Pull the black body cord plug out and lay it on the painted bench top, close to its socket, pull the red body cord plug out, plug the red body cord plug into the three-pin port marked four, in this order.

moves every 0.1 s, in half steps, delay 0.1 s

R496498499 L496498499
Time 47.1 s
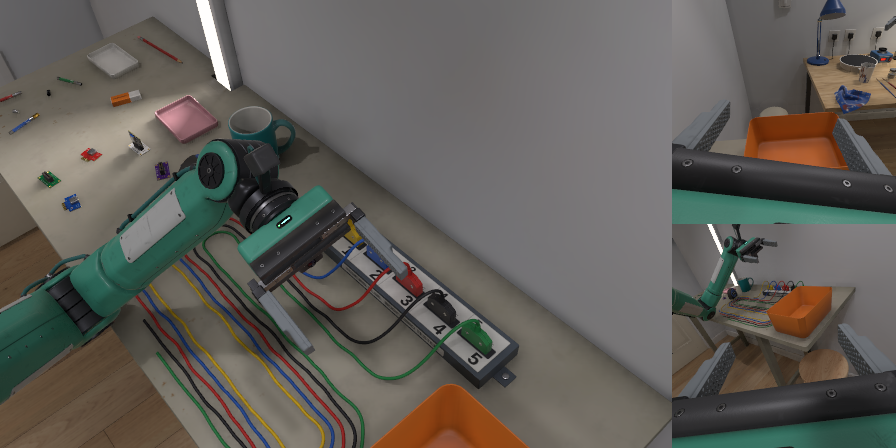C547 R478640201516516597598508482110e396679115 L492638346560519422420522444110e388687387

R496496499 L496494499
R498488499e502490501 L498486499e502488501
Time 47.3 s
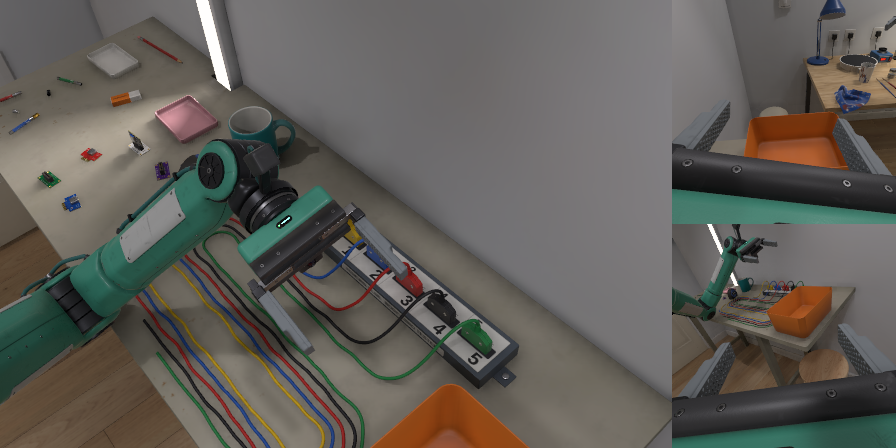C547 R477640201516517597598508482110e396679115 L492638346560519422420522444110e388687387

R498476499e501478503 L498476499e502476501
R497464497e499466502 L498464499e500464500
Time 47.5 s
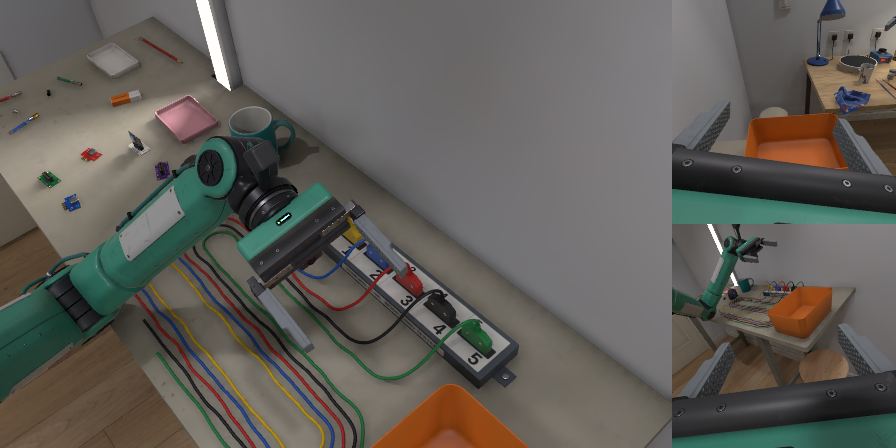C547 R478639201516517597598508482110e396678115 L492637346560519422420522444110e388686387

R497456497e500458500 L496456499e502456501
R496448499e504452499 L497446497e505450504
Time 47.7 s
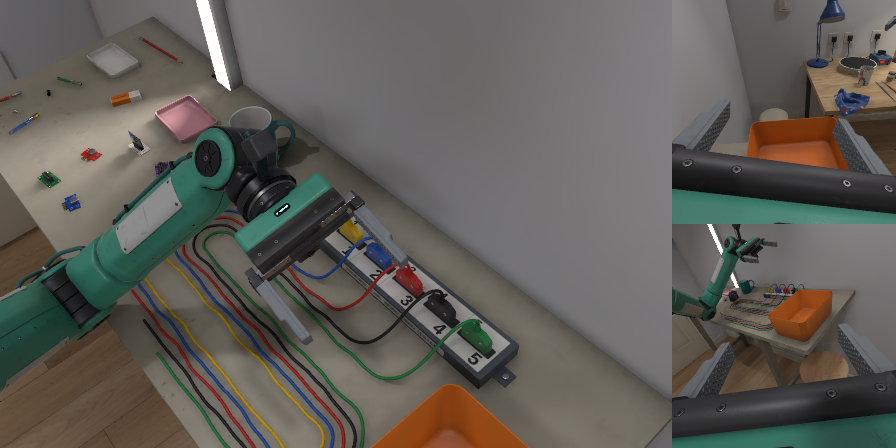C547 R478634201516517597598508482110e396675115 L492633346560519422420522444110e388683387

R498444499e506452500 L497444497e507450504
R498450499e504456501 L498448499e505454504
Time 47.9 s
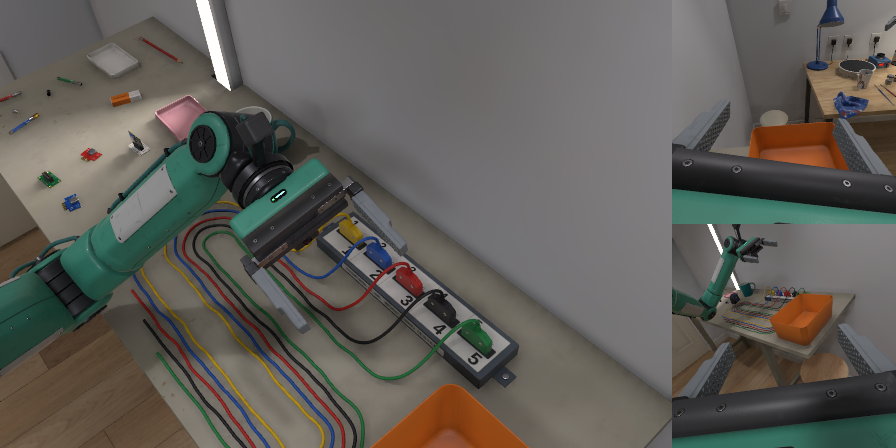C547 R477629201516517597598508482110e396670115 L492627346560519422420522444110e389678388

R498456499e502458501 L498456499e502456501
R496456499e500458500 L496454499e502456501
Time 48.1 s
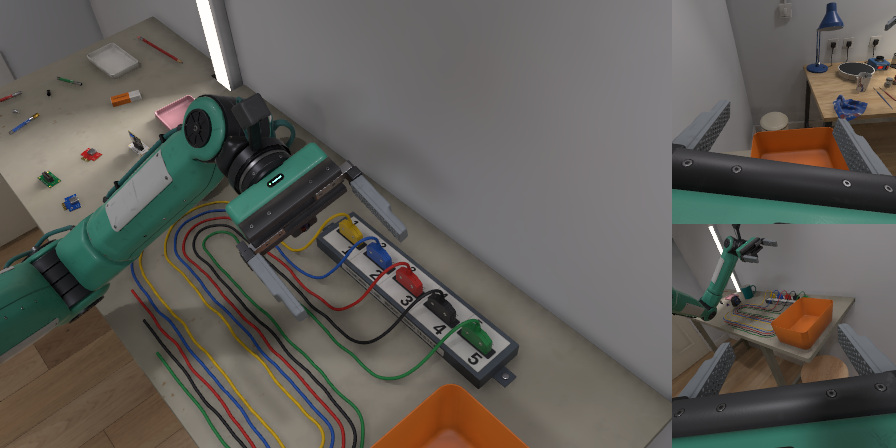C547 R478624201516517597598508482110e397665115 L492622346560519422420522444110e389673388

R497456497e500458500 L496456499e500458500
R497456497e502458501 L496456499e502456501
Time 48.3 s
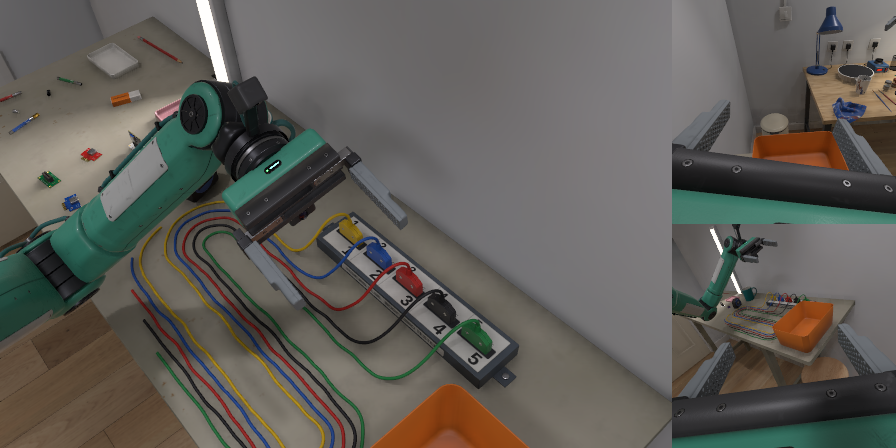C547 R478619201516517597598508482110e397660115 L492617346560519422420522444110e389668388

R496458499e501460503 L499458497e500458500
R498458499e501460503 L497456497e502456501
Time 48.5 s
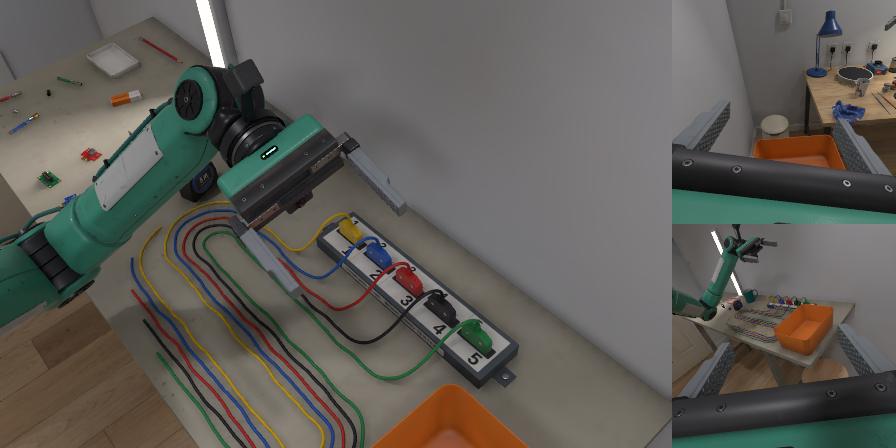C547 R478615201516517597598508482110e397656115 L492613346560519422420522444110e389664388

R498456499e502458501 L496456499e502456501
R496458499e500460500 L496458499e500458500
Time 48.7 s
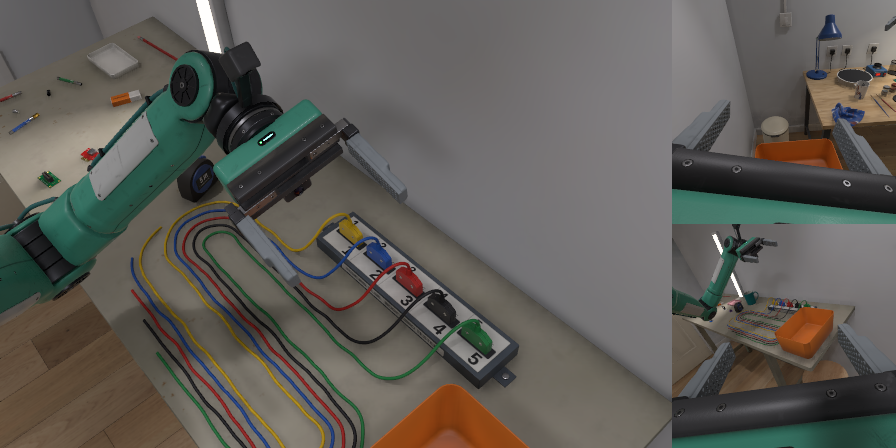C547 R478611201516517597598508482110e397651115 L492609346560519422420522444110e389659388

R496456499e500458500 L498454499e502456501
R496456499e500458500 L496456499e502456501
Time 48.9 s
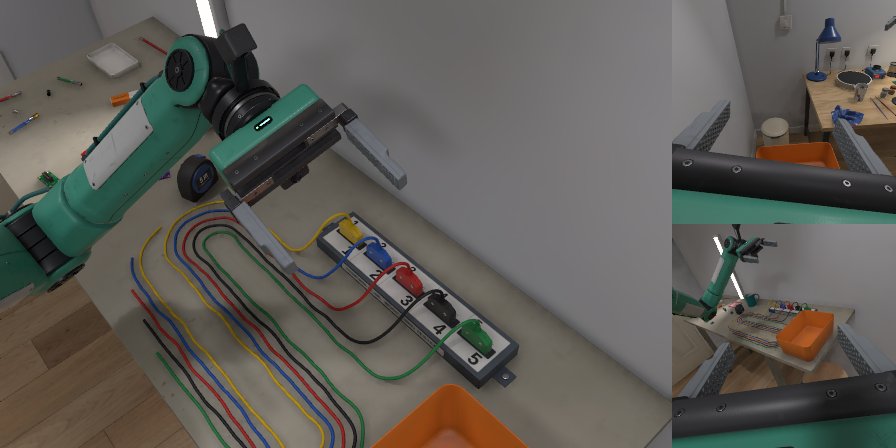C547 R478606201516517597598508482110e397647115 L492604346560519422420522444110e389655388

R497454497e502456501 L496454499e502456501
R496458499e501460503 L496458499e502458501
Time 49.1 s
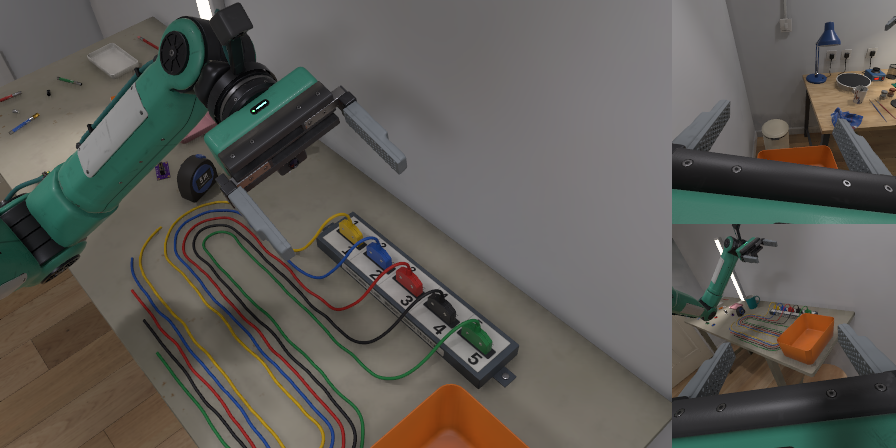C547 R478602201516517597598508482110e397642115 L492600346560519422420522444110e389650388

R498458499e501460503 L498456499e502458501
R498458499e501458503 L499456497e502456501
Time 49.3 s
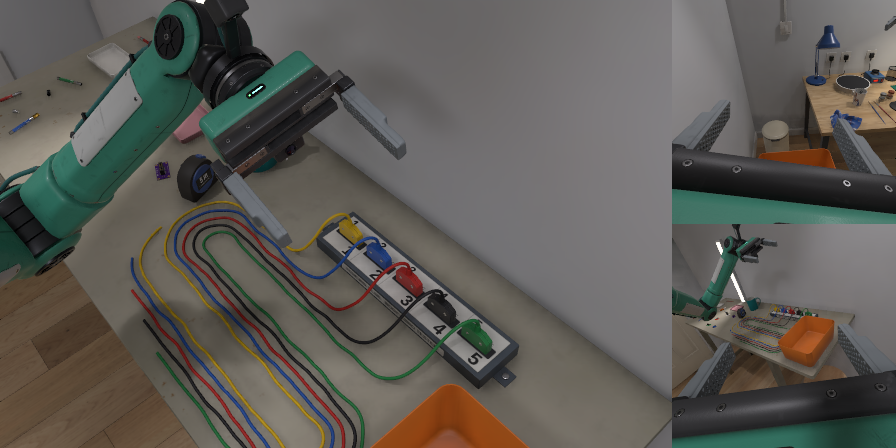C547 R478597201516517597598508482110e397638115 L492595346560519422420522444110e389646388

R497462497e497460501 L497462497e499460497
R496470499e495466503 L496470499e495466496
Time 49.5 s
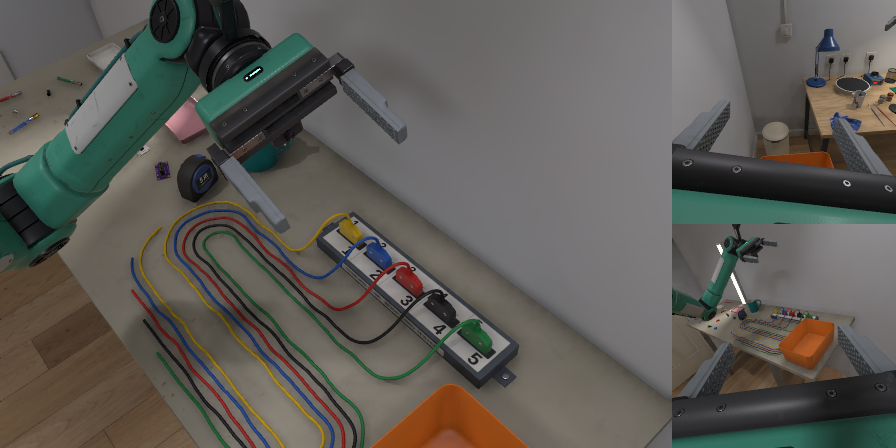C547 R478593201516517597598508482110e397634115 L493591346560519422420522444110e389642388

R496482499e497478501 L496480499e497478497
hold
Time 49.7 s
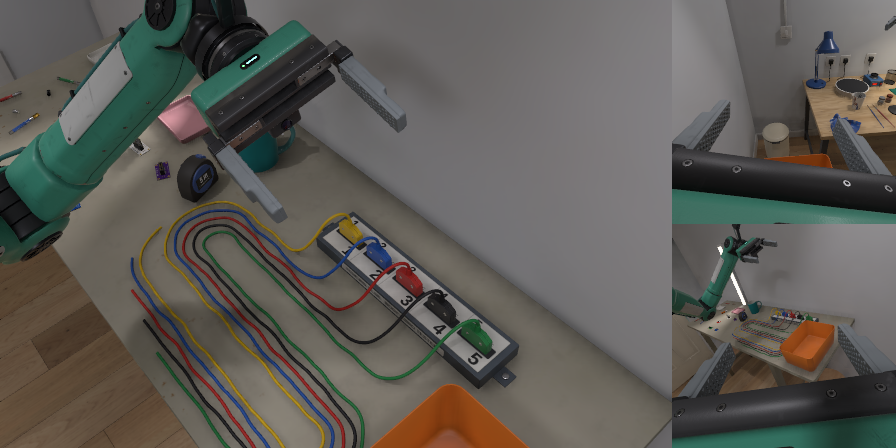C547 R478590201516517597598508482110e396630115 L492589346560519422420522444110e388638387

hold
hold
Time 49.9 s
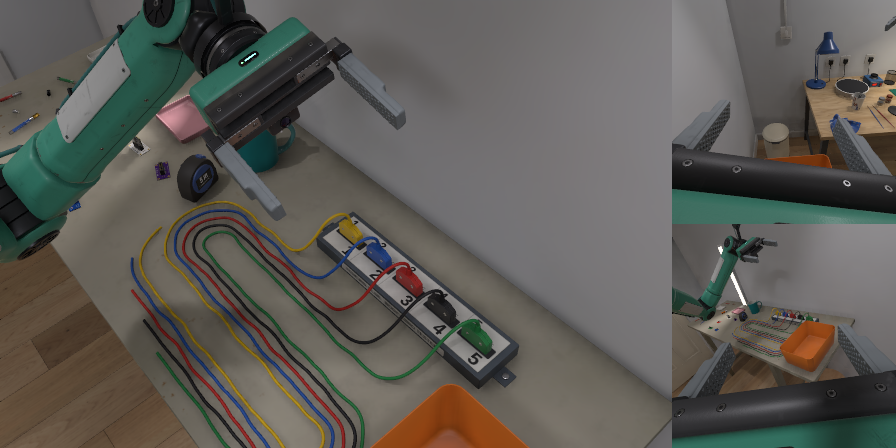C547 R478590201516517597598508482110e396629115 L492588346560519422420522444110e388637387

hold
hold
L497512503500498500500
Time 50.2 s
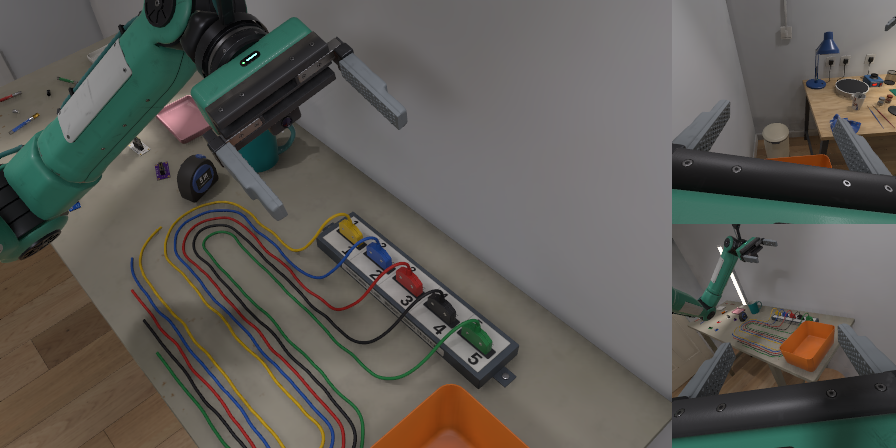C547 R478590201516517597598508482110e396629115 L493588346560519422420522444110e388637387

L501532509499494502500
L506552515498484506500
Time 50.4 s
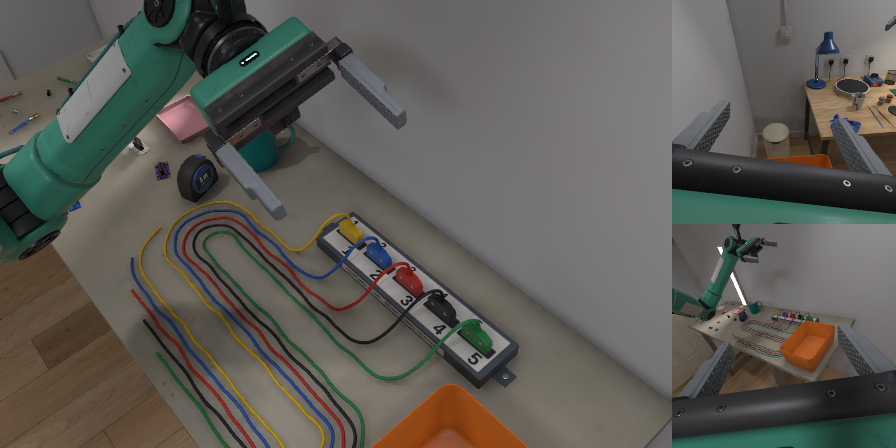C547 R478590201516517597598508482110e396629115 L493589346560519422420522444110e388638387

L508566520498472508500
L508568521497464510500
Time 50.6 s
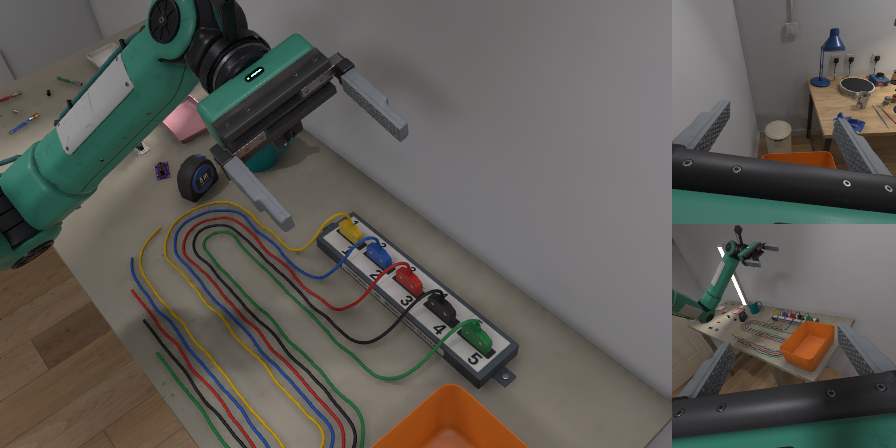C547 R478590201516517597598508482110e396629115 L493595348563520425423520440110e385640385

L506566521496462511500
L506564519496462511500
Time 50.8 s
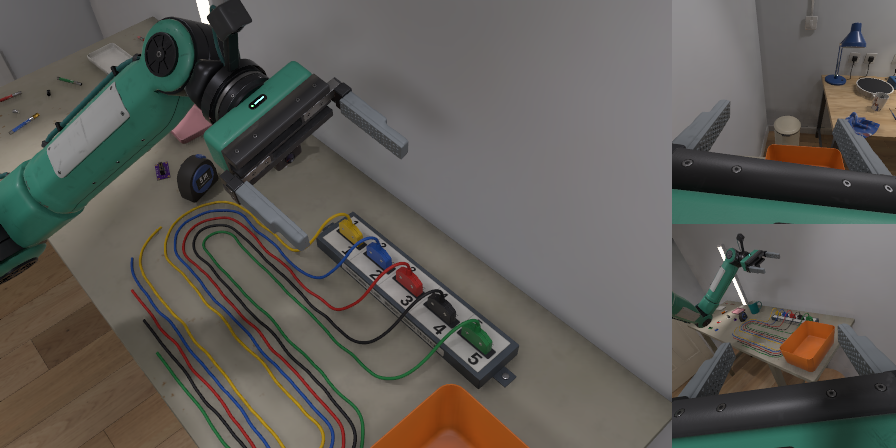C547 R478590201516517597598508482110e396629115 L495603350572521434430516430110e379644382

L508564520496462511493
L510566520496462511500
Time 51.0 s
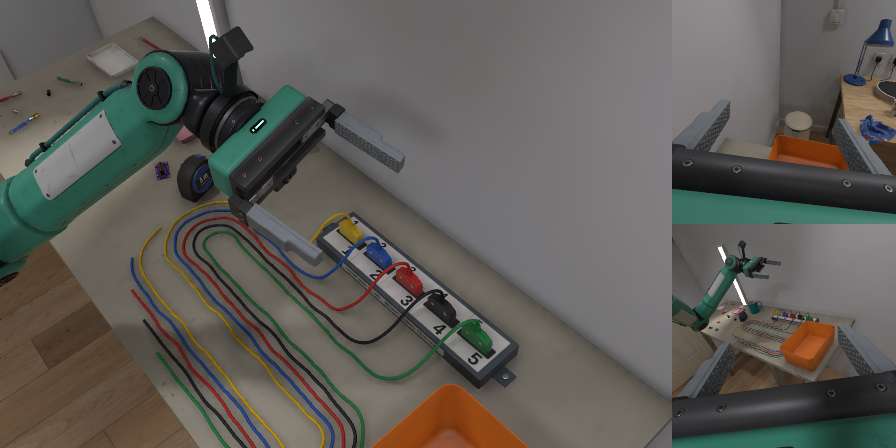C547 R477590201516517597598508482110e396629115 L496610352579523444440513421110e373646379

L510564522496462511486
L508566521496462511500
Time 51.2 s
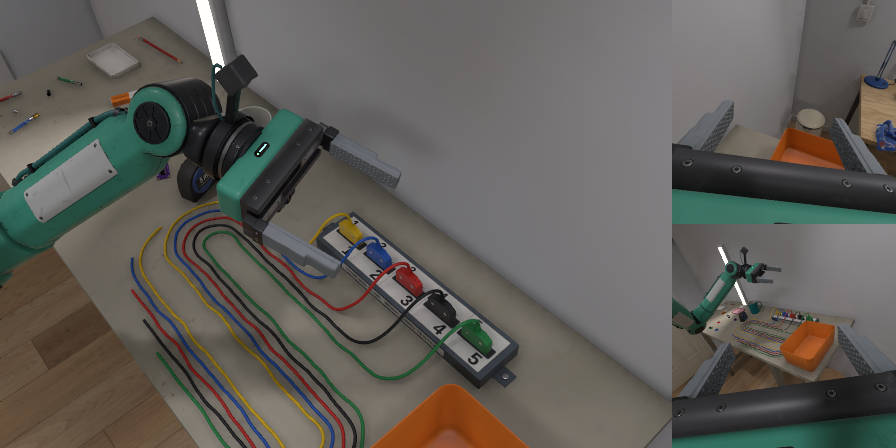C547 R478590201516517597598508482110e396629115 L497617355585526455451509413103e369648376

L508564521496462511491
L510564522496462511500e509560427
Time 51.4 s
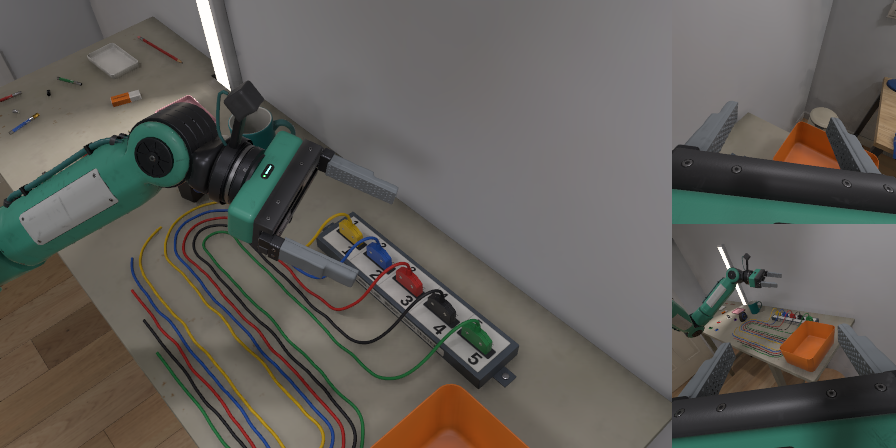C547 R478590201516517597598508482110e396629115 L498624357589529466463506407095e366650373

L510564522496462511492e531582390
L510564522496462511500e545586367
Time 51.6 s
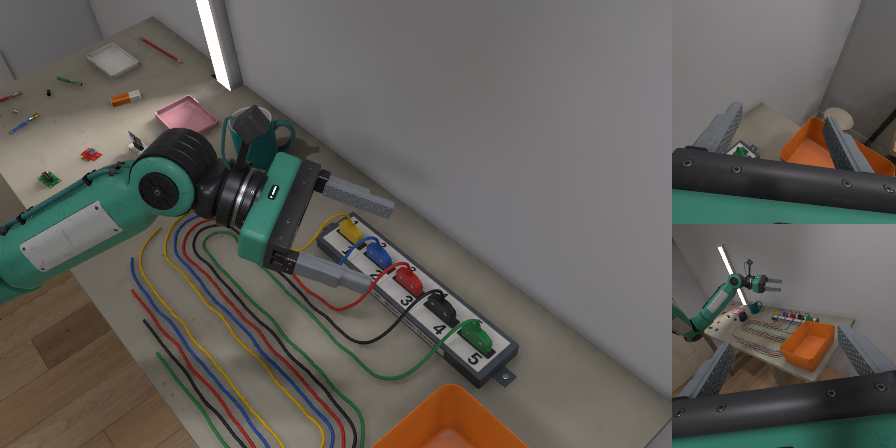C547 R477590201516517597598508482110e396629115 L499631359592533478476503403086e366655366

L510564522496462511491e552576359
L509566524496462511500e560564353
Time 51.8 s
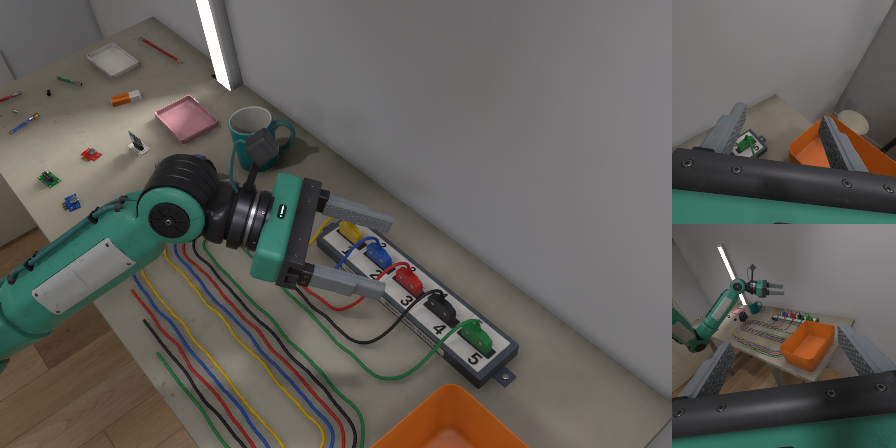C547 R478590201516517597598508482110e396629115 L500638362593536491490501401078e370665352

L509566524496460511492e569550346
L511566525496460513500e578534344
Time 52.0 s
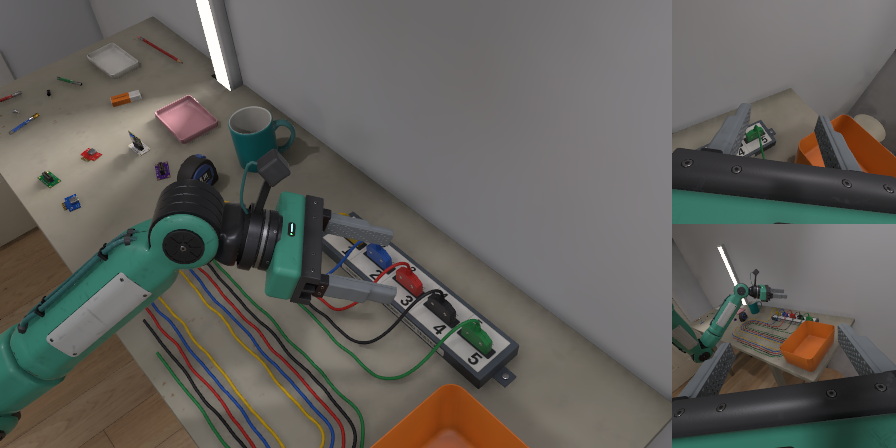C547 R478590201516517597598508482110e396629115 L502645364592540502503500400069e376671338

L511566525496460513496e584518346
L510566526496462511500e588502352
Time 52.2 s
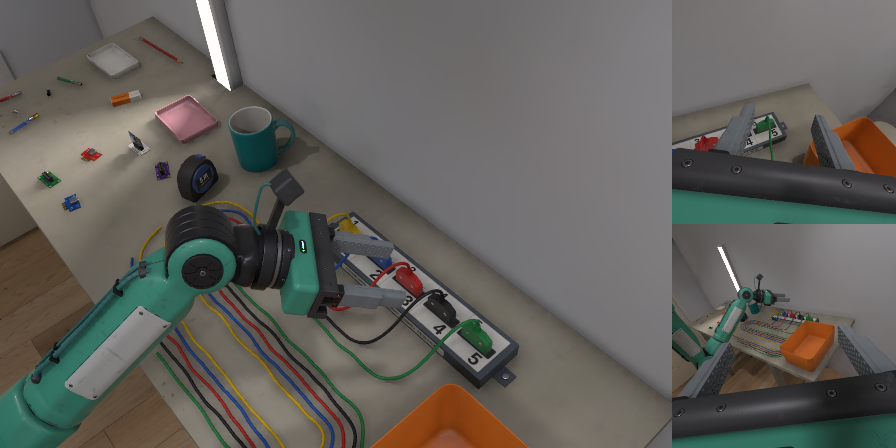C547 R478590201516517597598508482110e396629115 L503652366589544515517498402061e384675321

L510564526496462511500e593488358
L512566527496460513500e591474374
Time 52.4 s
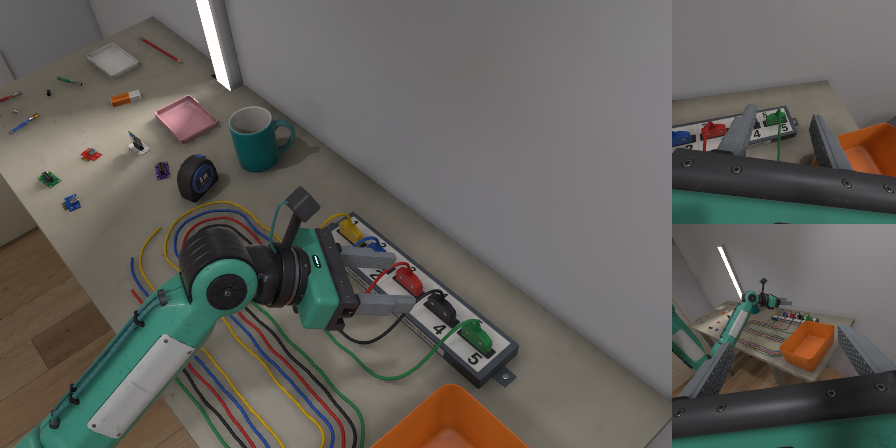C547 R478590200516517597598508482110e396629115 L504659369584548526530498405057e392676306

L513566525496460513500e576470407
L514570528496462511500e560476439
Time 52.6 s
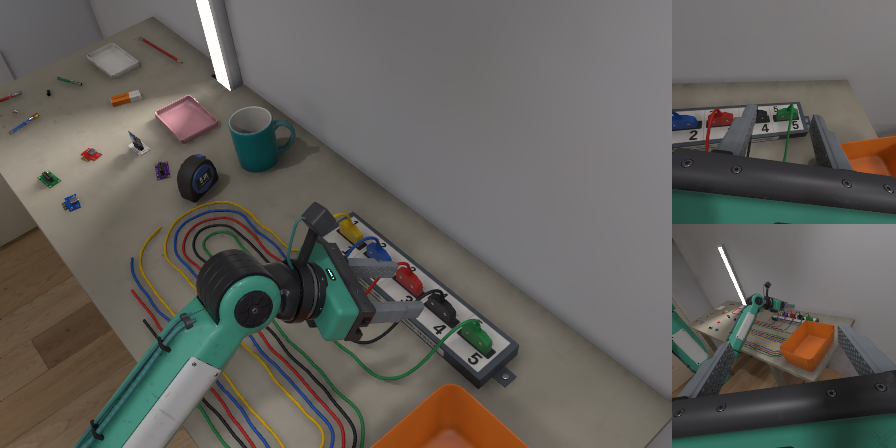C547 R478590200516516597598508482110e396629115 L506666371578552536543498410057e401674293

L515570530497466510500e542486474
L517566531498476508500e538488487
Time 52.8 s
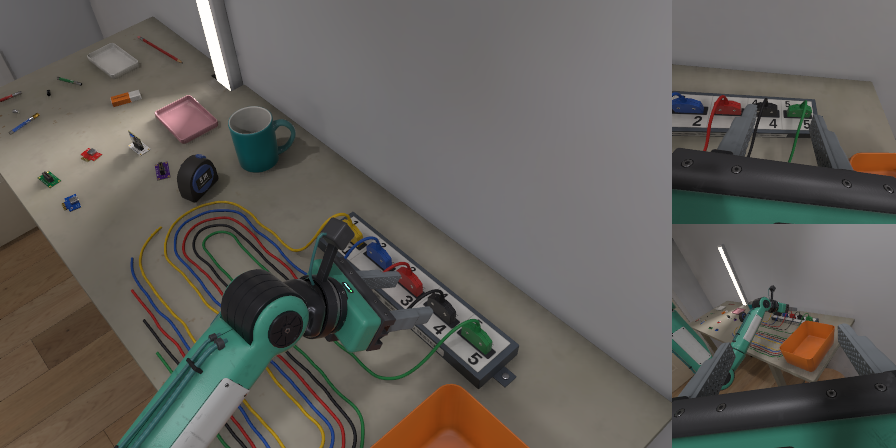C547 R478590200516516597598508482110e396629115 L508674374570556545555498417057e407671286

L518560529501486504500e535488495
L515544519e527490494
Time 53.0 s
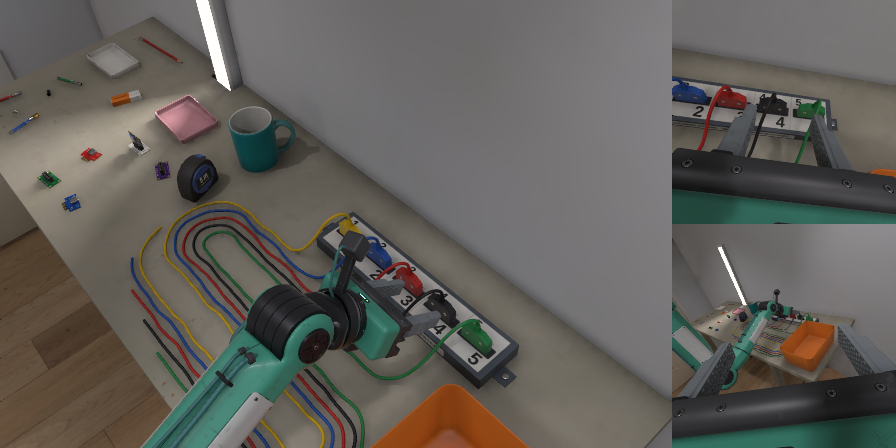C547 R478590200516516597598508482110e396629115 L510681376564558551563499422057e411670285

L509526511e521492494
L502510507e514494496
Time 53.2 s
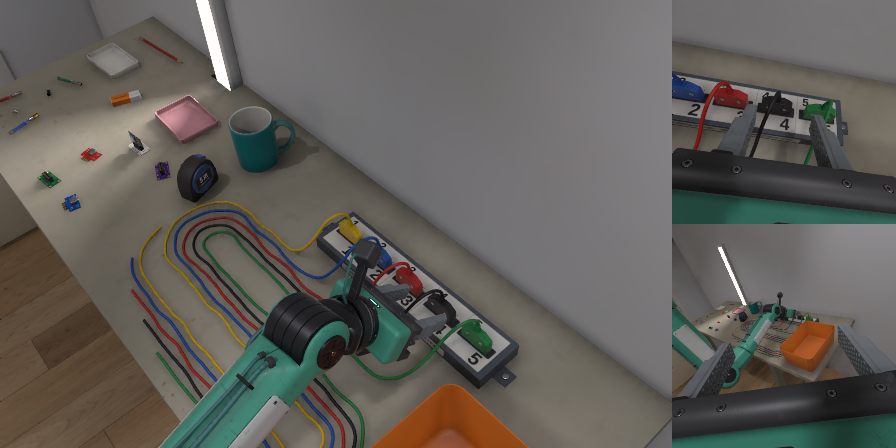C547 R478590201516517597598508482110e396629115 L512686379562558553565500424057e413669285

hold
hold
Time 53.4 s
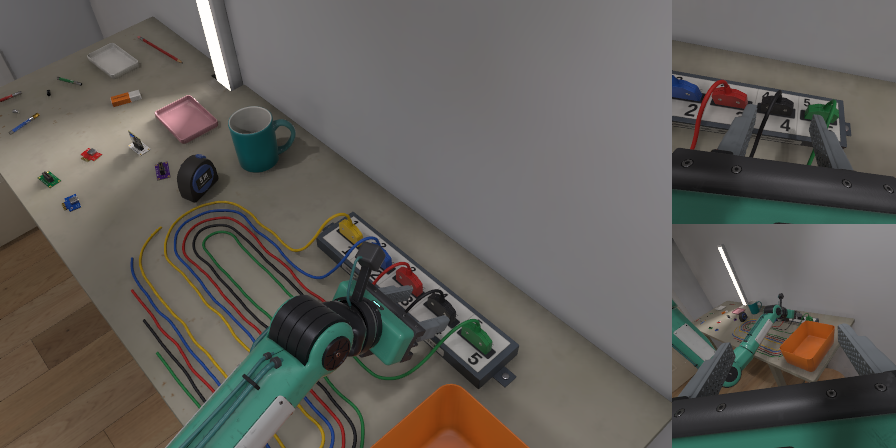C547 R478590200516516597598508482110e396629115 L512688379562558553565500424057e415669284

R497498501
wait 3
L497496501
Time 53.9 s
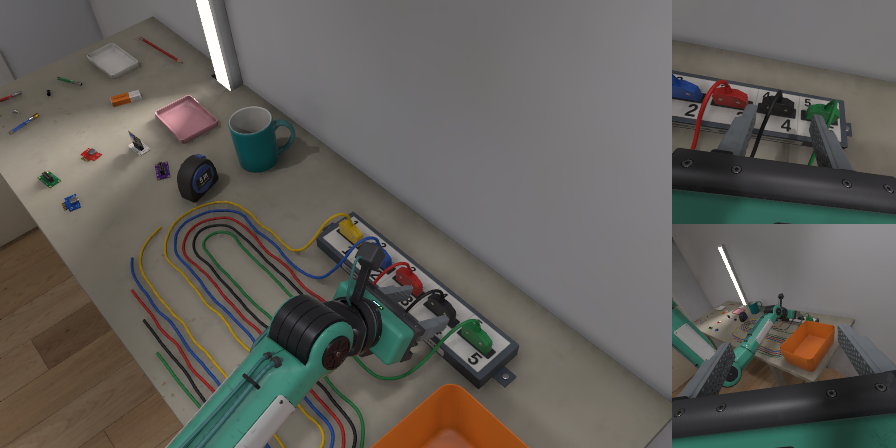C547 R478590200516516597598508482110e396629115 L512688379562558553565500424057e415668284

hold
L497498501
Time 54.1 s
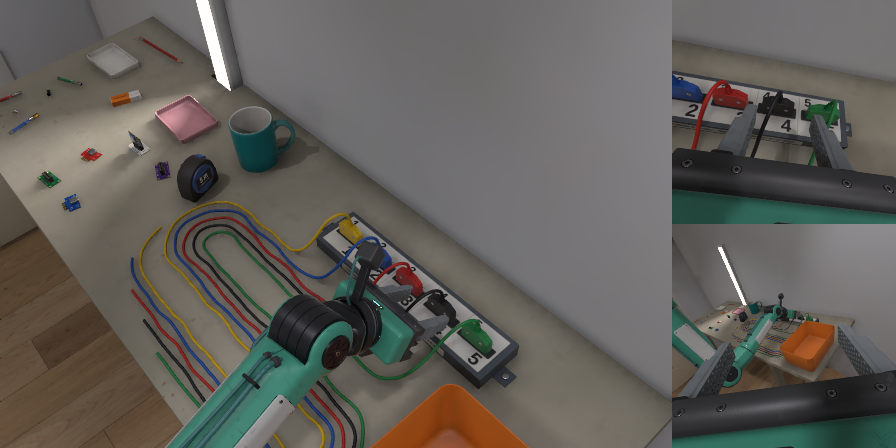C547 R478590200516516597598508482110e396629115 L512687379562558553565500424057e415668284

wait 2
L502506507e512496502
L508514515e520494502
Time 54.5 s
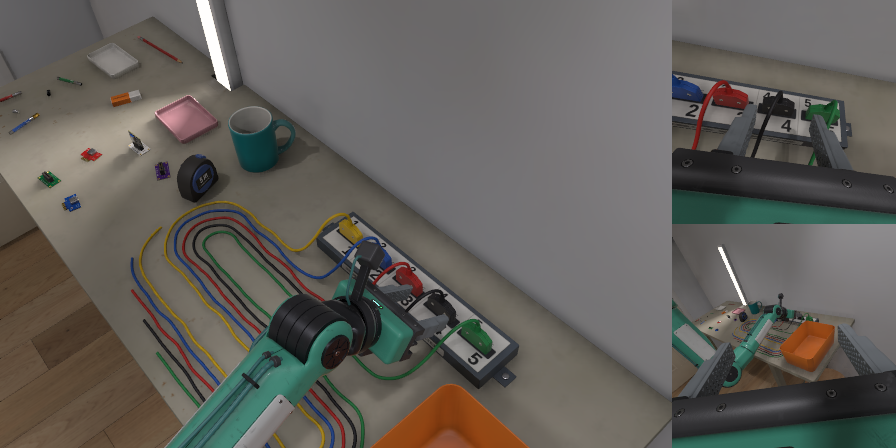C547 R478590200516516597598508482110e396629115 L512687379562558553565500424057e415668284

L514522521e532490504
L515528524e539486504
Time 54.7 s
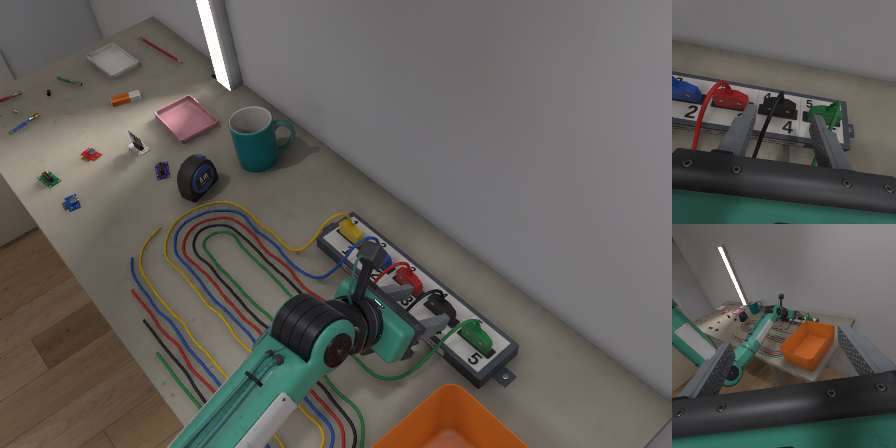C547 R477590200516516597598508482110e396629115 L513689381562558553565500424057e416668284

L518528523e542482501
L515526519e542482501
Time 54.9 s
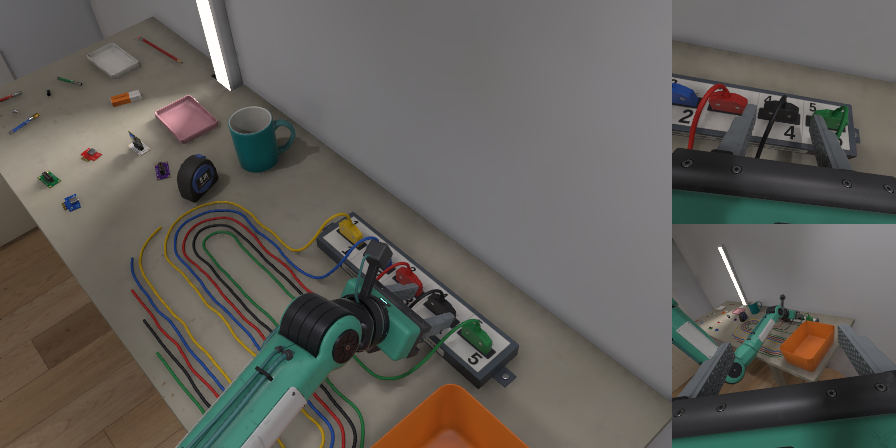C547 R478590200516516597598508482110e396629115 L515692383562558553565500424057e420667285

L513522517e540482498
L512520516e538482500
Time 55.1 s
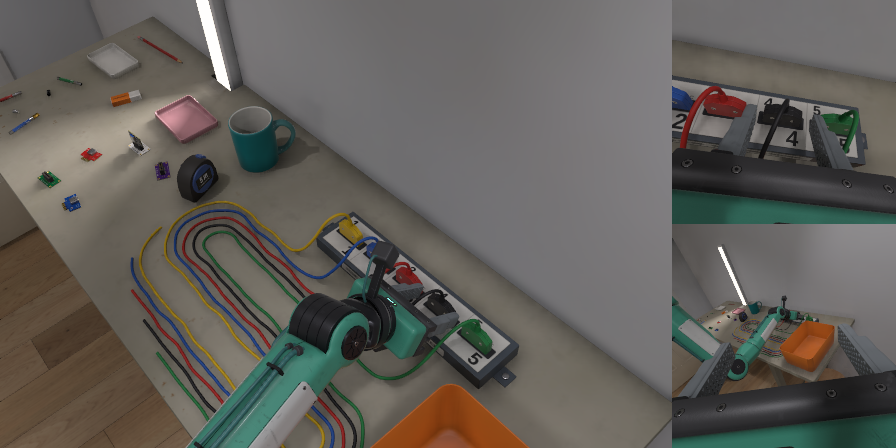C547 R478590200516516597598508482110e396629115 L517695385562558552564500424057e424665285

L511516512e534482500
L506512508e525486502
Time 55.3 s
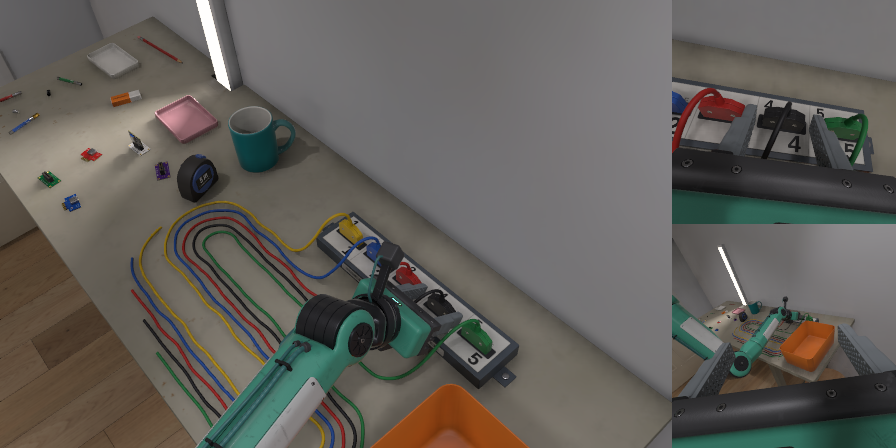C547 R478590200516516597598508482110e396629115 L519697387562558552564500424057e428663285

L503506505e515492501
hold
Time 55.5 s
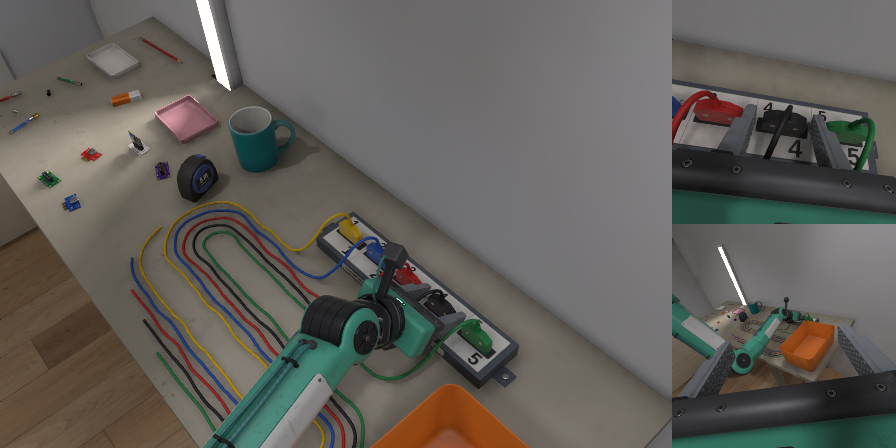C547 R478590200516516597598508482110e396629115 L520699388562558552564500424057e430662285

hold
L498496499500500500460
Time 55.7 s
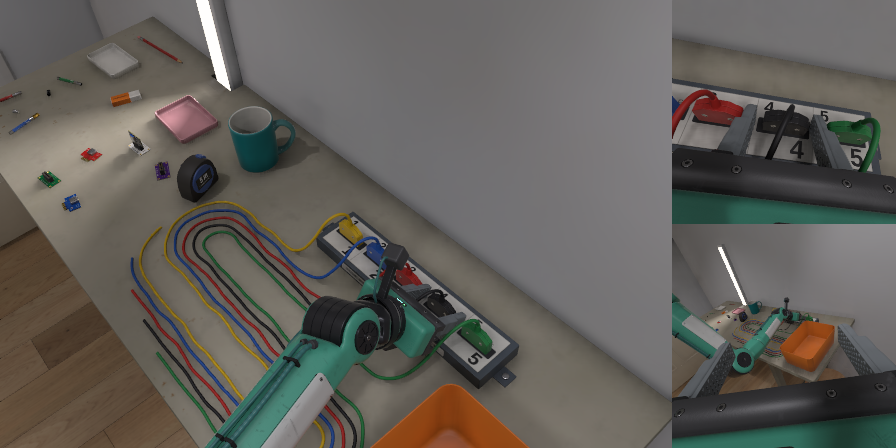C547 R478590200516516597598508482110e396629115 L520699388562558552564500424057e430662285

L498498499500500500460
L500498500500500500460
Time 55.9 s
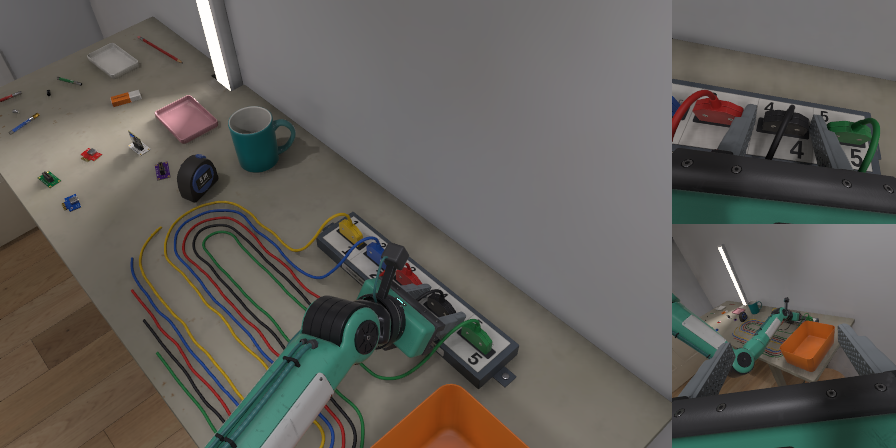C547 R478590200516516597598508482110e396629115 L520699388562558553564500424051e430662285

L497498503500500500490
L497496503500500500490
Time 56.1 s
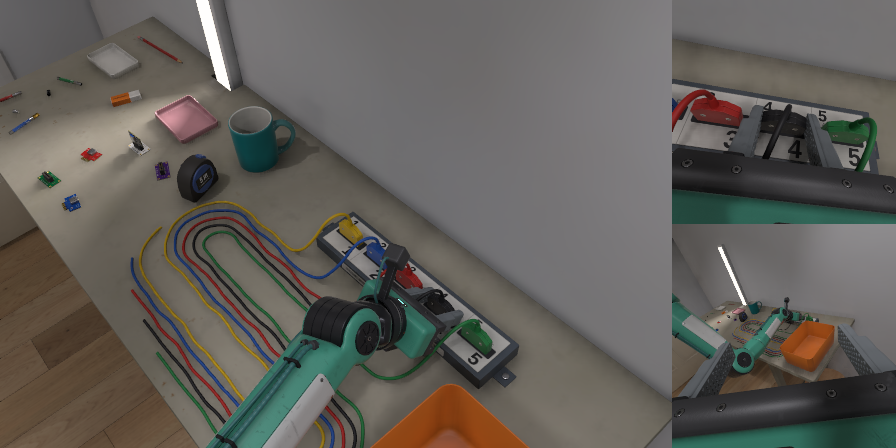C547 R478590200516516597598508482110e396629115 L520699388562558552564500423044e431662285

L497490503500500500490e512494495
L497480503e518488489
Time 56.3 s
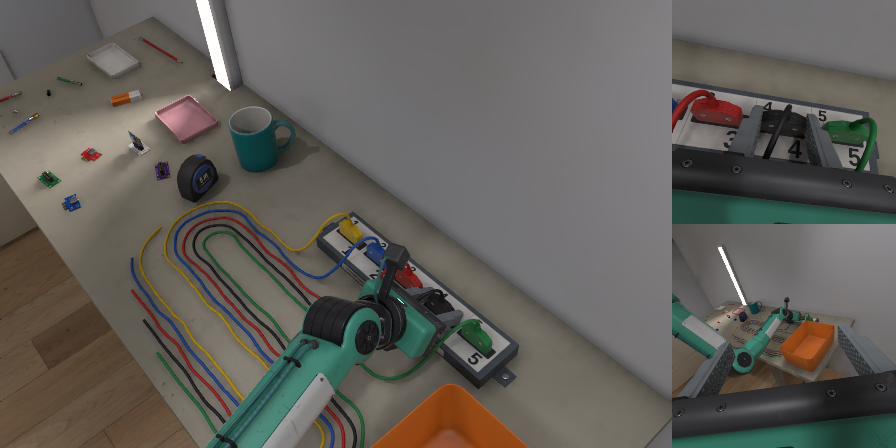C547 R478590200516516597598508482110e396629115 L520699388562559552564500423044e431662285

L497470503e523482487
L495458503e521482486
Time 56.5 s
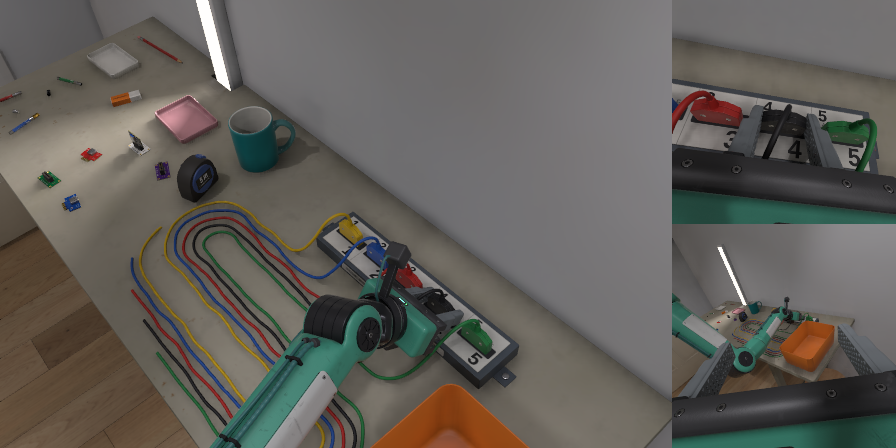C547 R478590201516517597598508482110e396629115 L520699388562560552564500423044e432661284

L495446503
L495444503
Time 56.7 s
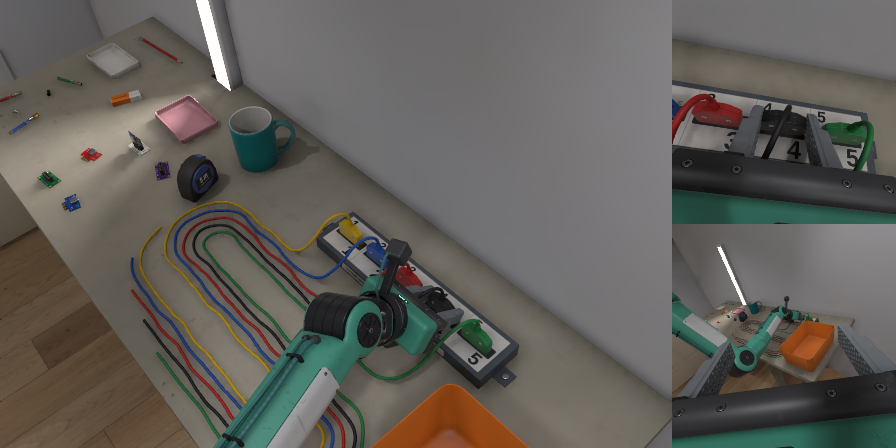C547 R478590201516517597598508482110e396629115 L520696388562560551564500423044e434659282

L496476501
hold
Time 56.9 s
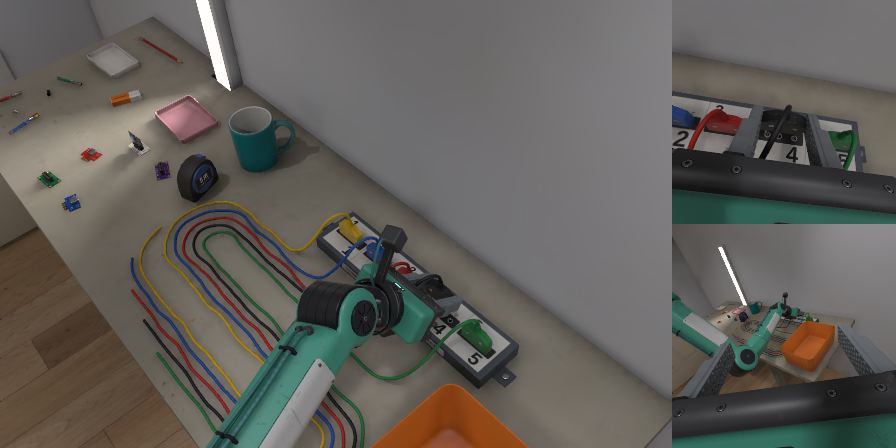C547 R477590200516516597598508482110e396629115 L519691388562558552564500423044e435658281

L502502501
hold
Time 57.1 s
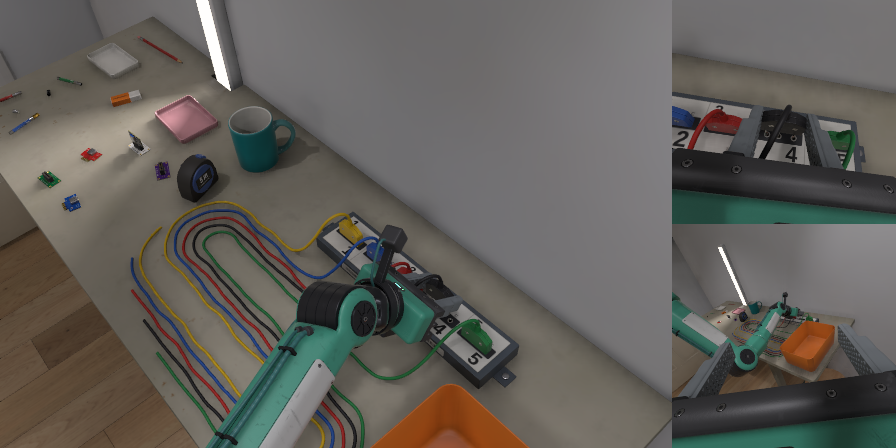C547 R477590200516516597598508482110e396629115 L520691388562558552564500423044e435658281

hold
hold
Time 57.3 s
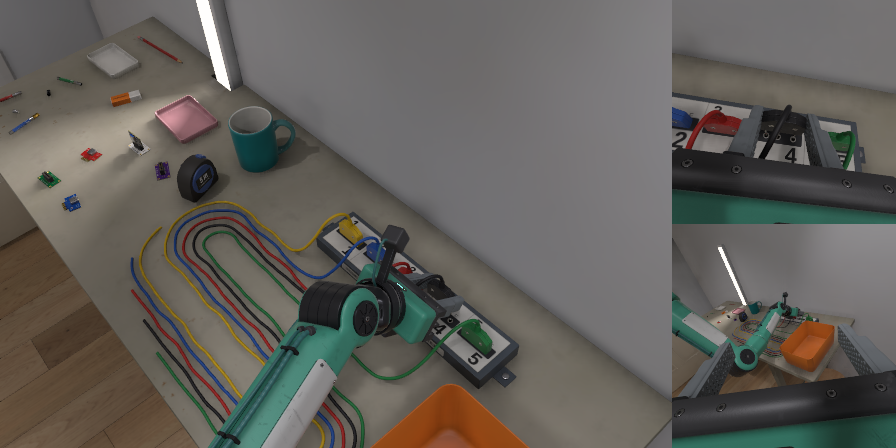C547 R478590201516517597598508482110e396629115 L520691388562558552564500423044e436658281

hold
hold
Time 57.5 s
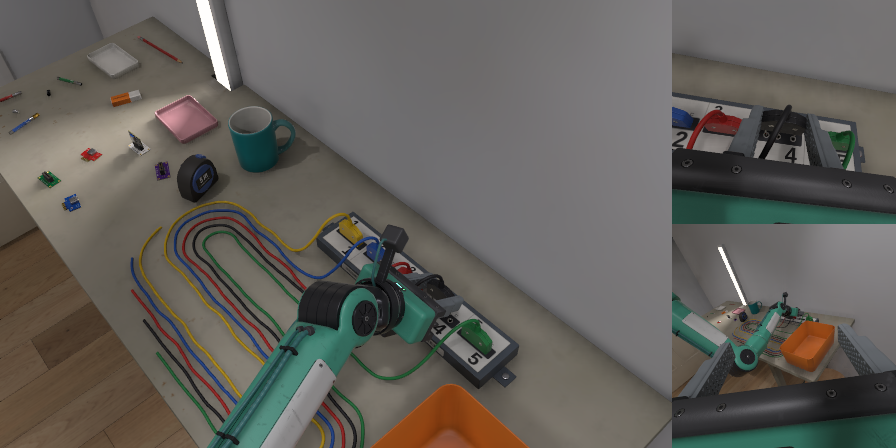C547 R477590200516516597598508482110e396629115 L520691388562558552564500423044e436658281

L498498499
hold
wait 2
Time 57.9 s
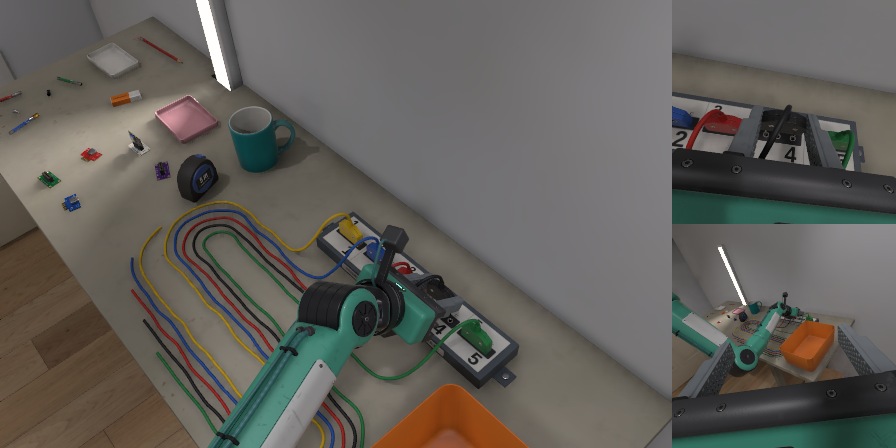C547 R478590200516516597598508482110e396629115 L520691388562558552564500423044e435658281

L489498494497500503508
L481498487493500508500
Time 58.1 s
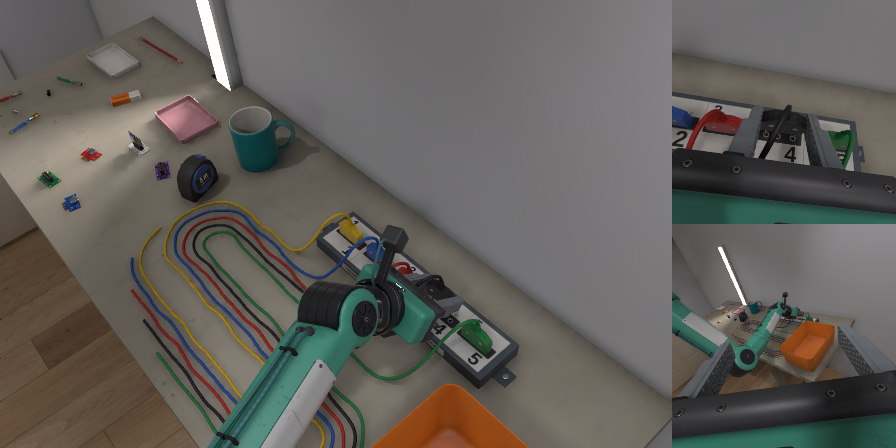C547 R478590200516516597598508482110e396629115 L519691388562559552564500423044e435658281

L476496482486500517500
L475498479480500523500
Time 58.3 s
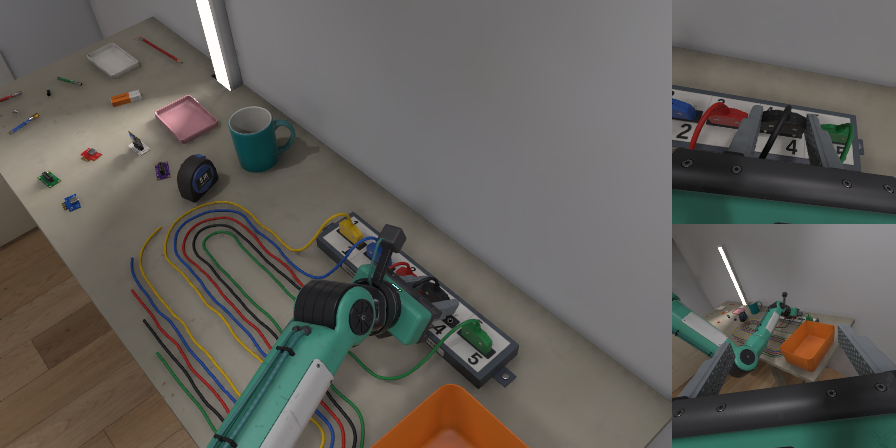C547 R478590201516516597598508482110e396629115 L517691386560563550564500423044e436657280

L473498479476500528500
L471502480474500529500
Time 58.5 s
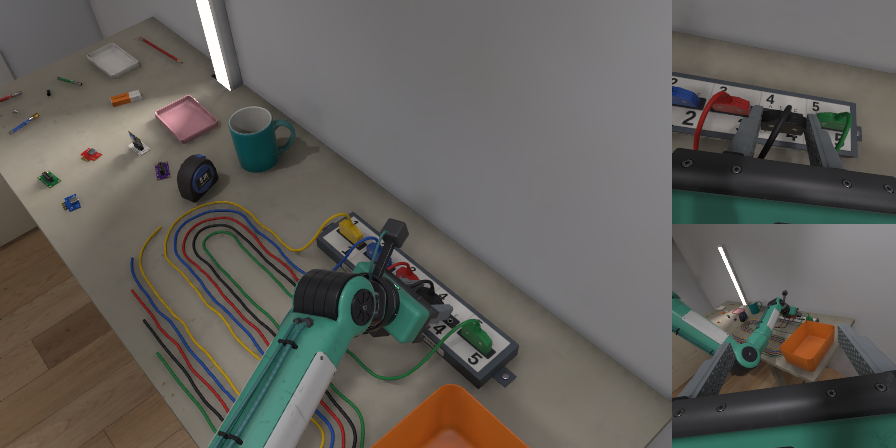C547 R478590200516516597598508482110e396629115 L515691384554571545564500423044e439655278

L469502479474500529500e535476509
L469504479476500530500e531478514
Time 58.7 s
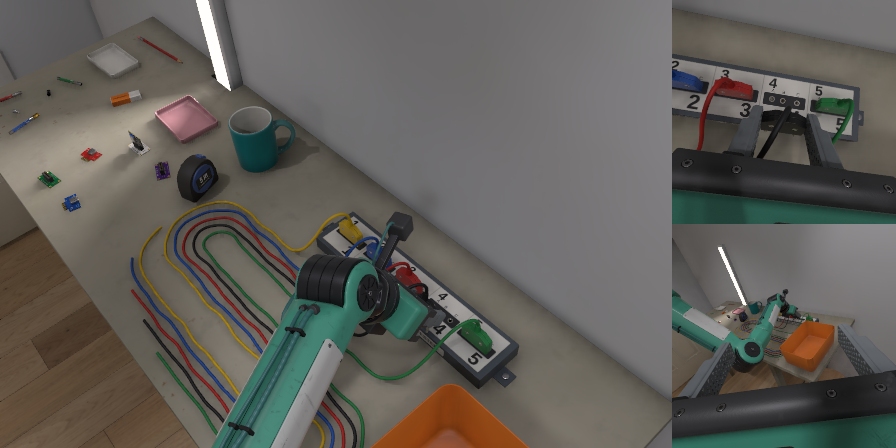C547 R478590200516516597598508482110e396629115 L512691381546580538564500423044e443651278

L471508480475500532500e532478519
L473512479473500531500e532480523
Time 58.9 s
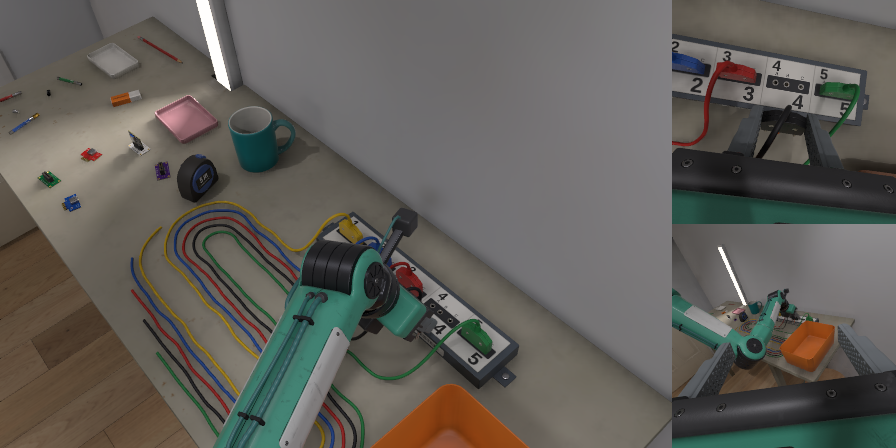C547 R478590201516516597598508482110e396629115 L509692379537588531564500423044e446650279

L475516479474500529500
L476520482474500529500
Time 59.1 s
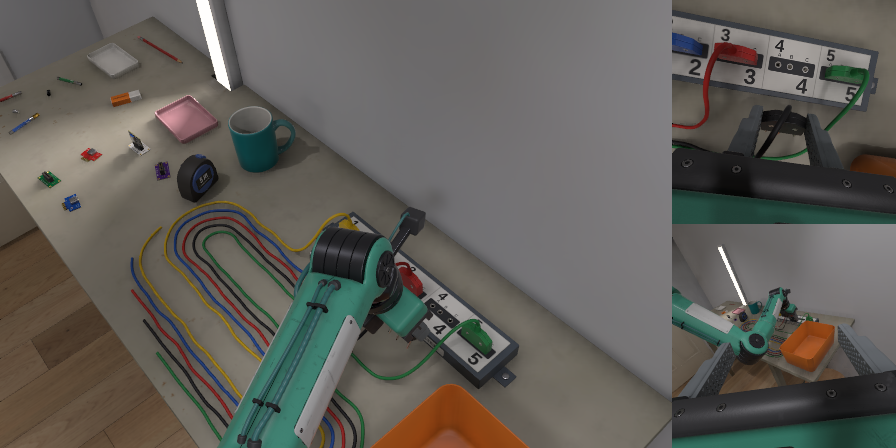C547 R478590200516516597598508482110e396629115 L506693377526594522564500423044e449647282

L478524484474500529500
L479526487476500530500
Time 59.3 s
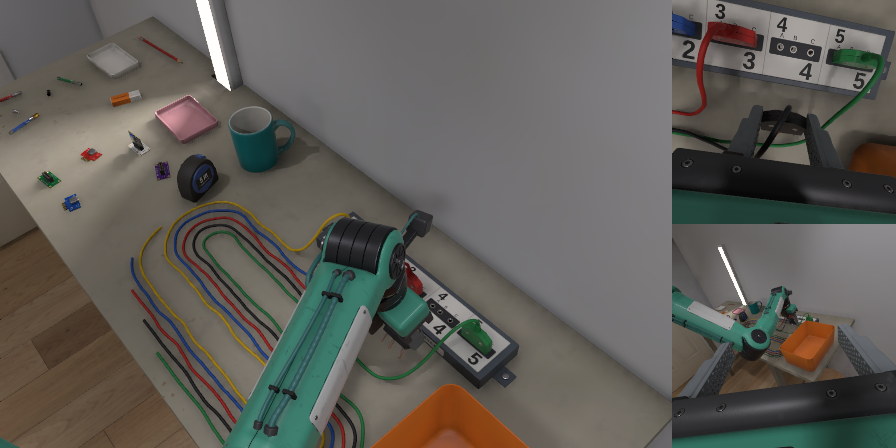C547 R478590200516516597598508482110e396629115 L504696375516598513564500423044e452646284

L484528491476500528500
L488530492477500526500
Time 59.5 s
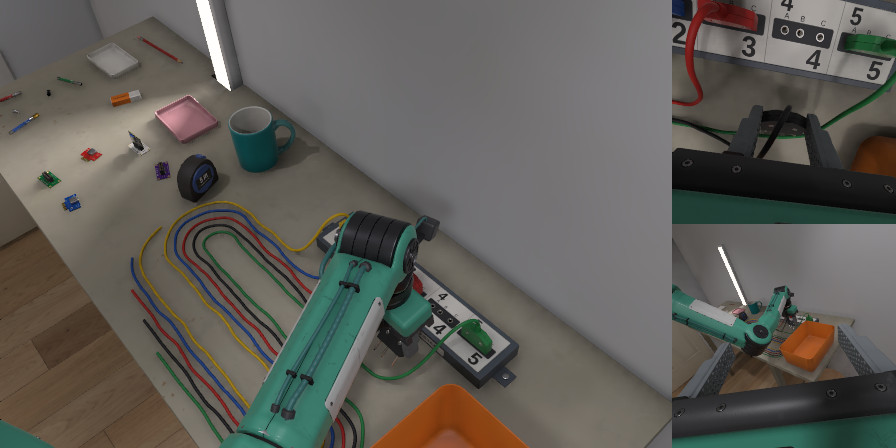C547 R478590201516517597598508482110e396629115 L502699373505600504564500423044e454645288

L489530494483500520500
L491532495490500511500
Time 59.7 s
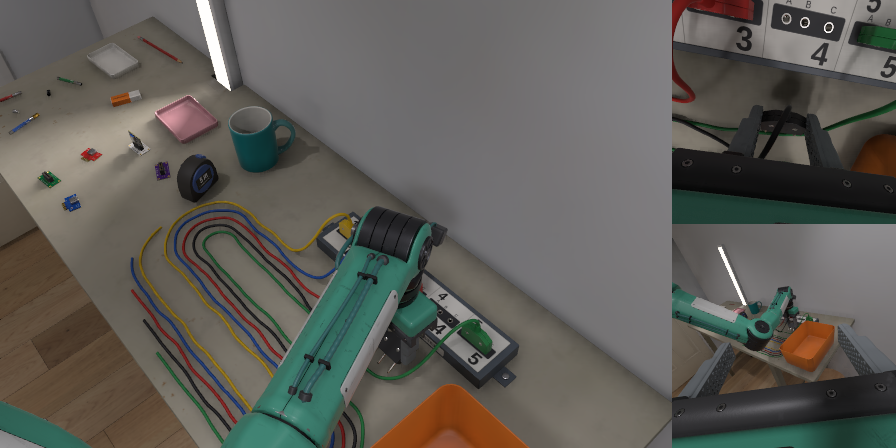C547 R478590201516517597598508482110e396629115 L501702373496600497564500423044e457644293

L495528496496500505500
L496520499499500502514
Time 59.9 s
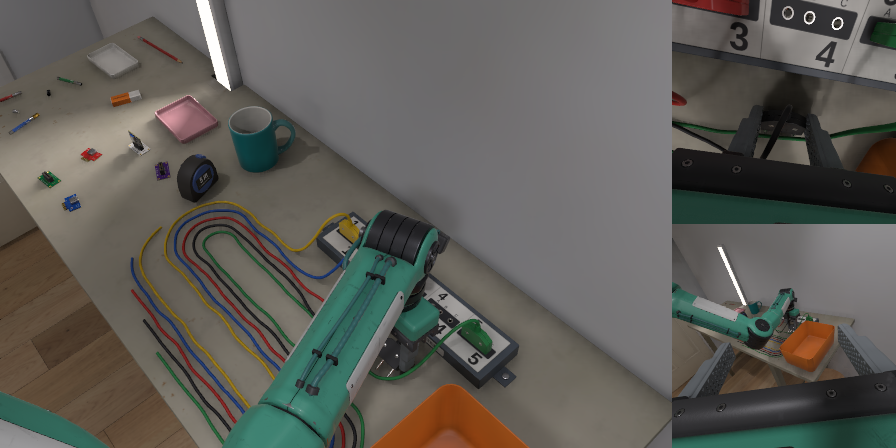C547 R478590201516517597598508482110e396629115 L500706372493600494564500423045e457644296

L498512499
L498508499
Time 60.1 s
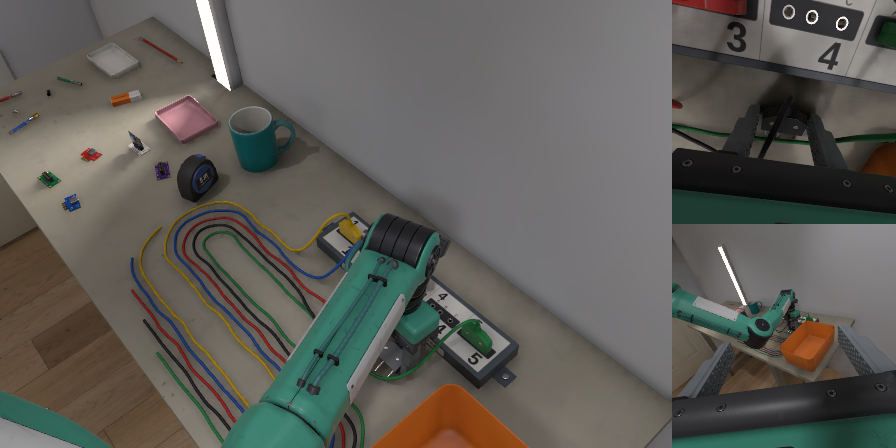C547 R477590200516516597598508482110e396629115 L500707372492599494564500423059e457644297

hold
hold
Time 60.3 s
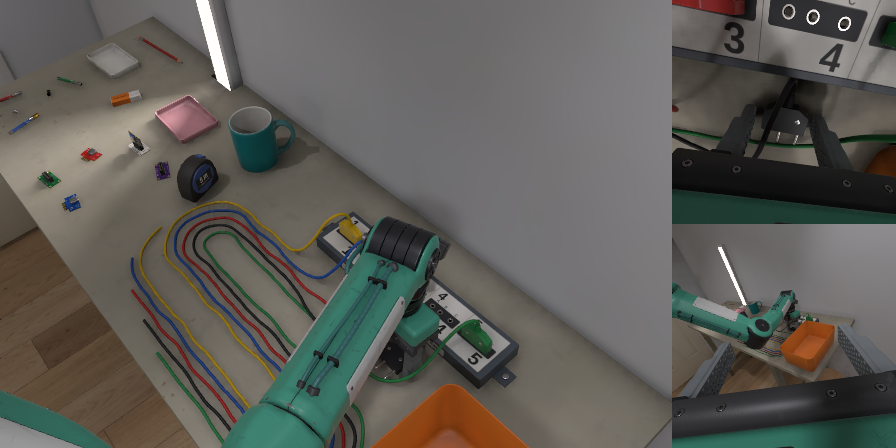C547 R478590201516517597598508482110e396629115 L500708372492599494564500423058e457644297

hold
L498482499
L500468500501500496500
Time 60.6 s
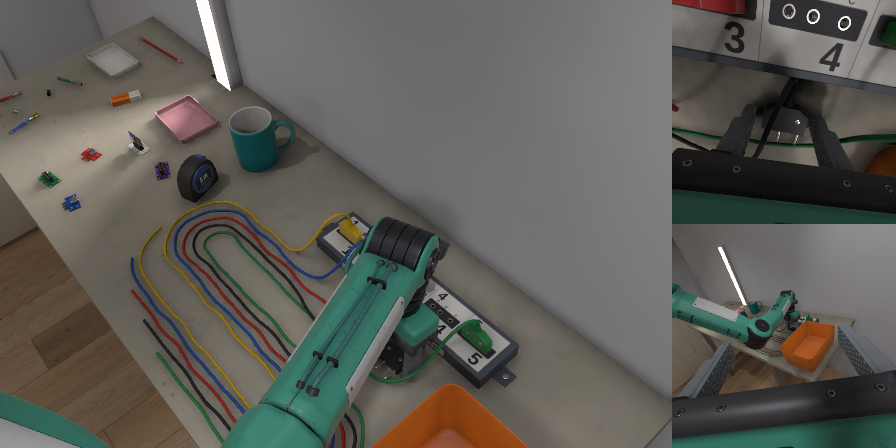C547 R478590201516516597598508482110e396629115 L500708372492599494564500423058e456644297

L499454502508500488500
L497450503518500478500
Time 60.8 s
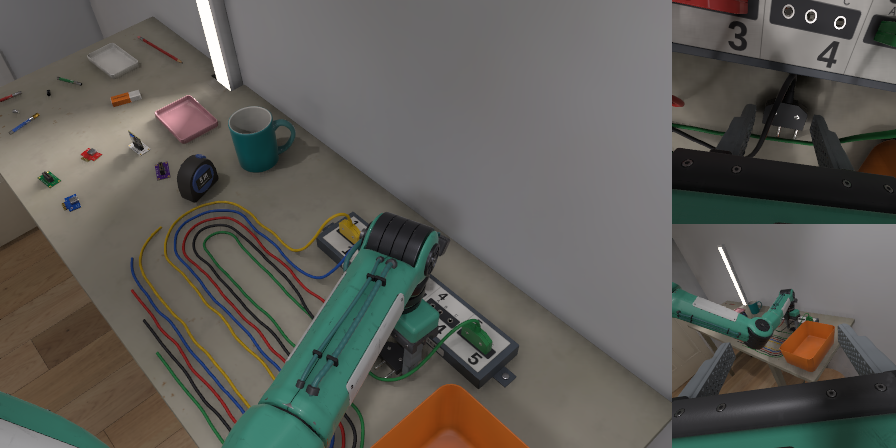C547 R478590201516517597598508482110e396629115 L500705372493600494564500423058e457644296

L496448505523500474500
L496450507526500471500
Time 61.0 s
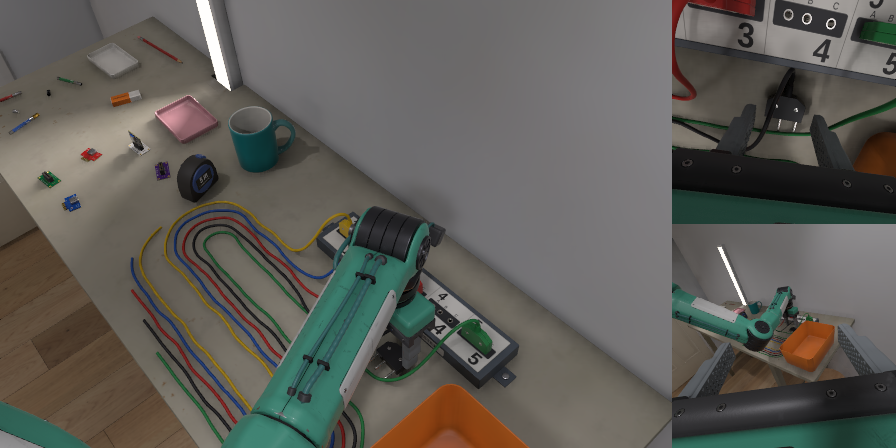C547 R478590201516517597598508482110e396629115 L500700373500600500564500423058e456644291

L495452509526500471500
L494452513524500470500
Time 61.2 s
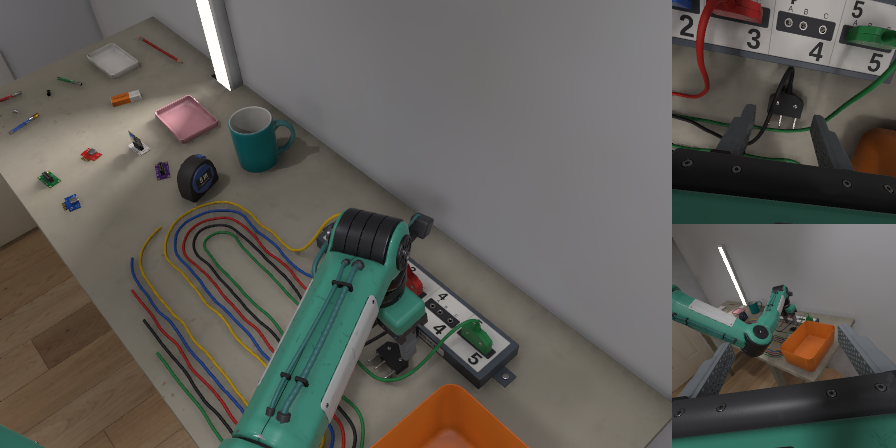C547 R477590200516516597598508482110e396629115 L500695373511599509564500423058e454644285

L492454518524500470500e469516467
L490460524524500470500e464520474
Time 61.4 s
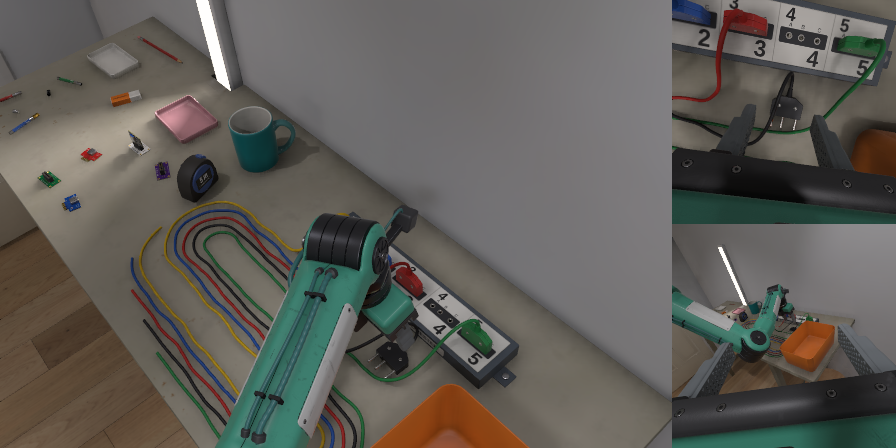C547 R478590200516516597598508482110e396629115 L500690374522596518564500423058e451645280

L488466530524500470500e464522480
L490472539524500470500e466524489
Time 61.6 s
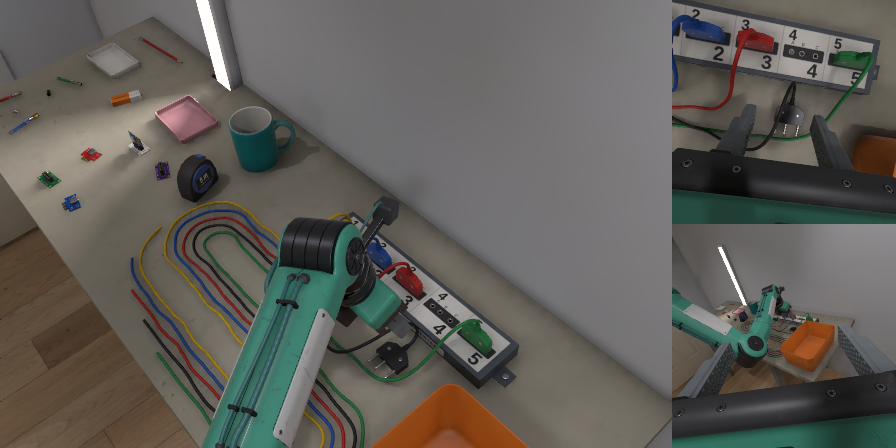C547 R478590200516516597598508482110e396629115 L499685377532591526564500423058e447648278

L493484542526500471500e463528496
L496494545526500471500e460532502
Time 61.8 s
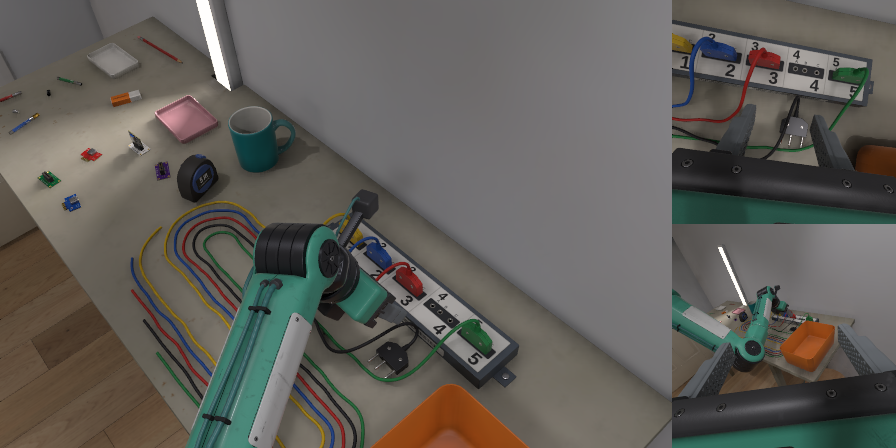C547 R477590200516516597598508482110e396629115 L498682380541585534564500423058e444650276

L500504544524500472500e456534507
L506512540521500473500
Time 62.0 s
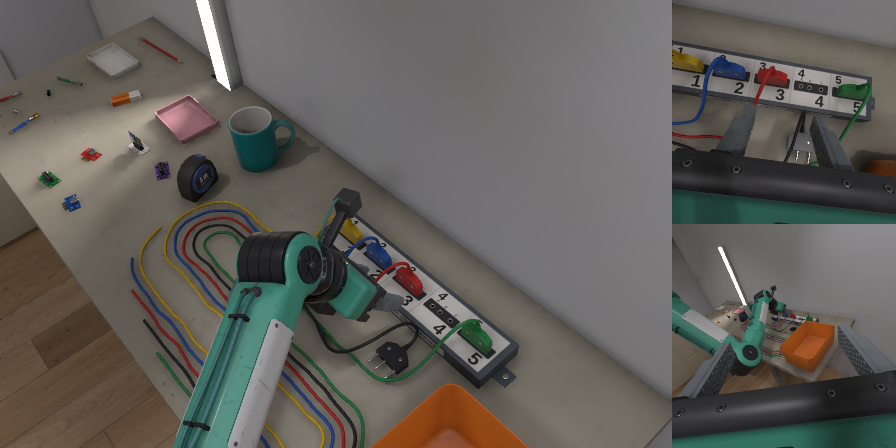C547 R478590200516516597598508482110e396629115 L498682385550576541564500423058e439653276

L510520533518500476500
L510522526517500480500
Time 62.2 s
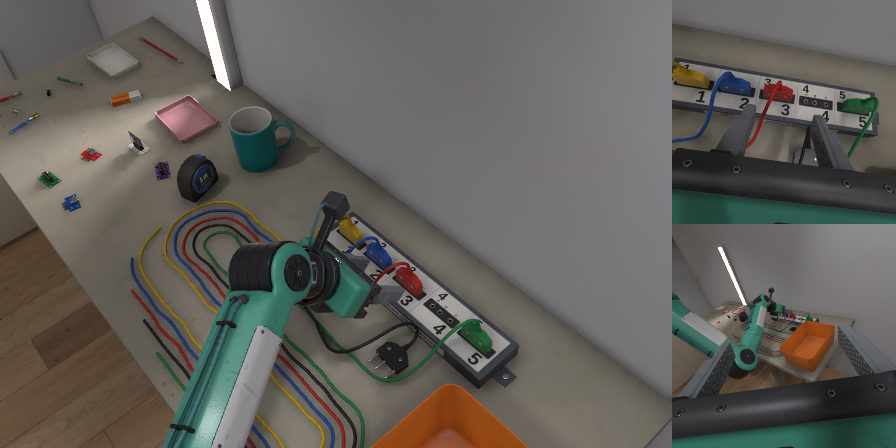C547 R477590200516516597598508482110e396629115 L499683389557568547564500423058e435657278

L511518518510500489500
L509514511
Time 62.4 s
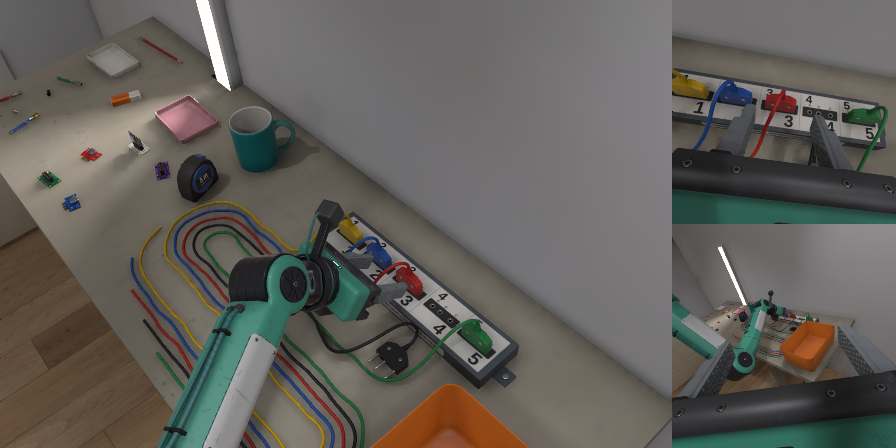C547 R477590200516516597598508482110e396629115 L500685392561561551564500423058e431659279

L506508508
hold
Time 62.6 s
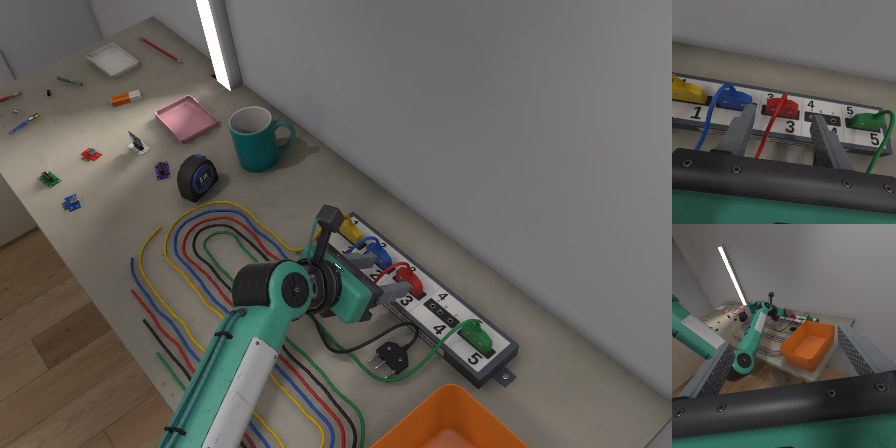C547 R478590200516516597598508482110e396629115 L501687393562559552564500423058e431660280

hold
hold
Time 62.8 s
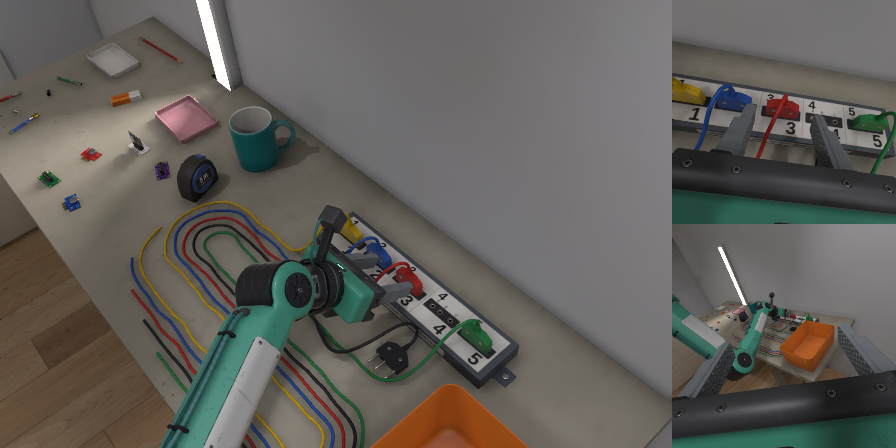C547 R478590201516516597598508482110e396629115 L502688394562559552564500423058e431660281

L505508504500500500497
L513520511
L519530519
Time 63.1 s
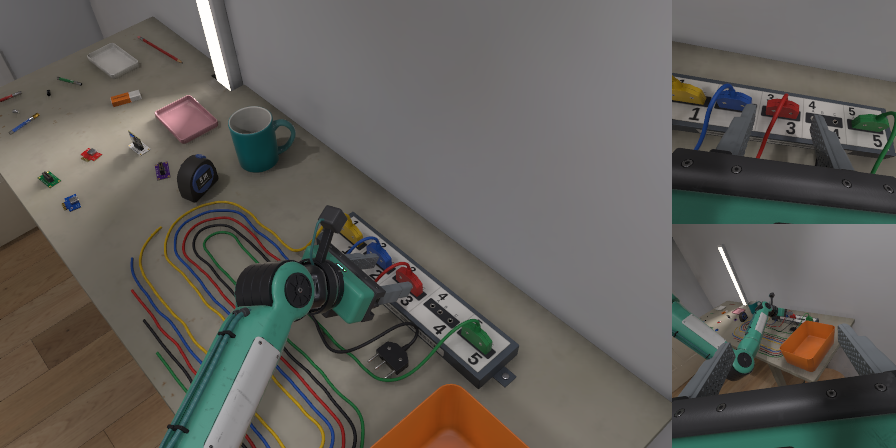C547 R477590200516516597598508482110e396629115 L502688394562559552564500423056e431660281

L522534522
L520532521
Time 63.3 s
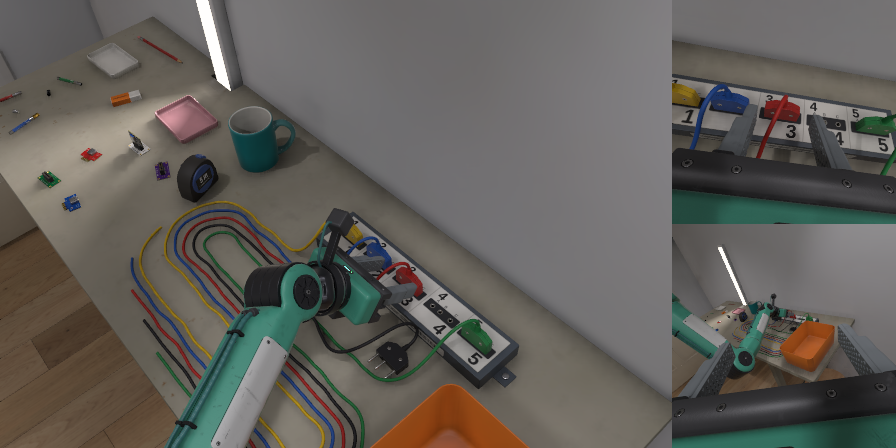C547 R478590200516516597598508482110e396629115 L504692396562559552564500423055e432661283

L518526516
L515520513
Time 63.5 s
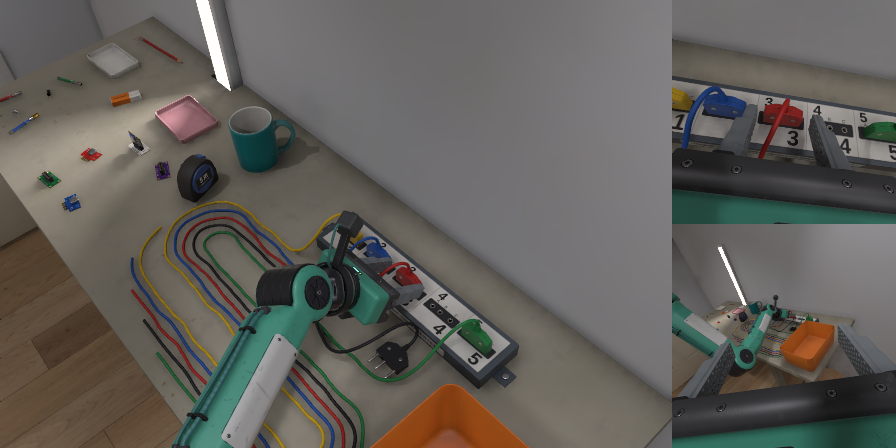C547 R478590201516517597598508482110e396629115 L507695398562559552564500423055e433661286

L510516509
L504508506
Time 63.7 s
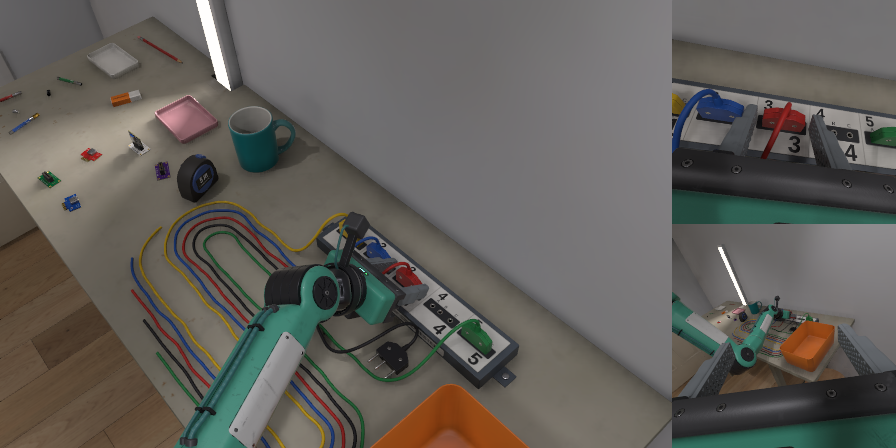C547 R478590201516517597598508482110e396629115 L508698399562559552564500423055e433661288

hold
hold
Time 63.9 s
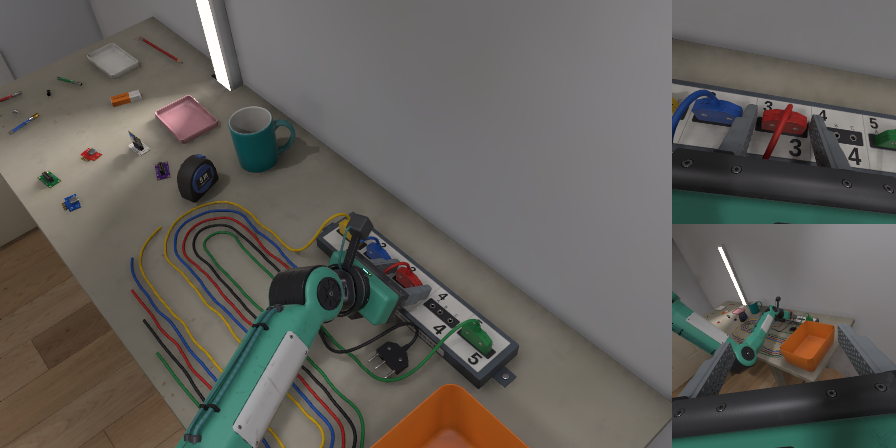C547 R478590201516517597598508482110e396629115 L509699400562559552564500423055e434661289

L498496499501500498460
L498498499501500498460
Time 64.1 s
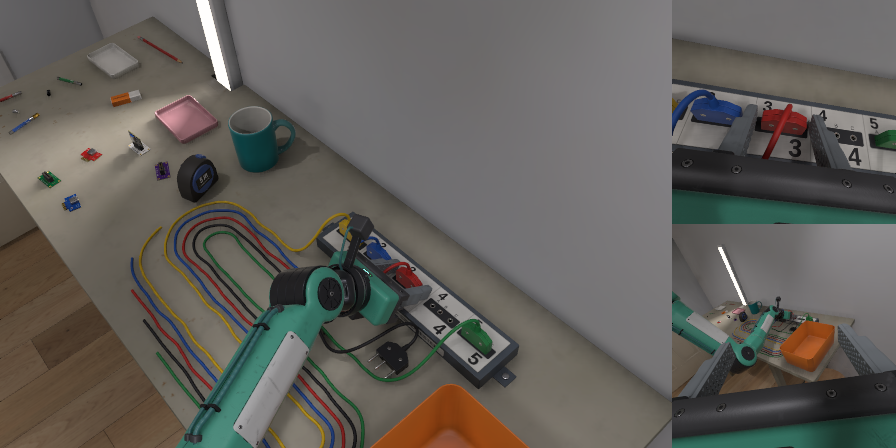C547 R478590201516517597598508482110e396629115 L509699400562559552564500423055e434661289

L497498501500500500460e497502501
L497498501500500500490e499502502
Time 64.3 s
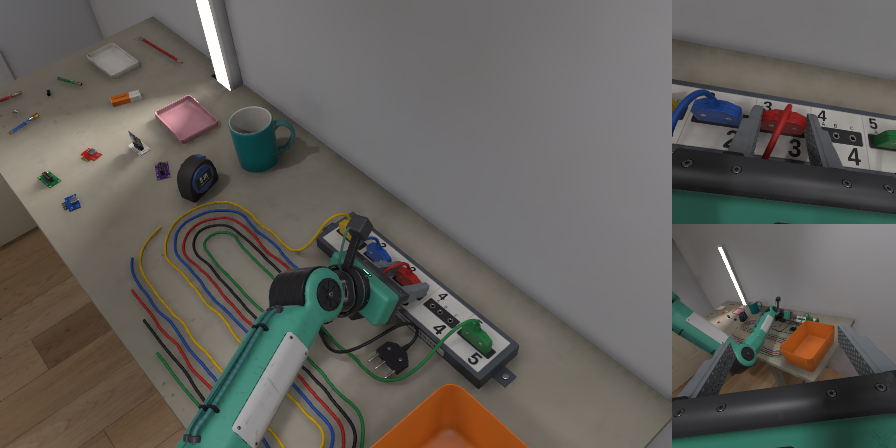C547 R478590201516516597598508482110e396629115 L509699400563558552564500423044e433661289

L497498501500500500490e502500501
L497498501500500500490e502498501
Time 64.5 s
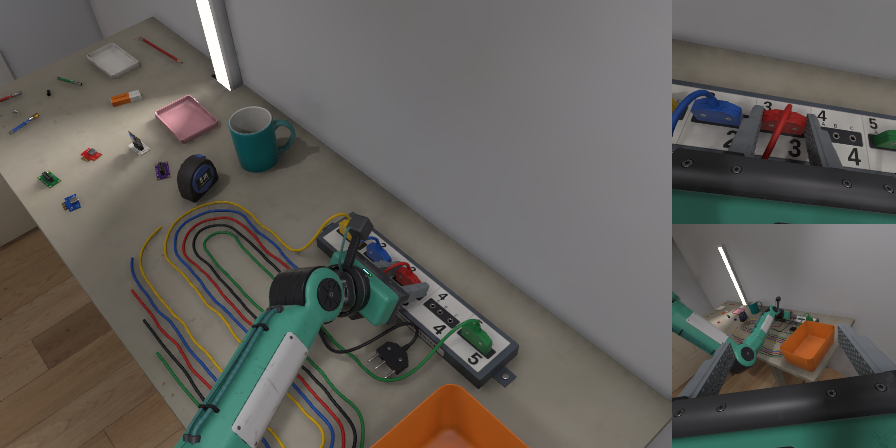C547 R478590201516517597598508482110e396629115 L509699400563558552564500423044e433661289

Le502498501
hold
hold
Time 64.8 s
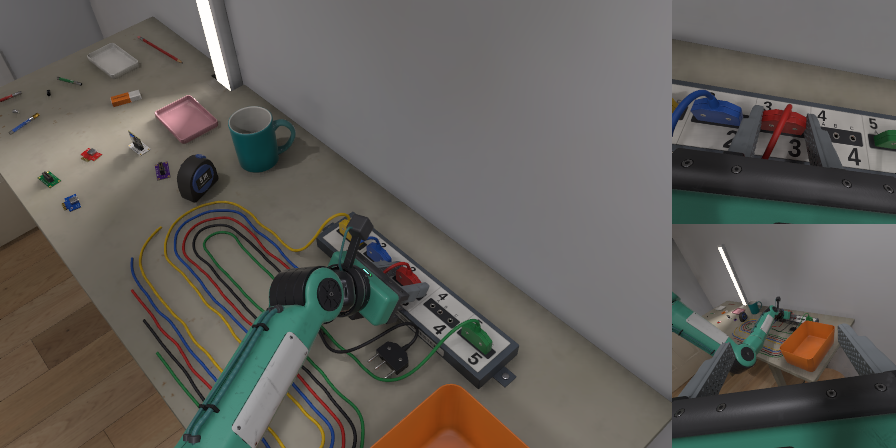C547 R478590200516516597598508482110e396629115 L509699400562558552564500423044e433661289

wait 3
L497490501
L497480501
L497470501
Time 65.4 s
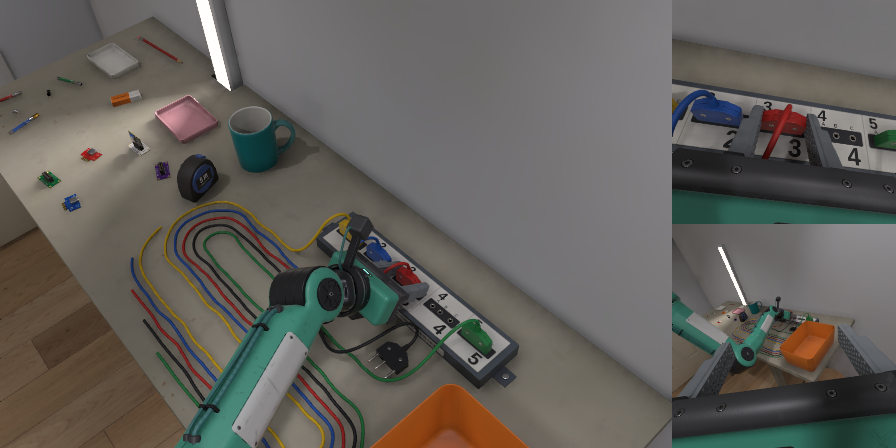C547 R478590201516517597598508482110e396629115 L509699400562559552564500423044e433661289

L499458497
L506446489
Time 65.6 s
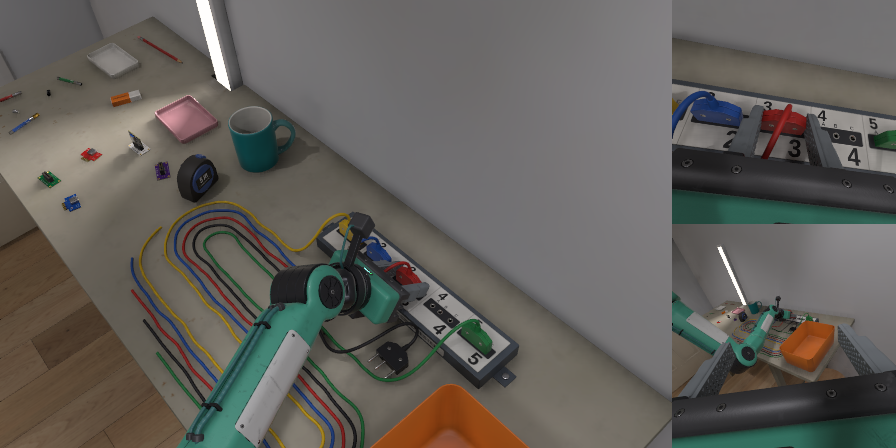C547 R478590201516517597598508482110e396629115 L509699400562560551564500423044e434661289

L516444478
L530472459e518482470
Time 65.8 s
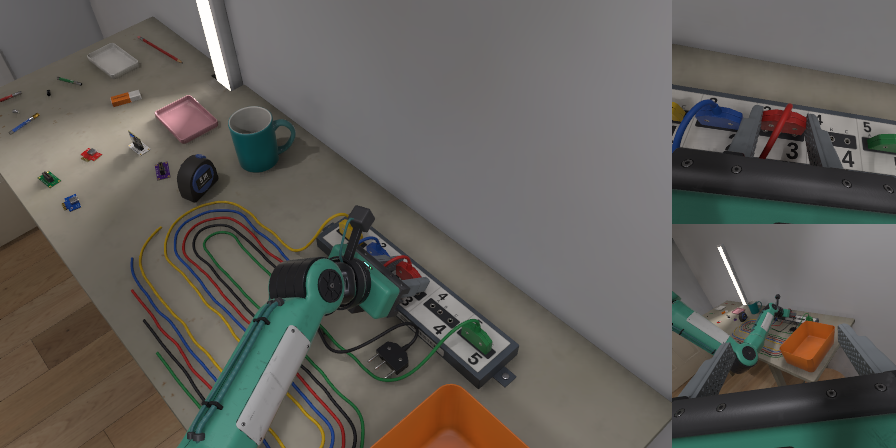C547 R478590201516517597598508482110e396629115 L509694400562559552564501423044e435659288

L538492455e517480466
L536500461e514482469
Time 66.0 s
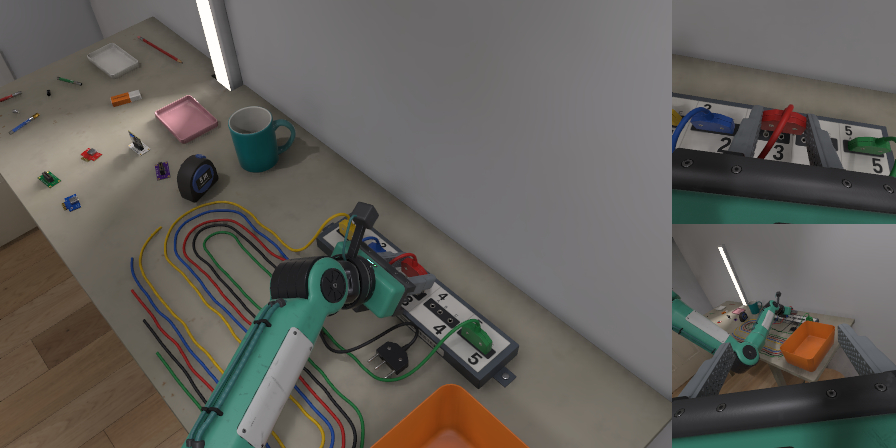C547 R477590200516516597598508482110e396629115 L512690396563558552564500423044e437658285

L527502469e511484478
L516504476e507490483
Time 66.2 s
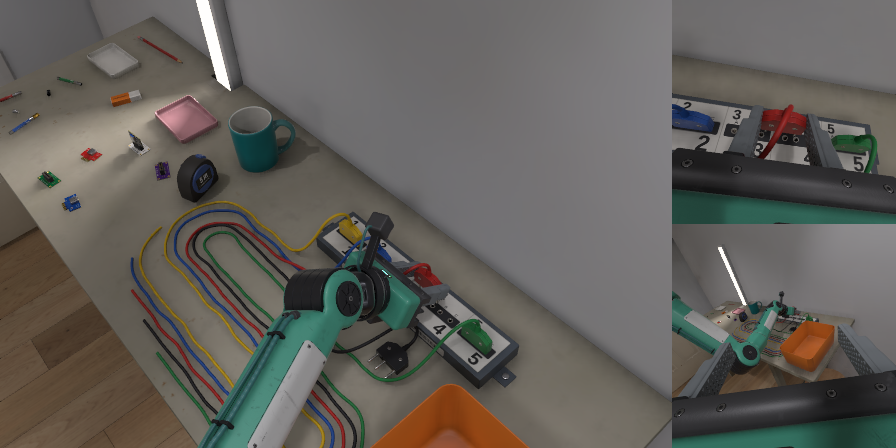C547 R478590200516516597598508482110e396629115 L517690392562558552564500423044e439656281

L510506482e506492489
L505506491e504496495
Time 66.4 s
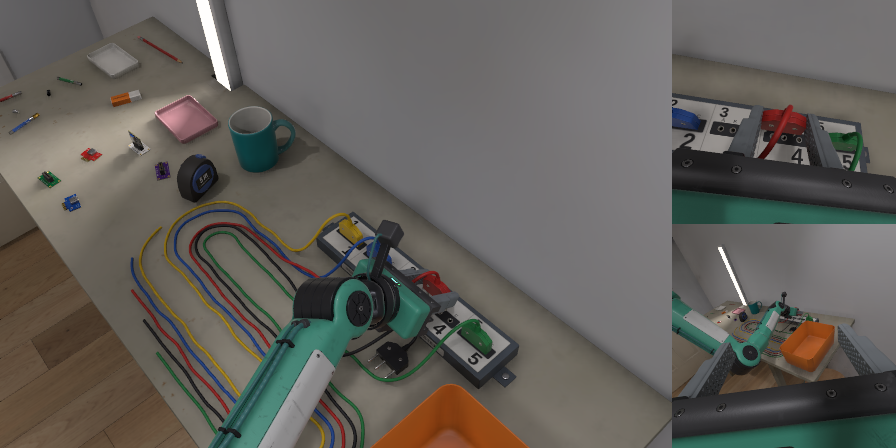C547 R478590201516516597598508482110e396629115 L519691389562558552564500423044e439655280

L504506495e503498499
Le502500501
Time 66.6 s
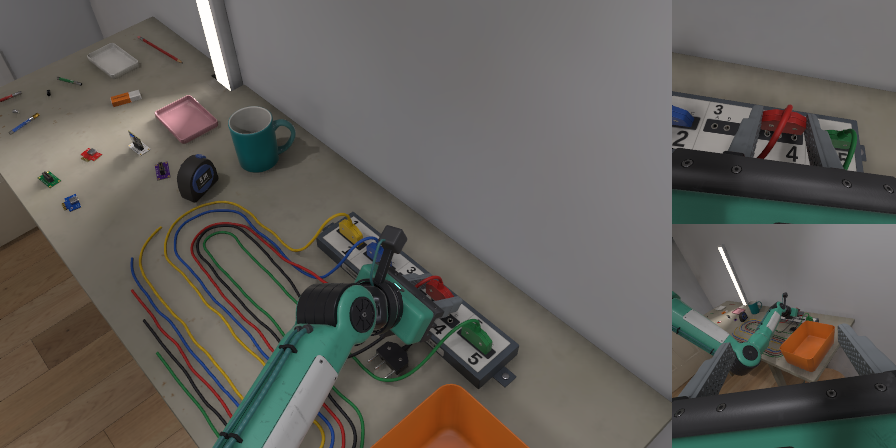C547 R477590200516516597598508482110e396629115 L519691388563558552564500423044e439654279

hold
hold
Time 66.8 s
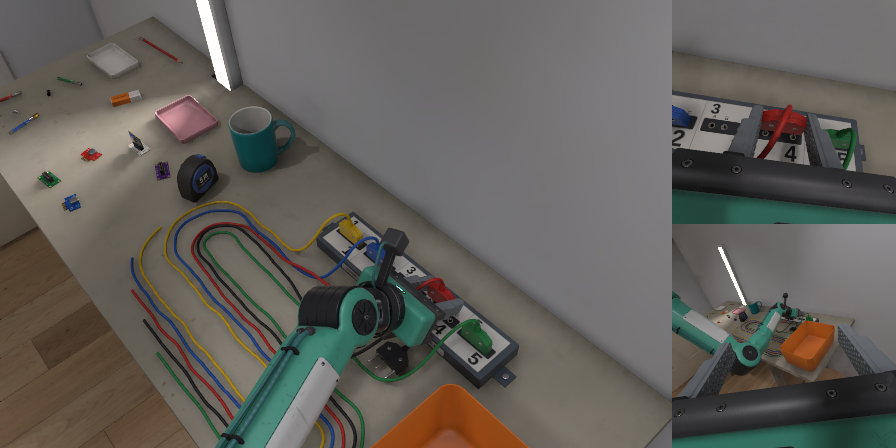C547 R478590200516516597598508482110e396629115 L520692387562558552564500423044e439654279

L498502499
L498506499
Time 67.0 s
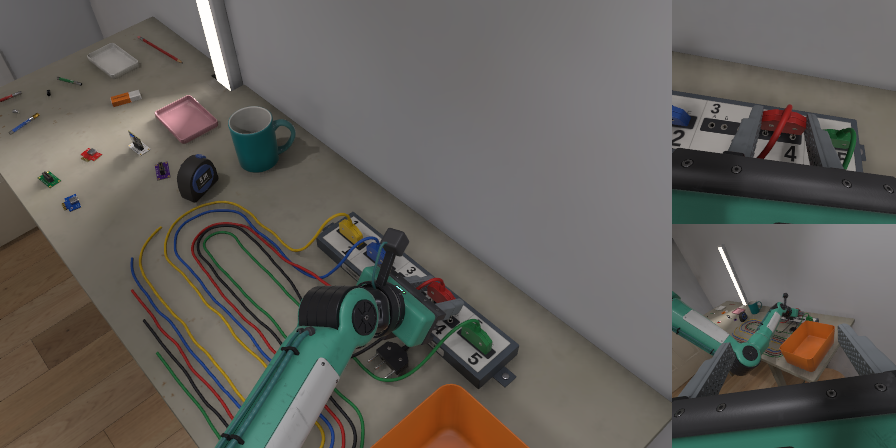C547 R478590200516516597598508482110e396629115 L520692387563558552564500423044e439655279

L498510499
L497512501
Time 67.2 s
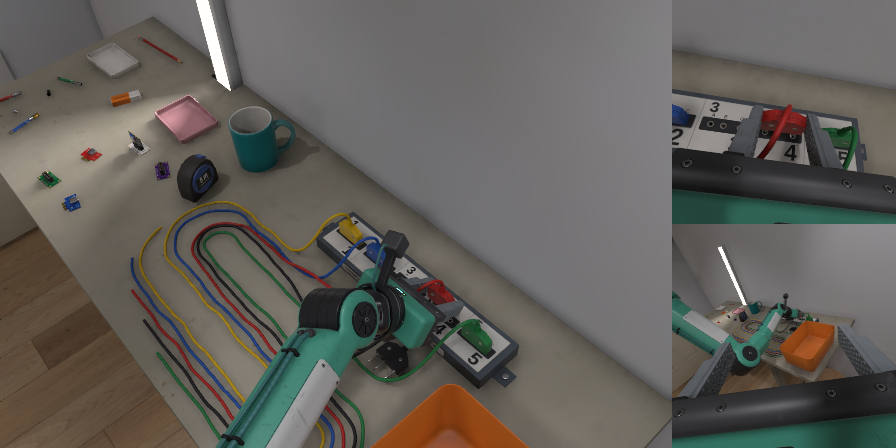C547 R478590200516516597598508482110e396629115 L520693387562558552564500423044e439655279

L497516501
L497520501
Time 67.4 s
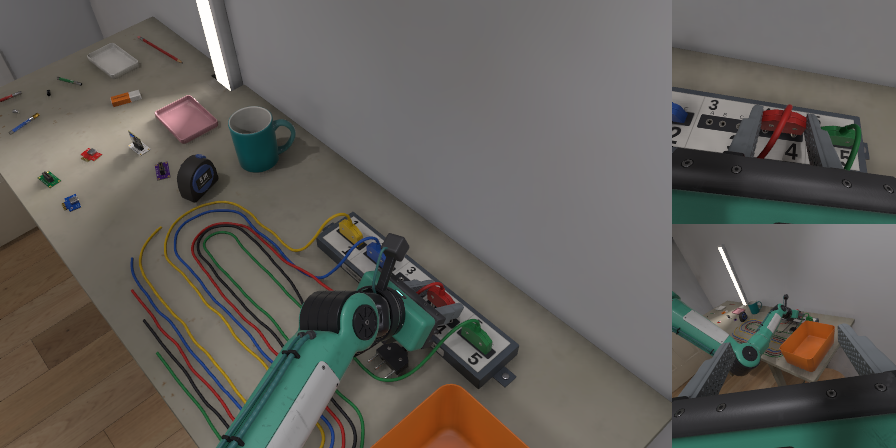C547 R478590200516516597598508482110e396629115 L520695387563558552564500423044e439655279

L497524501
L497528501
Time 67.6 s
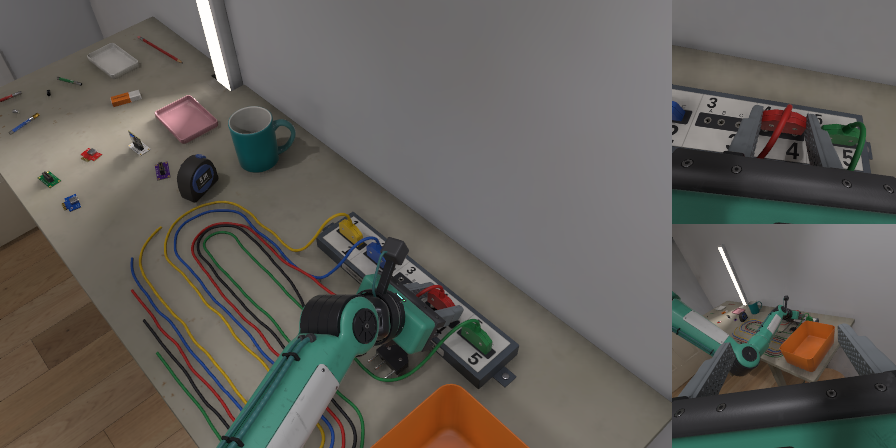C547 R477590200516516597598508482110e396629115 L520696387563558552564500423044e438656280

L497530501
L498532499
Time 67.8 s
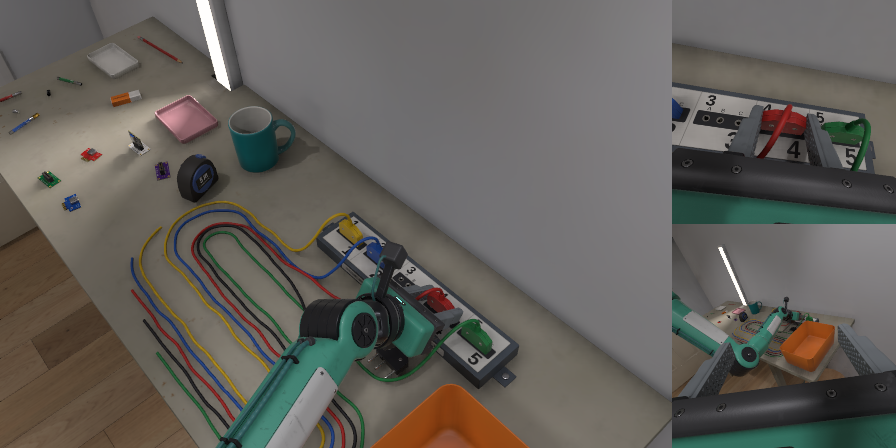C547 R477590200516516597598508482110e396629115 L520697387563557552564500423044e437656280

L498536499
hold
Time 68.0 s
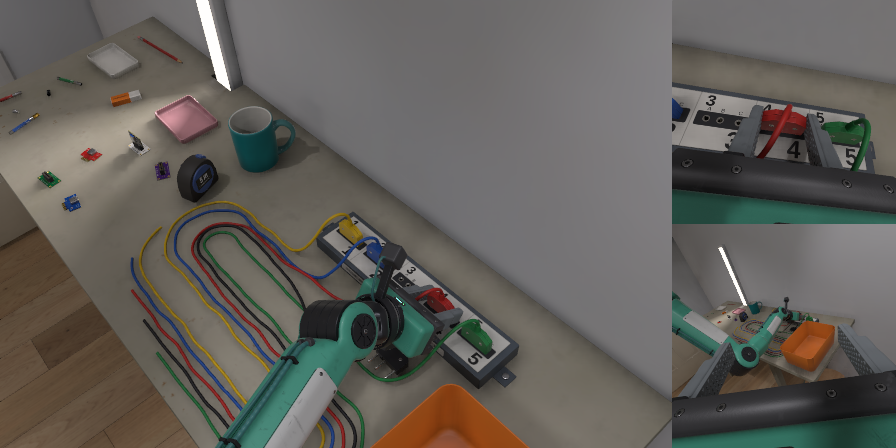C547 R477590200516516597598508482110e396629115 L520697387564556553564500423044e437656281

L497524501
L498506499
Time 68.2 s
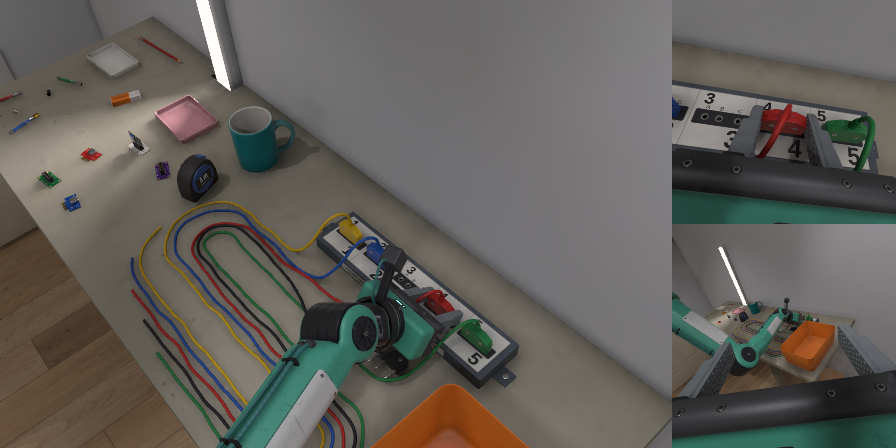C547 R477590200516516597598508482110e396629115 L520699387564556553564500423044e437657281

L496496499
L496490499e504496499
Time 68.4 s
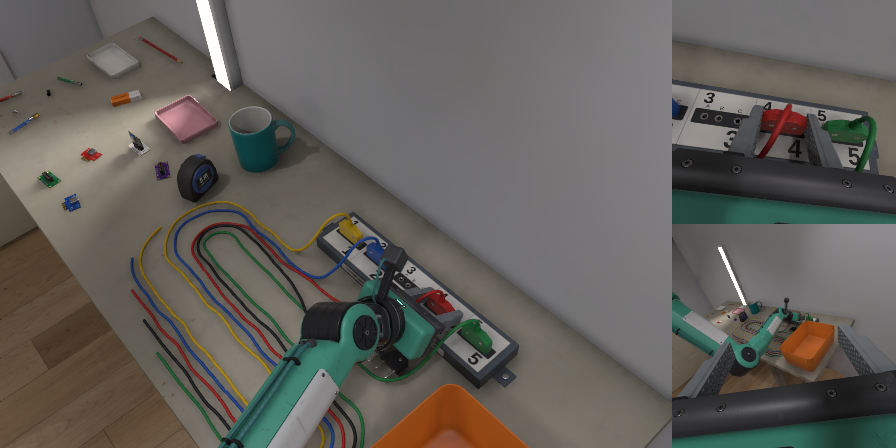C547 R478590200516516597598508482110e396629115 L520699387563557552564500423044e437656280

L496490501497500501500
hold
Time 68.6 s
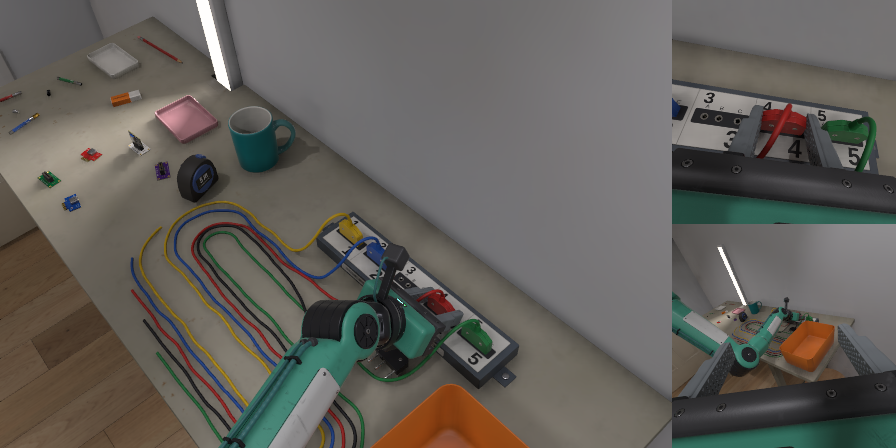C547 R478590201516517597598508482110e396629115 L520699387563558552564500423044e437656280

hold
L496488499
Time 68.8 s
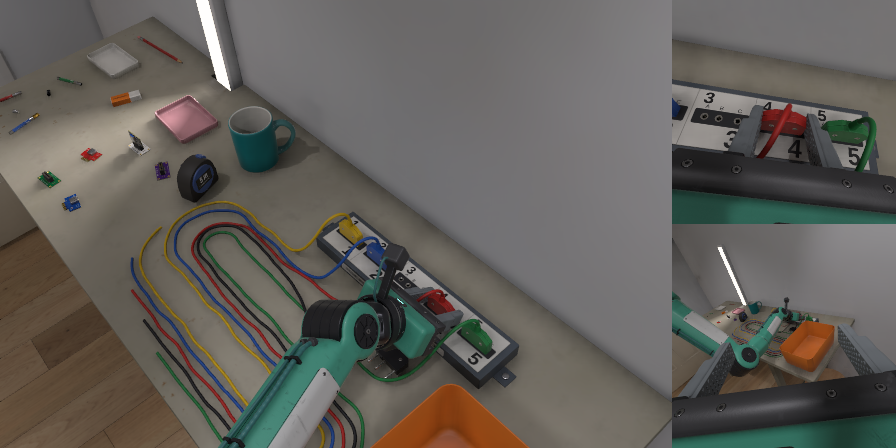C547 R478590201516517597598508482110e396629115 L520699387563558552564500423044e437657280

L496488499498500499512
hold
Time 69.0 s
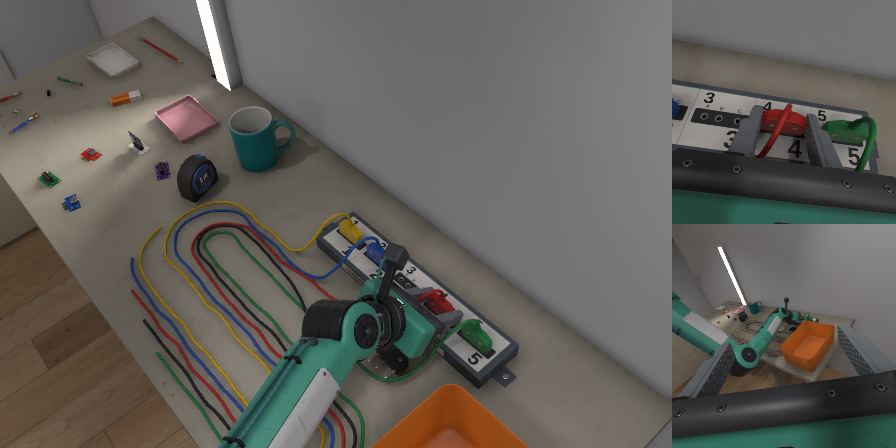C547 R478590201516517597598508482110e396629115 L520699387563558552564500423044e437657280

hold
hold
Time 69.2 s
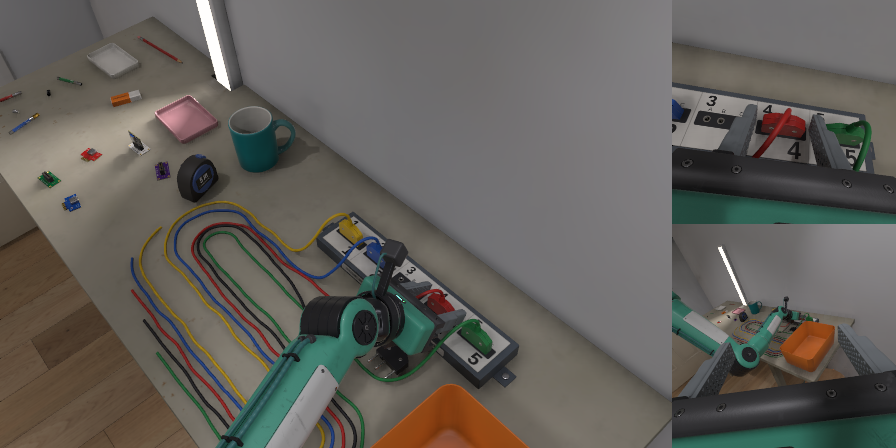C547 R477590201516516597598508482110e396629115 L520697387563558552564499423056e437656280

L500504500
L499502502e529476488
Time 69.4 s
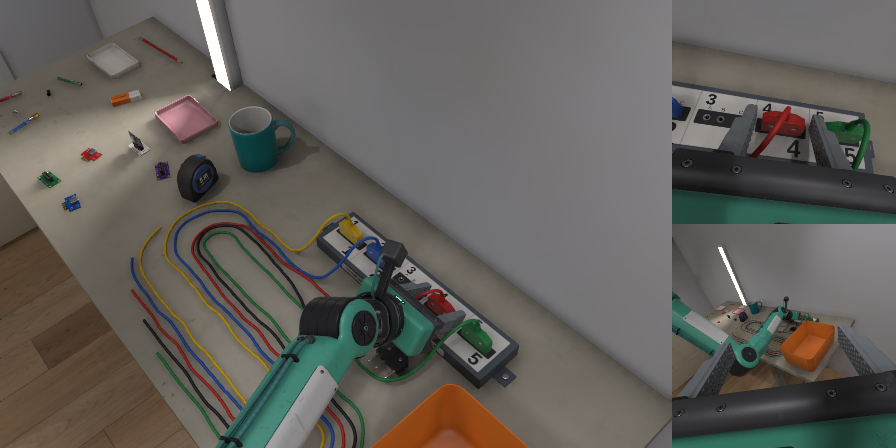C547 R477590200516516597598508482110e396629115 L520697387563558552564499423056e437656280

Le555452478
L498500499e566436477
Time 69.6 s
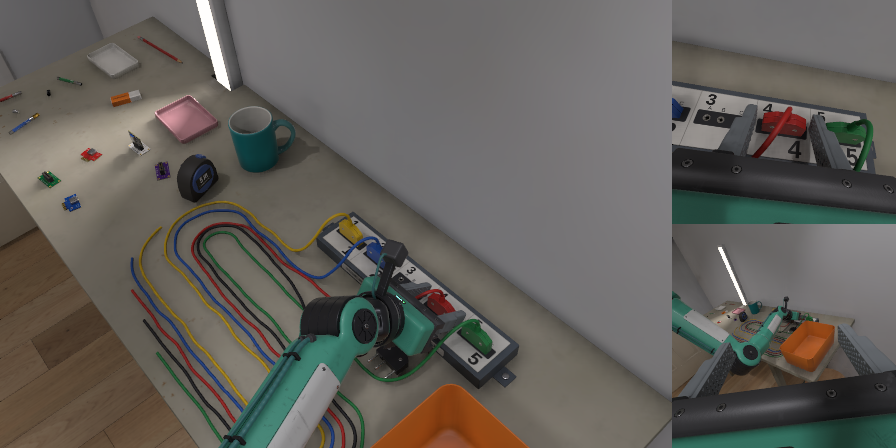C547 R478590201516517597598508482110e396629115 L520698388563558551564499423056e439655279

Le564434483
L496500501499498502500e564432489
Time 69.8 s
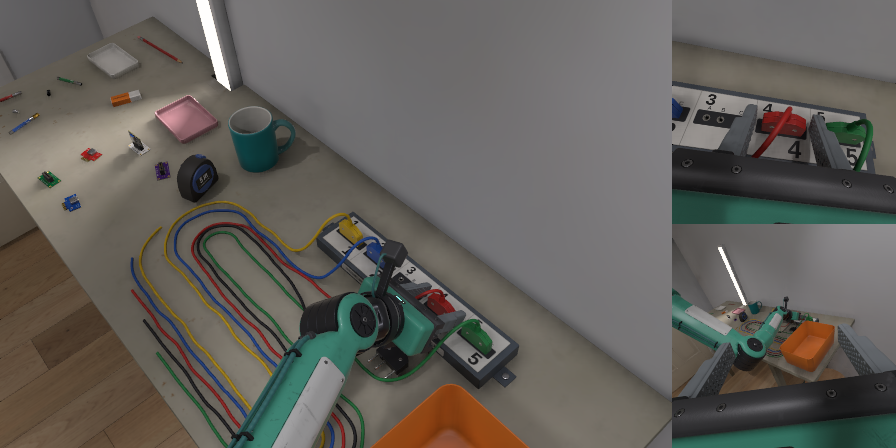C547 R478590200516516597598508482110e396629115 L520698387563558551564499423056e446649277

Le564430496
Le563428501
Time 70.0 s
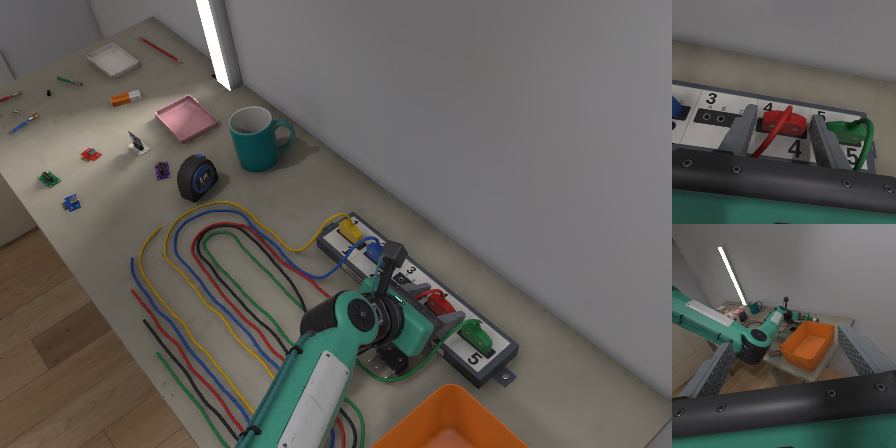C547 R478590200516516597598508482110e396629115 L520698387563558552564499423056e452642276

Le560428509
L497500501e558426517
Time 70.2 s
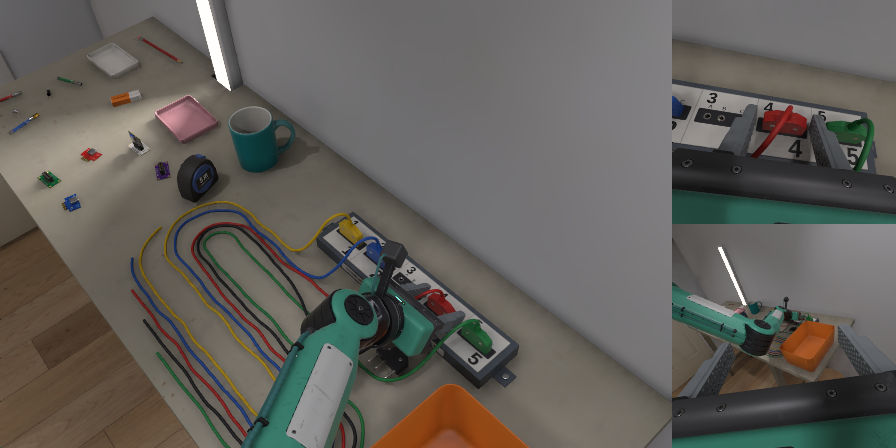C547 R478590200516516597598508482110e396629115 L520698387563558552564499423056e458635276

L498500499e554426522
L495496496e537444514
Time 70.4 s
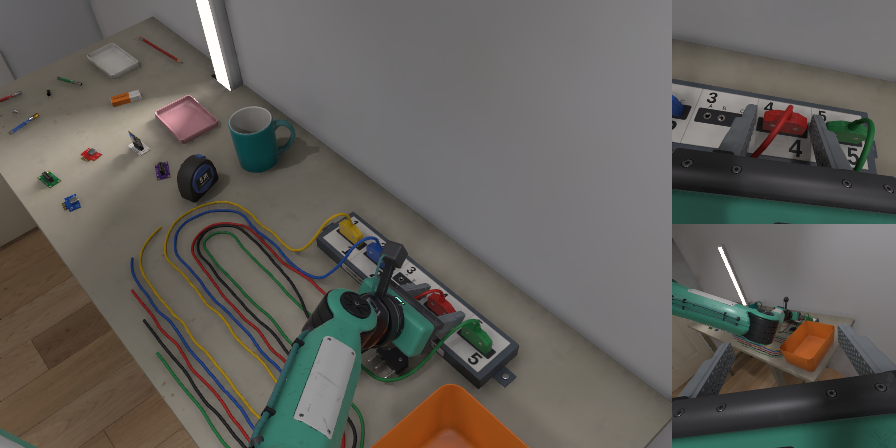C547 R478590200516516597598508482110e396629115 L520698387563558552564499423056e464627277

L490490492e517468499
L481478487
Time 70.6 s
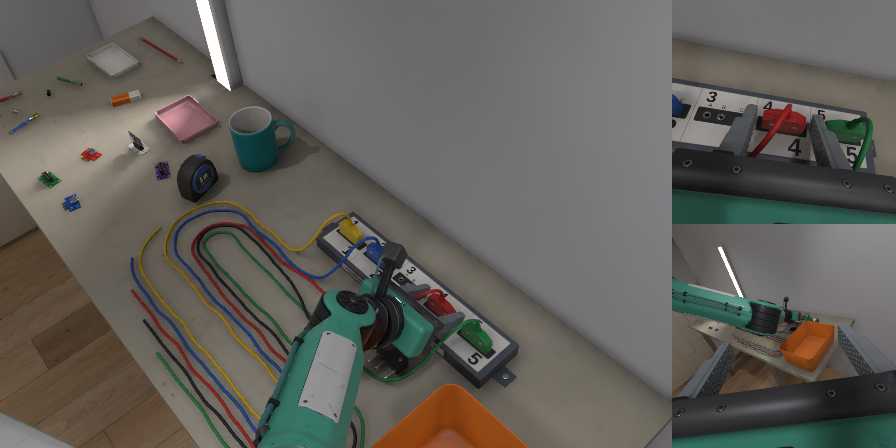C547 R478590201516517597598508482110e396629115 L519697387563558552564499423056e469621279

L473466481
L465450472
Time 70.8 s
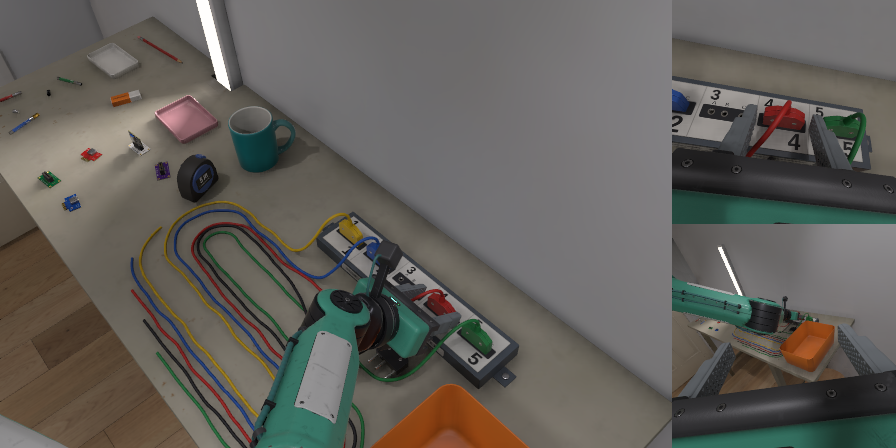C547 R478590201516517597598508482110e396629115 L517695385562558552564500423056e469619277

L457440465500500500518
L452434461
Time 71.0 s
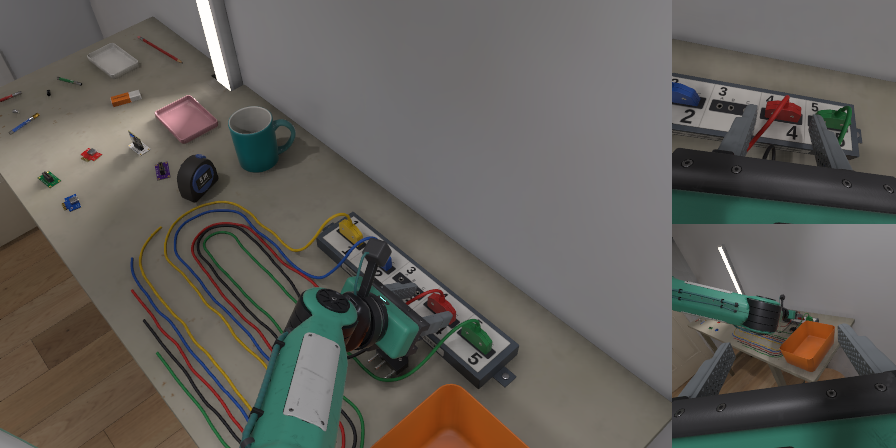C547 R478590201516516597598508482110e396629115 L514689382562558552564499423056e469616273

L448432460500500500525
L453436464
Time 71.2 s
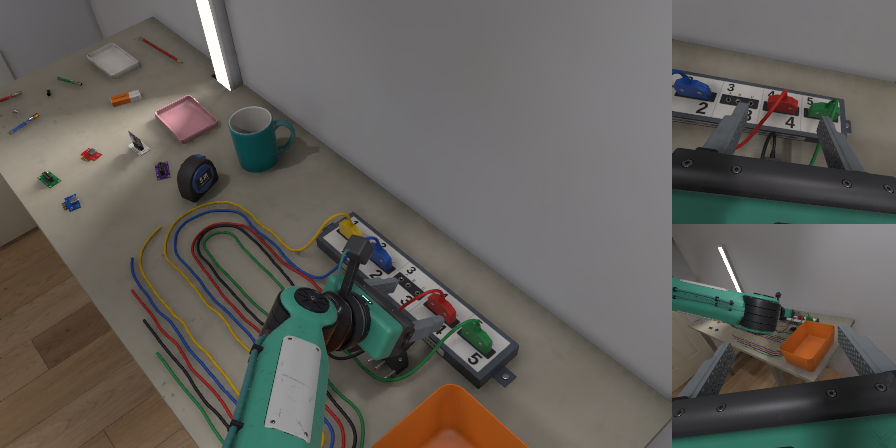C547 R478590200516516597598508482110e396629115 L508682378562558552564500423084e468612267

L461446471
L473462481
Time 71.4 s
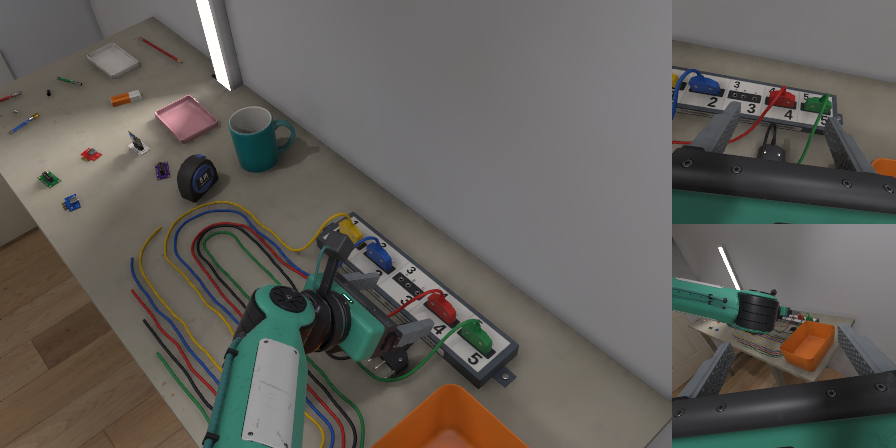C547 R477590200516516597598508482110e396629115 L504676374563558552564499423089e467607262

L481474487
L489488494
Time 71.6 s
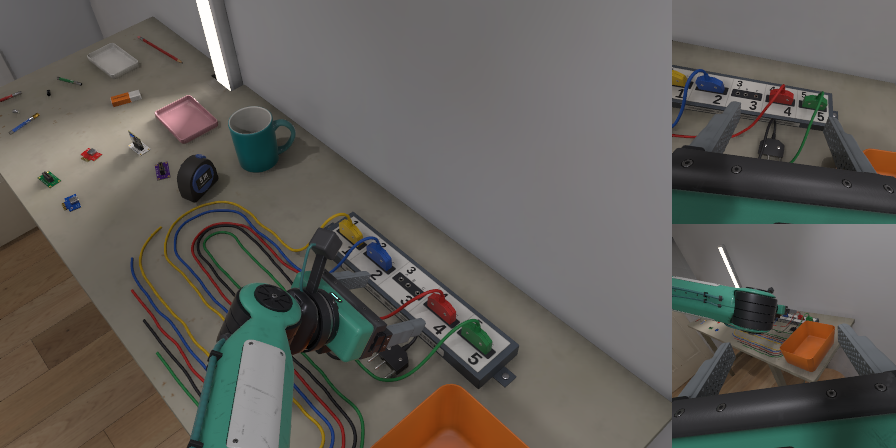C547 R477590200516516597598508482110e396629115 L501672372562558552564500423089e467604259

hold
hold
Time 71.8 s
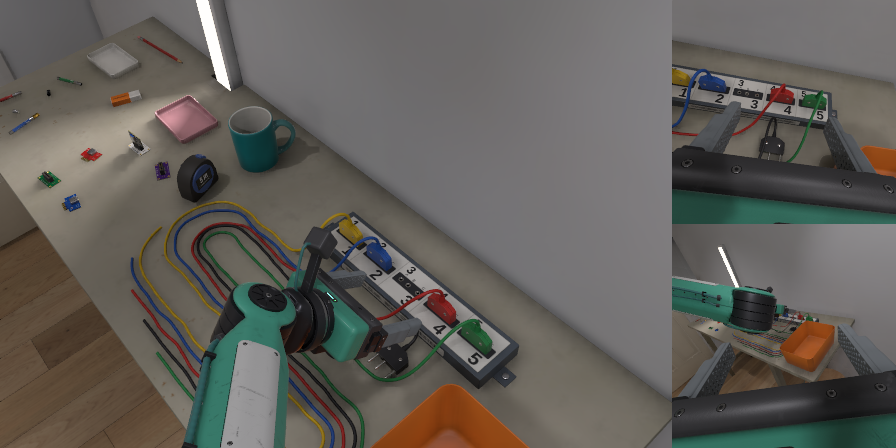C547 R478590200516516597598508482110e396629115 L500671371562559552564500423089e466604258

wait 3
L499500504
L501500504
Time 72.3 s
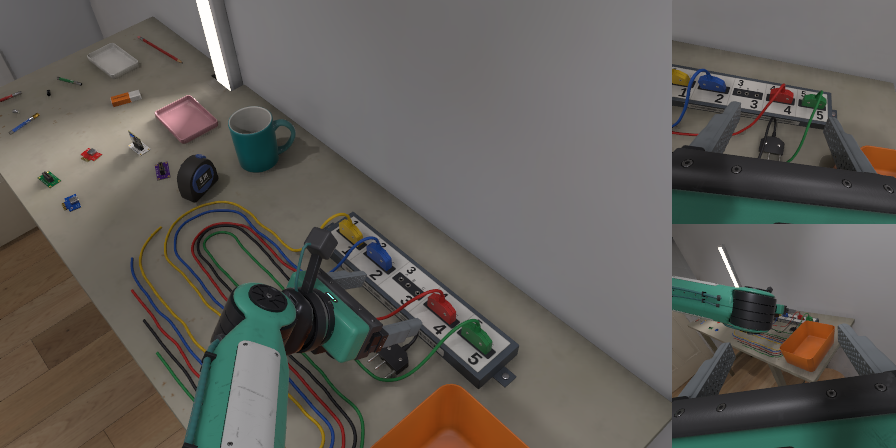C547 R478590200516516597598508482110e396629115 L501671371562558552564500423089e466603258

hold
hold
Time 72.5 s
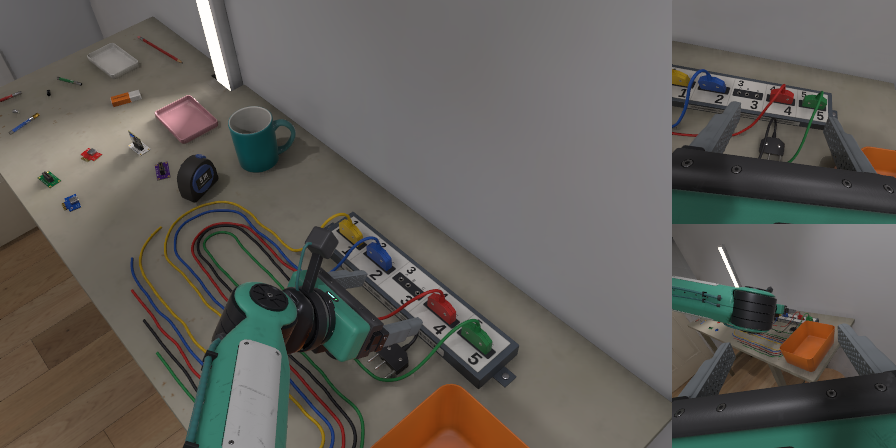C547 R478590200516516597598508482110e396629115 L501672372562558552564500423089e466604258

hold
hold
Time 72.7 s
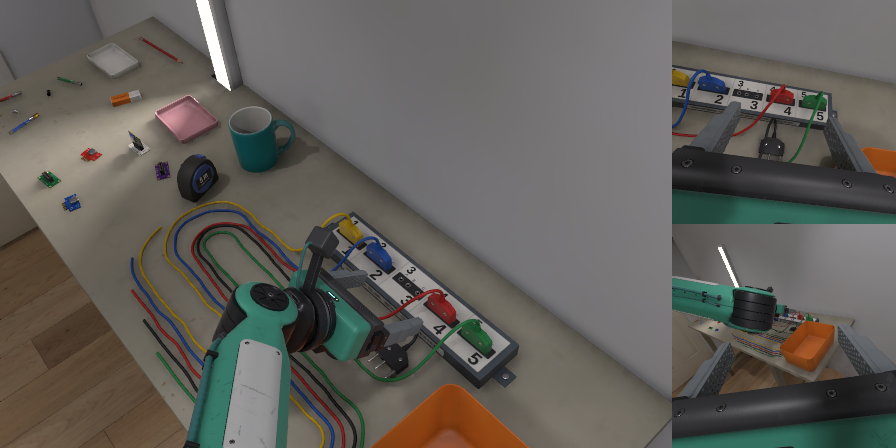C547 R478590200516516597598508482110e396629115 L501672372562558552564500423089e466604258

hold
hold
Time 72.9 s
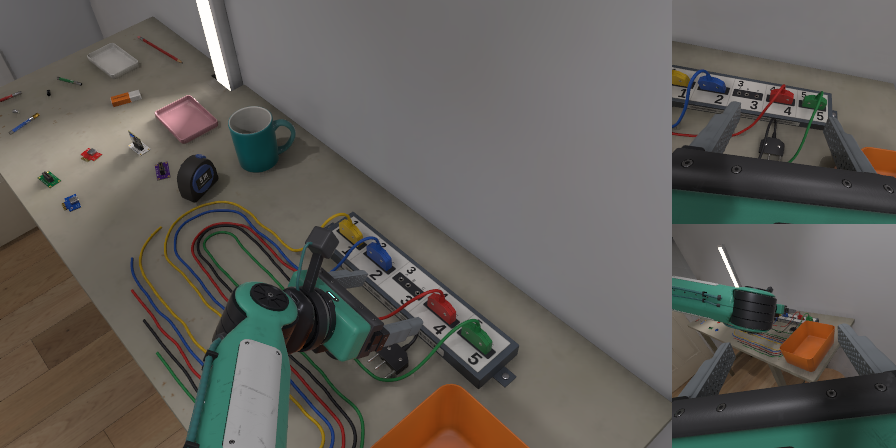C547 R478590200516516597598508482110e396629115 L501672372562558552564500423089e466604258

hold
hold
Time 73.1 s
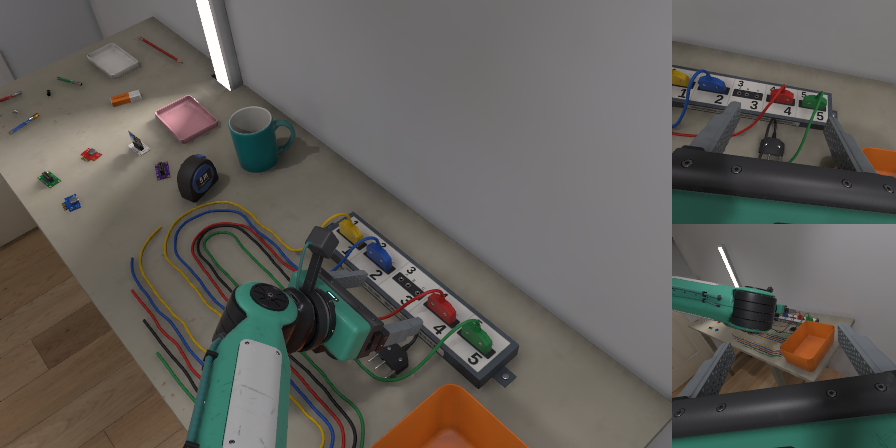C547 R478590200516516597598508482110e396629115 L501672372562558552564500423089e466604258

hold
hold
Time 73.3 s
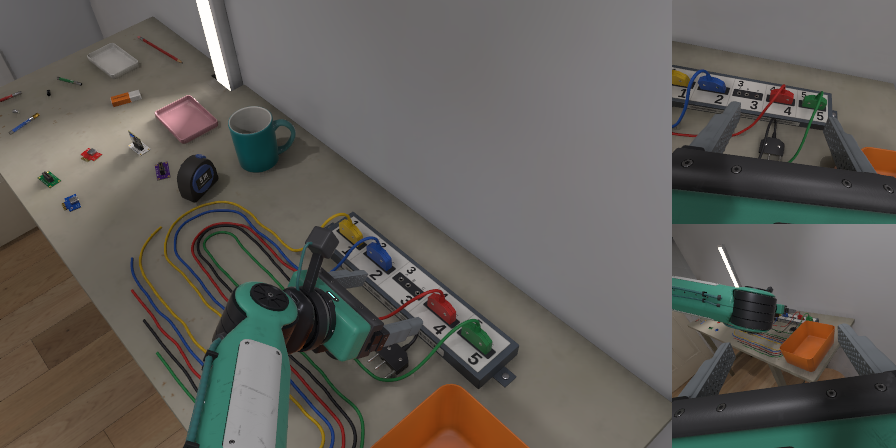C547 R478590200516516597598508482110e396629115 L501672372562558552564500423089e466604258

done
